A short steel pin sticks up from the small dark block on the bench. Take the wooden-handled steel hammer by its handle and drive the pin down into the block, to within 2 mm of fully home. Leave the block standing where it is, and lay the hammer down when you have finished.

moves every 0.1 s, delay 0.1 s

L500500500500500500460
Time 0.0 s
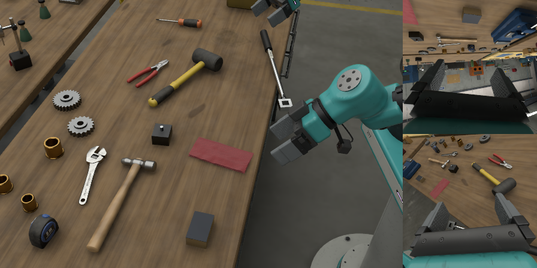C543 R542678578422546457460516590094 L535667426426567491490476403094

L498501500503497500460
L496502501508493500460
L491504503515486500460
L486506504522479500460
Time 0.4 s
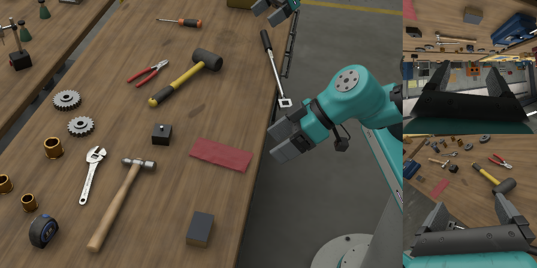C543 R542678578422546457460516590094 L533668426427567491501488401065

L480510505529473500467
L476512506535468500500
L471515508538463500500
L468515509539461499500
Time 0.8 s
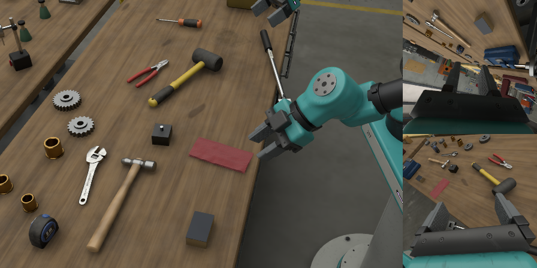C543 R542678578422546457460516590094 L523673429430572493545535418032

L465516510539460499500
L465516510538460498500
L466516510538460498500
L466516509538459498500
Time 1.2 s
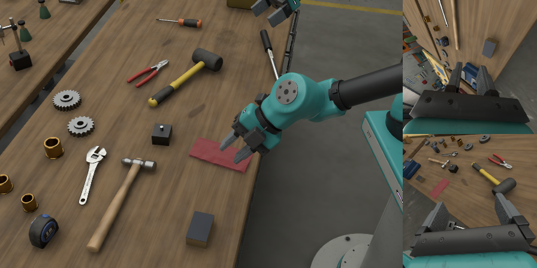C543 R542678578422546457460516590094 L508680433436577496576563488032

L466516509537458497500
L466516510536458496500
L466516511536457496500
L465516510536457495500
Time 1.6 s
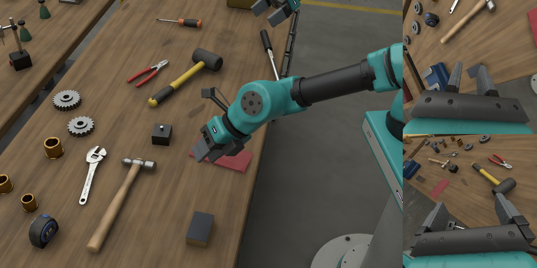C543 R542678578422546457460516590094 L493687437441581501561544566032

L465516509535457495500
L466516509534457494500
L466517510534457494500
L466518510533457494500
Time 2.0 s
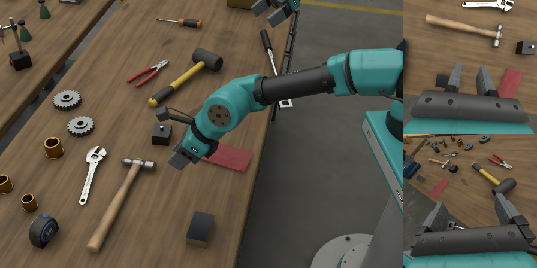C543 R542678578422546457460516590094 L478694442445583508506494600032

L468519509531459493500
L470521508529460493500
L473524508526462493500
L474527508524464493500
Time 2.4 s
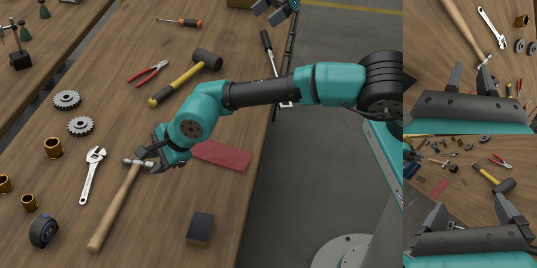C543 R542678578422546457460516590094 L464703446448584513448456573032

L477527506521468493500
L480527505517471494500
L484524504513477496500
L487520503509485497500
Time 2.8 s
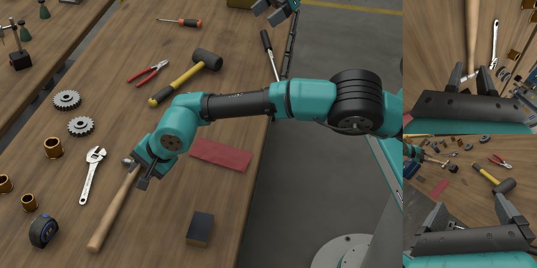C543 R542678578422546457460516590094 L456715448450585514420448531032

L491514502505492498500
L494509502
L497504501
hold
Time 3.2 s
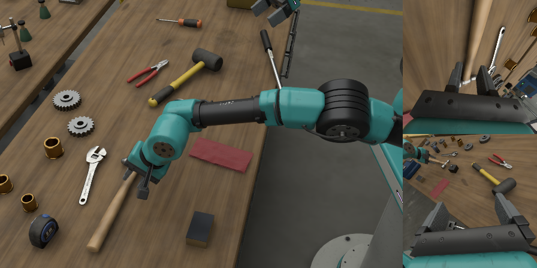C543 R542678578422546457460516590094 L453719449451586514417449523032

hold
L499501500
L498503501500500499500
L497506502499499498500
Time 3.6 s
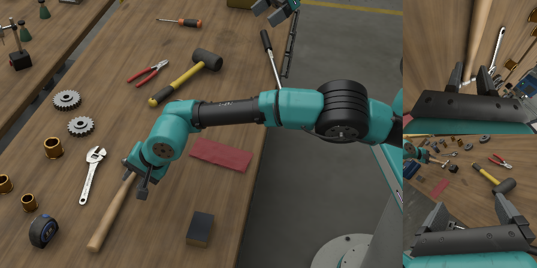C543 R542678578422546457460516590094 L452720449451586514417449523032

L494509505499500497500
L491512506499500497500
L490516506499500497500
L491515505499500497500
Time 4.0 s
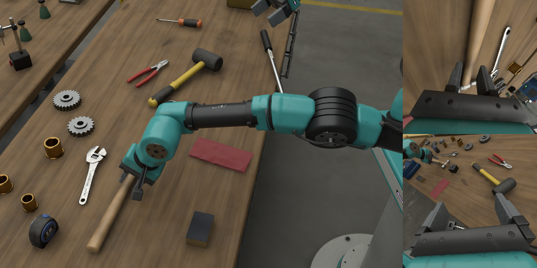C543 R542678578422546457460516590094 L449725451455588513415453524032

L493513503
L495510502500500500492
L497506501
L498504501500499500500
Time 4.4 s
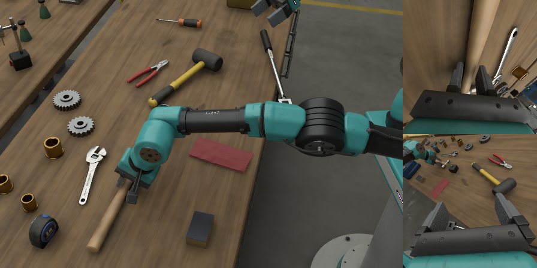C543 R542678578422546457460516590094 L447729452456589512414454524024

L500502500500498499500
L502501500499496498500
L505501499499493496500
L507502498499490494500
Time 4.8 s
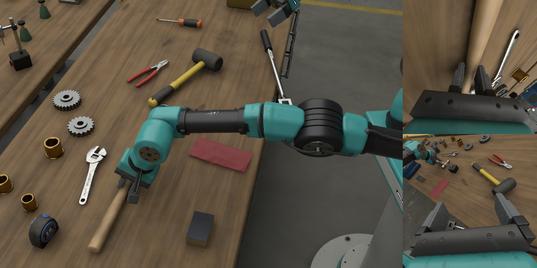C543 R542678578422546457460516590094 L447730452458590509412457519024

L509503498499486493500
L511503499499484493500
L512503500500484493500
L512503501500483493500
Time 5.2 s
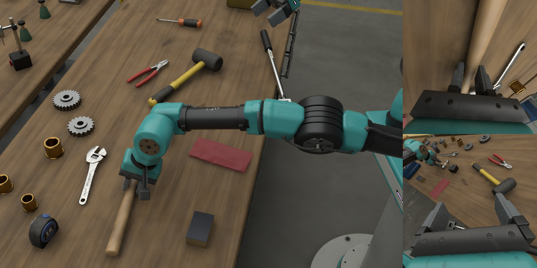C543 R542678578422546457460516590094 L451730451466594500406466499026

L512503501501482492500
L512502500501483493500
L512501496502486493500
L512500490502489493521
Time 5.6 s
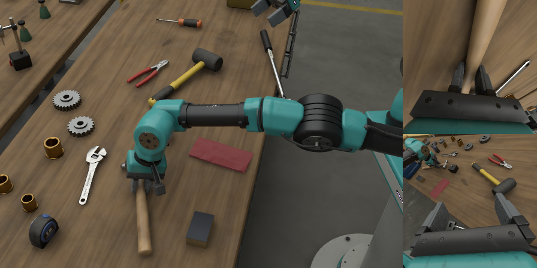C543 R542678578422546457460516590094 L457731451477597494406476477024

L512500480502492493500
L512499473502495493500
L513499466502498493500
L514501462502500493500
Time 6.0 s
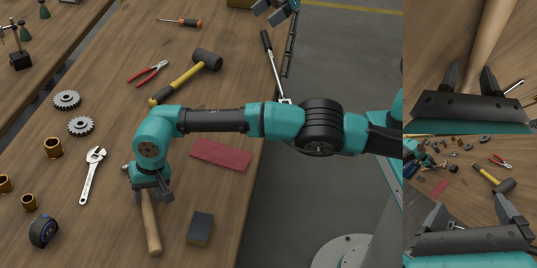C543 R542678578422546457460516590094 L462731440488599496406487468046

L514502459502500494500
L514503459502500494500
L513503462502500494500
L511503468501500495500
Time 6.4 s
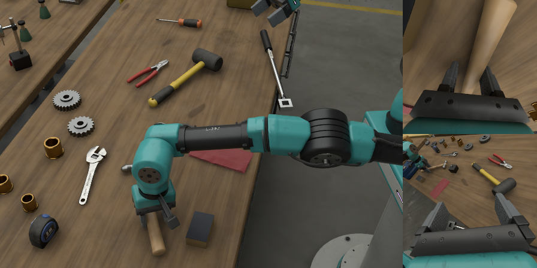C543 R542678578422546457460516590094 L468732423497600499405496468046

L507502477501500497500
L504501487501500498500
L502501494
L501500498
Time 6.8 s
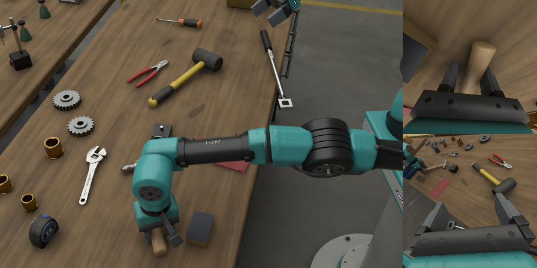C543 R542678578422546457460516590094 L470733416500600500405500468046

hold
L500500500500500500460
L500500501500500500460
L500500501500500500460
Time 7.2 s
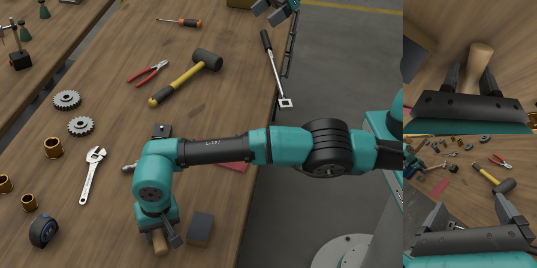C543 R542678578422546457460516590094 L470733416500600500405500468033

L500500500500500500467
L500500500
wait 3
L498499500499501502500
L495498499498502504500
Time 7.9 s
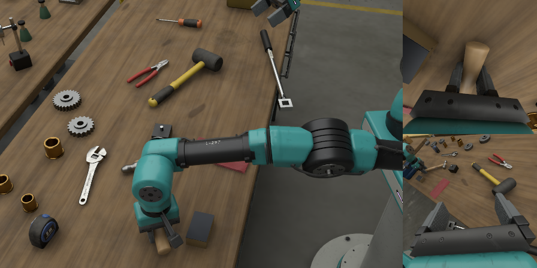C543 R542678578422546457460516590094 L470733416500600500405500469030

L490497497498504508500
L486496496498506511500
L483494495497508514500
L481493496496509516500
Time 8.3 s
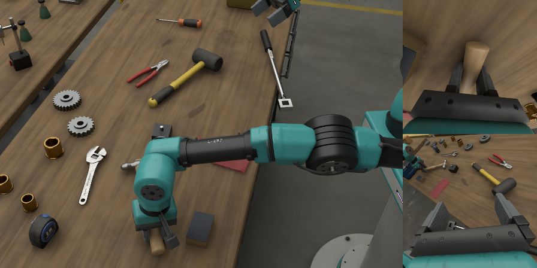C543 R542678578422546457460516590094 L466731415487599498404487476030

L479493496497509517500
L479493497497509517500
L479494498498509518500
L479493499499510518500
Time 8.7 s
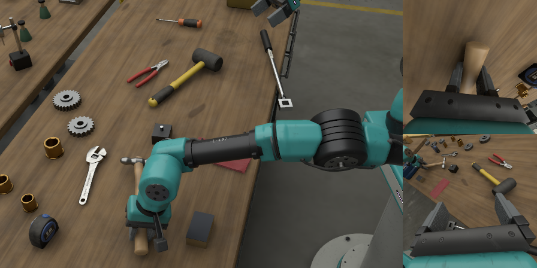C543 R542678578422546457460516590094 L457729414463593496407463491030

L479494499500510517500
L480494499500509517500
L480495500501509518500
L480495501502509518500
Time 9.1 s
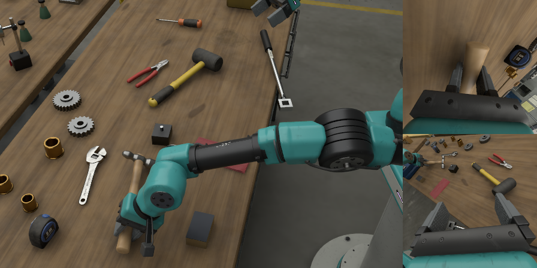C543 R542678578422546457460516590094 L448726414441581503419441504030

L480496502502509517500
L480495503503509517500
L480496504503509517500
L481497504504509516500
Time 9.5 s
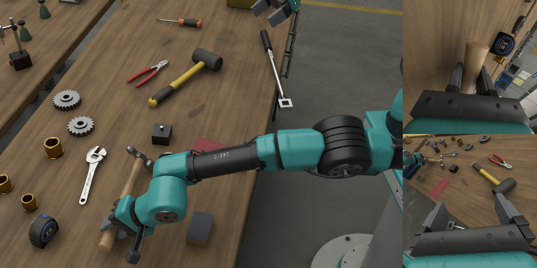C543 R542678578422546457460516590094 L439724415424563515438422512030

L482494505505509515500
L485490507505509515500
L490483509505509514500
L495476509506509512500
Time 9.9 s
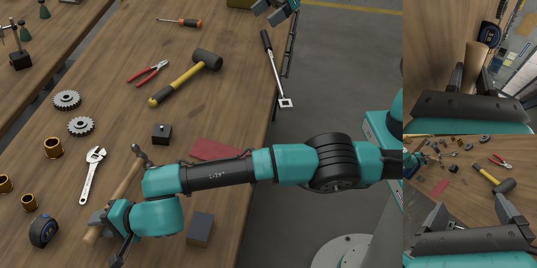C543 R542678578422546457460516590094 L432721417415543529459410515030

L499469515507509510500
L503468521508508509500
L505470530509506509500
L507476538511505510500
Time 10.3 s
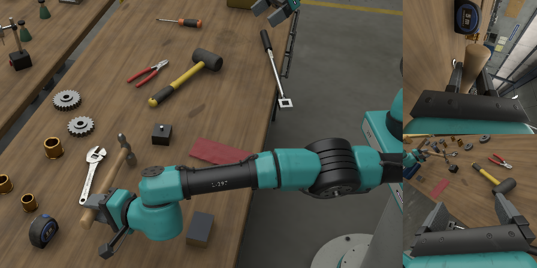C543 R542678578422546457460516590094 L432709425413527542476404513030

L507480546512504511500
L507483546512504512500
L507484544511504511500
L506487537510503509500
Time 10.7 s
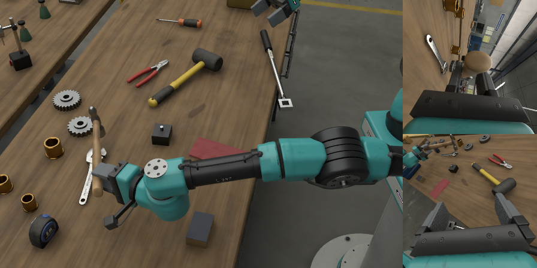C543 R542678578422546457460516590094 L435702444413508548492400501030

L505490527508502507500
L503494517506502505500
L501496508
hold
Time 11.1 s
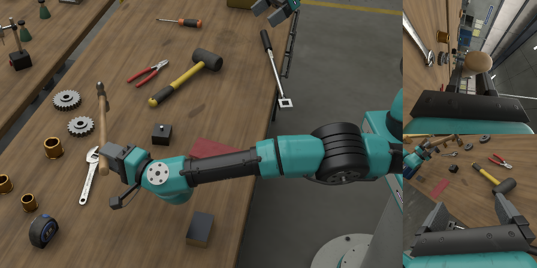C543 R542678578422546457460516590094 L437698454414497551500400494030

L500498501503500501500
L500499501504500501500
L500499500504500501500
hold
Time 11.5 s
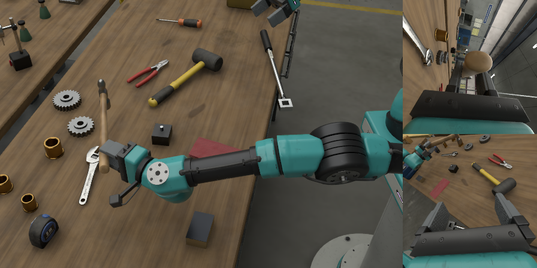C543 R542678578422546457460516590094 L437698454414496551501400493030

L500498500503500501500
hold
hold
L501500498502501501500
L503500495501502501500
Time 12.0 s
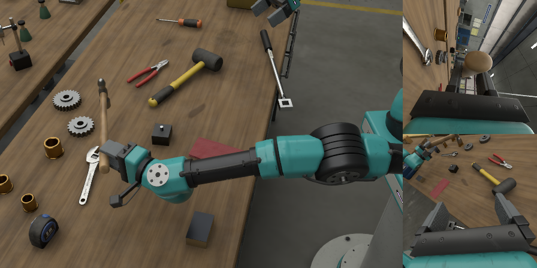C543 R542678578422546457460516590094 L437698454414496551501400493030

L505500490498503500500
L508499487496504500500
L510500483494505500500
L511501481493505500500
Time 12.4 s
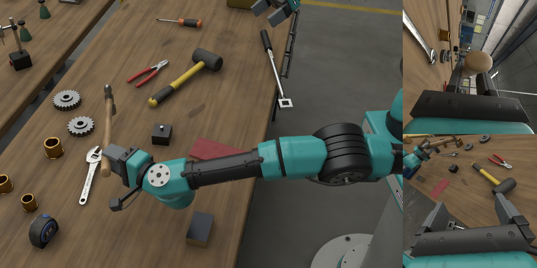C543 R542678578422546457460516590094 L440699449417500556501400501030

L512501480492505500500
L512499480493506500500
L511502482494505500500
L509503485495504500500
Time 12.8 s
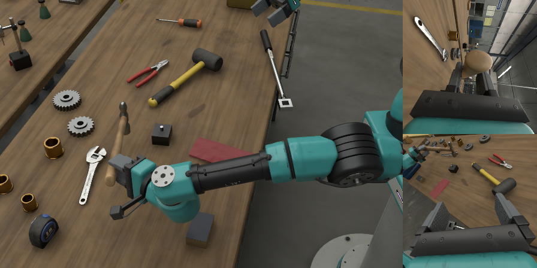C543 R542678578422546457460516590094 L445700441422510562501402517030

L507505489497503500500
L504507493500502500500
L501508497501501500500
L500508499502500500505
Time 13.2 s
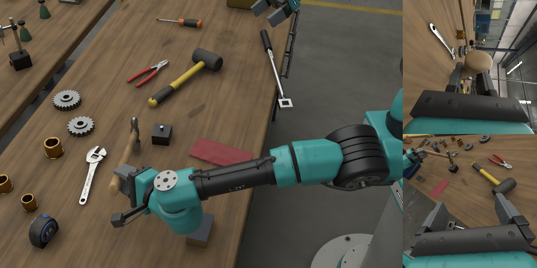C543 R542678578422546457460516590094 L448703436425516564501403525030

L500506500
L500504500
L499502500501499500500
L498501500501497501500
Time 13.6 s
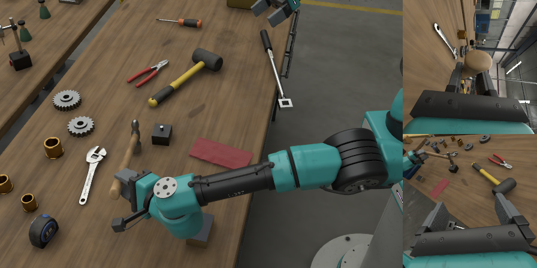C543 R542678578422546457460516590094 L448705436425515564501403523030

L497500501501493502500
L496499501500490502500
L495499501501488503500
L494500500501487504500
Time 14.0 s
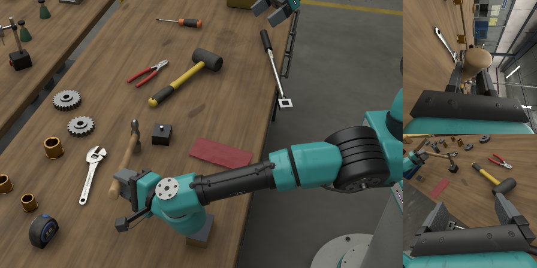C543 R542678578422546457460516590094 L446705437418513555501403524030

L493500500501486504500
L493499500501486504500
L493499501501486504500
L494500501501486504500
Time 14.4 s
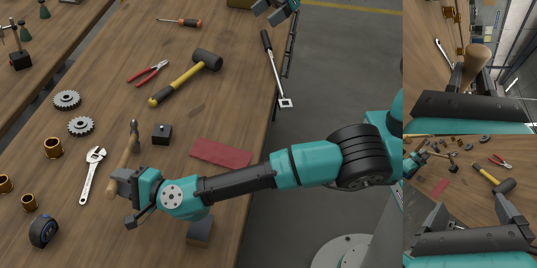C543 R542678578422546457460516590094 L443705437407507537502403523030

L494500500501487504500
L493499499501487504500
L494499500501488504500
L495499500501489504490
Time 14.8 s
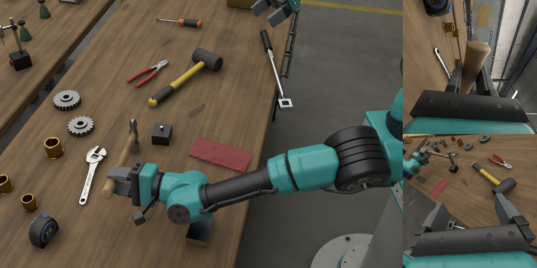C543 R542678578422546457460516590094 L441705437402502518502403523030

L496500500501492503500
L498500500501495501500
L499499500501497501500
hold
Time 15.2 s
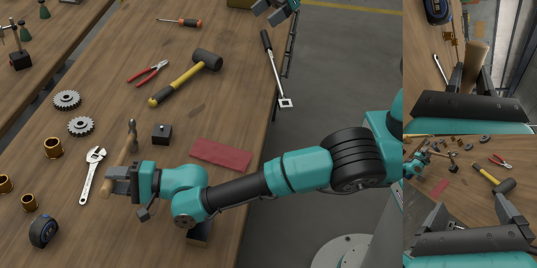C543 R542678578422546457460516590094 L439705436400499508503403523030

hold
L500499500
L500499500501500500500
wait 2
L500499499503500500500
L500498498504501499500
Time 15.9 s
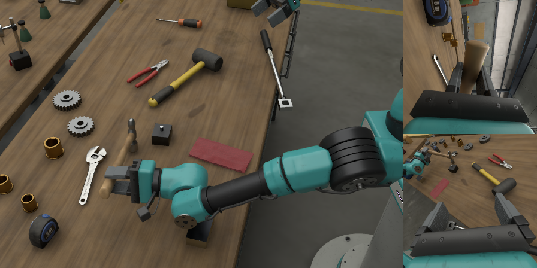C543 R542678578422546457460516590094 L439705436400499507503403523030

L500495496508502499500
L500492495511503499500
L500492496513504498500
L499492499513505498500
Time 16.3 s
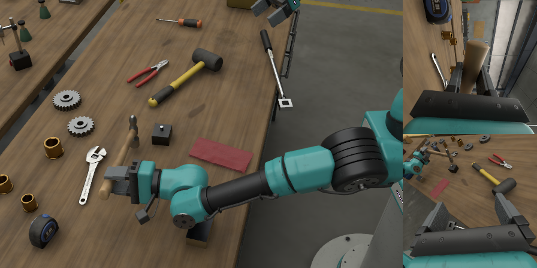C543 R542678578422546457460516590094 L439703435401499511502401514030

L498492506511507498500
L497492513509509499500
L497493519508510499500
L496495524507512499500
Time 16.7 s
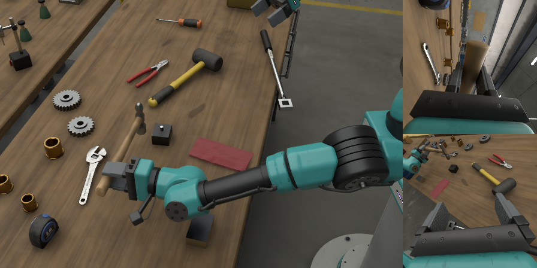C543 R542678578422546457460516590094 L439700438403499524501400501030

L496494527506513499500
L496495525506512499500
L497495523506511499500
L497496520505509499500
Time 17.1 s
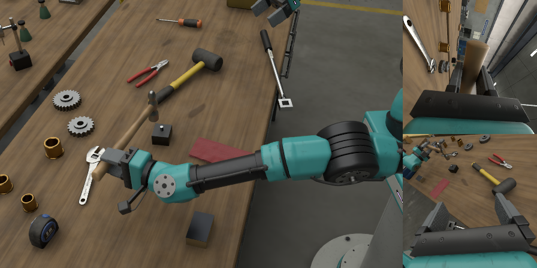C543 R542678578422546457460516590094 L437698450409498542501400496030

L498496514504506499500
L499498509503504498500
L500498505
hold
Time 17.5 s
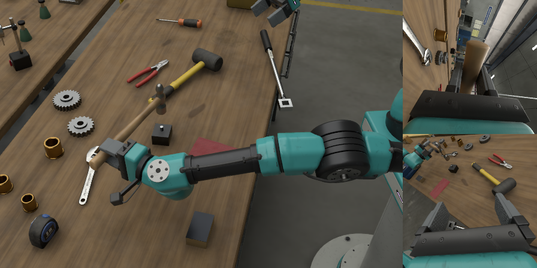C543 R542678578422546457460516590094 L437697455414497551500400494030

hold
L500499499
L501494500504500498500
L505468507513502496500
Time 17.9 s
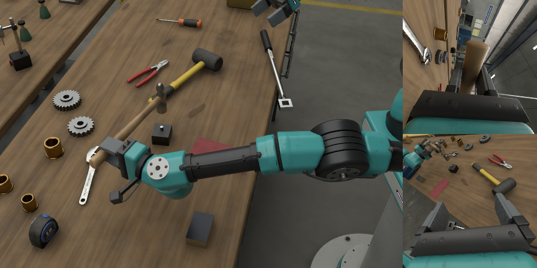C543 R542678578422546457460516590094 L437697455414497550499400494030

L508454512518502496500
L500518496496499500500
L488601475468496505500
L492562485482498503500
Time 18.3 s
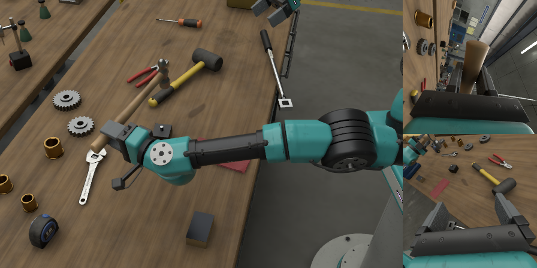C543 R542678578422546457460516590094 L437698455414499550498400494030

L508440515522502496500
L510423519521503497500
L497524494493500500490
L488595477472497503490
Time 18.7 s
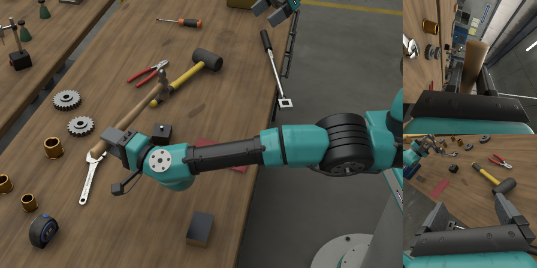C543 R542678578422546457460516590094 L438690457414494551498401487030

L499515496498499500490
L511412522530503494490
L506457511513502497490
L492571482478497503490
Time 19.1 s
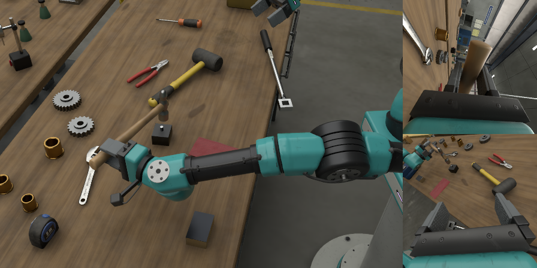C543 R542678578422546457460516590094 L438686458415493552498402483031

L489593477473497503490
L501497501502501500490
L507450512515502498490
L505469508510501498490
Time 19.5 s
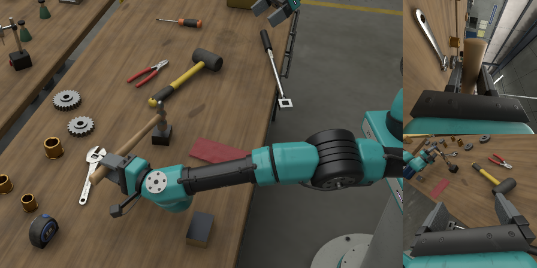C543 R542678578422546457460516590094 L437701454414499551499400497031

L501494502503500498490
L499501500501500499490
hold
L500500500
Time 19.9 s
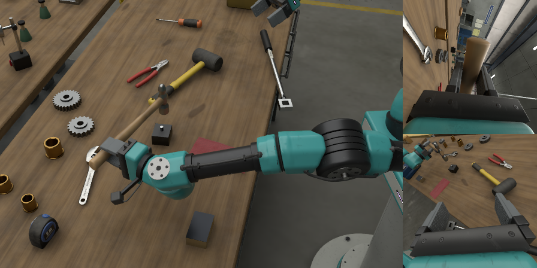C543 R542678578422546457460516590094 L437697455414498551499400494030

hold
hold
L504468516513500496500
L506452526519501494500
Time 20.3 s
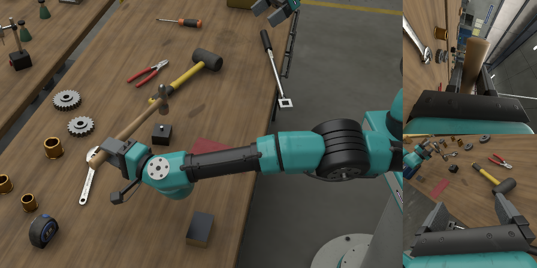C543 R542678577422546457460516590094 L438693457414496551497401488030

L498513502497499499500
L486598465468497506500
L493550482485499504500
L510430528526502494500
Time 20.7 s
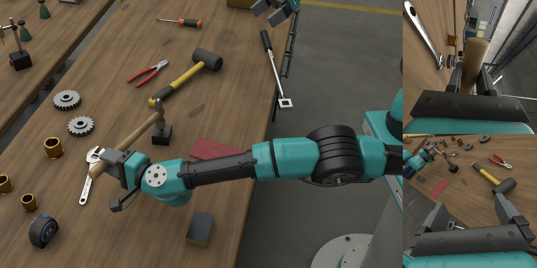C543 R541678577422546457460516590094 L435707454413500549499400499030

L509439525516501496500
L494546482486498502490
L489581470478498503490
L504478509510501498490
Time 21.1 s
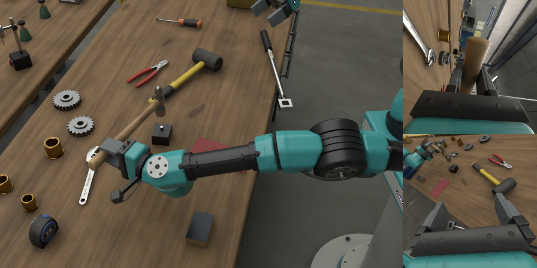C543 R541678577422546457460516590094 L435708454413502549499400503031

L511420531527503494490
L500501500500500500490
L488586468473497505490
L496530489494499500490
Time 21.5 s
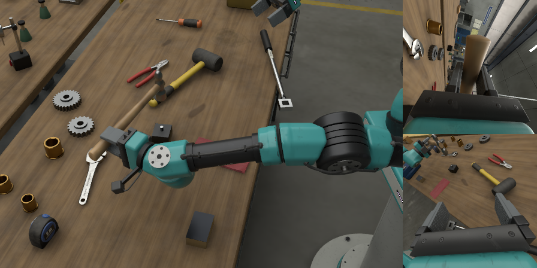C543 R541678577422546457460516590094 L435707455413502549500400504030

L511419531528503494490
L506459518513502497490
L491570473477497504490
L491568475481498503490
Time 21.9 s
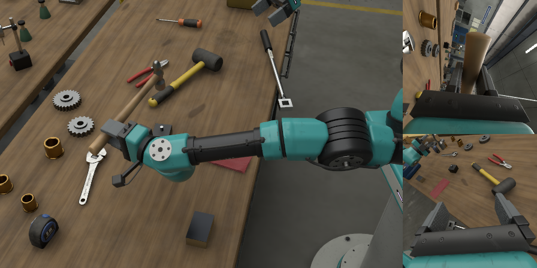C543 R542678578422546457460516590094 L436703456413501549499400500030

L507453519518502496500
L510427529523502494500
L497524490493499501500
L488585468474498506500
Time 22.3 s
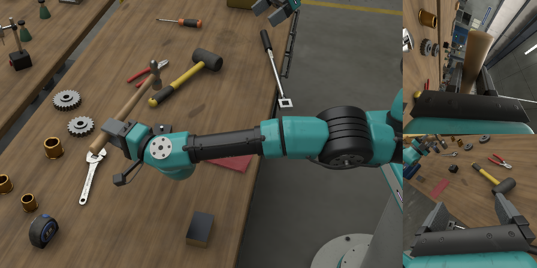C543 R542678578422546457460516590094 L437696459413499550497400493030

L500504499502500500500
L511414532531502492500
L503476510508501497490
L489583469474497504490
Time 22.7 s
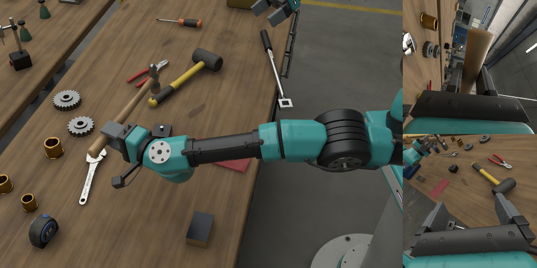C543 R542678578422546457460516590094 L437690462414496551498401488030

L490577472479497503490
L502490504505500499490
L505464515512501497490
L502483507507501498490
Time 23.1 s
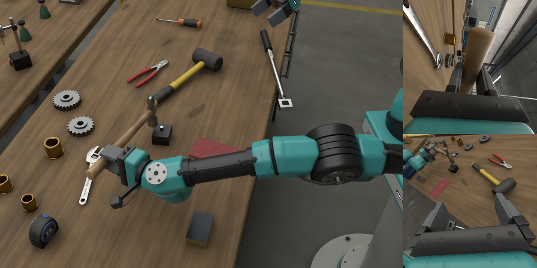C543 R542678578422546457460516590094 L436701458413500549499400498030

L500499500502500499490
L500499499501500500490
L500499500
hold
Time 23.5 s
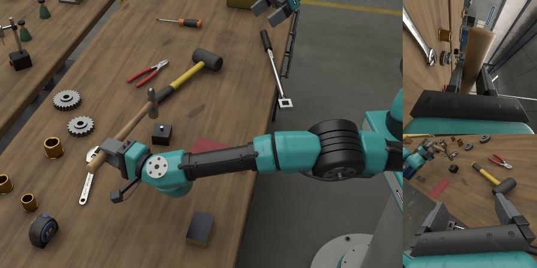C543 R542678578422546457460516590094 L436701458413500550499400498029

hold
L514465520515506495500
L525446532522510492500
L510504499499505499500
L485589455471497509500
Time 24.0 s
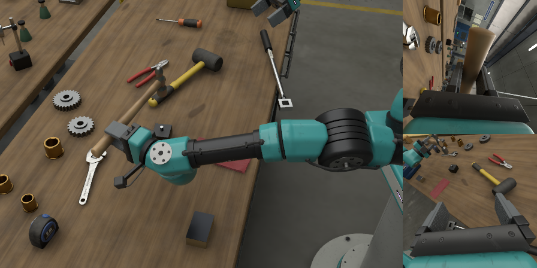C543 R542678578422546457460516590094 L442687466418496557493402482029

L490554473484498505500
L512446529522503493500
L516432538520503493500
L496524488492498501500
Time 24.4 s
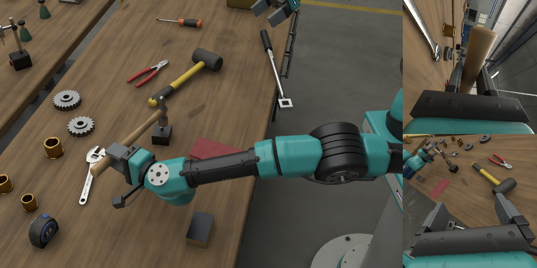C543 R542678578422546457460516590094 L441692464418496557496401487030

L485578459474496508490
L501504499501501500490
L517419543528505492490
L507471517509501497490
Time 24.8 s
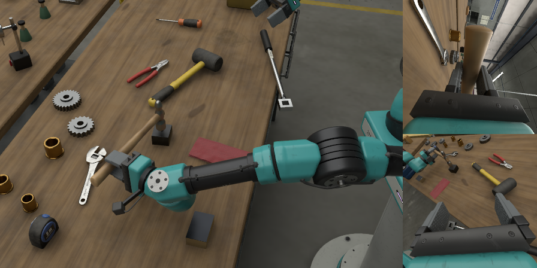C543 R542678578422546457460516590094 L441698461417499556496400492032

L486572461475495507490
L490556472484497504490
L512446529520504494490
L515432538522504493500
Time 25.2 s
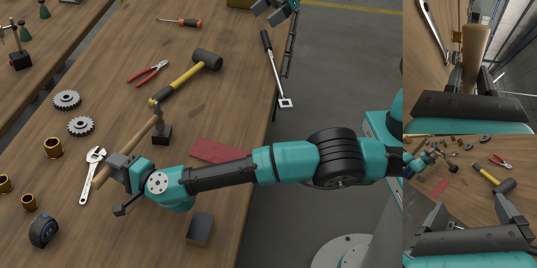C543 R542678577422546457460516590094 L440704458416501555498400499031

L496524487493498502500
L485579459475496508490
L501504498501501500490
L517418543528505492490
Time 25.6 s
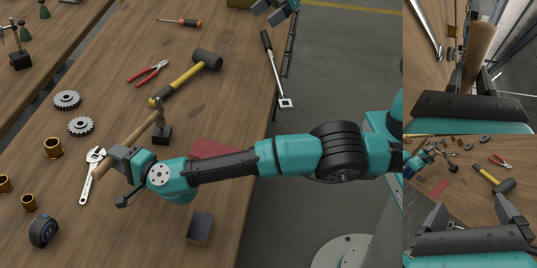C543 R542678577422546457460516590094 L439708456416502554499400503030

L507472516508501497490
L486573461475496507490
L489557471484497505490
L512445529520503494490
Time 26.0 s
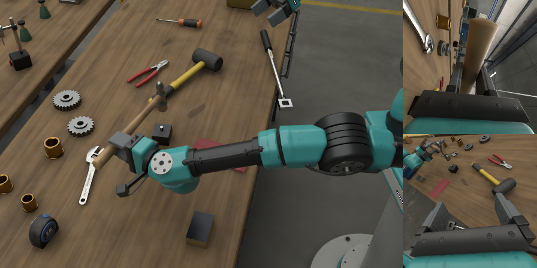C543 R541678577422546457460516590094 L439711455416504554499400505033

L515432538521504493500
L496522488493499502500
L483587454472496509490
L495536481489498504490
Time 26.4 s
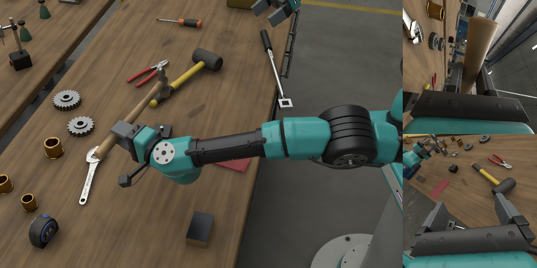C543 R542678578422546457460516590094 L440706458416503555498400502029

L508470516510501498490
L508468519510502497490
L502488506503501499490
L500498501500500500490
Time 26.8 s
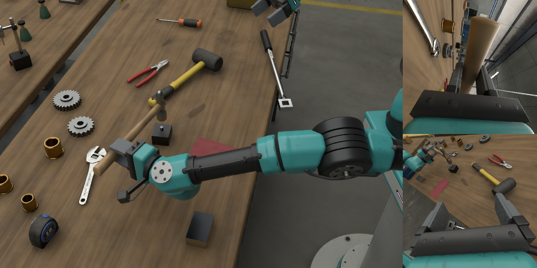C543 R542678578422546457460516590094 L442702460417500555497400497029

L500498500500500500490
hold
hold
hold
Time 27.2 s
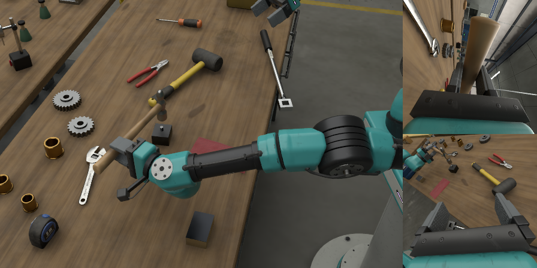C543 R542678578422546457460516590094 L442701460417501555498400499029

L503465512514504497500
L505446518520507495500
L496509498497503501500
L482598471468496509500
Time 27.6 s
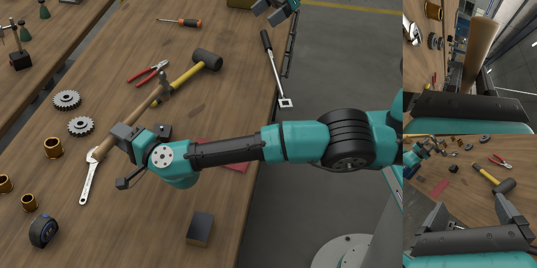C543 R542678578422546457460516590094 L443688465420495560495401485029

L483563470470496508500
L492452487491498502490
L500395501504500499490
L511434520520503494490
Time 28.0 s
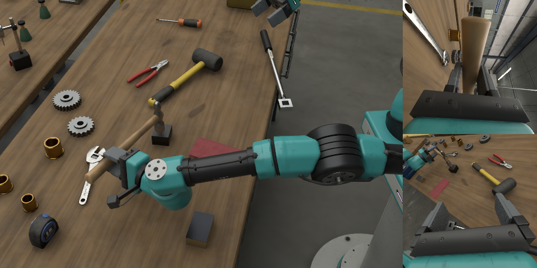C543 R542678578422546457460516590094 L437694456418505557503401513036

L520480534533505491490
L508551513512501496490
L490607479478496507490
L483584468469495508490
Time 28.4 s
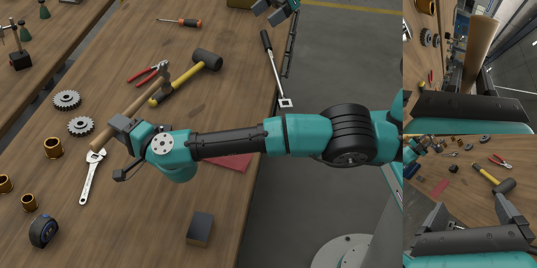C543 R542678578422546457460516590094 L441697462419499559498400496029

L491473484487498503500
L498400498497500501490
L509421517515503496490
L519472534532505490490
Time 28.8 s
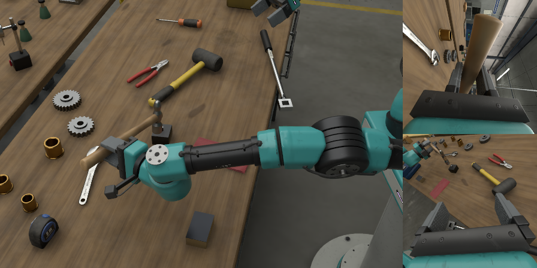C543 R542678578422546457460516590094 L438685456418503557503400509030

L511540519517502494490
L493597485482497505500
L484599468468496509500
L490495481
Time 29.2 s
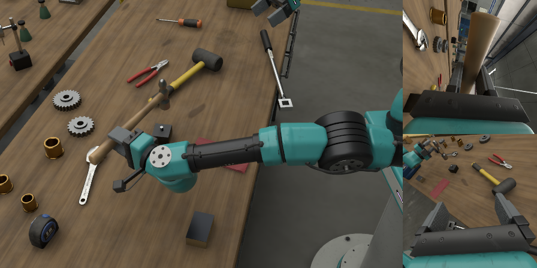C543 R542678578422546457460516590094 L439709458418504558501400508032

L496409494496499501490
L507411513511502497490
L518463531529505491490
L514526525523503493490
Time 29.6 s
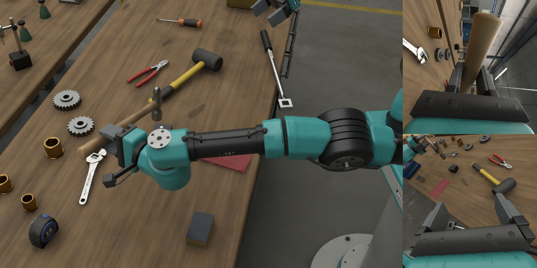C543 R542678578422546457460516590094 L440683459419501559499400500029

L497586493490498503490
L484607469467495509490
L487522476478497506500
L495420492495499501490
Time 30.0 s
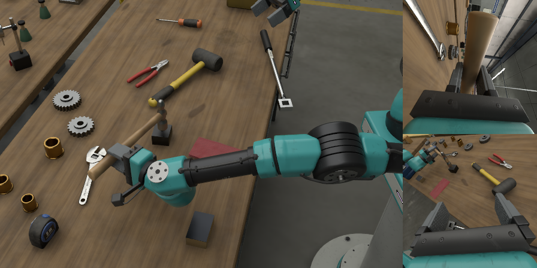C543 R542678578422546457460516590094 L438712456418505557502401512037

L505401509509501498490
L516455528527504492490
L517511530527504491490
L500574499497499501490
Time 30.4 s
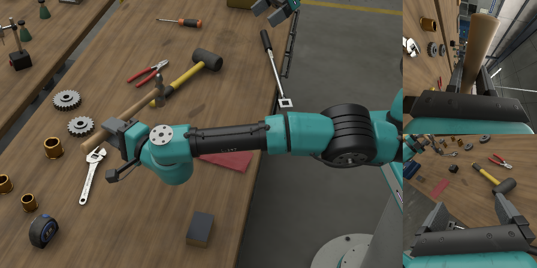C543 R542678578422546457460516590094 L442684463420497560496401490029

L485612470468495509490
L485544472474497507500
L494434490494499501490
L498396499500500500490
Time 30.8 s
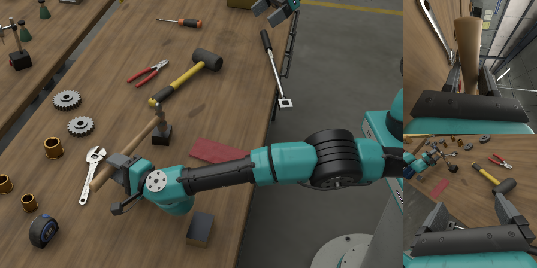C543 R542678578422546457460516590094 L438704455418505557503401513030

L499439501501500499490
L500484500501500499490
L500500500501500500490
hold
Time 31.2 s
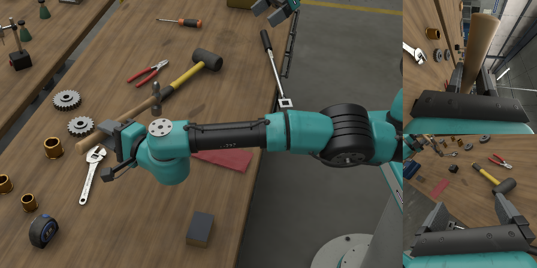C543 R542678578422546457460516590094 L438683455418506557503401514029

hold
hold
L510504522518501494500
L519507543534502489500
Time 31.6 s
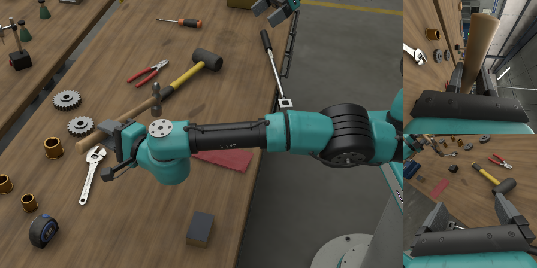C543 R542678578422546457460516590094 L439683459418502558501400505029

L510542525518500494500
L492597482482497505500
L481599461467496509500
L484509472
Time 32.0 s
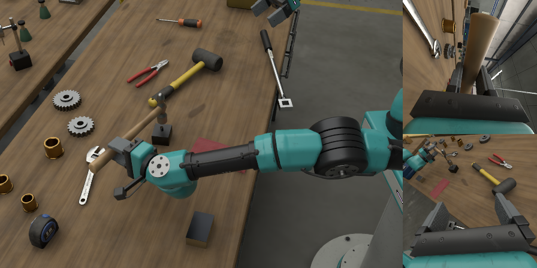C543 R542678577422546457460516590094 L438712458417504555501400510036

L488428486494499502490
L495410500504501500490
L511448523518503495490
L526482544530505491490
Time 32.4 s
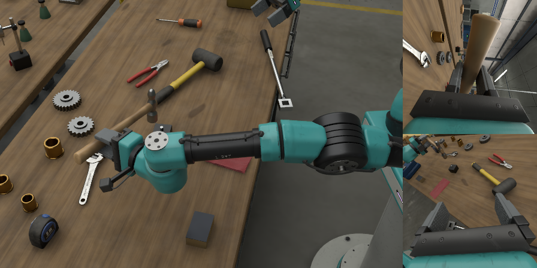C543 R542678578422546457460516590094 L437686459418501557499400501029

L519529526516502495490
L497587487483497505500
L482603462466495509500
L483521470481497505500
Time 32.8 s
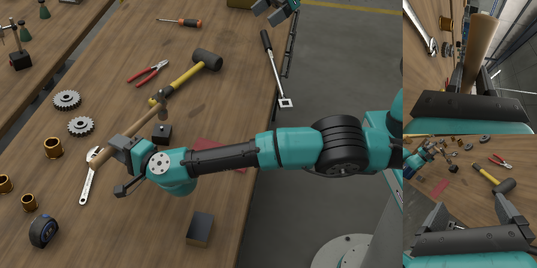C543 R542678577422546457460516590094 L438712458417505555501401510035

L487434484494499502490
L494408498503501500490
L510446521517502495490
L525481543529504491490
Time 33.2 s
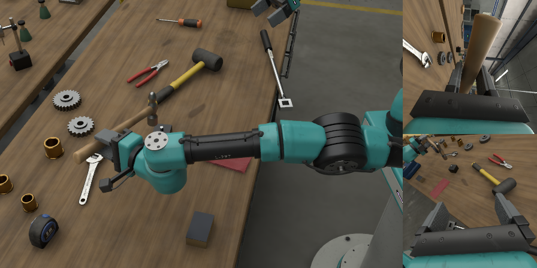C543 R542678578422546457460516590094 L437685458418502557500400503029

L520525530519502494490
L499581491487498504490
L483607463467495509490
L483531468478497506500
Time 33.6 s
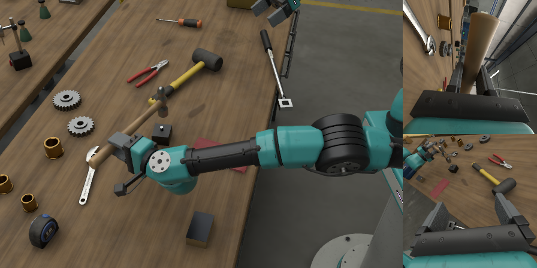C543 R542678577422546457460516590094 L438711459417504555501400509035

L487442482493499502490
L493406496502501500490
L508442519516502495490
L525478542529504492490
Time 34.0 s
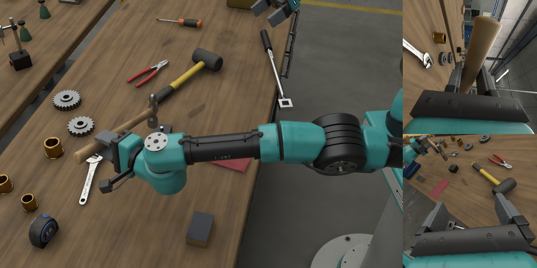C543 R542678578422546457460516590094 L437685458417503556500400505030

L522520534522503494490
L501575494490498503490
L484610464467495509490
L483542467476497506500
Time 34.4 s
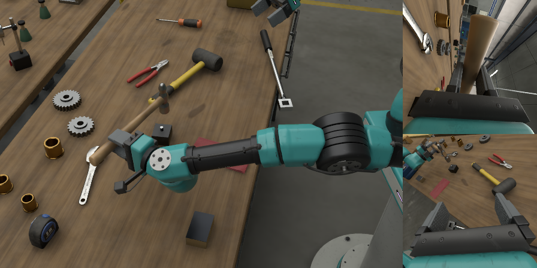C543 R542678577422546457460516590094 L438711459417504555502400510034

L487448482493499501490
L491405494502500500490
L506439516515502496490
L523474540528504492490
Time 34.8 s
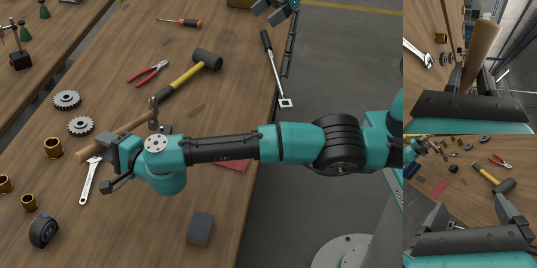C543 R542678578422546457460516590094 L437686457417503556501400505030

L523514537523503493490
L504570500494498502490
L485612467468495509490
L482553465474496507500
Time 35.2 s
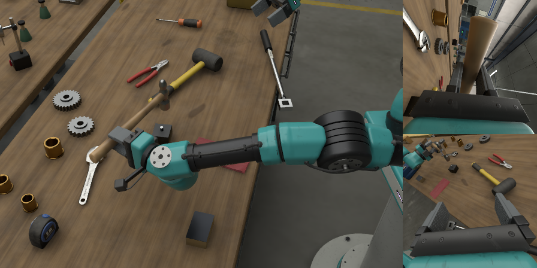C543 R542678577422546457460516590094 L438710459417504555502401510034

L487454481493499501490
L491405492501500500490
L505436514513502496490
L522471539527504493490
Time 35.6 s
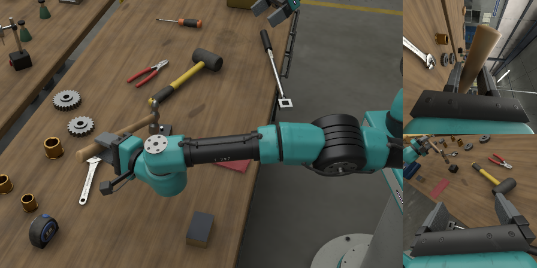C543 R542678578422546457460516590094 L436686456417503556501400507032

L525508540527504492490
L506563503498499501490
L486612468469495508490
L482560465473496507490
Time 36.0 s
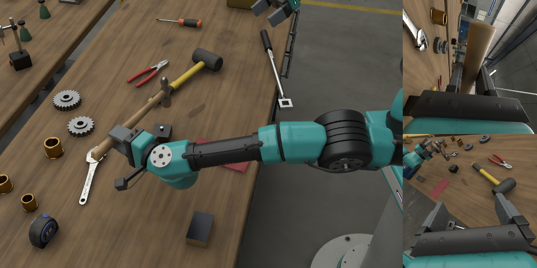C543 R542678577422546457460516590094 L439710459417504555501400509034

L487460480492499502490
L490406491501500500490
L503432511512502496490
L520467536527504493490
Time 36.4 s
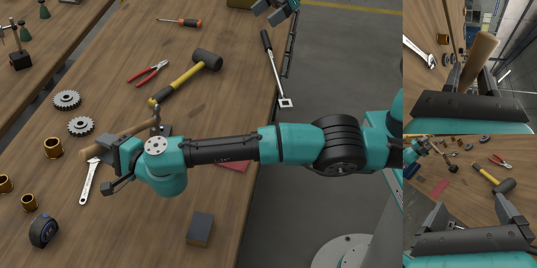C543 R542678578422546457460516590094 L436686456417504556501400509034

L526503543529504492490
L508558508500500500490
L487610470470496508490
L481569463472496508490
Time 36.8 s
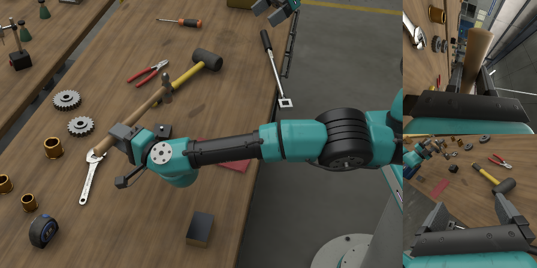C543 R542678578422546457460516590094 L439710460417505556500400509031

L486466479491498503490
L489407488501500500490
L502425508512502497490
R500500500 L519464534525503493490
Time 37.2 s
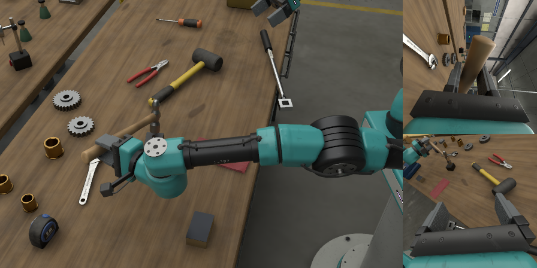C543 R542678577422546457460516590094 L436687455417504556502400509032

L527497544530504491490
R500500500 L511551512504500499490
L489607473473496508490
L481584463476497506490
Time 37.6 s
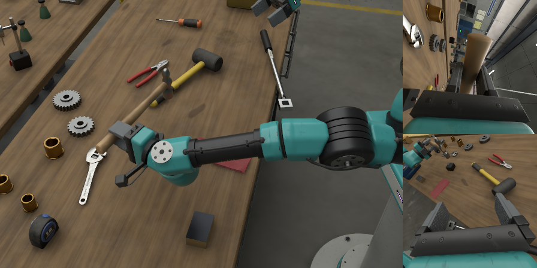C543 R542678577422546457460516590094 L439708460417504555501400508030

L486488478506501498500
L490435487520502494500
L495447494518502494500
R500500500 L498481499508501497500
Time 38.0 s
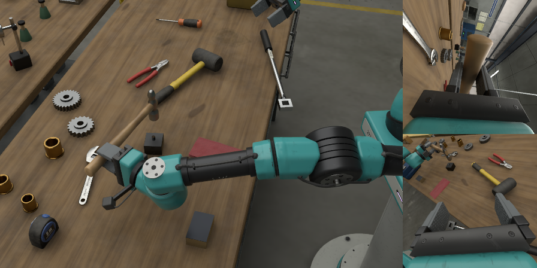C543 R542678577422546457460516590094 L435696453418499558496400493030

L499499501
hold
L500500499
L500500495502500500500
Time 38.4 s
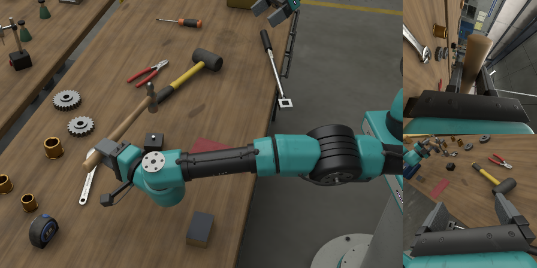C543 R542678578422546457460516590094 L435696453418499558496400493030

L500499489501499500500
L499499479499499501500
L499499471496498502500
L499503463494496503500
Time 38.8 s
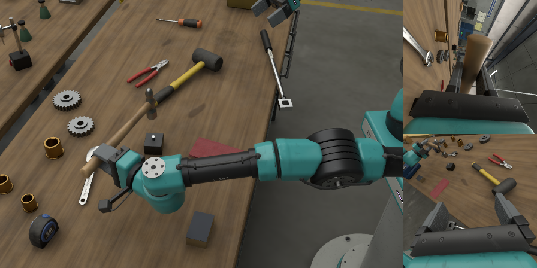C543 R542678578422546457460516590094 L434696445418500557500400499030

L500504463494495503500
L500510470494496502500
L501514480494497503500
L502517492496498502500
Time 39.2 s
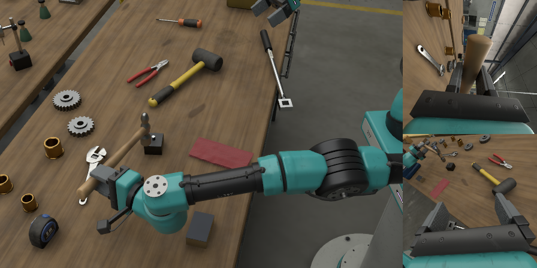C543 R542678578422546457460516590094 L434700432414502551505401513030

L504516500498499501500
L505511506499500501500
L505506509
L505502511
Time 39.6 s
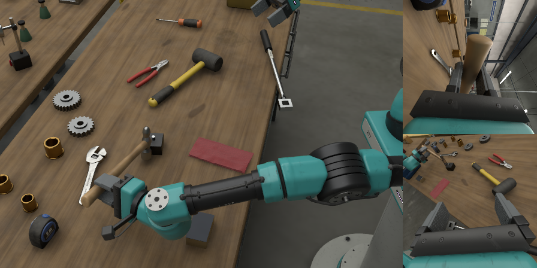C543 R542678578422546457460516590094 L436706434414502550508402518030

L506499512
L506499513
L506499514
L506500514
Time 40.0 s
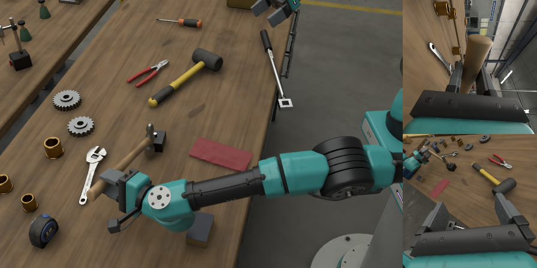C543 R542678578422546457460516590094 L438706438413502550508402518030

L506499514
L506499512
L505499510
L504499508
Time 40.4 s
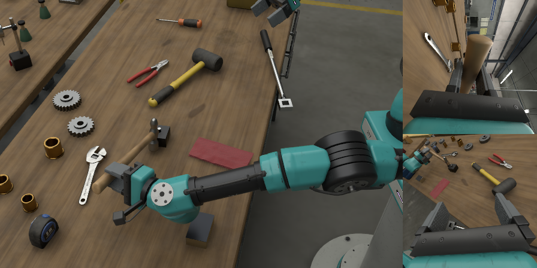C543 R542678578422546457460516590094 L440706443413502550508402519030

L503499505
hold
L500499501
hold
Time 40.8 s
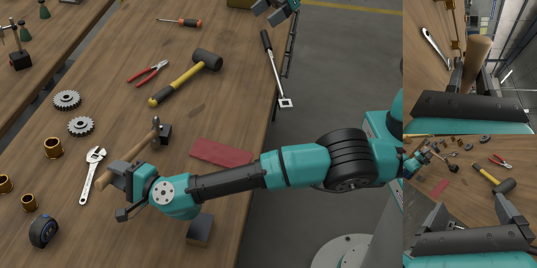C543 R542678578422546457460516590094 L441706445414502550508402518030

hold
L499497498504500499500
L498493496505500498500
L497486494508500496500
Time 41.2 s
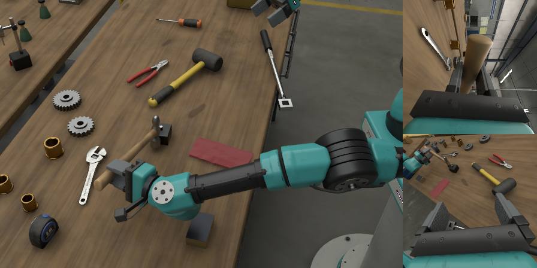C543 R542678578422546457460516590094 L441705444414502551507402516030

L497481496511500496500
L498479508513502495500
L500480521514504495500
L502483531514506495500
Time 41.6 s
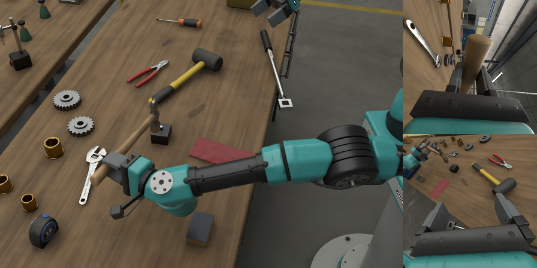C543 R542678578422546457460516590094 L440697447416499554501400500030

L502484535514507496500
L504474534515506495500
L504474525513504496500
L496533497491500502500
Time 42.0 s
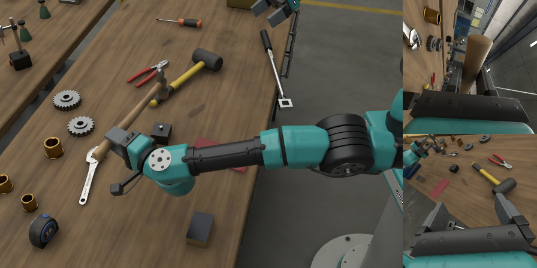C543 R542678578422546457460516590094 L441687461420493560495402482030

L484605469467496509500
L484563467472496508500
L491451485495499502490
L499399502509501498490
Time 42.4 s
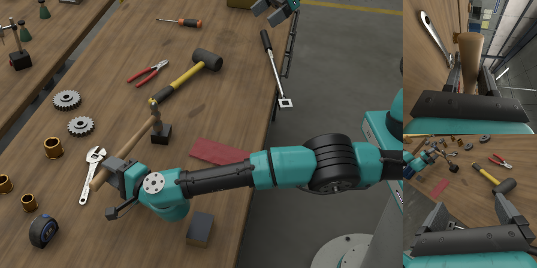C543 R542678578422546457460516590094 L436700451418504558503401511031

L512434525524503492490
L519492535528504491490
L505564506500500500490
L488612471470495509490
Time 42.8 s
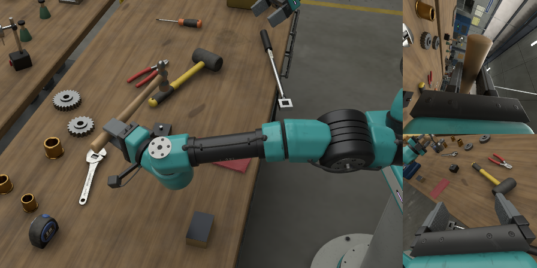C543 R542678578422546457460516590094 L440694459420497560497400491030

L485554469474496508490
L491442488496500501490
L500400505511502497490
L514441528525503492490
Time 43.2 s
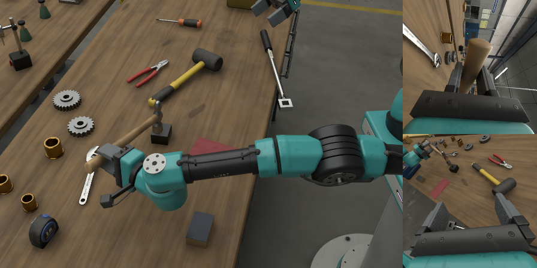C543 R542678578422546457460516590094 L436688452419502559502400505034

L518498533526503492490
L503571502497499501490
L487613469469496509490
L486544471476497507490
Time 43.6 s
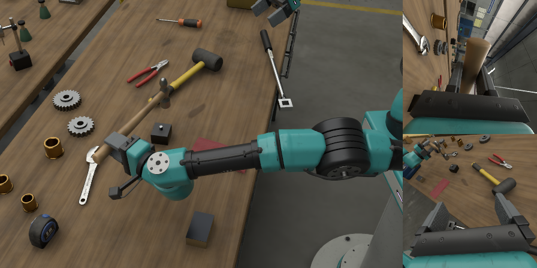C543 R542678577422546457460516590094 L438710454419503558502400508033

L492434489498500501490
L501401507512502497490
L515445530526504491490
L518506532524503492490
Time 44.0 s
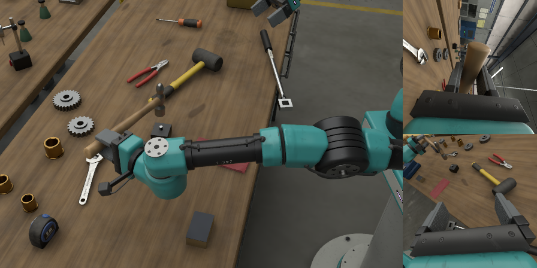C543 R542678578422546457460516590094 L439684457420498560498400493031

L501577498493498502490
L486612467470495509490
L486544472489499503490
L493447490519503495490
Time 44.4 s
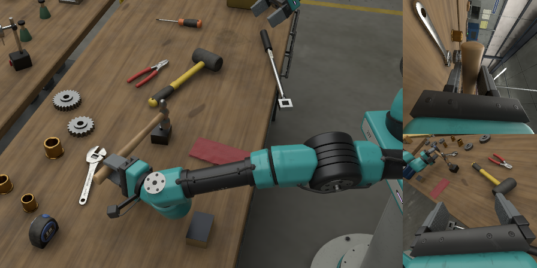C543 R542678577422546457460516590094 L436710451419502558501400505033

L497432498520503494490
L499469499510501497490
L500495500503500499490
L500500500501500499490
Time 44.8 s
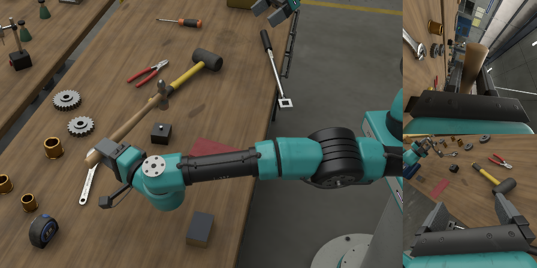C543 R542678578422546457460516590094 L436693451420495560497401488030

L500498500502500499490
L500499500
L500500501502500499500
hold
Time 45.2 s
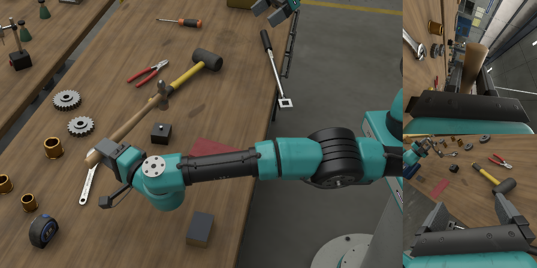C543 R542678578422546457460516590094 L436693451420496560497401489030

hold
hold
L509481518509497496500
L514475529511494496500
L505530506490493501500
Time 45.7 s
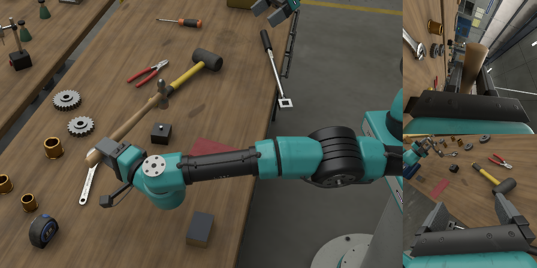C543 R542678578422546457460516590094 L438688456418493557496402483030

L489605469466494507500
L489561473479498505500
L499447504513502497490
L506397523526503494490
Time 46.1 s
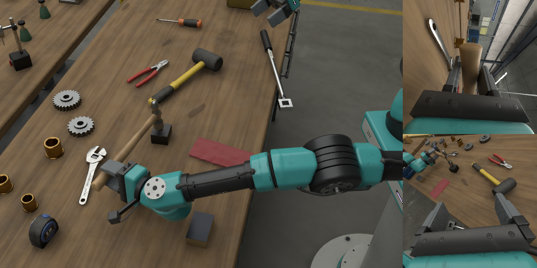C543 R542678577422546457460516590094 L436706450415501553501400504030

L510436526523502494490
L508504513508501497490
L495579484481498504490
L486608463466496508490
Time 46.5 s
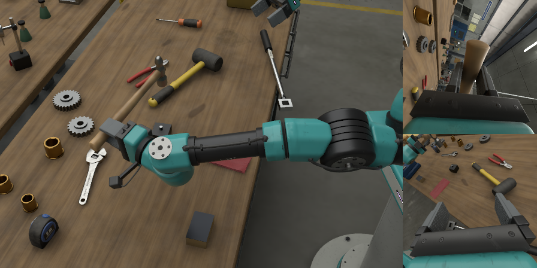C543 R542678578422546457460516590094 L439690458416496555496401487030

L492529482489499503500
L502421511518502495490
L507403525524503494490
L511451525521502494490
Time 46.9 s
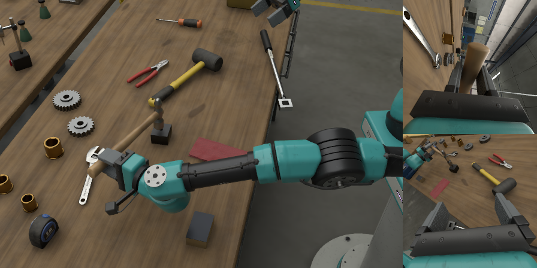C543 R542678578422546457460516590094 L436689454416497555498400491032

L504530505500499499490
L492595475473497507490
L486596465469497507490
L495495491498500501500
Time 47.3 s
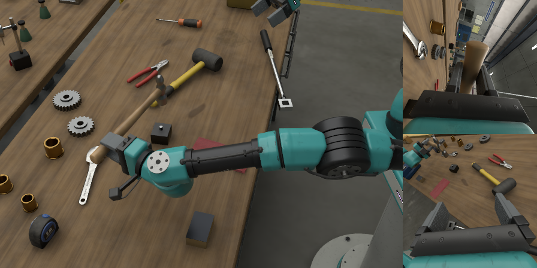C543 R542678578422546457460516590094 L436709451415503553501400506032

L503407517520502495490
L509417526521502495490
L510473522515502496490
L500553496491499501490
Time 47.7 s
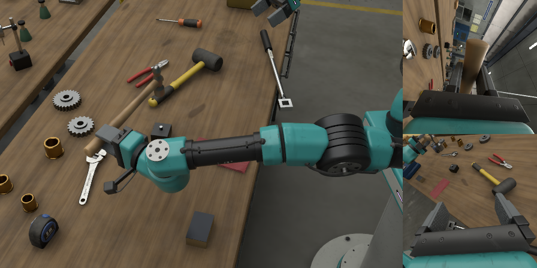C543 R542678578422546457460516590094 L438683458416494555495402483030

L489609467466496508490
L488571470475497505490
L498455502509501498490
L505398522526503494490
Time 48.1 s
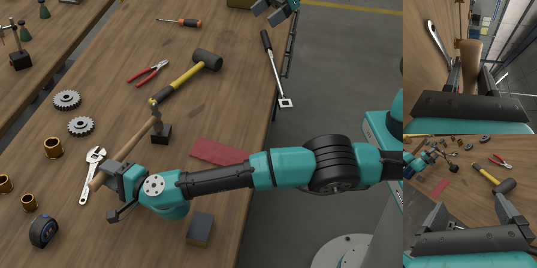C543 R542678578422546457460516590094 L435707450415503552501400507031

L510432526524503494490
R500500500 L509495516511501497490
L497574487484498503490
L487611463466496508490
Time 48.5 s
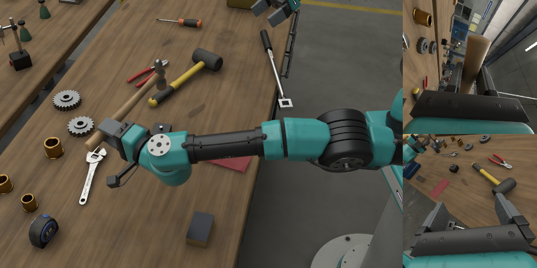C543 R542678578422546457460516590094 L438689458416496555496401486030

L490554476485499503490
L499458503515502497490
L501441512518502497467
L500475505
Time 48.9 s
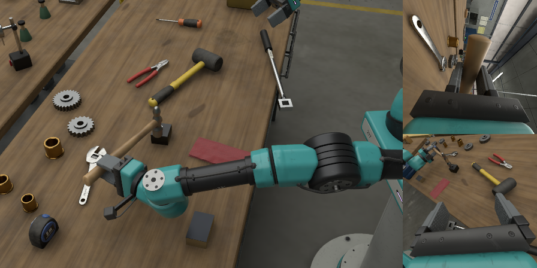C543 R542678578422546457460516590094 L435699452416499554499400496031

L500497501
L501499500501500499500
hold
hold
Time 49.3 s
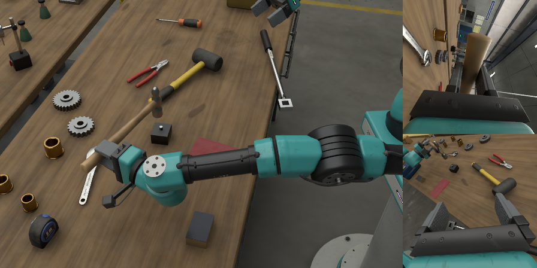C543 R542678578422546457460516590094 L435696452416498554498400494030

hold
L509475522511499497500
L516464538515499496500
L507523511493499501500
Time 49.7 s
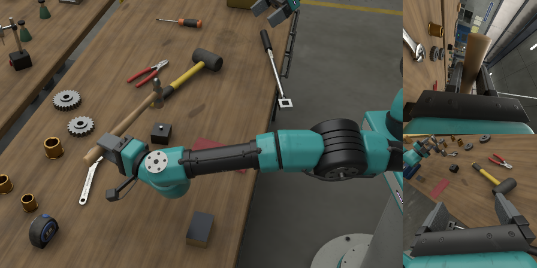C543 R542678578422546457460516590094 L438688461415494553496401483030

L492602470467499508500
L489565469472500508500
L494459495496500501500
L497402512508500498500
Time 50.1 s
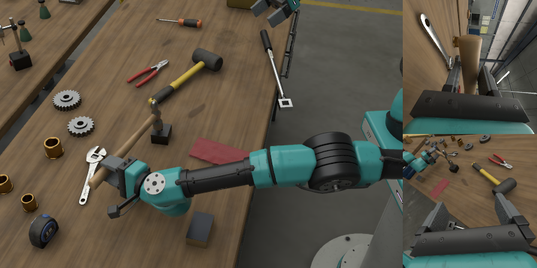C543 R542678578422546457460516590094 L435702454415503552503401511030

L506432523520500494500
L515479529529501492500
L507553502505500498500
L494609469473499508500
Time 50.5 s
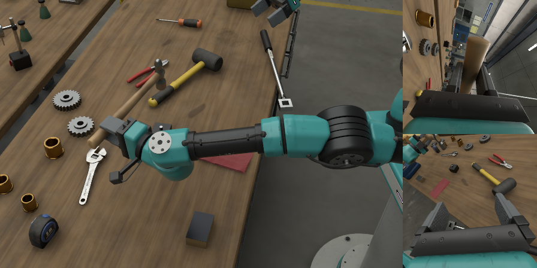C543 R542678578422546457460516590094 L438692461415497553497401490030

L489576467471500508500
L493471492495500501500
L496403511508500498500
L505427522520500494500
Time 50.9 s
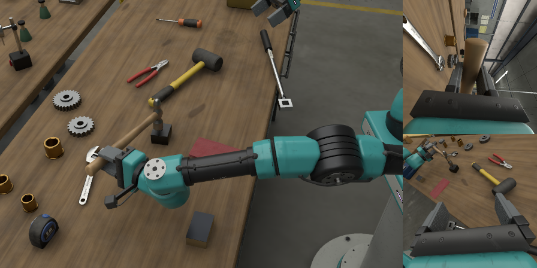C543 R542678578422546457460516590094 L435692455415502553503400508031

L515471530530500491500
L508545506508500497500
L495605472475499507500
L489585466470500508500
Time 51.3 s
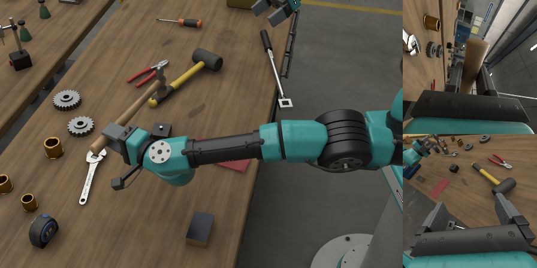C543 R542678578422546457460516590094 L437706456415502552502400507030

L493478490494500502500
L496408509503500499500
L505421522515500496500
L515467531527500492500
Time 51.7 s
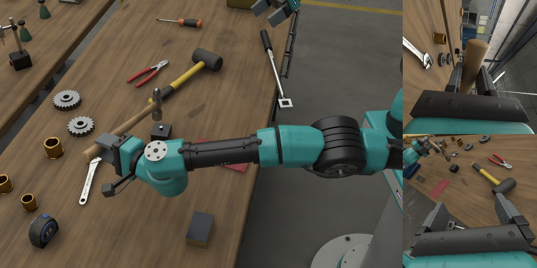C543 R542678578422546457460516590094 L436685457415499553501400500030

L509539509510500496500
L496600475477499506500
L489593465469500509500
L492489488491500503500
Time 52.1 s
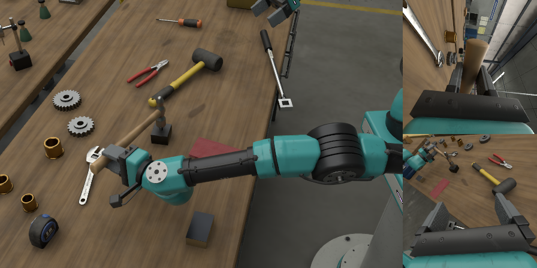C543 R542678577422546457460516590094 L436711453415503552503401510036

L495412507502500499500
L504415521514500496500
L514462530528500492500
L510531513514500496500
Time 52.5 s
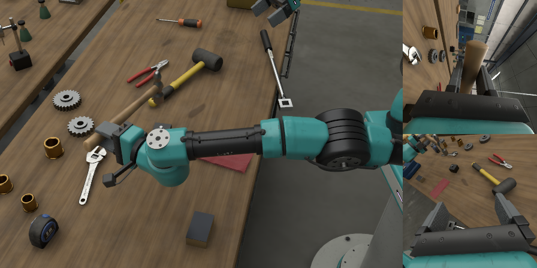C543 R542678578422546457460516590094 L438685461415497553497401490030

L497593478480499506500
L489600463471499508500
L492515482498500501500
L496453501513501496500
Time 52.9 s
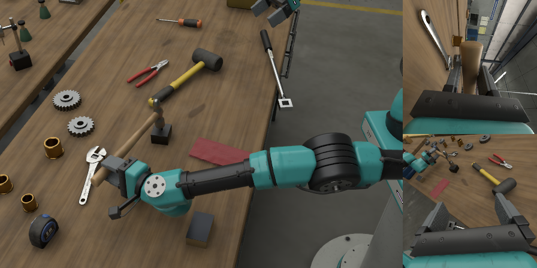C543 R542678578422546457460516590094 L435710452415501552501400503032

L499457505509500497500
L499486501503500499500
hold
L500499500501500500500
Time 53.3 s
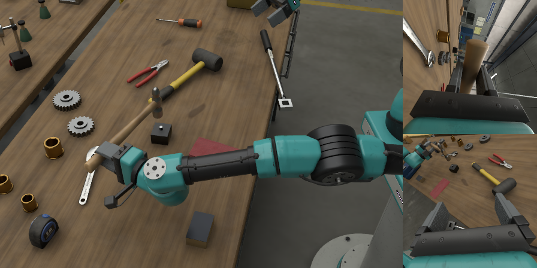C543 R542678578422546457460516590094 L435699453415499553499400497030

hold
hold
L506471519513499496500
L511457530518498495500
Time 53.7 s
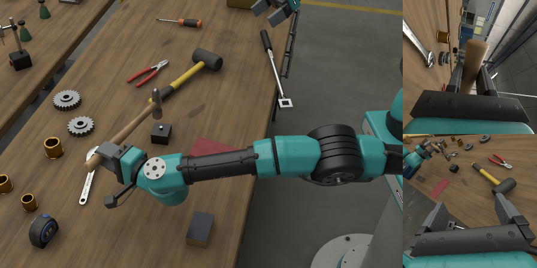C543 R542678577422546457460516590094 L435695456415497552498400491030

L507516503496500502500
L497598464469503511500
L493565467474504510500
L493458500500501500500
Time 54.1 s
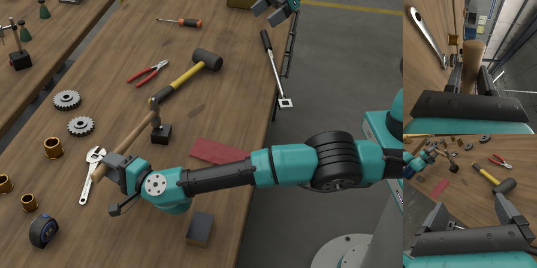C543 R542678577422546457460516590094 L436712451416500554506401511037

L494402520513498495500
L503433527522497492500
L512482524524498492500
L507559494498500500500
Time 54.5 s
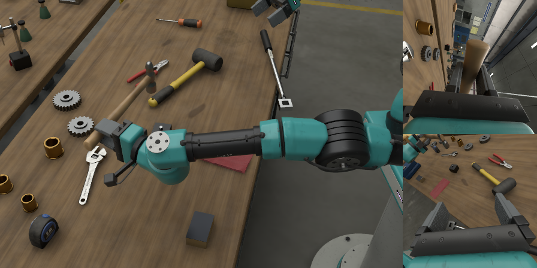C543 R542678578422546457460516590094 L437686461414494551497401484030

L498609462469503511500
L493566468475503509500
L493460499502500500500
L494403520514498495500
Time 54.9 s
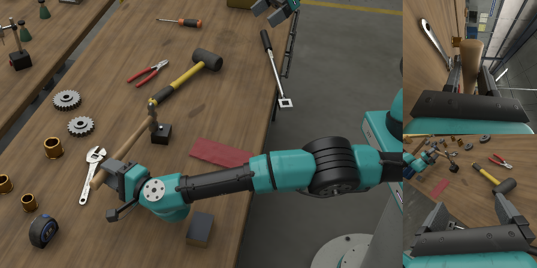C543 R542678578422546457460516590094 L435701453416499554506400508031

L504433526522497491500
L513482525524498491500
L507558495499500500500
L498610462470503511500
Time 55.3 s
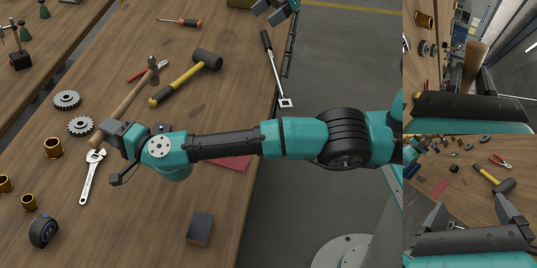C543 R542678578422546457460516590094 L437693459415495552499400490030

L493567467475503509500
L493460499501500500500
L494403520514498494500
L504433526522497491500
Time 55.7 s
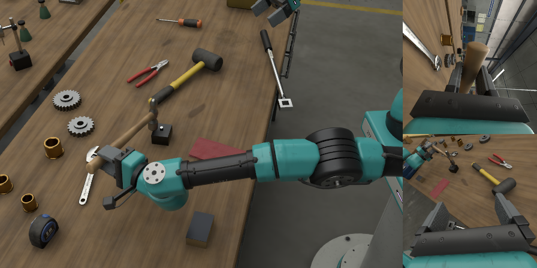C543 R542678578422546457460516590094 L434691455416499554503400503030

L513482525524497491500
L507558495499500500500
L498610462470503511500
L494574466479503507500
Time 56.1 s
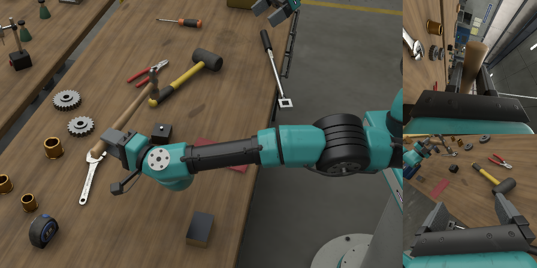C543 R542678578422546457460516590094 L436708453415500553505400508031

L494479495511499496500
L495447509517498494500
L498475504509499497500
hold
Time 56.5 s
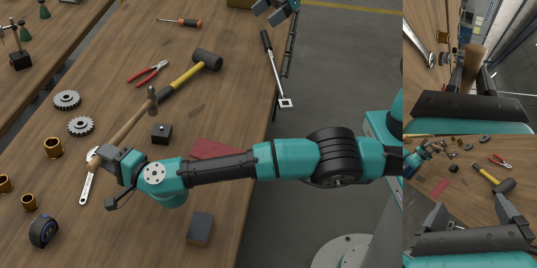C543 R542678578422546457460516590094 L435699453415497553501400495030

hold
L501499497501501500500
L503499492499503500500
L505499485497505502500
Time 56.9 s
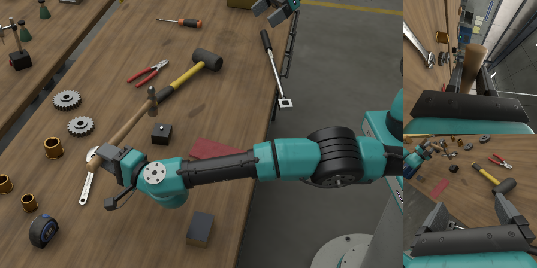C543 R542678578422546457460516590094 L435699451416498555502400498030

L507498479495507504500
L508498473493508504500
L509498471492509504500
L508501473493508504500
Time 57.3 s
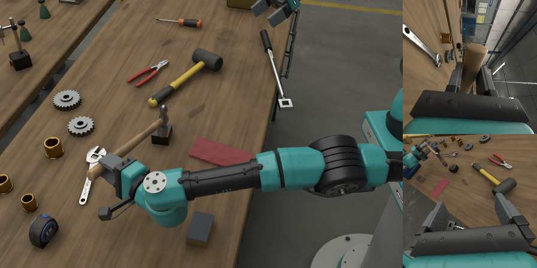C543 R542678578422546457460516590094 L439699440424500565510401512030

L507506479495506503500
L504510487497504501500
L501513492499502499500
L499515498500499496500
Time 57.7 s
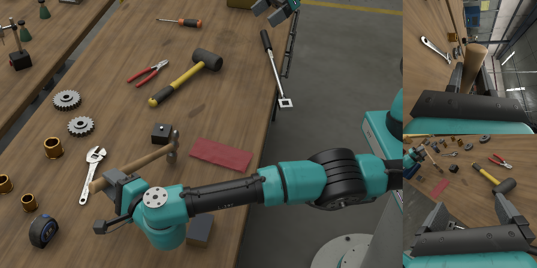C543 R542678578422546457460516590094 L441703434429503571515403520030

L498515498500497492500
L498514499497495488500
L497513498495494485500
L498511497494493484500
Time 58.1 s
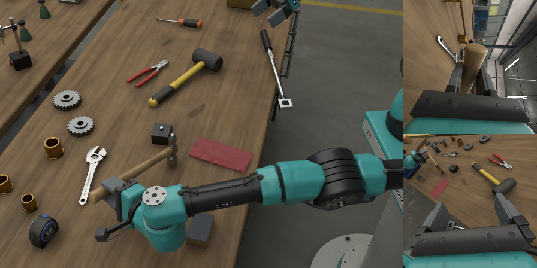C543 R542678578422546457460516590094 L440709433426517565498403523030

L499512496494492483500
L501511495493492483500
L502510495493492483500
L503511494494491483500
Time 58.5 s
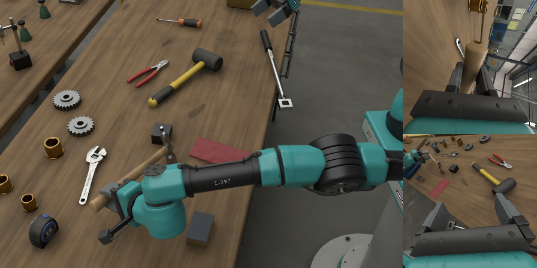C543 R542678578422546457460516590094 L440714430427541554471409530030

L504511494494491483500
L506510493494490483500
L507509493495490483500
L509509493495490484500
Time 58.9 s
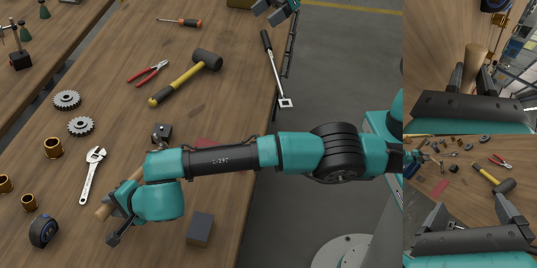C543 R542678578422546457460516590094 L443718427434563540445422531030

L510510492496489484500
L512509492496489484500
L512509493496489484500
L514509493497489483500
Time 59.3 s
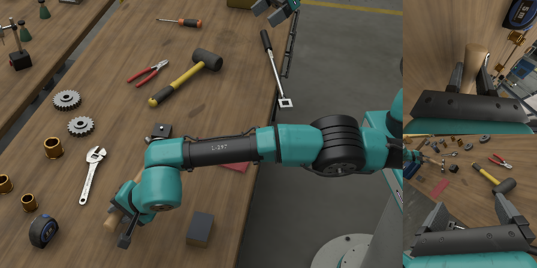C543 R542678578422546457460516590094 L447722424445580526424440525030

L515510493498489483500
L516509493498489484500
L517508493498489484500
L519507494498488484500
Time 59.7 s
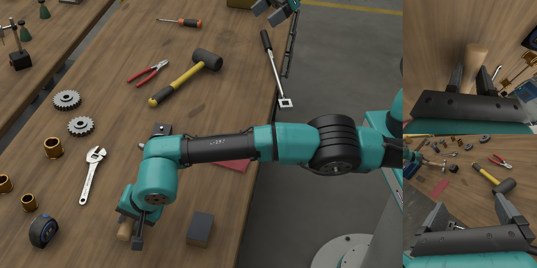C543 R542678578422546457460516590094 L454726421463592516409461512030

L520507494499488485500
L520507495500488485500
L520507496500489485500
L520506497500489487500
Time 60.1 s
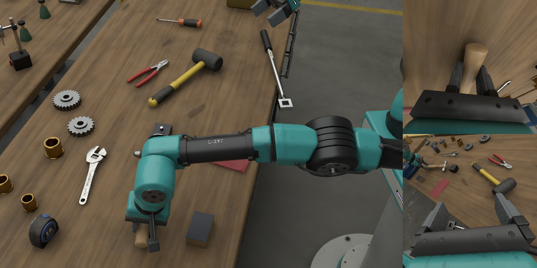C543 R542678578422546457460516590094 L463729418483598511401484495030

L519504498500490488500
L516503499501492490500
L513503499501493492500
L510502499500495494500
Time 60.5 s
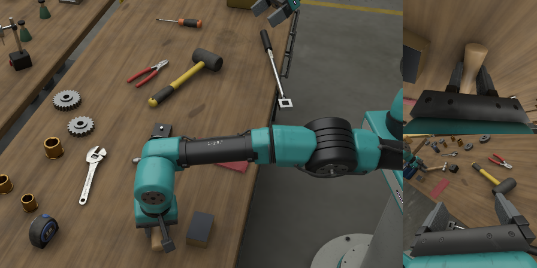C543 R542678578422546457460516590094 L470731418497599511402499482030

L506501500500497496500
hold
L500501500500500500510
L500501500500500500508
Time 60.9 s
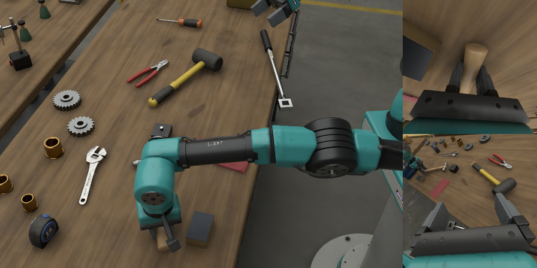C543 R542678578422546457460516590094 L472731418500599511402503479033

hold
hold
hold
L499502501497500500500
L499504503495500500500
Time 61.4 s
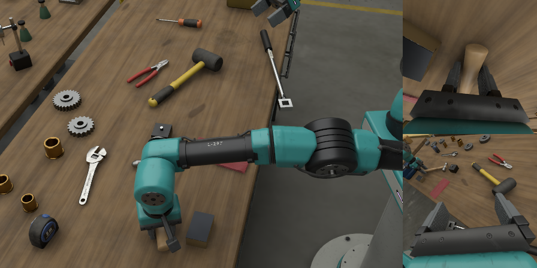C543 R542678578422546457460516590094 L472731418501599510402503479038

L499504504493501500500
L499503503493500500500
L500502503496500500500
hold
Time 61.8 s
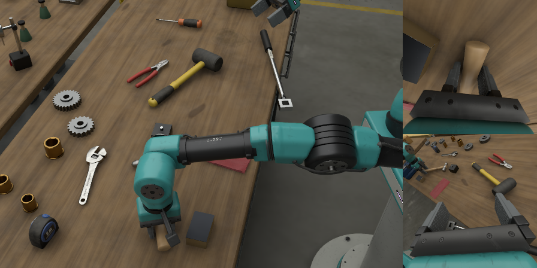C543 R542678578422546457460516590094 L471733419501600501402501479038

L500501500
L500501500500500500462
hold
hold
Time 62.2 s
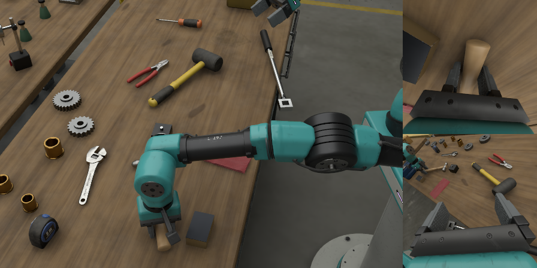C543 R542678578422546457460516590094 L471733419500600500402501479031

hold
hold
hold
L497500500500501501500
L494500500500503504500
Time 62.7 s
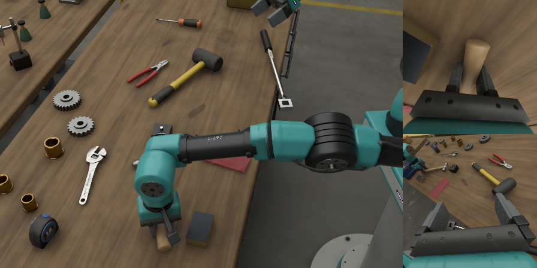C543 R542678578422546457460516590094 L471733419500600500402501479030

L489498500499506507500
L484497501499509510500
L479495502499511513500
L477494503499512515500
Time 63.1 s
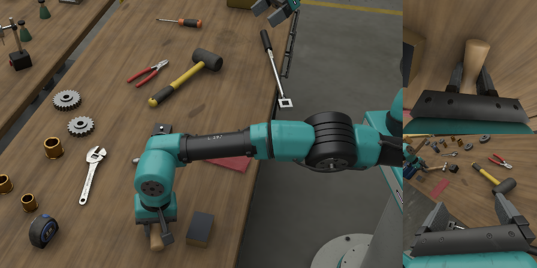C543 R542678578422546457460516590094 L466732420489599500401489489030

L477493504500512515500
L478493505501512516500
L480492506501512516500
L481491506501511516500
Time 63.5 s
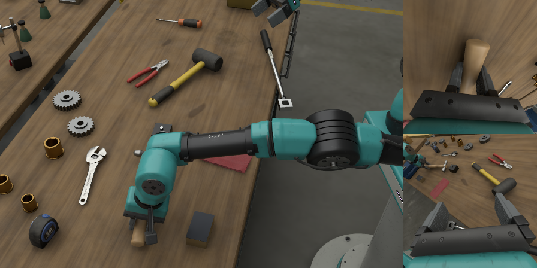C543 R542678578422546457460516590094 L456729422468595504406467507030

L482491507501511517500
L483491507502511517500
L484491508502511516500
L485491508503511516500
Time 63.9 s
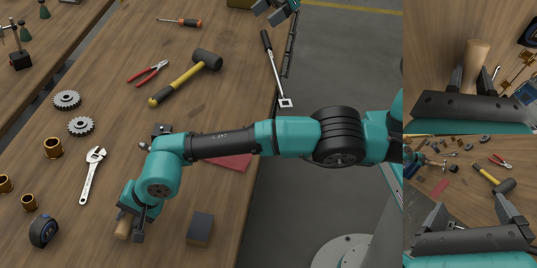C543 R542678578422546457460516590094 L449726425447584513418446521030

L487490508503511517500
L488490507504510517500
L490490508504510516500
L491490508504510516500
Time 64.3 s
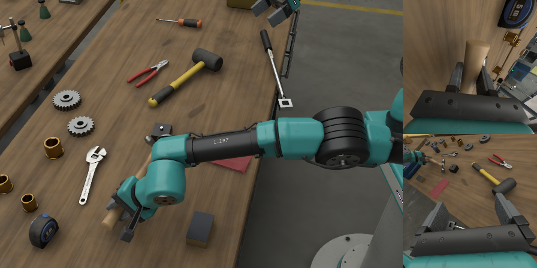C543 R542678578422546457460516590094 L443721428432568526438427529030

L492489508505510516500
L493490508505510516500
L495489508505510517500
L496489507506510517500
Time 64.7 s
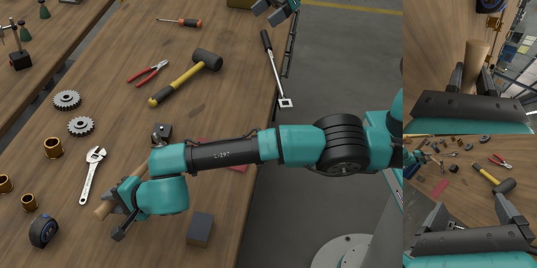C543 R542678578422546457460516590094 L440717432422549540461413531030

L497489506506509517500
L499488506506509517500
L501488505506509517500
L502488505507508517500
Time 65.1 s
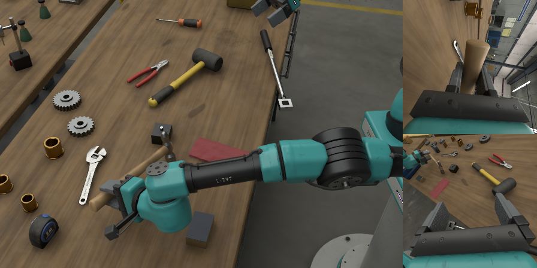C543 R542678578422546457460516590094 L439712434419525553488404526030

L503486504507507516500
L503483503507505513500
L502479502508502508500
L501477503510500503500
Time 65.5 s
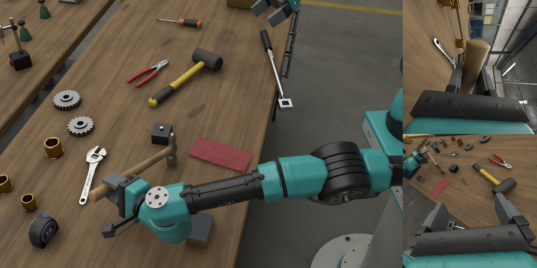C543 R542678578422546457460516590094 L440706436421503561511402518030

L499477509511498498500
L497481515511497495500
L494488524511496493500
L492495530511496493500
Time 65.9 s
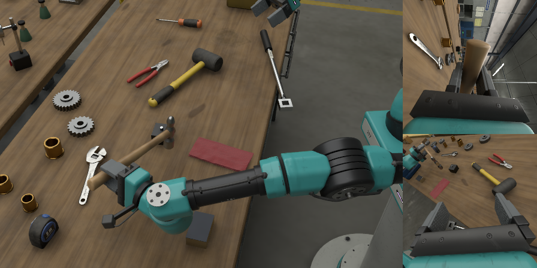C543 R542678578422546457460516590094 L439697440418496558509401505030

L491497532510497494500
L492500527509498495500
L495500520507498496500
L498499512505499497500
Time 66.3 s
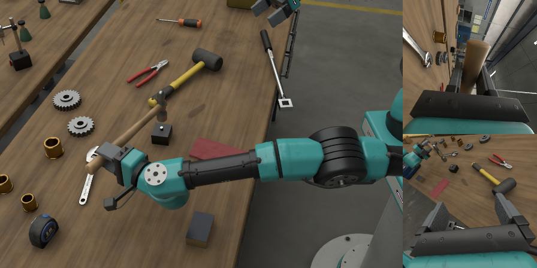C543 R542678578422546457460516590094 L435697453415495553502400494030

L500499505
L500500502503500498500
hold
L500499500503500498500
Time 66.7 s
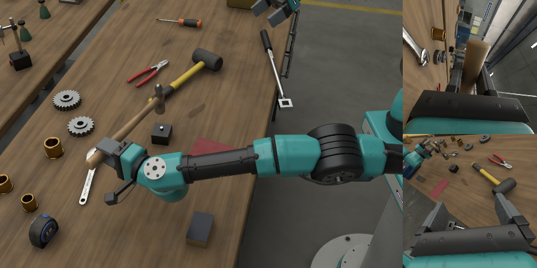C543 R542678578422546457460516590094 L435697455415495552500400492030

hold
L500499500503500499500
hold
hold
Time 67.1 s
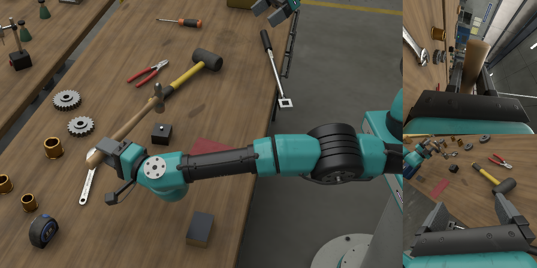C543 R542678578422546457460516590094 L434697455415495552500400491030

L510475512510499496500
L516465519514497494500
L508522497493497499500
L492602466466498507500
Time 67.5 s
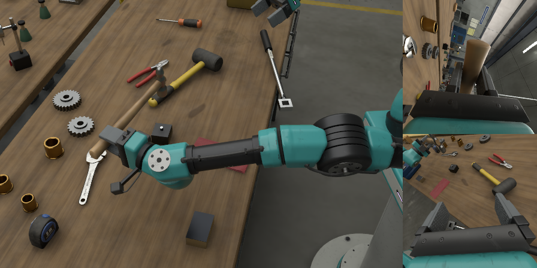C543 R542678578422546457460516590094 L438688460413494549497402482030

L489564469473500507500
L495455498501500499500
L500400517515500496500
L508433525524501494500
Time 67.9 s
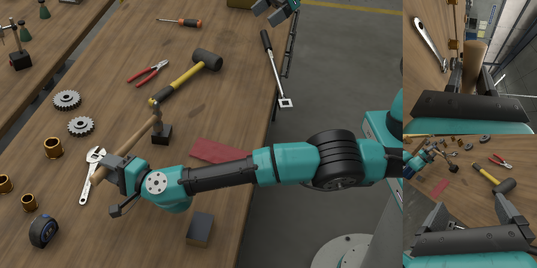C543 R542678578422546457460516590094 L435696453413501549501400504031

L513487523522501495500
L503565495494500501500
L491612465468499508500
L490555472
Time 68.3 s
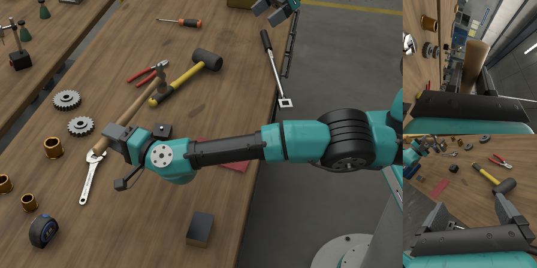C543 R542678578422546457460516590094 L437702455413499549500400500030

L496447500502500500500
L501400518514500497500
L509438526523500494500
L512496522520501495500
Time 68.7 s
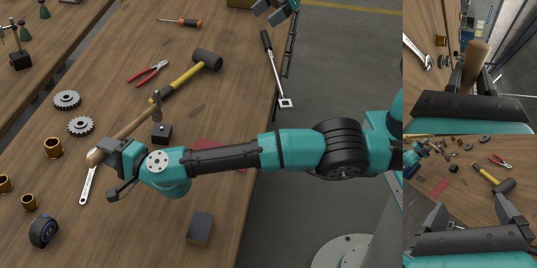C543 R542678578422546457460516590094 L436685455413497549501400496030

L501572491492500501500
L490611464467498508500
L490546475479499505500
L496441502504500498500
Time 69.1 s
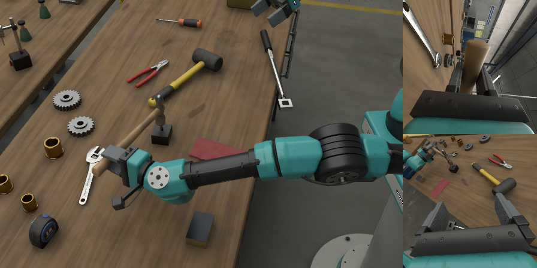C543 R542678578422546457460516590094 L436713450412502548503401511037

L502401519515501496500
L510442526524501494500
L512504519518500495500
L500578488489499503500
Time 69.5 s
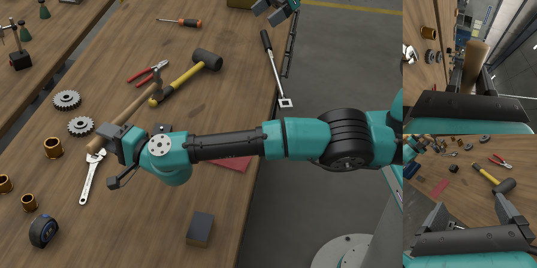C543 R542678578422546457460516590094 L438684459413495549497401486030

L490609464467499508500
L491536477481500504500
L497432503505500499500
L502403520516500497500
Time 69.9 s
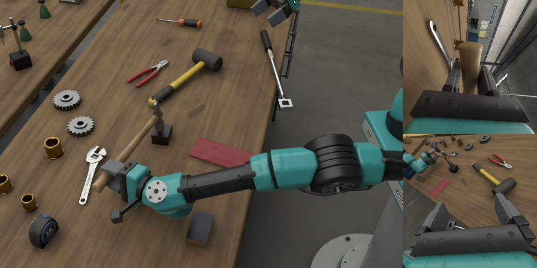C543 R542678578422546457460516590094 L435704451413501549503400507030

L510448527525501493500
L510513517515501495500
L499583484485499504500
L490606463467498508500
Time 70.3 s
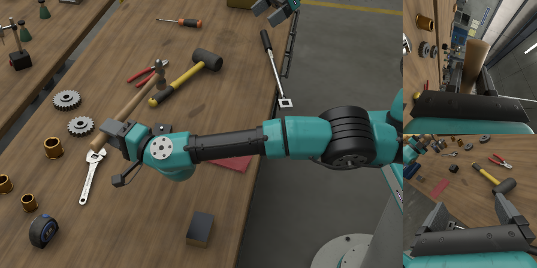C543 R542678578422546457460516590094 L438692458413496549498401489030

L492524479484499504500
L497424506505500498500
L503405522516501496500
L511450528526501494500
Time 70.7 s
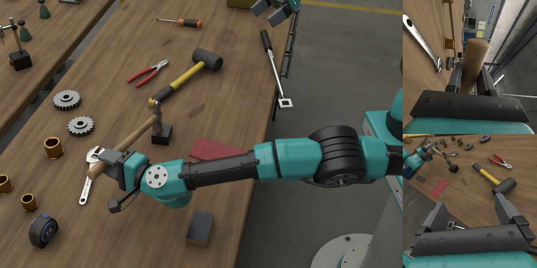C543 R542678578422546457460516590094 L435691453413500549502400502031

L509521513513500497500
L497588481482499504500
L489605463469499507500
L493525481494500502500
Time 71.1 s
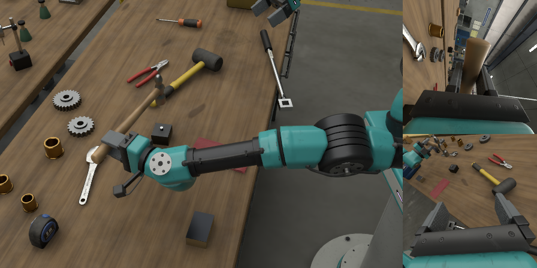C543 R542678578422546457460516590094 L436708453413501548502400506032

L498455501514500497500
L500454506511501498500
L499485501
hold
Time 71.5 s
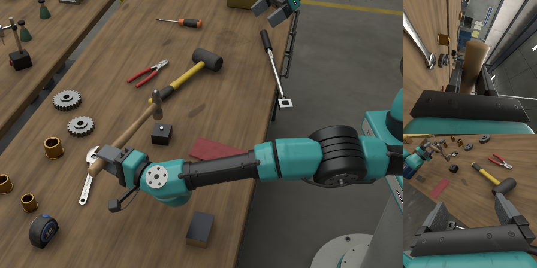C543 R542678578422546457460516590094 L435699451413497549500400494030

L500498500501499499500
hold
hold
L509471519513502496500
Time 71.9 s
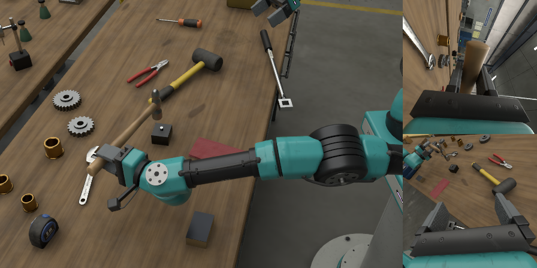C543 R542678578422546457460516590094 L435699451413498549500400496030

L515456531519502494500
L506515506496500500500
L491600468467499507500
L489566470473499506500
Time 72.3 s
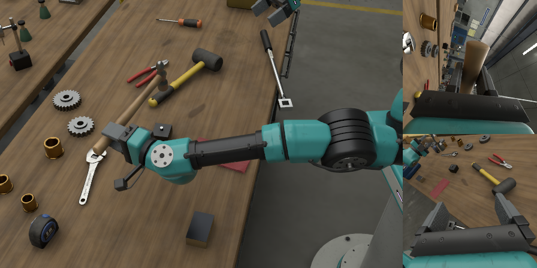C543 R542678578422546457460516590094 L438700455413499549499400497030

L496455499502500499500
L501400517517501496500
L508433524524501494500
L512488522521501495500
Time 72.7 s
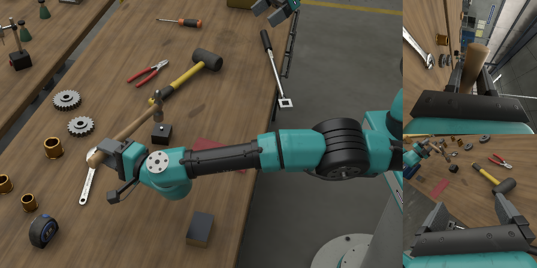C543 R542678578422546457460516590094 L436686455413498550499400494030

L501566494493499501500
L490612465467498508500
L490556473477499505500
L497448500505500498500
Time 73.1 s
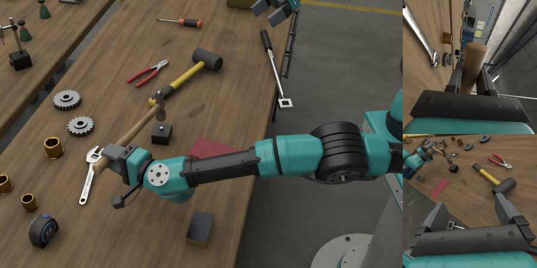C543 R542678578422546457460516590094 L436713450413503549502401510037

L503400519517501496500
L510439526524501494500
L511496520519501495500
L500572490490499501500
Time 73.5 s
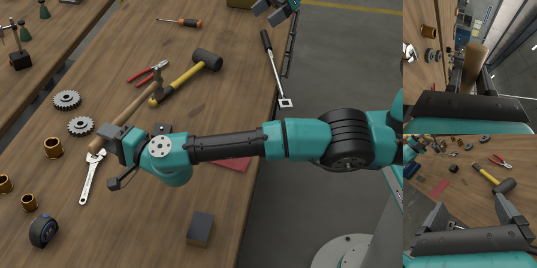C543 R542678578422546457460516590094 L438684458413495550496401485030

L490611464466498508500
L491545476480499505500
L497439503507500498500
L503401520518501496500
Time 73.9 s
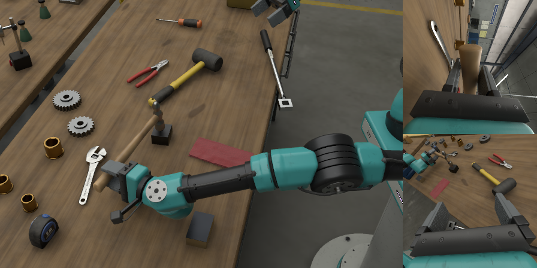C543 R542678578422546457460516590094 L436705451413502549502400507030

L510443527525501493500
L511504518516501495500
L499577487486499503500
L489609463466498508500
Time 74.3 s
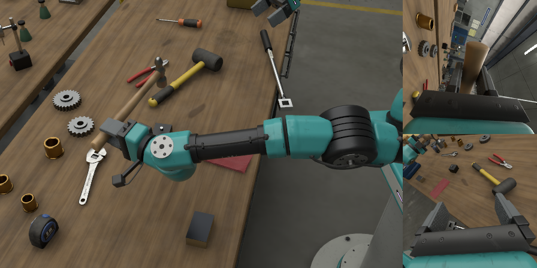C543 R542678578422546457460516590094 L439691458413496550497401487030

L491534479483500504500
L498432505507500498500
L504402521517501496500
L511448527525501494500
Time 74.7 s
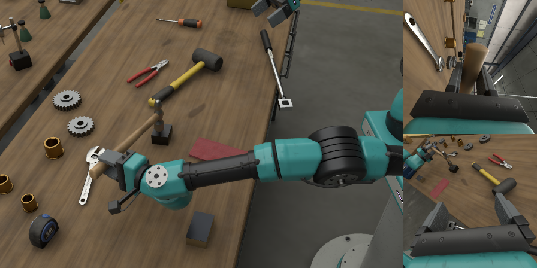C543 R542678578422546457460516590094 L436691453413500549500400501031

L509513515514500497500
L497582482483499504500
L489604463466499507500
L492522481485500503500
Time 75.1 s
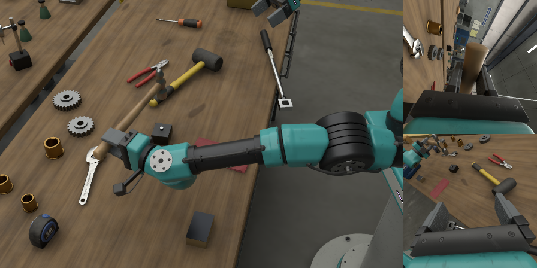C543 R542678578422546457460516590094 L437706453413502549501400505031

L498424507509500498500
L504406522518500496500
L511450528525501494500
L509521513511501497500
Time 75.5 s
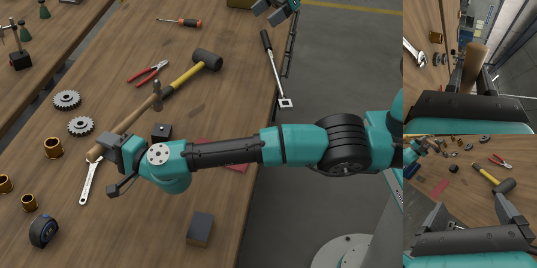C543 R542678578422546457460516590094 L437684456413497550498400491030

L496590479480499504500
L489601463467498507500
L493510485489500503500
L498418508509500498500
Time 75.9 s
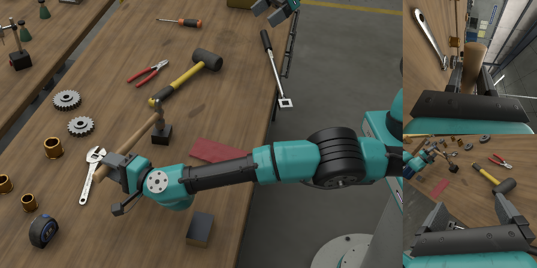C543 R542678578422546457460516590094 L436712450413503549501400509035

L505409523518501496500
L512456528525501494500
L508529510508500498500
L495595476477499505500
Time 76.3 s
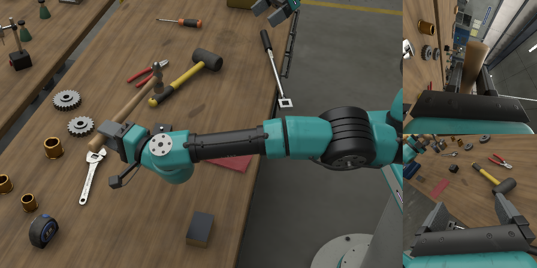C543 R542678578422546457460516590094 L439685460413495550496402483030

L488596464468499507500
L494498488491500502500
L499413510509500498500
L506413523519501496500
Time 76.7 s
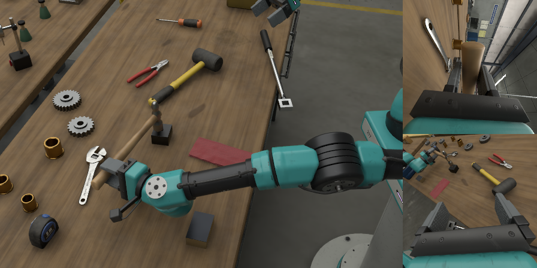C543 R542678578422546457460516590094 L436700452413502549501400504032

L512463527525501494500
L506537506505500498500
L494600473474498506500
L489595464471498507500
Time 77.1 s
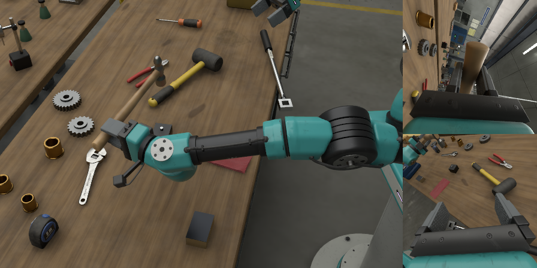C543 R542678578422546457460516590094 L438696457413498549498400493030

L494504488501501500500
L498451504513501497500
L500461506509500498500
hold
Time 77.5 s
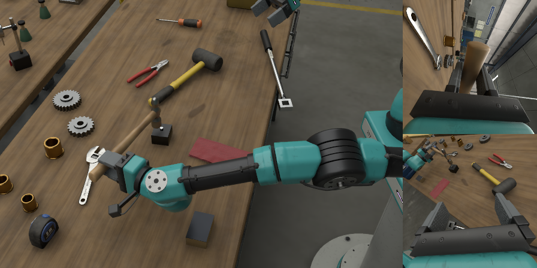C543 R542678578422546457460516590094 L436699452413498550499400494030

hold
hold
L509471518512504497500
L515458529518506496500
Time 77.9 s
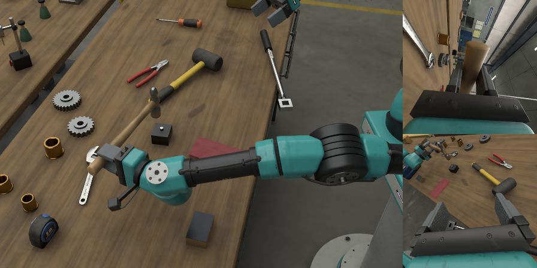C543 R542678578422546457460516590094 L436698452413498550499400494030

L505517504497503501500
L489601467468498507500
L489560472476498506500
L497447501507500498500
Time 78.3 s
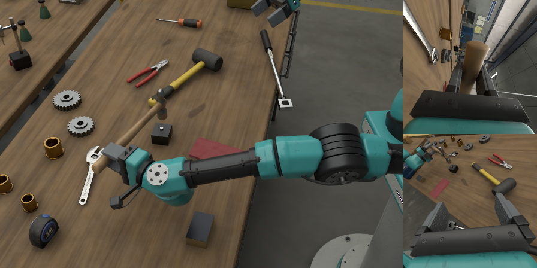C543 R542678577422546457460516590094 L436713450415503552502400509037

L504399520521502494500
L511439526524502493500
L510503517513501496500
L497578487485498504500
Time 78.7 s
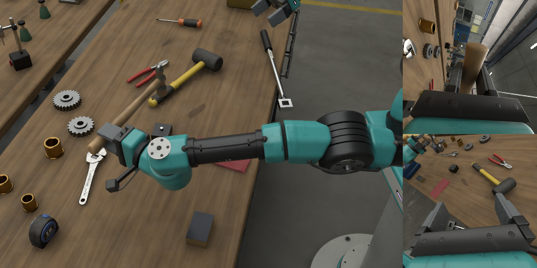C543 R542678578422546457460516590094 L439685458416494554495402483030

L488609464467497508500
L491532478485499503500
L499422507512501497500
L506404524521502495500
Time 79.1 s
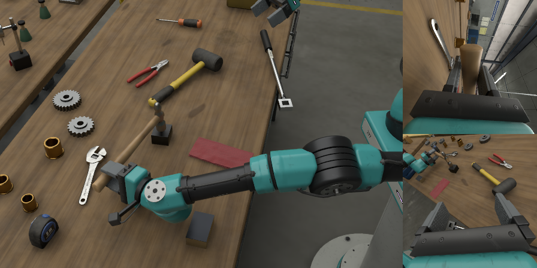C543 R542678578422546457460516590094 L436703451415501553501400503031

L513451528524502493500
L507529508505500498500
L493595476476497506500
L487596465469497507500
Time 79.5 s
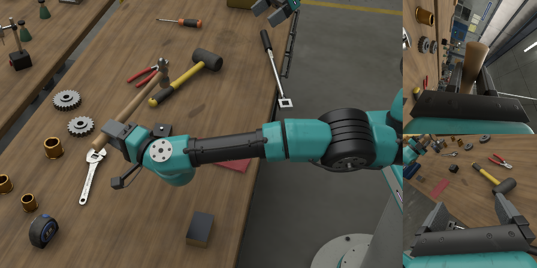C543 R542678578422546457460516590094 L438695457416497553498400491030

L494494489494500501500
L501408513514502496500
L509414526521502495500
L513472525521502495500
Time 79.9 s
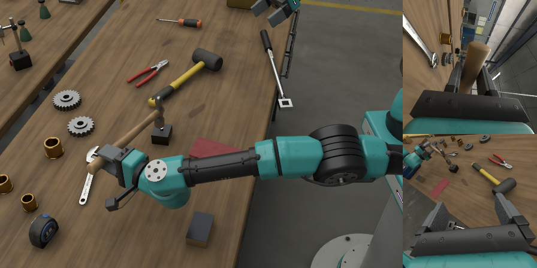C543 R542678578422546457460516590094 L437688454416497554499400493030

L503552500497500500500
L490610469469497508500
L488571470474497506500
L496460497503500499500
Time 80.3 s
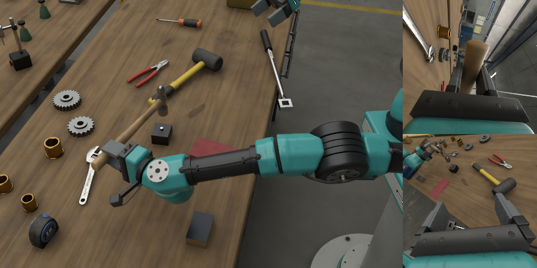C543 R542678578422546457460516590094 L436713451415503552501400507035

L504399518517502496500
L511431527523502494500
L511495520515501495500
L498573490487499502500
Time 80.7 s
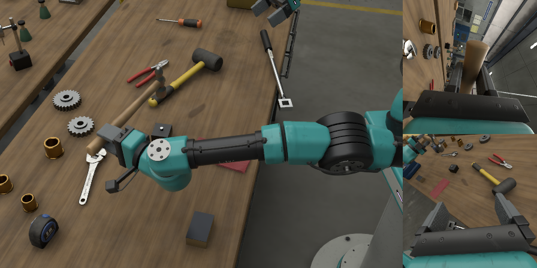C543 R542678578422546457460516590094 L439685458416494554496402483030

L488612465466497509500
L490543476481498505500
L499429505511501497500
L506400522521502494500
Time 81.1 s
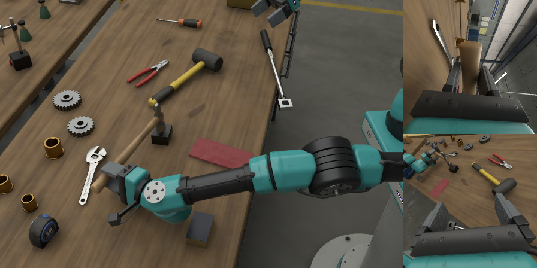C543 R542678578422546457460516590094 L436704451415501553502400504031

L512448528524502493500
L508520512508501497500
L495591480479498505500
L487601464468497508500
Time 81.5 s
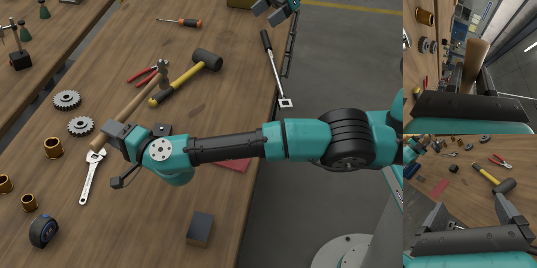C543 R542678578422546457460516590094 L438694457416497554497401489030

L493505486492499502500
L500412511513501496500
L508410525521502495500
L513466526522502494500
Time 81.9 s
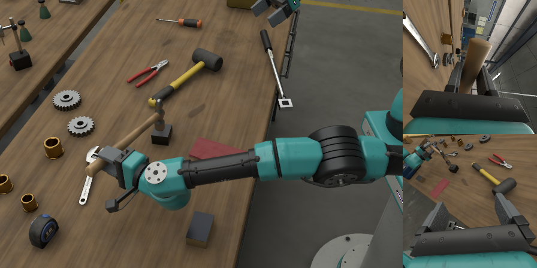C543 R542678578422546457460516590094 L436688454416498554499400494030

L504545503499500500500
L491606471470497508500
L488587466474497506500
L495489491506501498500
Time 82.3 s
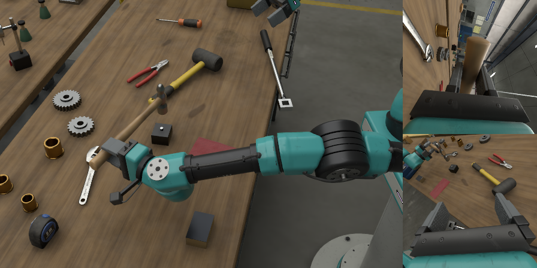C543 R542678578422546457460516590094 L436712451415502552501400507034

L500441507516502496500
L501462507509501498500
L500491501503500499500
hold
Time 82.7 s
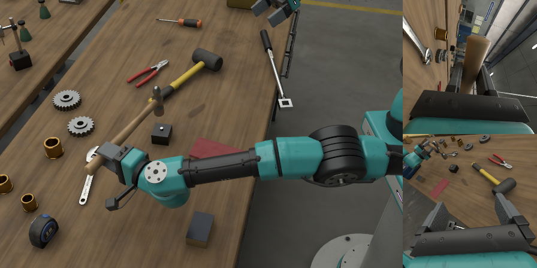C543 R542678578422546457460516590094 L436698452416497554498400491030

hold
L508475520510500497500
L514464533514500495500
L506522508493499500500
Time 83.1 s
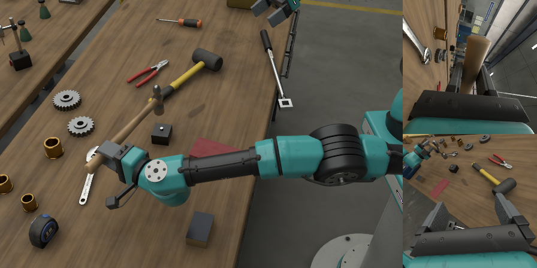C543 R542678578422546457460516590094 L438691457416494553497401484030

L492601469467498508500
L487567470471499508500
L491461498495500501500
L495401518507500498500
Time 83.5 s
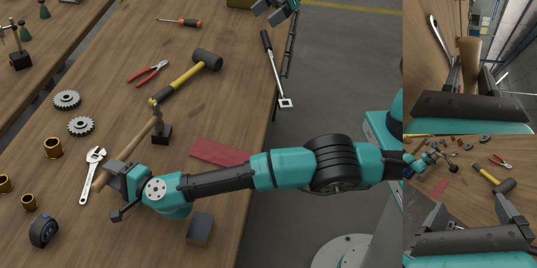C543 R542678578422546457460516590094 L435709451415504552503401512034

L506430523520500494500
L517476525531501491500
L510546500509500497500
L495605469475499507500
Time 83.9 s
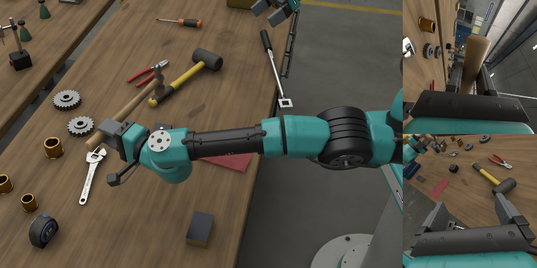C543 R542678578422546457460516590094 L439687461415495553495401484030

L488585466469499508500
L491480494492500502500
L493407514501500500500
L503421522515500496500
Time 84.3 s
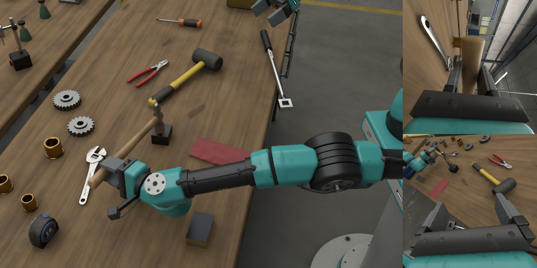C543 R542678578422546457460516590094 L435699453415503553502400509031

L517466526530501491500
L513533507515500495500
L498594475481499506500
L488599464467499509500
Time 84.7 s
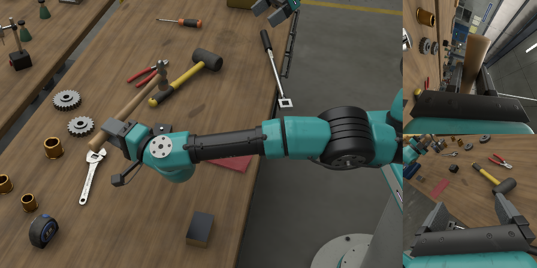C543 R542678578422546457460516590094 L438695458415498553498400492030

L490504487486499503500
L492417511500500499500
L501413522513500497500
L514455526528501492500
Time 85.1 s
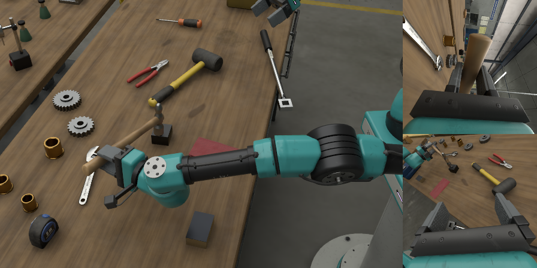C543 R542678578422546457460516590094 L434691455415502553502400507030

L515517513
L501582481488499503500
L490605463467498509500
L490524482
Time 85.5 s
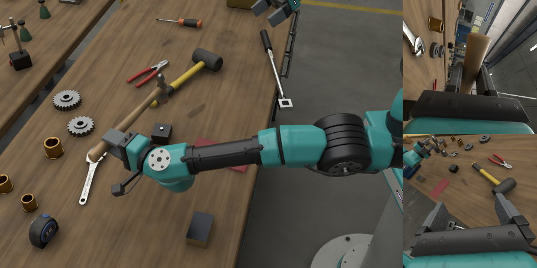C543 R542678578422546457460516590094 L437708454415502552501400505030

L492429508498500500500
L499405522511500497500
L511448525526500493500
L517502518525501493500
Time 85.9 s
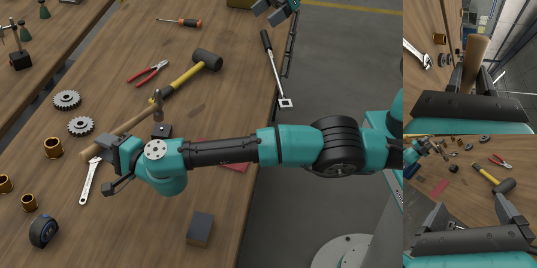C543 R542678578422546457460516590094 L435686457415500553500400499030

L504571488494500501500
L491610464467499509500
L488547475475499507500
L492441504498499500500
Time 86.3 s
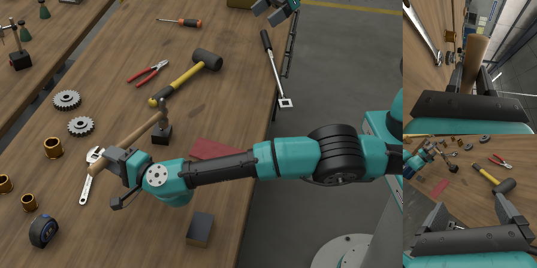C543 R542678578422546457460516590094 L436715451415504552503401512038

L497401520509500497500
L509440524523501494500
L517488522528501492500
L507558494502500499500
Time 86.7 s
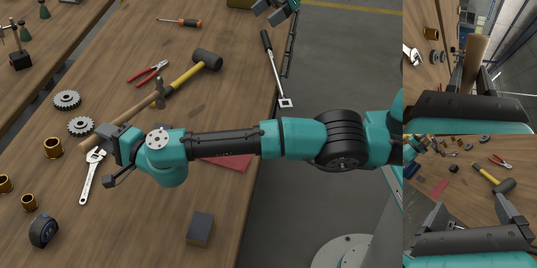C543 R542678578422546457460516590094 L437686460415497553497401490030

L493610466471499508500
L488574469479499505500
L493476496510500497500
L496446507515500496500
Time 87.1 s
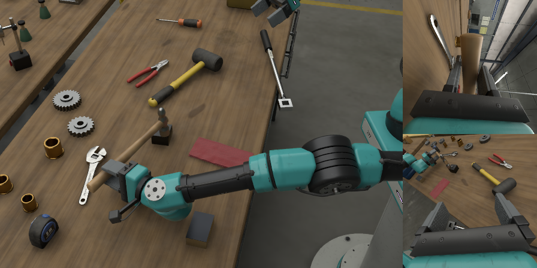C543 R542678578422546457460516590094 L435710452415502552501400505031

L498473504507500498500
L499495501502500499500
hold
L501499501
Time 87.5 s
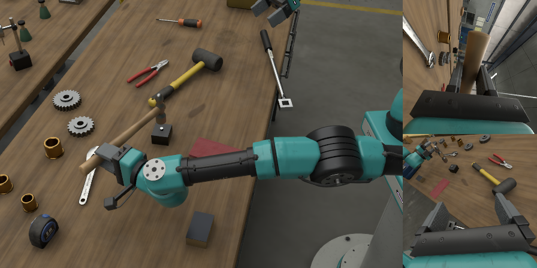C543 R542678578422546457460516590094 L434700453415499553499400496030

L508479515509500498500
L517454533518500497500
L509497518502497500500
L491583481473493504500
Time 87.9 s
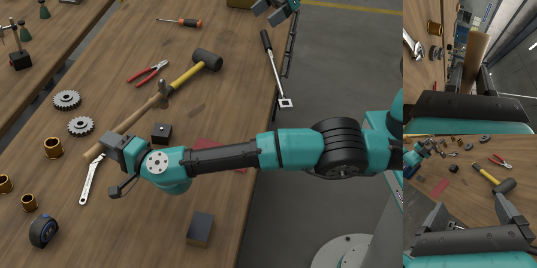C543 R542678578422546457460516590094 L439688462415493551498401483030

L485586468470494504500
L498477487499500499500
L508402506516503498500
L514424524522505497500
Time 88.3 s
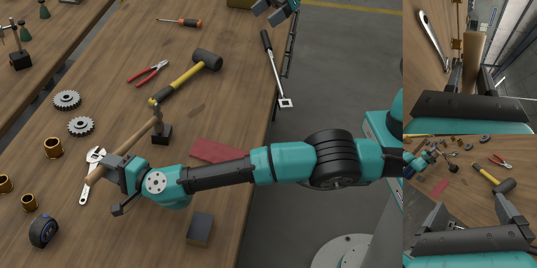C543 R542678578422546457460516590094 L436698454412500548501400501032

L511487526516504497500
L496567499489498501500
L484613469466492505500
L489551473480496503500
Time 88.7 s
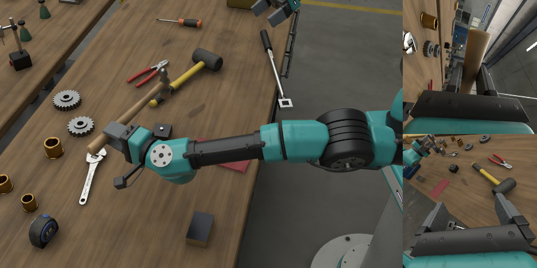C543 R542678578422546457460516590094 L437703458413500549501400502029

L503434496510502498500
L511398515522505497500
L515446530525505496500
L506521517508501498500
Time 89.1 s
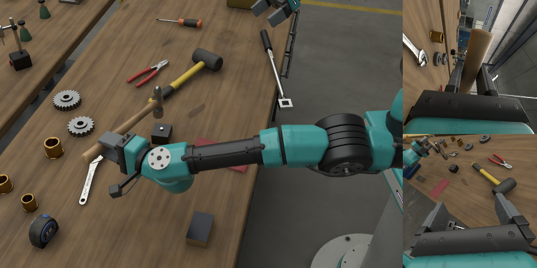C543 R542678578422546457460516590094 L438685458414495551499401490030

L490591484478495503500
L484600466468493504500
L495502483492499501500
L506410503514503498500
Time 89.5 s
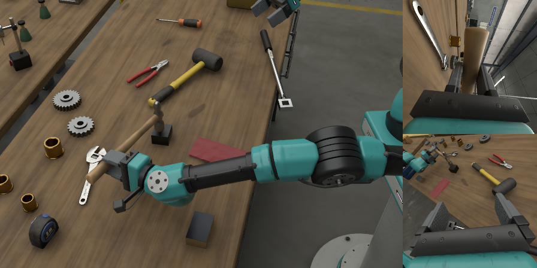C543 R542678578422546457460516590094 L436712453411504546500400509034

L513414521521505498500
L513471530520504497500
L500553506496499500500
L485610473468493505500
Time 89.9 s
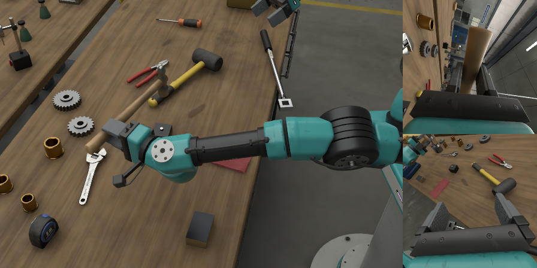C543 R542678578422546457460516590094 L440687462414493551498401484030

L486572469
L501456492504501499500
L510399510517504498500
L514434527522505496500
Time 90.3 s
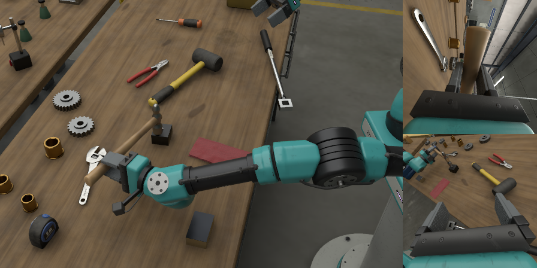C543 R542678578422546457460516590094 L437695454412499548501400500033

L508504522512503497500
L493580492484497502500
L484612467467493505500
L491547476487497501500
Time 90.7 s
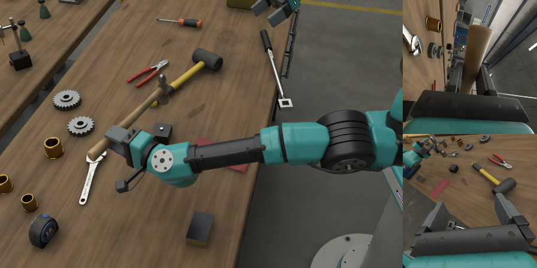C543 R542678578422546457460516590094 L438706456412501548501400505030

L502461495513502497500
L504447502514503499500
L502481501
hold
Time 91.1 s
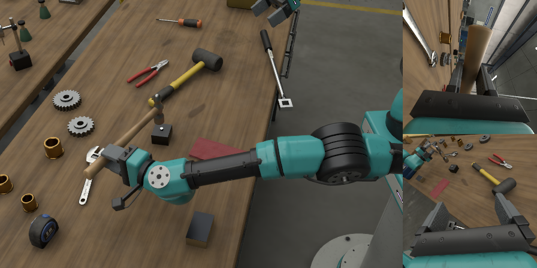C543 R542678578422546457460516590094 L438699453413498550500400495029

L500499500501500500500
hold
L501495504504501499500
L507472523512505498500
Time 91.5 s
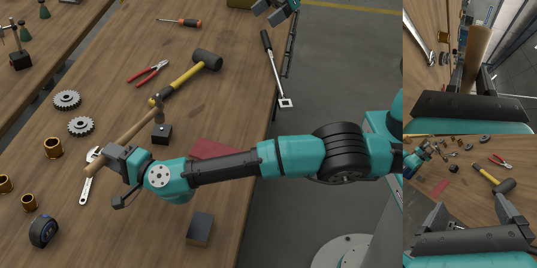C543 R542678578422546457460516590094 L438699453413498550500400496029

L512462537515507498500
L499524513493499501500
L482601476468491504500
L485560470477494502500
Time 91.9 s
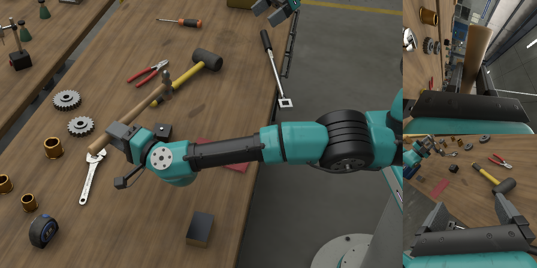C543 R542678578422546457460516590094 L438702460414499551501400500029

L501444487507502498500
L511398506520506498500
L516442528523507497500
L508511526510503498500
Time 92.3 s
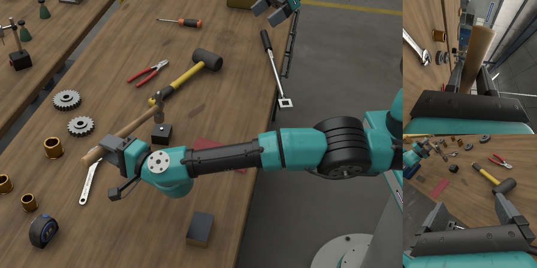C543 R542678578422546457460516590094 L439686457416495554500400491029

L490585494482494502500
L481606469467490504500
L491516477488496501500
L506412494513504499500
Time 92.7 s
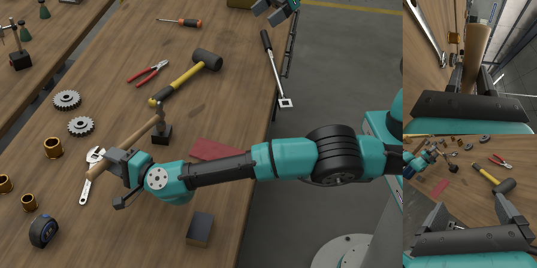C543 R542678578422546457460516590094 L436714455413504548501401510036

L514407515521507499500
L515463533522507497500
L501546516499500499500
L484608481471491503500
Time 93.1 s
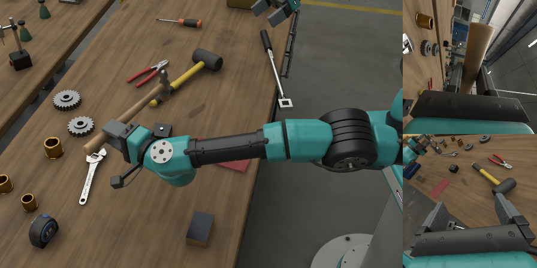C543 R542678578422546457460516590094 L441687462417492555499401485029

L483580469473491503500
L499465485502500500500
L509401502516506499500
L515429525521507497500
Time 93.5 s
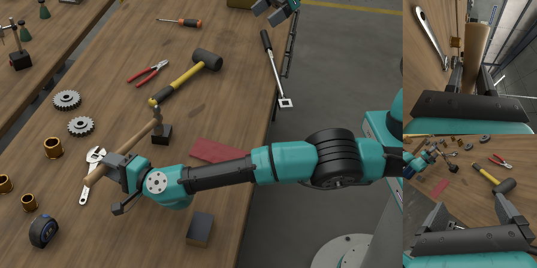C543 R542678578422546457460516590094 L437697454414499550502400501031

L511496530513504497500
L494573502487496501500
L481612472467490505500
L489538474483495502500
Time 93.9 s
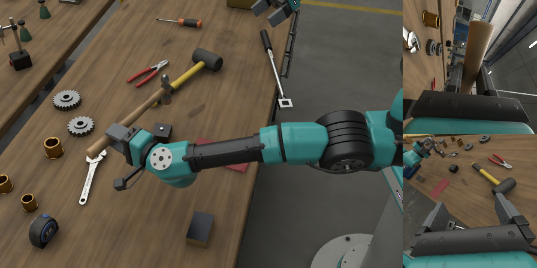C543 R542678578422546457460516590094 L437705458414500551502400504029

L504428491510503498500
L512401511521507498500
L515454532523507497500
L505530521505501499500
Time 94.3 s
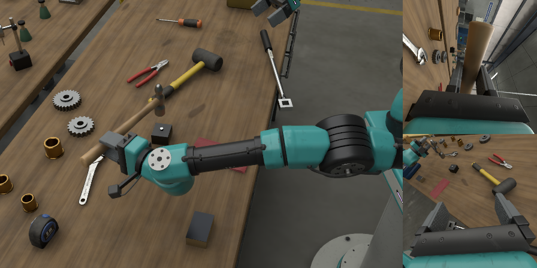C543 R542678578422546457460516590094 L439685457416494554500401490029

L487597487476492503500
L481596468469491503500
L495491481495499500500
L507406497514505499500
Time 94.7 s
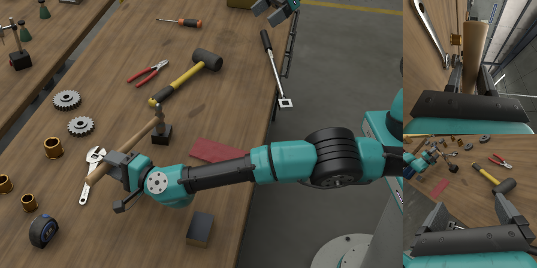C543 R542678578422546457460516590094 L436712454413503549501400508034

L514416520521507498500
L514480533519505497500
L498560509494498501500
L482614475467490504500
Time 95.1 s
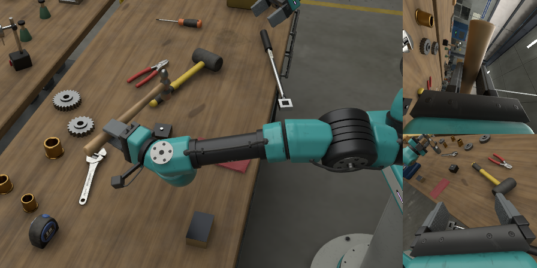C543 R542678578422546457460516590094 L441689462416492554500401485029

L484574471479494502500
L499474488511503498500
L504443496517505498500
L503472500
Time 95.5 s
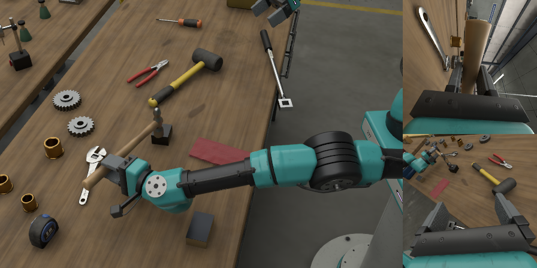C543 R542678578422546457460516590094 L436702453415497552502400498030

hold
L500500500
L500499501502500499500
L507481518509501498500
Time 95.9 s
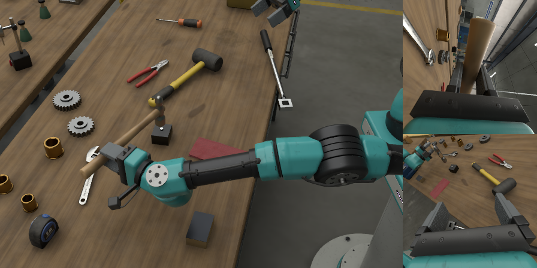C543 R542678578422546457460516590094 L437699453415497553501400496029

L515458542517503496500
L506501527501499498500
L488585487473493502500
L482590467468492504500
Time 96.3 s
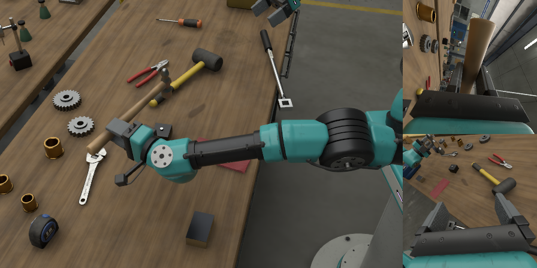C543 R542678578422546457460516590094 L439698463414497552500400494029

L492485478490497501500
L501406491503501500500
L512418517516505499500
L518475538526508497500
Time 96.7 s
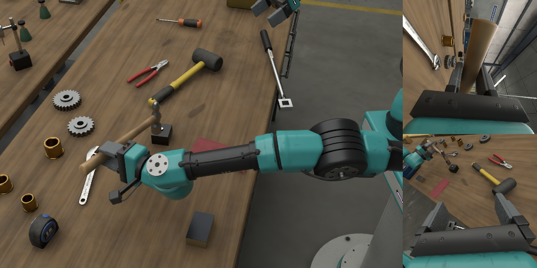C543 R542678578422546457460516590094 L437689456413500550502400503029

L504552517504502499500
L485611478472492504500
L483574468471492504500
L495464482495498500500
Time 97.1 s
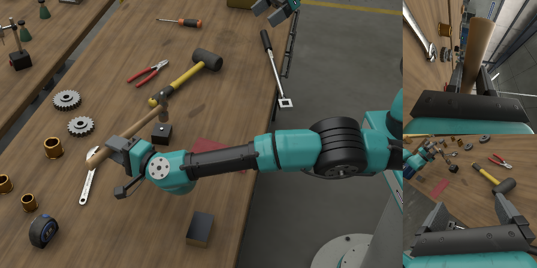C543 R542678577422546457460516590094 L436715457412504548502401512038

L504401497509503499500
L514430523523506497500
L517487537527507496500
L500566509499499499500
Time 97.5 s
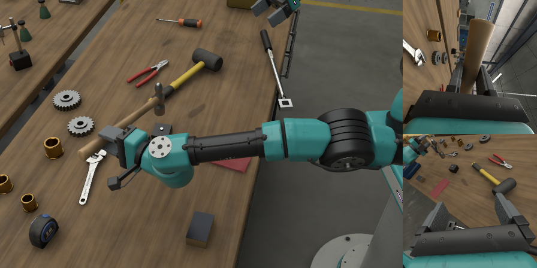C543 R542678578422546457460516590094 L440686461415496553500400492029

L483613473469492504500
L485555470475494503500
L497446484497499500500
L506401502511503499500
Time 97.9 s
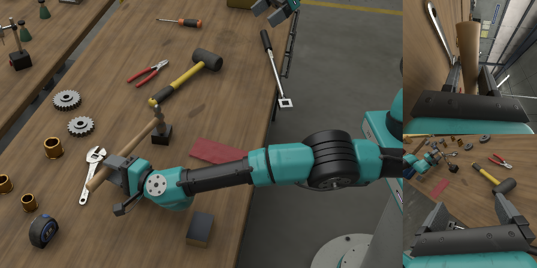C543 R542678578422546457460516590094 L436708455412504548502401513031

L515440529525507496500
L514504534522506496500
L496579501492497501500
L482611470468491505500
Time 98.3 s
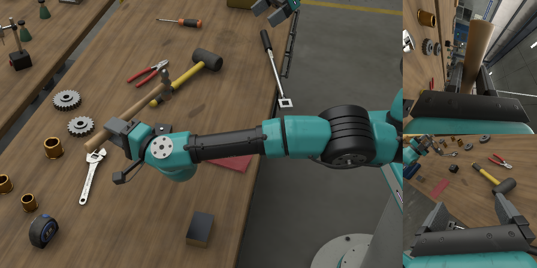C543 R542678578422546457460516590094 L440693464416495553499401490029

L487535472
L499428487499500500500
L508404507513504499500
L517450533528507496500
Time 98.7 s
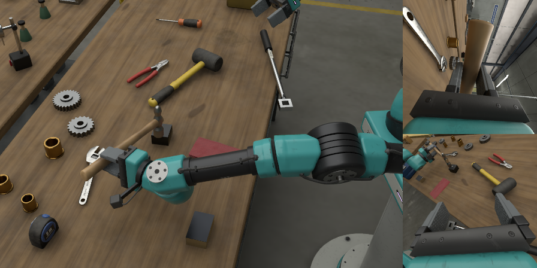C543 R542678578422546457460516590094 L436693455413502549502400509030

L511522530517504497500
L492591493484496502500
L482603468468492504500
L490509475484496502500
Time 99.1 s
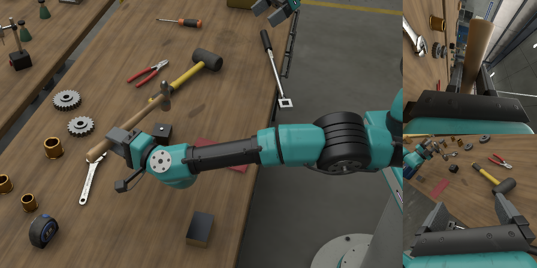C543 R542678578422546457460516590094 L437710459413503550501400508032

L499415488500500501500
L510409512515504499500
L518462538529508496500
L508537525511503498500
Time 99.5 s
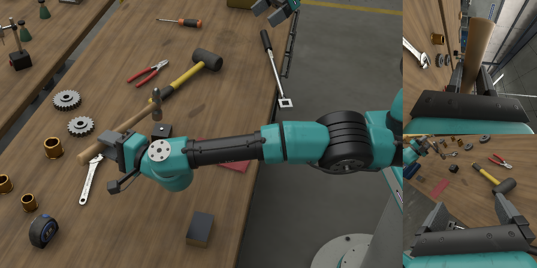C543 R542678578422546457460516590094 L439687459415498552500400496029

L488602485477494503500
L482596467473493503500
L492500480502500500500
L500446491514504499500
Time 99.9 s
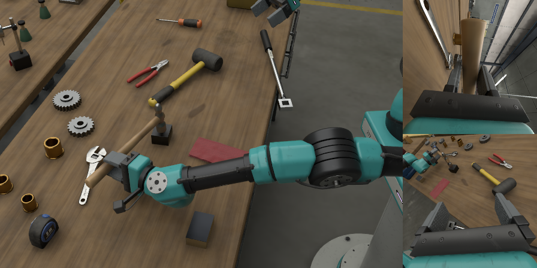C543 R542678578422546457460516590094 L436714455413503549500400507034

L501460498509503500500
L500490500
hold
hold
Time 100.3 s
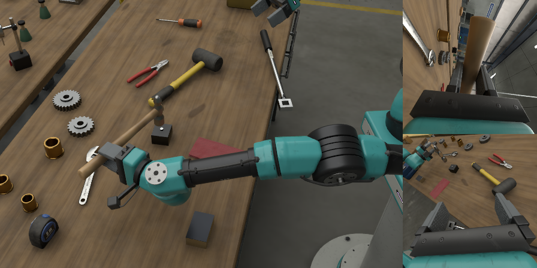C543 R542678578422546457460516590094 L436700454415497552500400496029

L510472526511502498500
L518460544516503497500
L505520520494498500500
L485603476467492504500
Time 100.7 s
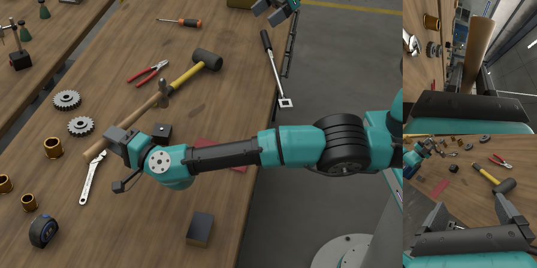C543 R542678578422546457460516590094 L440690465415493553500401486029

L484566467471493504500
L494458481492498500500
L502401496505502499500
L511433519520505497500
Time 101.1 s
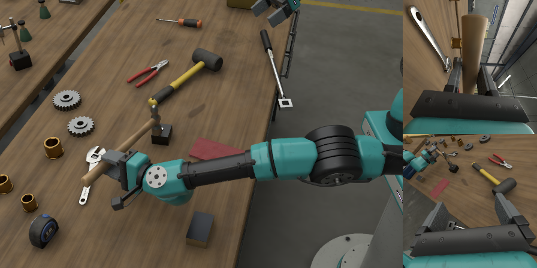C543 R542678578422546457460516590094 L435698455412504548503401513030

L519478539531507496500
L505548517509502499500
L487606480475494504500
L482585467469492503500
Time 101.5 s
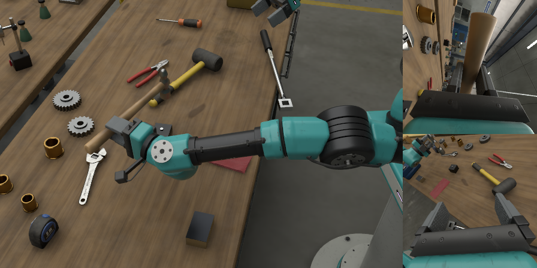C543 R542678578422546457460516590094 L438700463414498551501400498029

L493477480490497500500
L501405492503501500500
L510422514517504498500
L518468538532507495500
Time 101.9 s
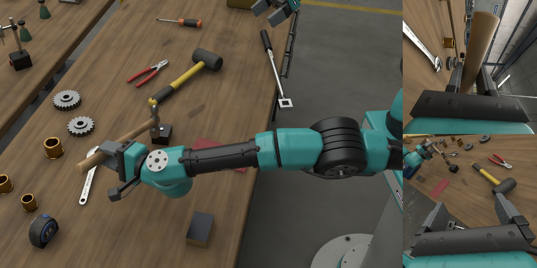C543 R542678578422546457460516590094 L436689455413502549503401510029

L509535525516504497500
L490596488481495503500
L482599468467492505500
L491499477485496502500
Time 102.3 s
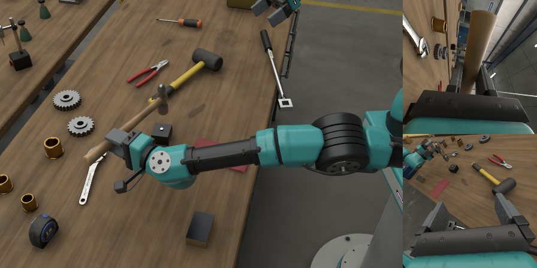C543 R542678578422546457460516590094 L436711459413503549502400509033

L498413488497500501500
L508414510512503499500
L517461535528507496500
L512521531520505497500
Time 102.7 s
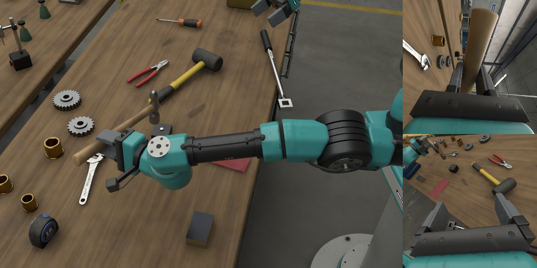C543 R542678578422546457460516590094 L438686459414499551501400500029

L494584496488497502500
L482608469467492504500
L488523474
L498425486496499501500
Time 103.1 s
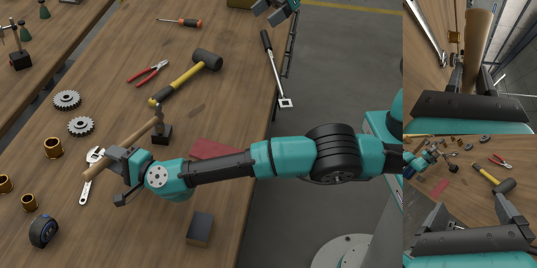C543 R542678578422546457460516590094 L435715456412505547501401513037

L506406505510502500500
L515453530526506496500
L515506537525507496500
L498572503495499501500
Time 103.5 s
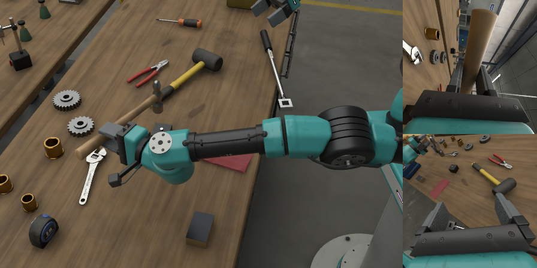C543 R542678578422546457460516590094 L439686463415496553499400491029

L483613472468492505500
L486547470475493503500
L496439484495498500500
L504402500507502500500
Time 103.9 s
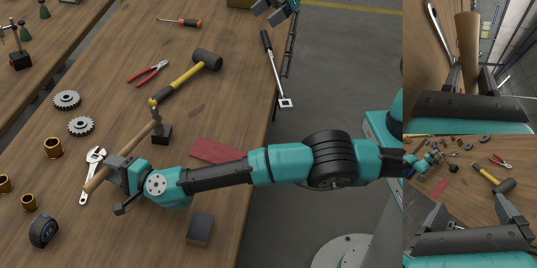C543 R542678578422546457460516590094 L435707455412505547502401514030

L513444525523506497500
L518491539529508496500
L502561511502500500500
L484613475470492504500
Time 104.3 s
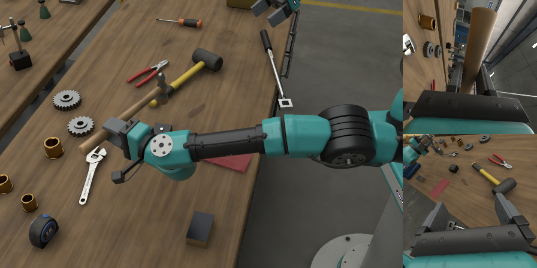C543 R542678578422546457460516590094 L440690465416494553499401488029

L483566468471493503500
L495458482492498500500
L503401496506501500500
L512434519520505498500
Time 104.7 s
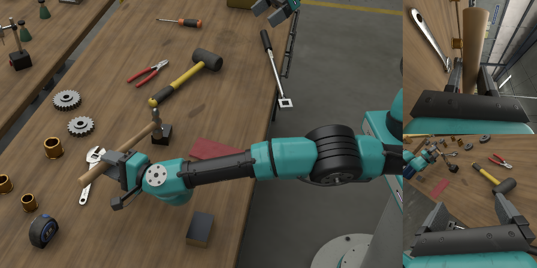C543 R542678578422546457460516590094 L435698455412504547503401514030

L518478540531508496500
L505548519509502498500
L487607481475494503500
L482584467470493504500
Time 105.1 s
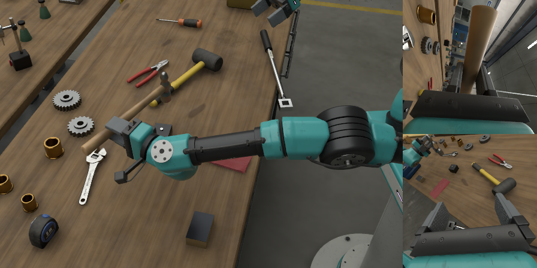C543 R542678578422546457460516590094 L438700463414498551501400498029

L493478479490497501500
L500404491499500501500
L510424514515504498500
L518470539530508496500
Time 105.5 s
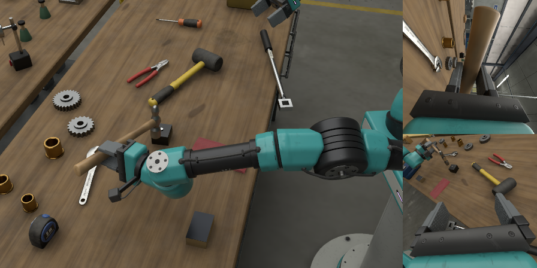C543 R542678578422546457460516590094 L436689455413502549503400509029

L509535525515504498500
L490596488481495503500
L482602468471493503500
L490516478498499499500
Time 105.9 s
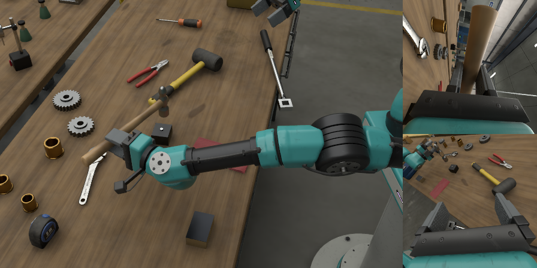C543 R542678578422546457460516590094 L436711459413502549502400509033

L498448490515504499500
L501455497512503500500
L500485500
L500499501
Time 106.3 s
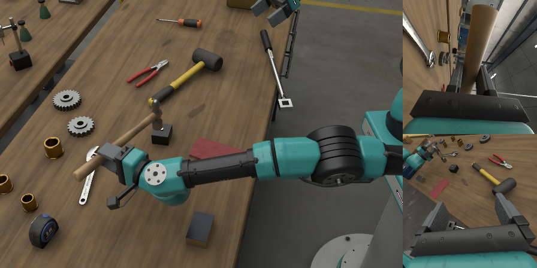C543 R542678578422546457460516590094 L435700454414497552500400494029

hold
L504492509504501499500
L516469534513501497500
L521473544511499498500
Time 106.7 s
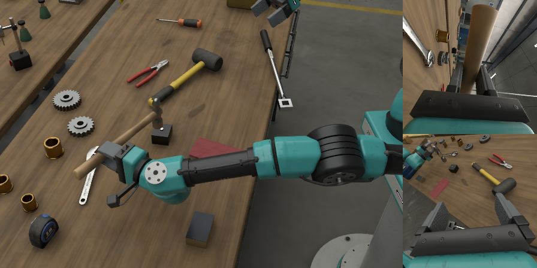C543 R542678578422546457460516590094 L437697458415495552501400492029

L504542513487495500500
L484606475465492502500
L485549469473494502500
L495451481492498501500
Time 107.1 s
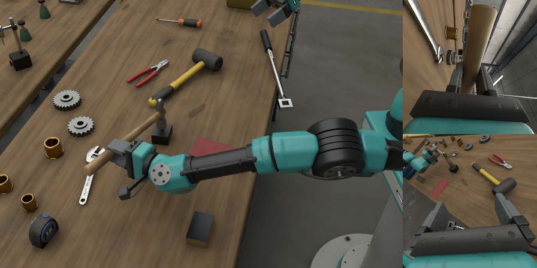C543 R542678577422546457460516590094 L437716460411505545500401513039

L500403490501501502500
L509439512514504499500
L518472536528507497500
L513521532522505497500
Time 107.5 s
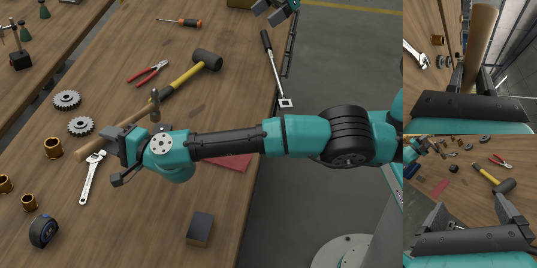C543 R542678578422546457460516590094 L439687461413500548501400501029

L495577498490497502500
L481614471467492503500
L486541471477495502500
L496445482492499501500
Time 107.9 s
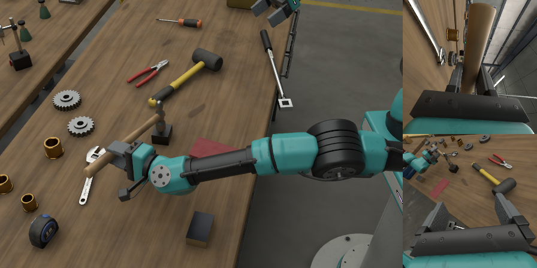C543 R542678578422546457460516590094 L437716460411506545501401514039

L501404493502501501500
L509441516516504498500
L518477538530506497500
L512526530520504498500
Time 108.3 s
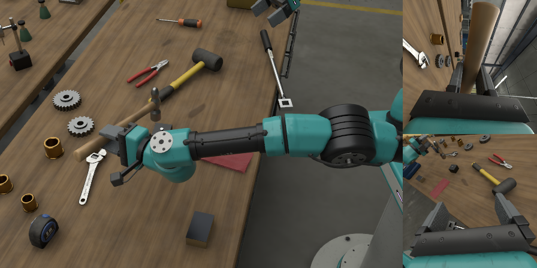C543 R542678578422546457460516590094 L439687462413500549500400500029

L493583495487497502500
L481610470466493503500
L487532472478495502500
L496437482493498501500
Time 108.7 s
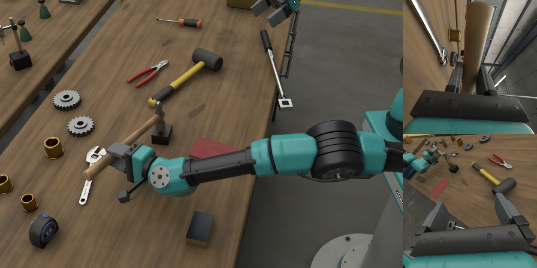C543 R542678578422546457460516590094 L437716459411506545501401514039

L502405495504501501500
L510443518518504499500
L518480540530507497500
L510531527516503498500
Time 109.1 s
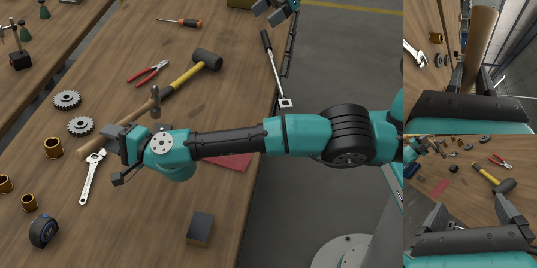C543 R542678578422546457460516590094 L439687462413498549501400498029

L492590491483496502500
L482605468466492503500
L489518474
L496431484494499501500
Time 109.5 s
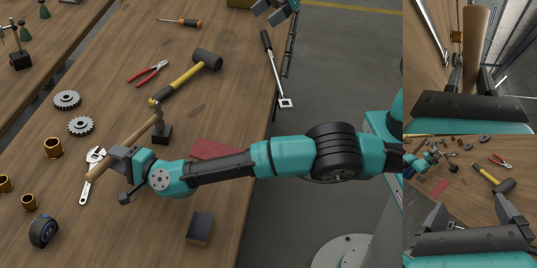C543 R542678578422546457460516590094 L437715459411506544501401515038

L502408498504502502500
L511448521518505499500
L519483541530507497500
L509536524514502498500
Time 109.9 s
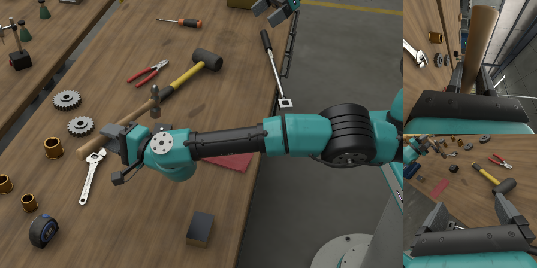C543 R542678578422546457460516590094 L440687463413498549501400498029

L490595487480495503500
L481599468466493504500
L490506475
L497424485494499501500
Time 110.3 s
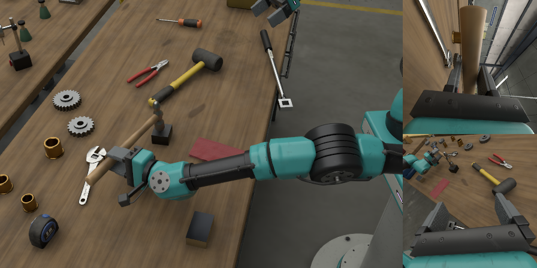C543 R542678578422546457460516590094 L437715459411506545501401515038

L504410500505501501500
L512453524520505498500
L518487541531507497500
L507541521511502499500
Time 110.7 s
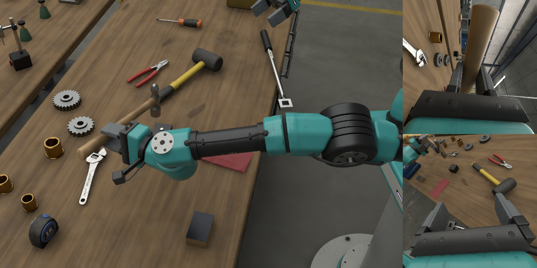C543 R542678578422546457460516590094 L440687463413498549500400497029

L488601484476494503500
L482597468472494503500
L491507477501500499500
L497448488513504500500
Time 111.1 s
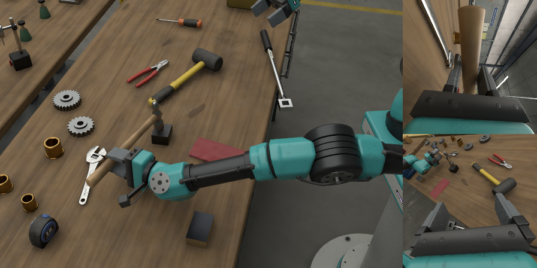C543 R542678578422546457460516590094 L437716459411504545501400510037

L499457495509503501500
hold
hold
L500498500501500500500
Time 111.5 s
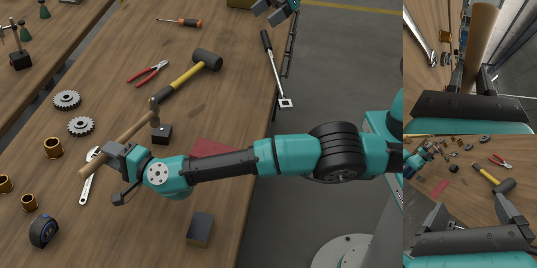C543 R542678578422546457460516590094 L436702457413498549501400499029

hold
hold
L513471525511505498500
L522457542516509497500
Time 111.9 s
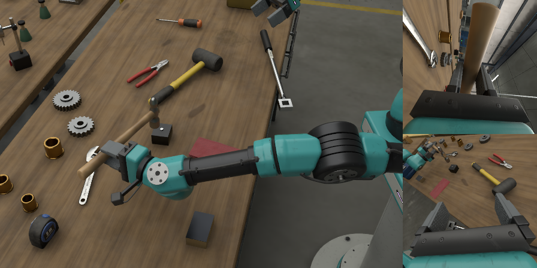C543 R542678578422546457460516590094 L437701458413498549502400498029

L507517518494502499500
L484601478467492503500
L483566469471493504500
L495458479493498501500
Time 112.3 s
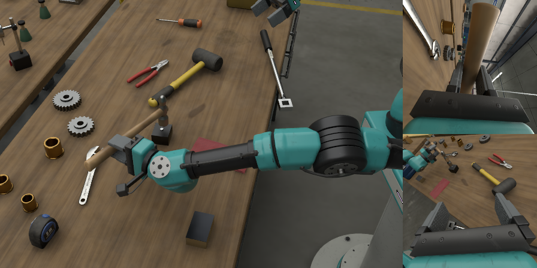C543 R542678577422546457460516590094 L437716461413506549502401514039

L503399492506502500500
L513434520520506497500
L519481542529508496500
L504553518505501499500
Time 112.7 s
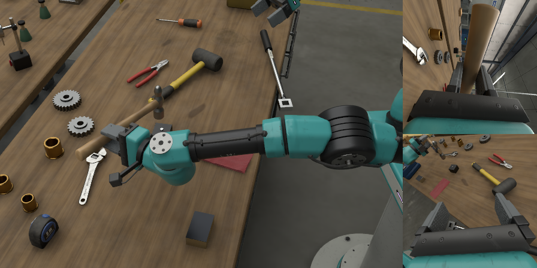C543 R542678578422546457460516590094 L441687463416498554500400496029

L485610481472492504500
L482577469471492503500
L494469480492498500500
L503402491505502500500
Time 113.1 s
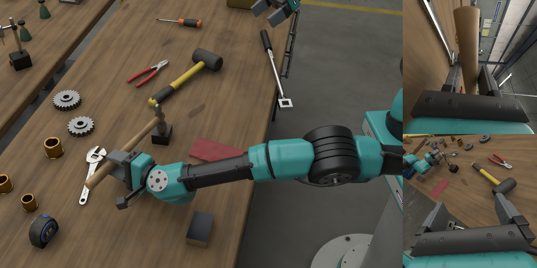C543 R542678578422546457460516590094 L437711459413506548502401517036

L513428516519505498500
L519474541530508496500
L505548522508502498500
L486607485475493504500
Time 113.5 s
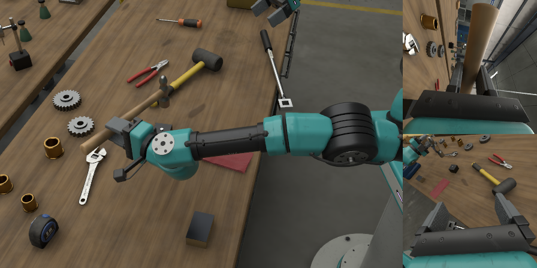C543 R542678578422546457460516590094 L442689467417495555499401490029

L482583469470492504500
L493479478491497500500
L502405489505501499500
L512424514518505497500
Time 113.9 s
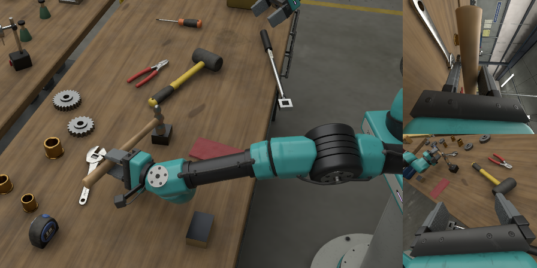C543 R542678578422546457460516590094 L437700457413505548502401515030

L520469541531508496500
L507540526512503498500
L487602488478494504500
L481592469468492504500
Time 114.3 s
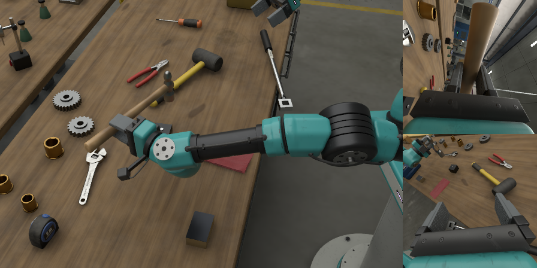C543 R542678578422546457460516590094 L441699466415498553501400498029

L492491477488497501500
L501408487499501501500
L511417511514504499500
L519465540529508496500
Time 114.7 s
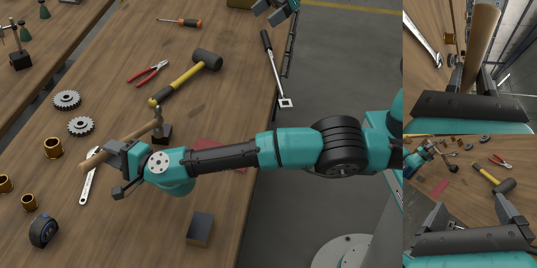C543 R542678578422546457460516590094 L438690457414503550503401510029

L509534529514504497500
L490596492481495503500
L481599470467491504500
L491501476486496501500
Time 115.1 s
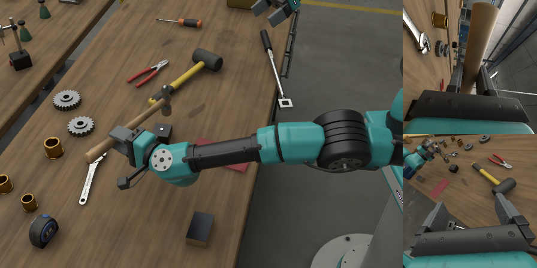C543 R542678578422546457460516590094 L438712462414504550502401511034

L500414485499500501500
L509414509513504499500
L518461538527508496500
L512526532516505497500
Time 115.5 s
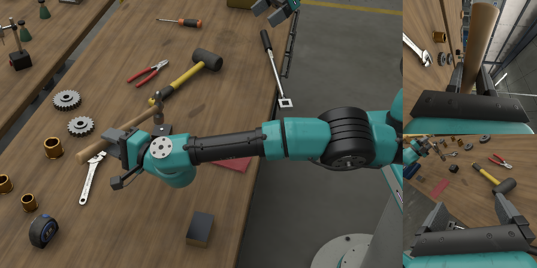C543 R542678578422546457460516590094 L440687461415500553500400501029

L492590495484495503500
L481604471467491505500
L489513475483496502500
L499419484498500500500
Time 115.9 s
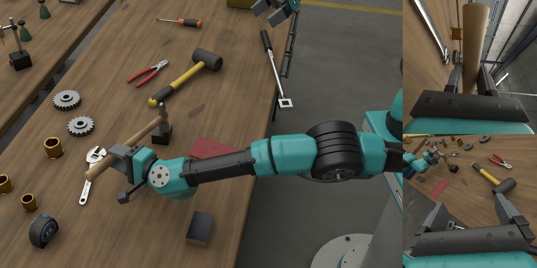C543 R542678578422546457460516590094 L437715460413506548501401516038

L509409507512504499500
L518456537528508496500
L512525533518505497500
L492590496485495503500
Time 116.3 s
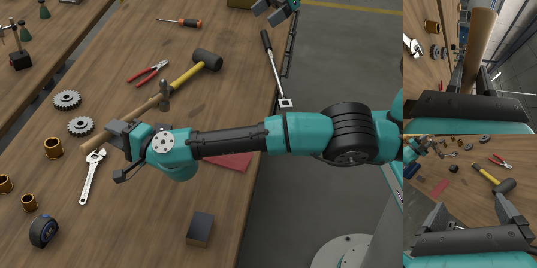C543 R542678578422546457460516590094 L442688467417496555499400491029

L481607471470492504500
L489525476494499500500
L499451487514504498500
L502450495512504500500
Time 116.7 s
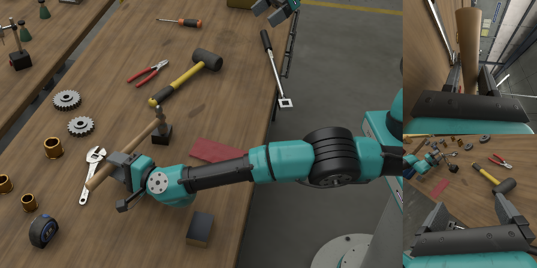C543 R542678578422546457460516590094 L437708458414502551500400504029

L500483500
L499499501501500500500
L500499500502500499500
L500499500502500499500
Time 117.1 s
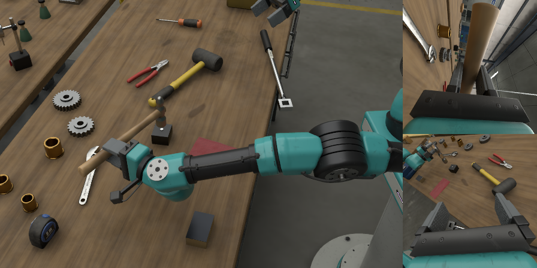C543 R542678578422546457460516590094 L438700458416498554501400498029

hold
L502494505504500499500
L509472526512502498500
L512470537513502498500
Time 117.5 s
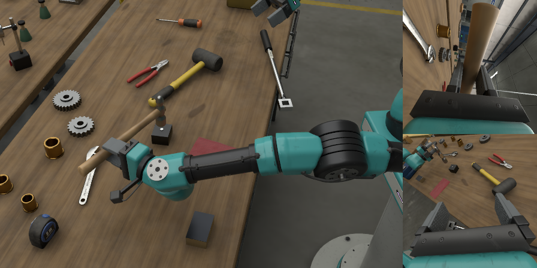C543 R542678578422546457460516590094 L438698460416497554500400494029

L499534510490496501500
L483604475466491505500
L484556469472494504500
L495450481492499500500
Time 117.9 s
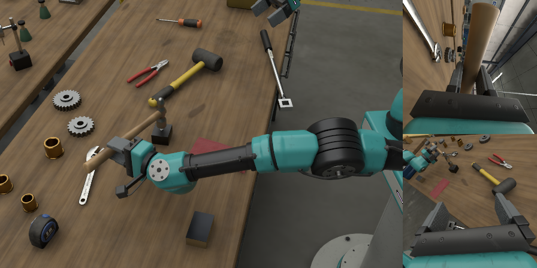C543 R542678577422546457460516590094 L436717461413505548502401514040

L502400495506502500500
L512438521521505497500
L518485540530507495500
L504553516505501499500
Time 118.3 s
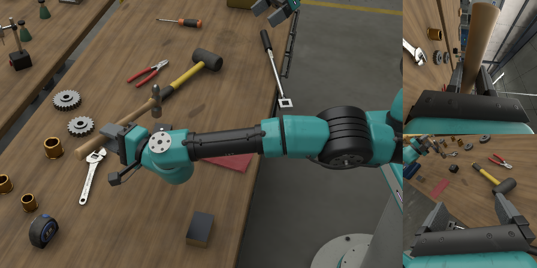C543 R542678578422546457460516590094 L439687464415497553500400495029

L486611479472493505500
L483577468470493505500
L493468480491498501500
L501401492504501500500
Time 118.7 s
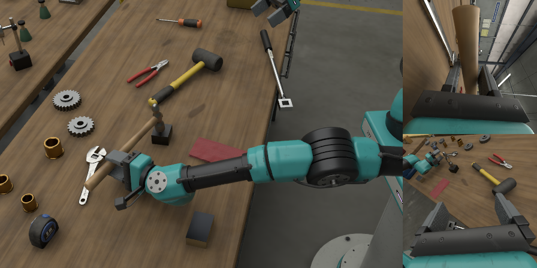C543 R542678578422546457460516590094 L436712459412505548503401516036

L511428516518504497500
L519471539531507495500
L508542524512503498500
L489602486478495504500
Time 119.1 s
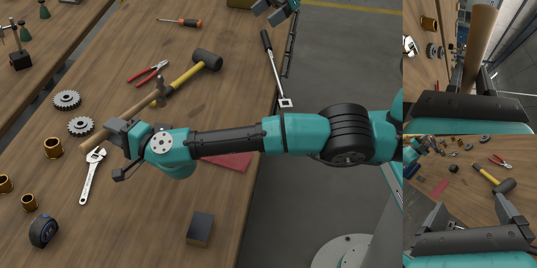C543 R542678578422546457460516590094 L441688467416494554499401489029

L482592468468493505500
L491489477487497501500
L498409488498500501500
L509416512513503499500
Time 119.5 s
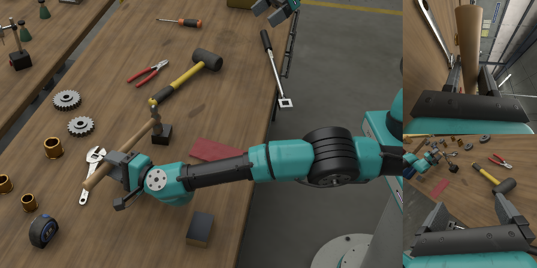C543 R542678578422546457460516590094 L436702458413505549503401514029

L518463537529507496500
L511527529517504497500
L493590493485496503500
L482604470467492505500
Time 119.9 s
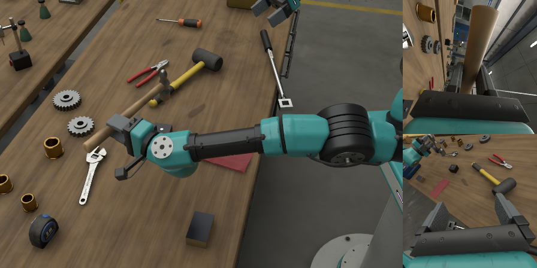C543 R542678578422546457460516590094 L440696466415497553501400494029

L489514474482496502500
L497420485495500501500
L506408506510503500500
L516456533527506496500
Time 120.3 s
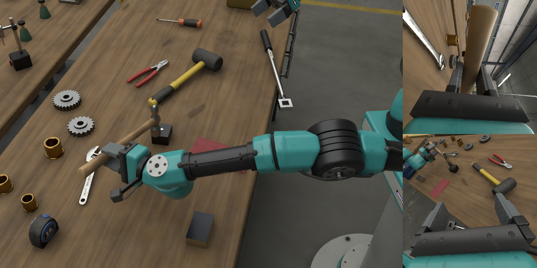C543 R542678578422546457460516590094 L436693457413504549503401513029

L515513535523505496500
L497578502492498502500
L483612472467493505500
L487536472477495503500
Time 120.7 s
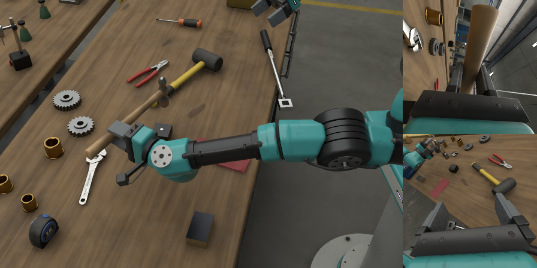C543 R542678578422546457460516590094 L438709463414502551502400507030

L496432484495499501500
L504404501507502500500
L514447527523505497500
L517498539527506496500
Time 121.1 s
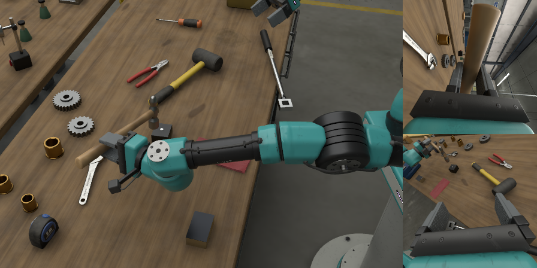C543 R542678578422546457460516590094 L438688460414501551502400506029

L501566509499500500500
L484614475469493505500
L484558469473494504500
L495449482493498501500
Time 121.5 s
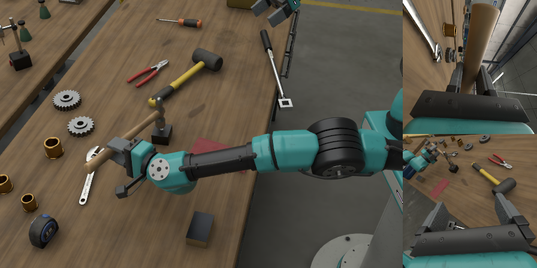C543 R542678578422546457460516590094 L437717460413506549502401515040

L502400496506501501500
L512439522521505497500
L518485540530508495500
L505554517506502499500
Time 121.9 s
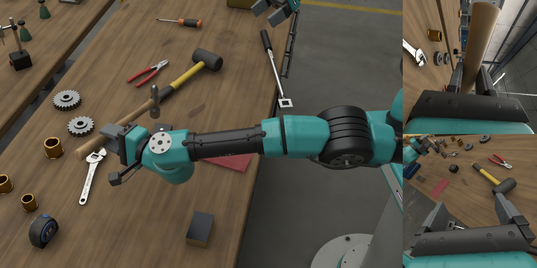C543 R542678578422546457460516590094 L440687464415498553500400496029

L486611480472493505500
L483576469470493505500
L493468480491498501500
L501402492504501500500
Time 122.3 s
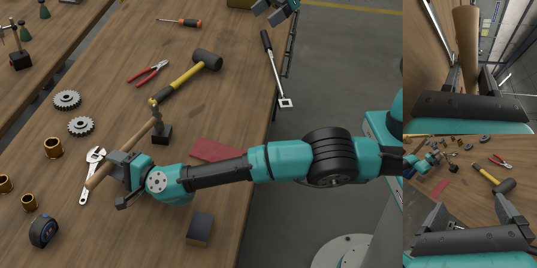C543 R542678578422546457460516590094 L436712459412505548504402517036

L511428516519504497500
L519473540532507495500
L508541524513503497500
L489601486478495504500
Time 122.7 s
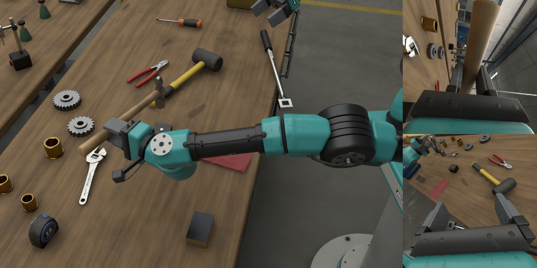C543 R542678578422546457460516590094 L441689467416494554500401489029

L482597469472494504500
L491503479502500499500
L498444489515504498500
L500457496510503500500
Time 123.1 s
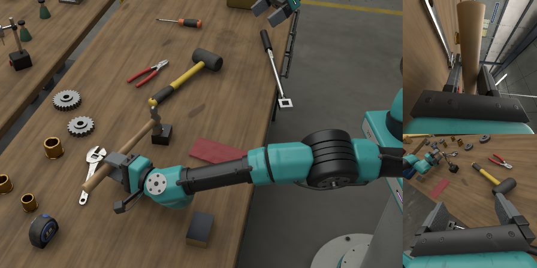C543 R542678578422546457460516590094 L436707458414500551501400501029

L500487500
L500499501500500500500
hold
hold
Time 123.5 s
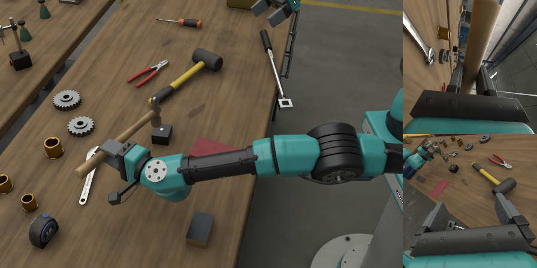C543 R542678578422546457460516590094 L436700457415497553501400497029

L511473524511503498500
L519462542515505497500
L506522518493500500500
L485603478467493505500
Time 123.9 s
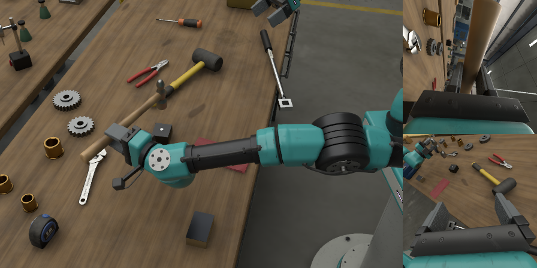C543 R542678578422546457460516590094 L441691468417493556500401487029

L484566468471494505500
L494457480493498501500
L501399492506501500500
L512433519520505496500
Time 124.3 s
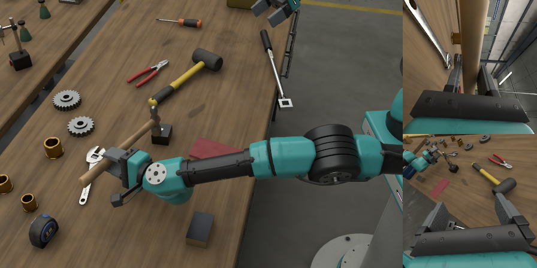C543 R542678578422546457460516590094 L436699458414504551504401513030

L519481541529507494500
L505554518505501499500
L486611481472493506500
L483576468471493505500
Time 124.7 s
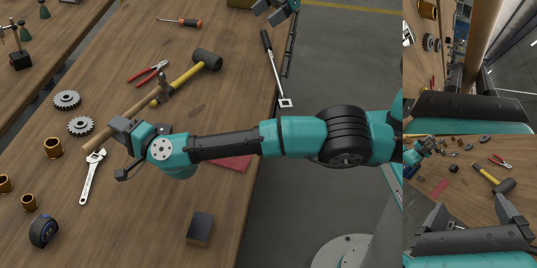C543 R542678578422546457460516590094 L439702465416499554502400501028

L494468479492498500500
L501402491505502499500
L511429517519505497500
L519474541531507494500
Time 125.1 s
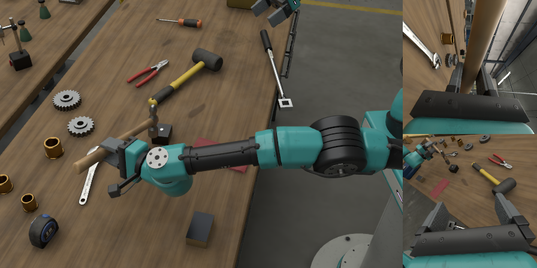C543 R542678578422546457460516590094 L437690458415502552503400509028

L507547522509502498500
L488607485475494505500
L482585469469493505500
L493476479491497501500
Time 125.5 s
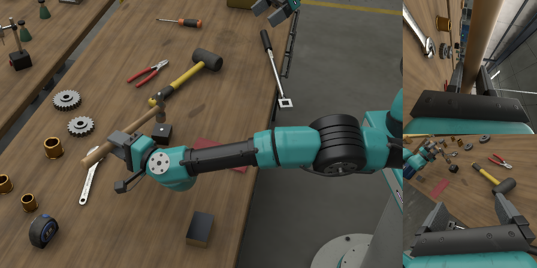C543 R542678577422546457460516590094 L437715462414504551503401513037

L500405489504501500500
L511424515519505497500
L519470542531508494500
L507547523509502498500
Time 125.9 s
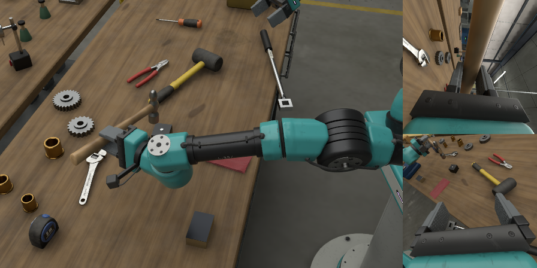C543 R542678578422546457460516590094 L439687463416498555501400497028

L488607485475493505500
L483584468469492505500
L493478479490498501500
L500405490505501499500
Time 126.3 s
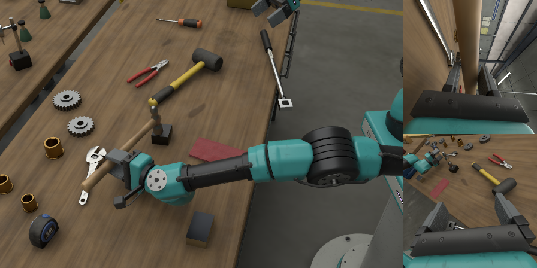C543 R542678578422546457460516590094 L436712459414505550504402517036

L510424516520505496500
L519471542531507494500
L507545524509502498500
L488606484475494505500
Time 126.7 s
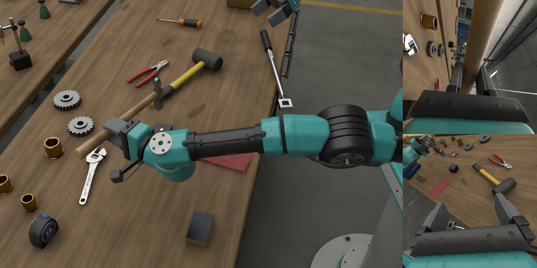C543 R542678578422546457460516590094 L441689468417495556499401489028

L483584468470493505500
L493476479491498501500
L500405489504501500500
L511422516519505497500
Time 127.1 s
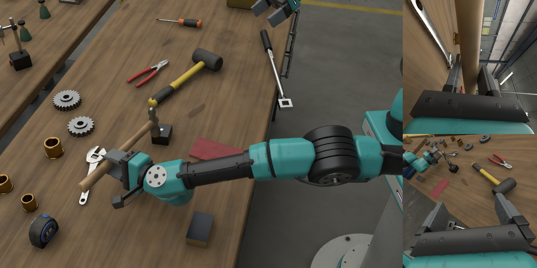C543 R542678578422546457460516590094 L436701458414504551503401514030

L520472542531507494500
L507546524509502498500
L488607485475494505500
L483584469470493505500
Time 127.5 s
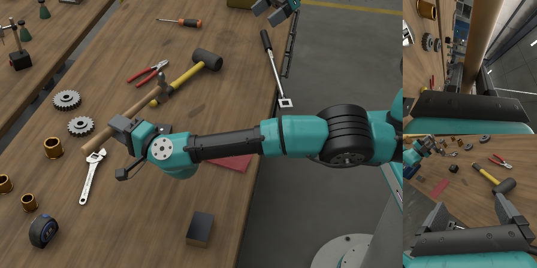C543 R542678578422546457460516590094 L439701466416498554501400500028

L492474478491497501500
L500403490506501499500
L512425518520505496500
L520475542530508494500
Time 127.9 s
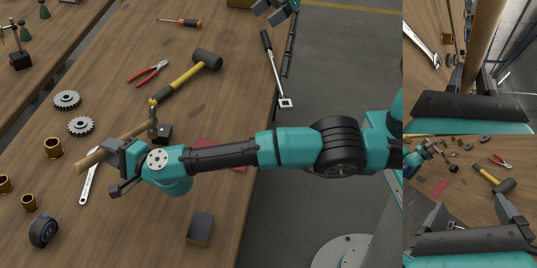C543 R542678577422546457460516590094 L437690458415502552503400508028

L505553520506501499500
L486611482473493506500
L483576469471493505500
L494463480493498501500
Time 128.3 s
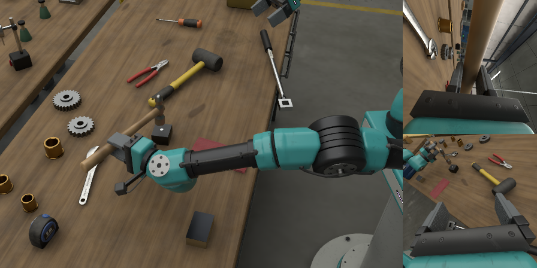C543 R542678577422546457460516590094 L437715461414504551503401514038

L502401493507502499500
L513430521521506496500
L519484541528507495500
L504559517503500499500
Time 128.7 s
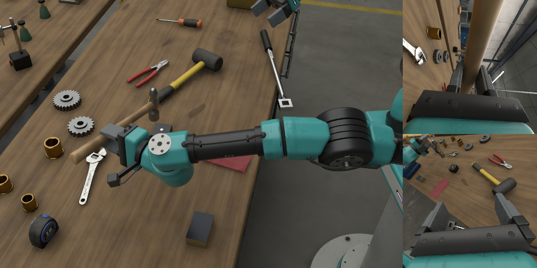C543 R542678578422546457460516590094 L440688464417497555500400495028

L485613479471493505500
L484575470480495503500
L495474482511502498500
L499440491517505498500
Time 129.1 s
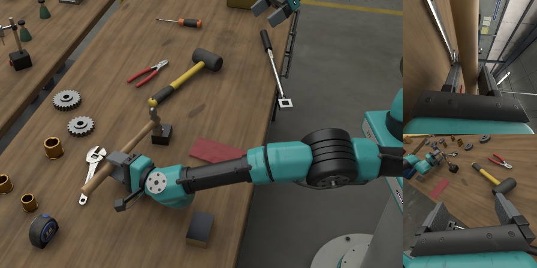C543 R542678578422546457460516590094 L437712459414502552502400508032

L500469497508503499500
L500493501
L500499501501500500500
L500498500502500499500
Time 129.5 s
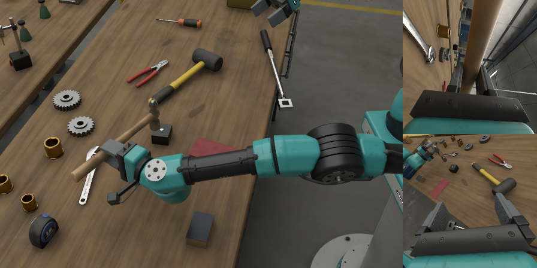C543 R542678578422546457460516590094 L437700458417497555501400497028

hold
hold
L503496505503500499500
L515475529510500498500
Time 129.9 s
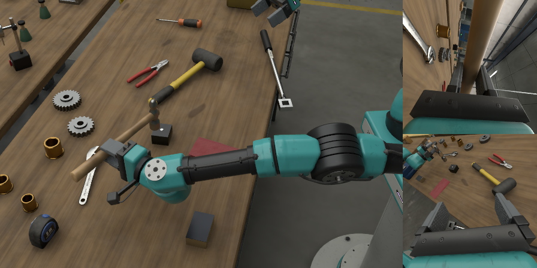C543 R542678578422546457460516590094 L437700458417497555501400496028

L525467547513500498500
L511528522492497501500
L488604481467493504500
L484565469471495504500
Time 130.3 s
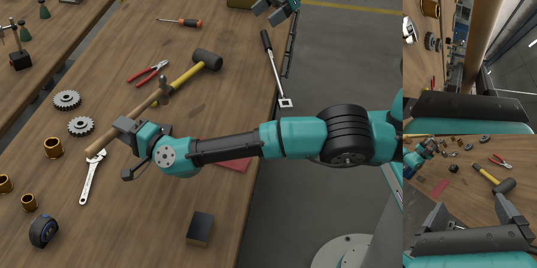C543 R542678578422546457460516590094 L441705468414499552502400502028

L494458479492499501500
L502400491506502500500
L512433519521504497500
L518480541529506495500
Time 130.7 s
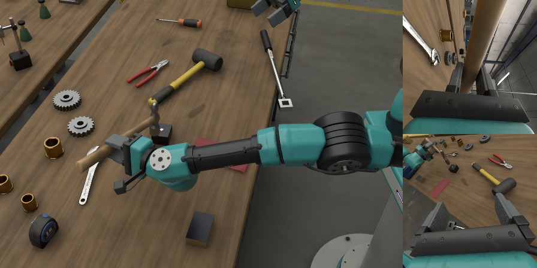C543 R542678578422546457460516590094 L440690461414501551503400507028

L505552519505501499500
L487611482472494505500
L484575469471494504500
L494468479492499500500
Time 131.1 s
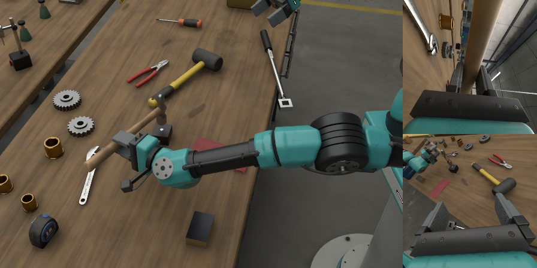C543 R542678578422546457460516590094 L439716464413504550503401513039

L501402490505501500500
L511427516519504497500
L519474542530506495500
L506547523508502498500
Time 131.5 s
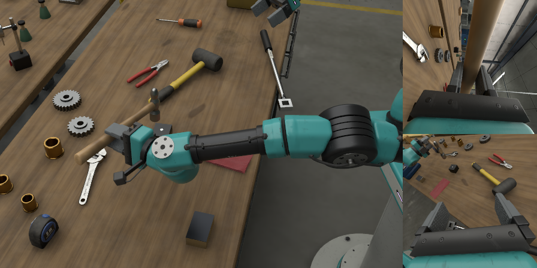C543 R542678578422546457460516590094 L442688466415498553500400496028

L488607486475495505500
L483585469469494505500
L493478478490498501500
L500405488505501499500
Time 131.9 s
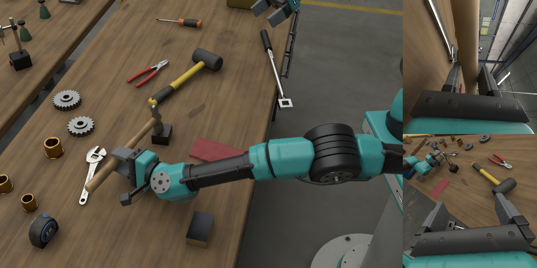C543 R542678578422546457460516590094 L439714462413505549504401517037

L510422513520504497500
L519469542532506495500
L509540527512502497500
L490601489478495504500
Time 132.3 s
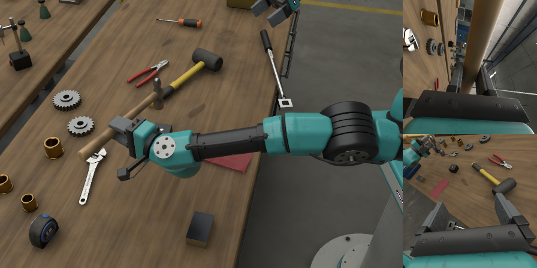C543 R542678578422546457460516590094 L444689471416494554499401487028

L483591469468494505500
L491489477488498501500
L499410486500500500500
L509419511515503498500
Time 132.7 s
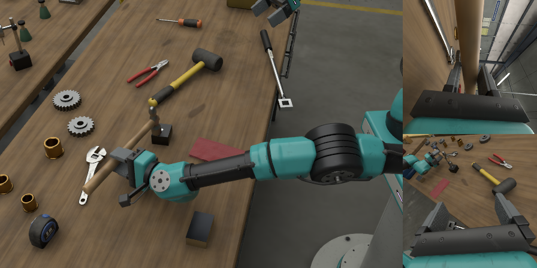C543 R542678578422546457460516590094 L439703461414504550502401512029

L519464541529506496500
L510533530514503498500
L491596492480496504500
L485601477471494504500
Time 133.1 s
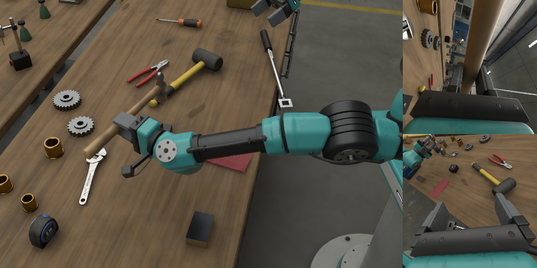C543 R542678578422546457460516590094 L443699469415496553501400494028

L501508499500500499500
L511445516516503498500
L508454514511502499500
L502486505503501500500
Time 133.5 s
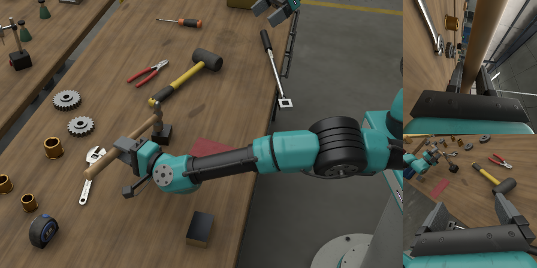C543 R542678578422546457460516590094 L443702469415496553500400494028

hold
hold
L507470510510505499500
L512457516515509498500
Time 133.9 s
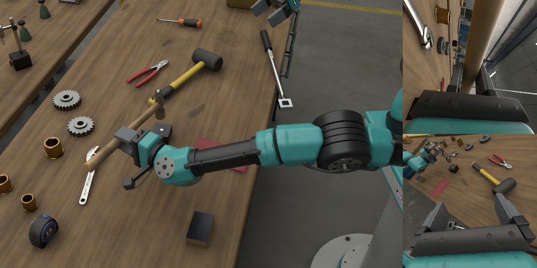C543 R542678578422546457460516590094 L443700470416496554501400493028

L499519499493502501500
L481603477467493505500
L483559472474494504500
L497444480499499499500
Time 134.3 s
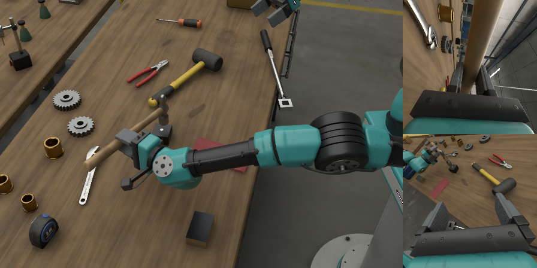C543 R542678578422546457460516590094 L441715467416503555503401511036

L509398498515503497500
L518438529527506495500
L513513533516504497500
L494586503486497503500
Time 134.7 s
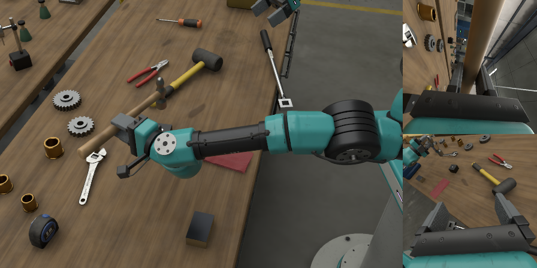C543 R542678578422546457460516590094 L446687472419493559499401487028

L481608475467492505500
L489516476484496502500
L501415485505501499500
L513409509518505498500
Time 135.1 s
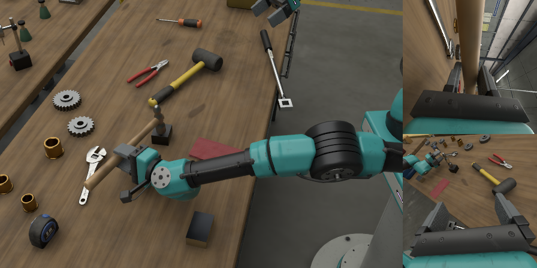C543 R542678578422546457460516590094 L441703465416503555502400508029

L520462537527507496500
L505546525505501499500
L485608489473493505500
L482582472470493504500
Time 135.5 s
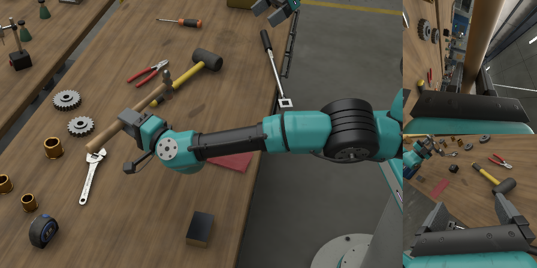C543 R542678578422546457460516590094 L445700472418497557501400496028

L495467479496499500500
L506400493510503499500
L517427522522506497500
L516496537520505496500
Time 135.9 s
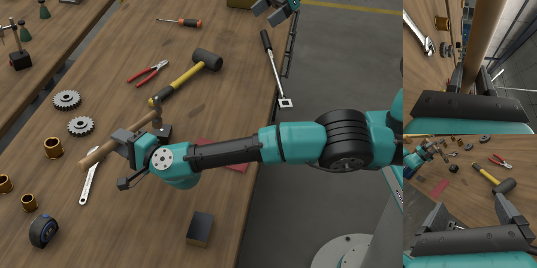C543 R542678578422546457460516590094 L444687466418497557502400498028

L497574511492498501500
L482613479467492506500
L487539473480495503500
L500427483503500498500
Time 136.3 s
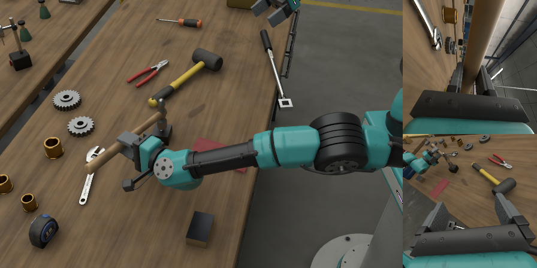C543 R542678578422546457460516590094 L442715468416504554503401512036

L510402504517504497500
L519450535528507496500
L510531530511503498500
L489597495479495504500
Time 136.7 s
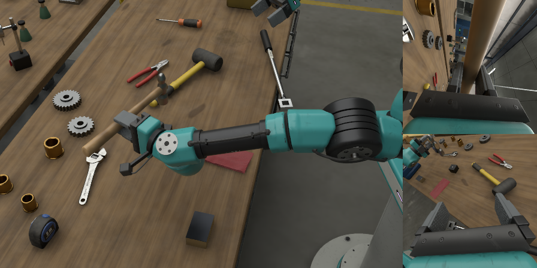C543 R542678578422546457460516590094 L447688474420492559499401485028

L481596472468492505500
L492489478490498502500
L504407489507502499500
L515419517520505497500
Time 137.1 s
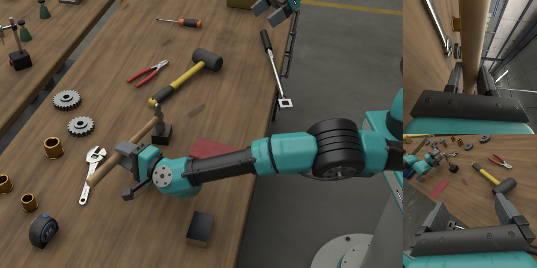C543 R542678578422546457460516590094 L443701466417502555503400507029

L518478538524506496500
L501562518498500500500
L483614482468492506500
L485556472
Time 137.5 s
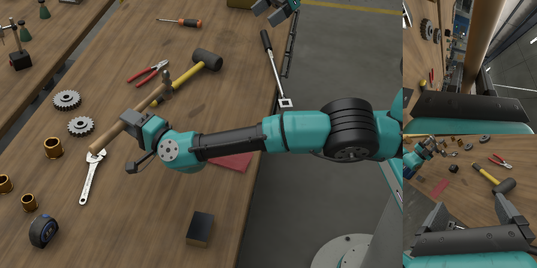C543 R542678578422546457460516590094 L445704472418499557502400500028

L498438481501500499500
L510400502516504497500
L519444532527507495500
L511523532513504497500
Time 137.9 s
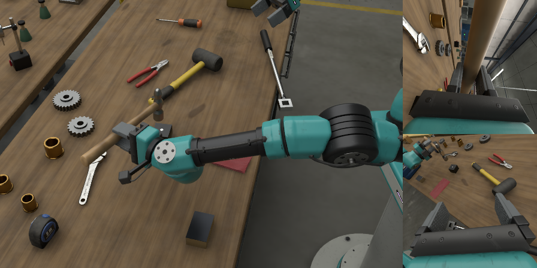C543 R542678578422546457460516590094 L446687469418497557501400496028

L490596499481495503500
L481604474471493505500
L491513479498500501500
L501443488518505497500
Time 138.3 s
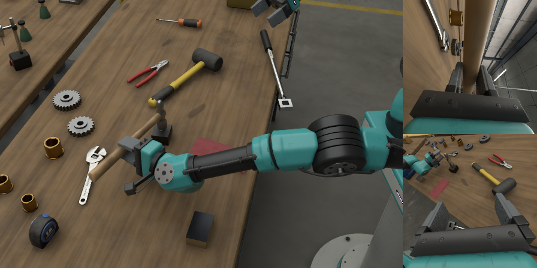C543 R542678578422546457460516590094 L443714468416503555502400508034

L503448495514504498500
L501482499
hold
hold
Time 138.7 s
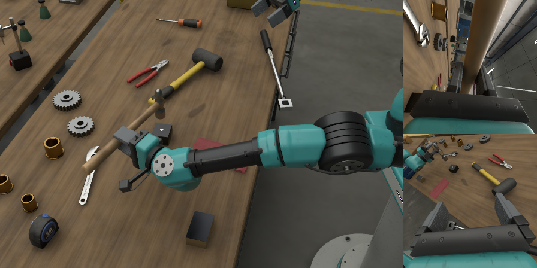C543 R542678578422546457460516590094 L444698466419495558500400492028

L502500497500501501500
L504500493499502502500
L507501487496503503500
L510502483493505505500
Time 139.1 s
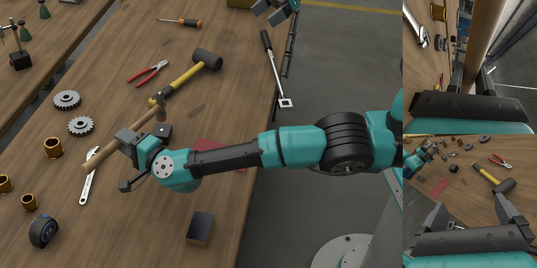C543 R542678578422546457460516590094 L445698464420495560503400495028

L513503477491506506500
L514504474490507507500
L514504474490507507500
L512506478491506506500
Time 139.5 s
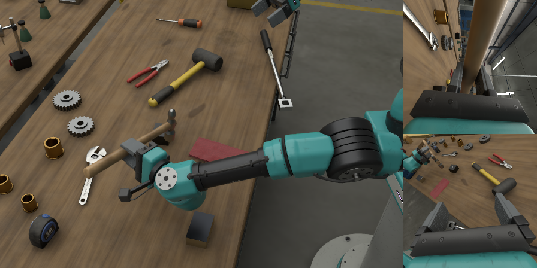C543 R542678578422546457460516590094 L451700454427497568514402511028

L509509484493504505500
L505513488496503502500
L502516494498501498500
L498516498498498494500
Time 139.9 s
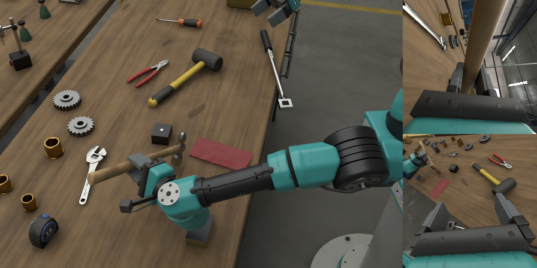C543 R542678578422546457460516590094 L454704448432500573522405521028

L496514501497496490500
L494511501496495486500
L494510500494495485500
L494509500492494484500
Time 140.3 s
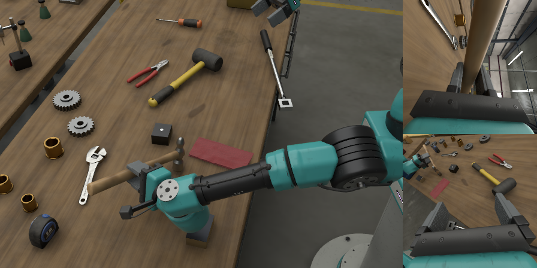C543 R542678578422546457460516590094 L452710448429516569505404527028

L495509499492493483500
L496509498492492484500
L496509497493491484500
L497509497493491484500
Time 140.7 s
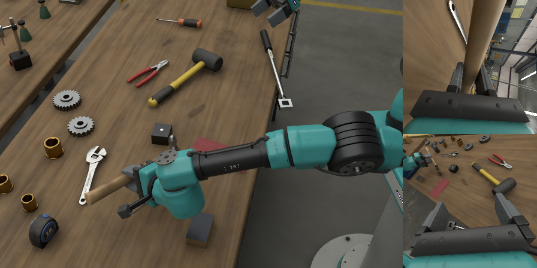C543 R542678578422546457460516590094 L450714447429540558479410537028

L498508497493491484500
L500508496493490484500
L501508495493489485500
L502509494494489485500
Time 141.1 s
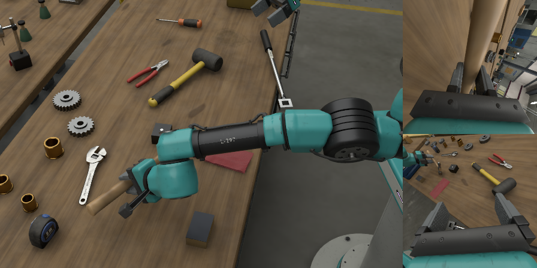C543 R542678578422546457460516590094 L450718445435562543453422542028

L503509494494490485500
L504509494494489484500
L506509493495489485500
L507509493496488485500
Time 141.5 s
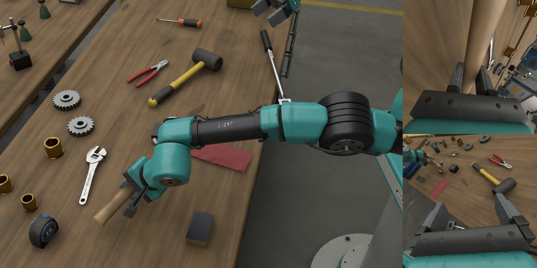C543 R542678578422546457460516590094 L451722442446579528431439539028

L508509492496488485500
L509509492496488485500
L510508492497488486500
L511508492497487486500
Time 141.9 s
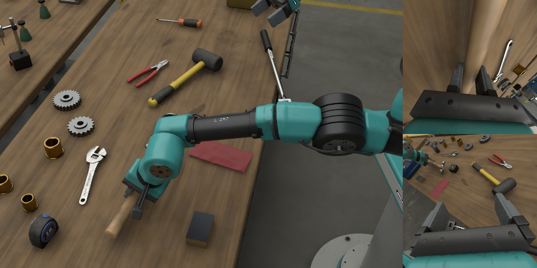C543 R542678578422546457460516590094 L455725438461591515413458527028

L513507492497487486500
L514507493498487486500
L514508493499487487500
L514507494499488488500
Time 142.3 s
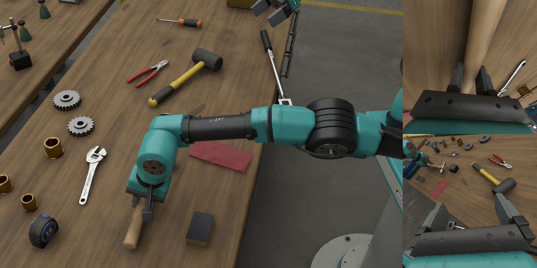C543 R542678578422546457460516590094 L461728435479598506403479510028

L514506495500489489500
L513504496500490490500
L511504496500491491500
L509503497500492493500
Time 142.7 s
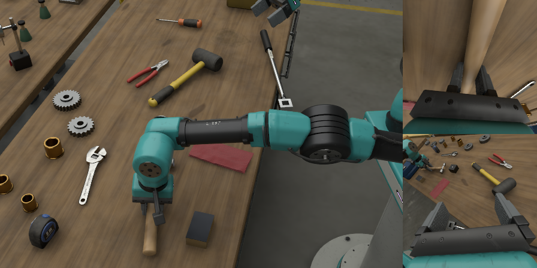C543 R542678578422546457460516590094 L466731433495600504400495494028

L507502498500494495500
L505501499500496497500
hold
L500501500499500500520
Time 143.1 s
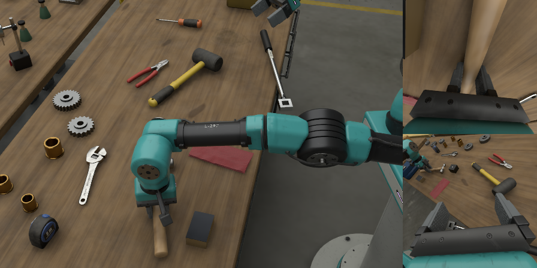C543 R542678578422546457460516590094 L469731433501600504401502486028

hold
hold
hold
L500500500
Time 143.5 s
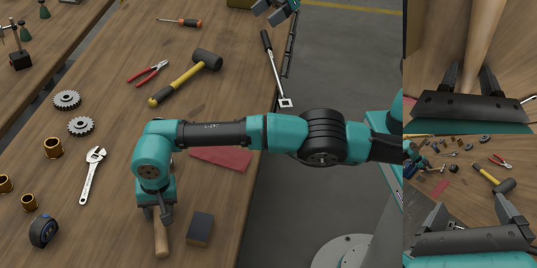C543 R542678578422546457460516590094 L469732432501600503401502486048

hold
hold
L500497500500500502500
L501493500500500504500
L502486500499500506500
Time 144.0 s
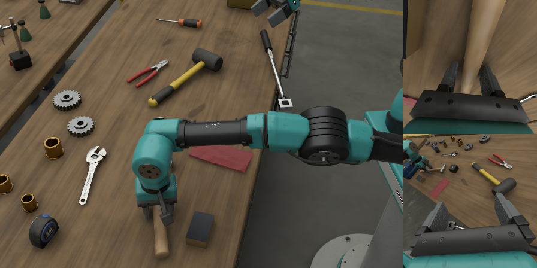C543 R542678578422546457460516590094 L469730432498600503401499486048

L504480500499500509500
L509473501499500511500
L515469502499500512500
L520467504499500512500
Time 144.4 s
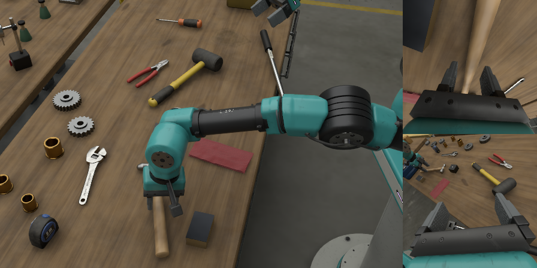C543 R542678578422546457460516590094 L473720433483599501402484486048

L524466504498500511500
L527466504498500510500
L527467504499500509500
L525469504499500508500
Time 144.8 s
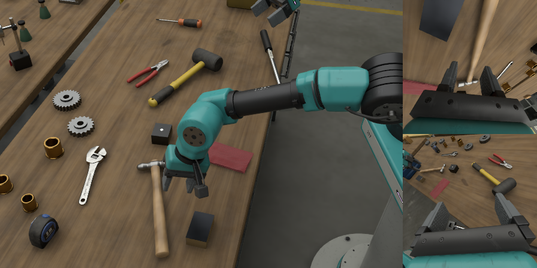C543 R542678578422546457460516590094 L484705435468595499406468487048

L521474503499500507500
L516482502500501505500
L509489501500501503500
L504495501
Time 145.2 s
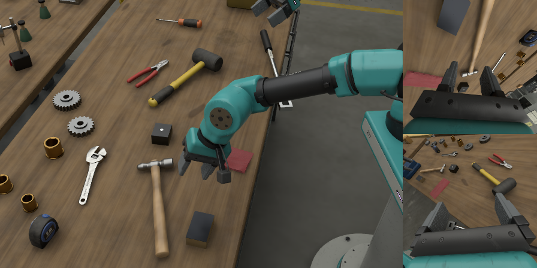C543 R542678578422546457460516590094 L491697436460592498409460488048

hold
hold
hold
hold
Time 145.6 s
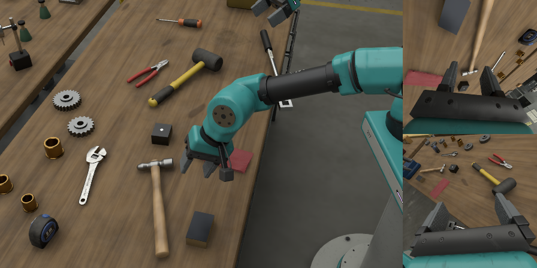C543 R542678578422546457460516590094 L492696436460592498409460488048

hold
hold
hold
hold
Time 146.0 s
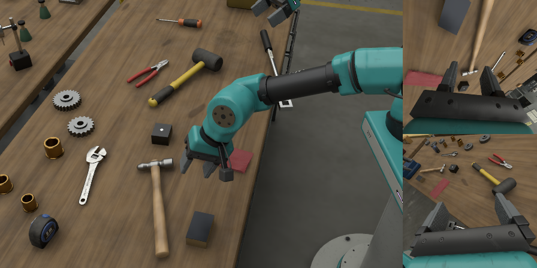C543 R542678578422546457460516590094 L492696436460592498409460488048

done
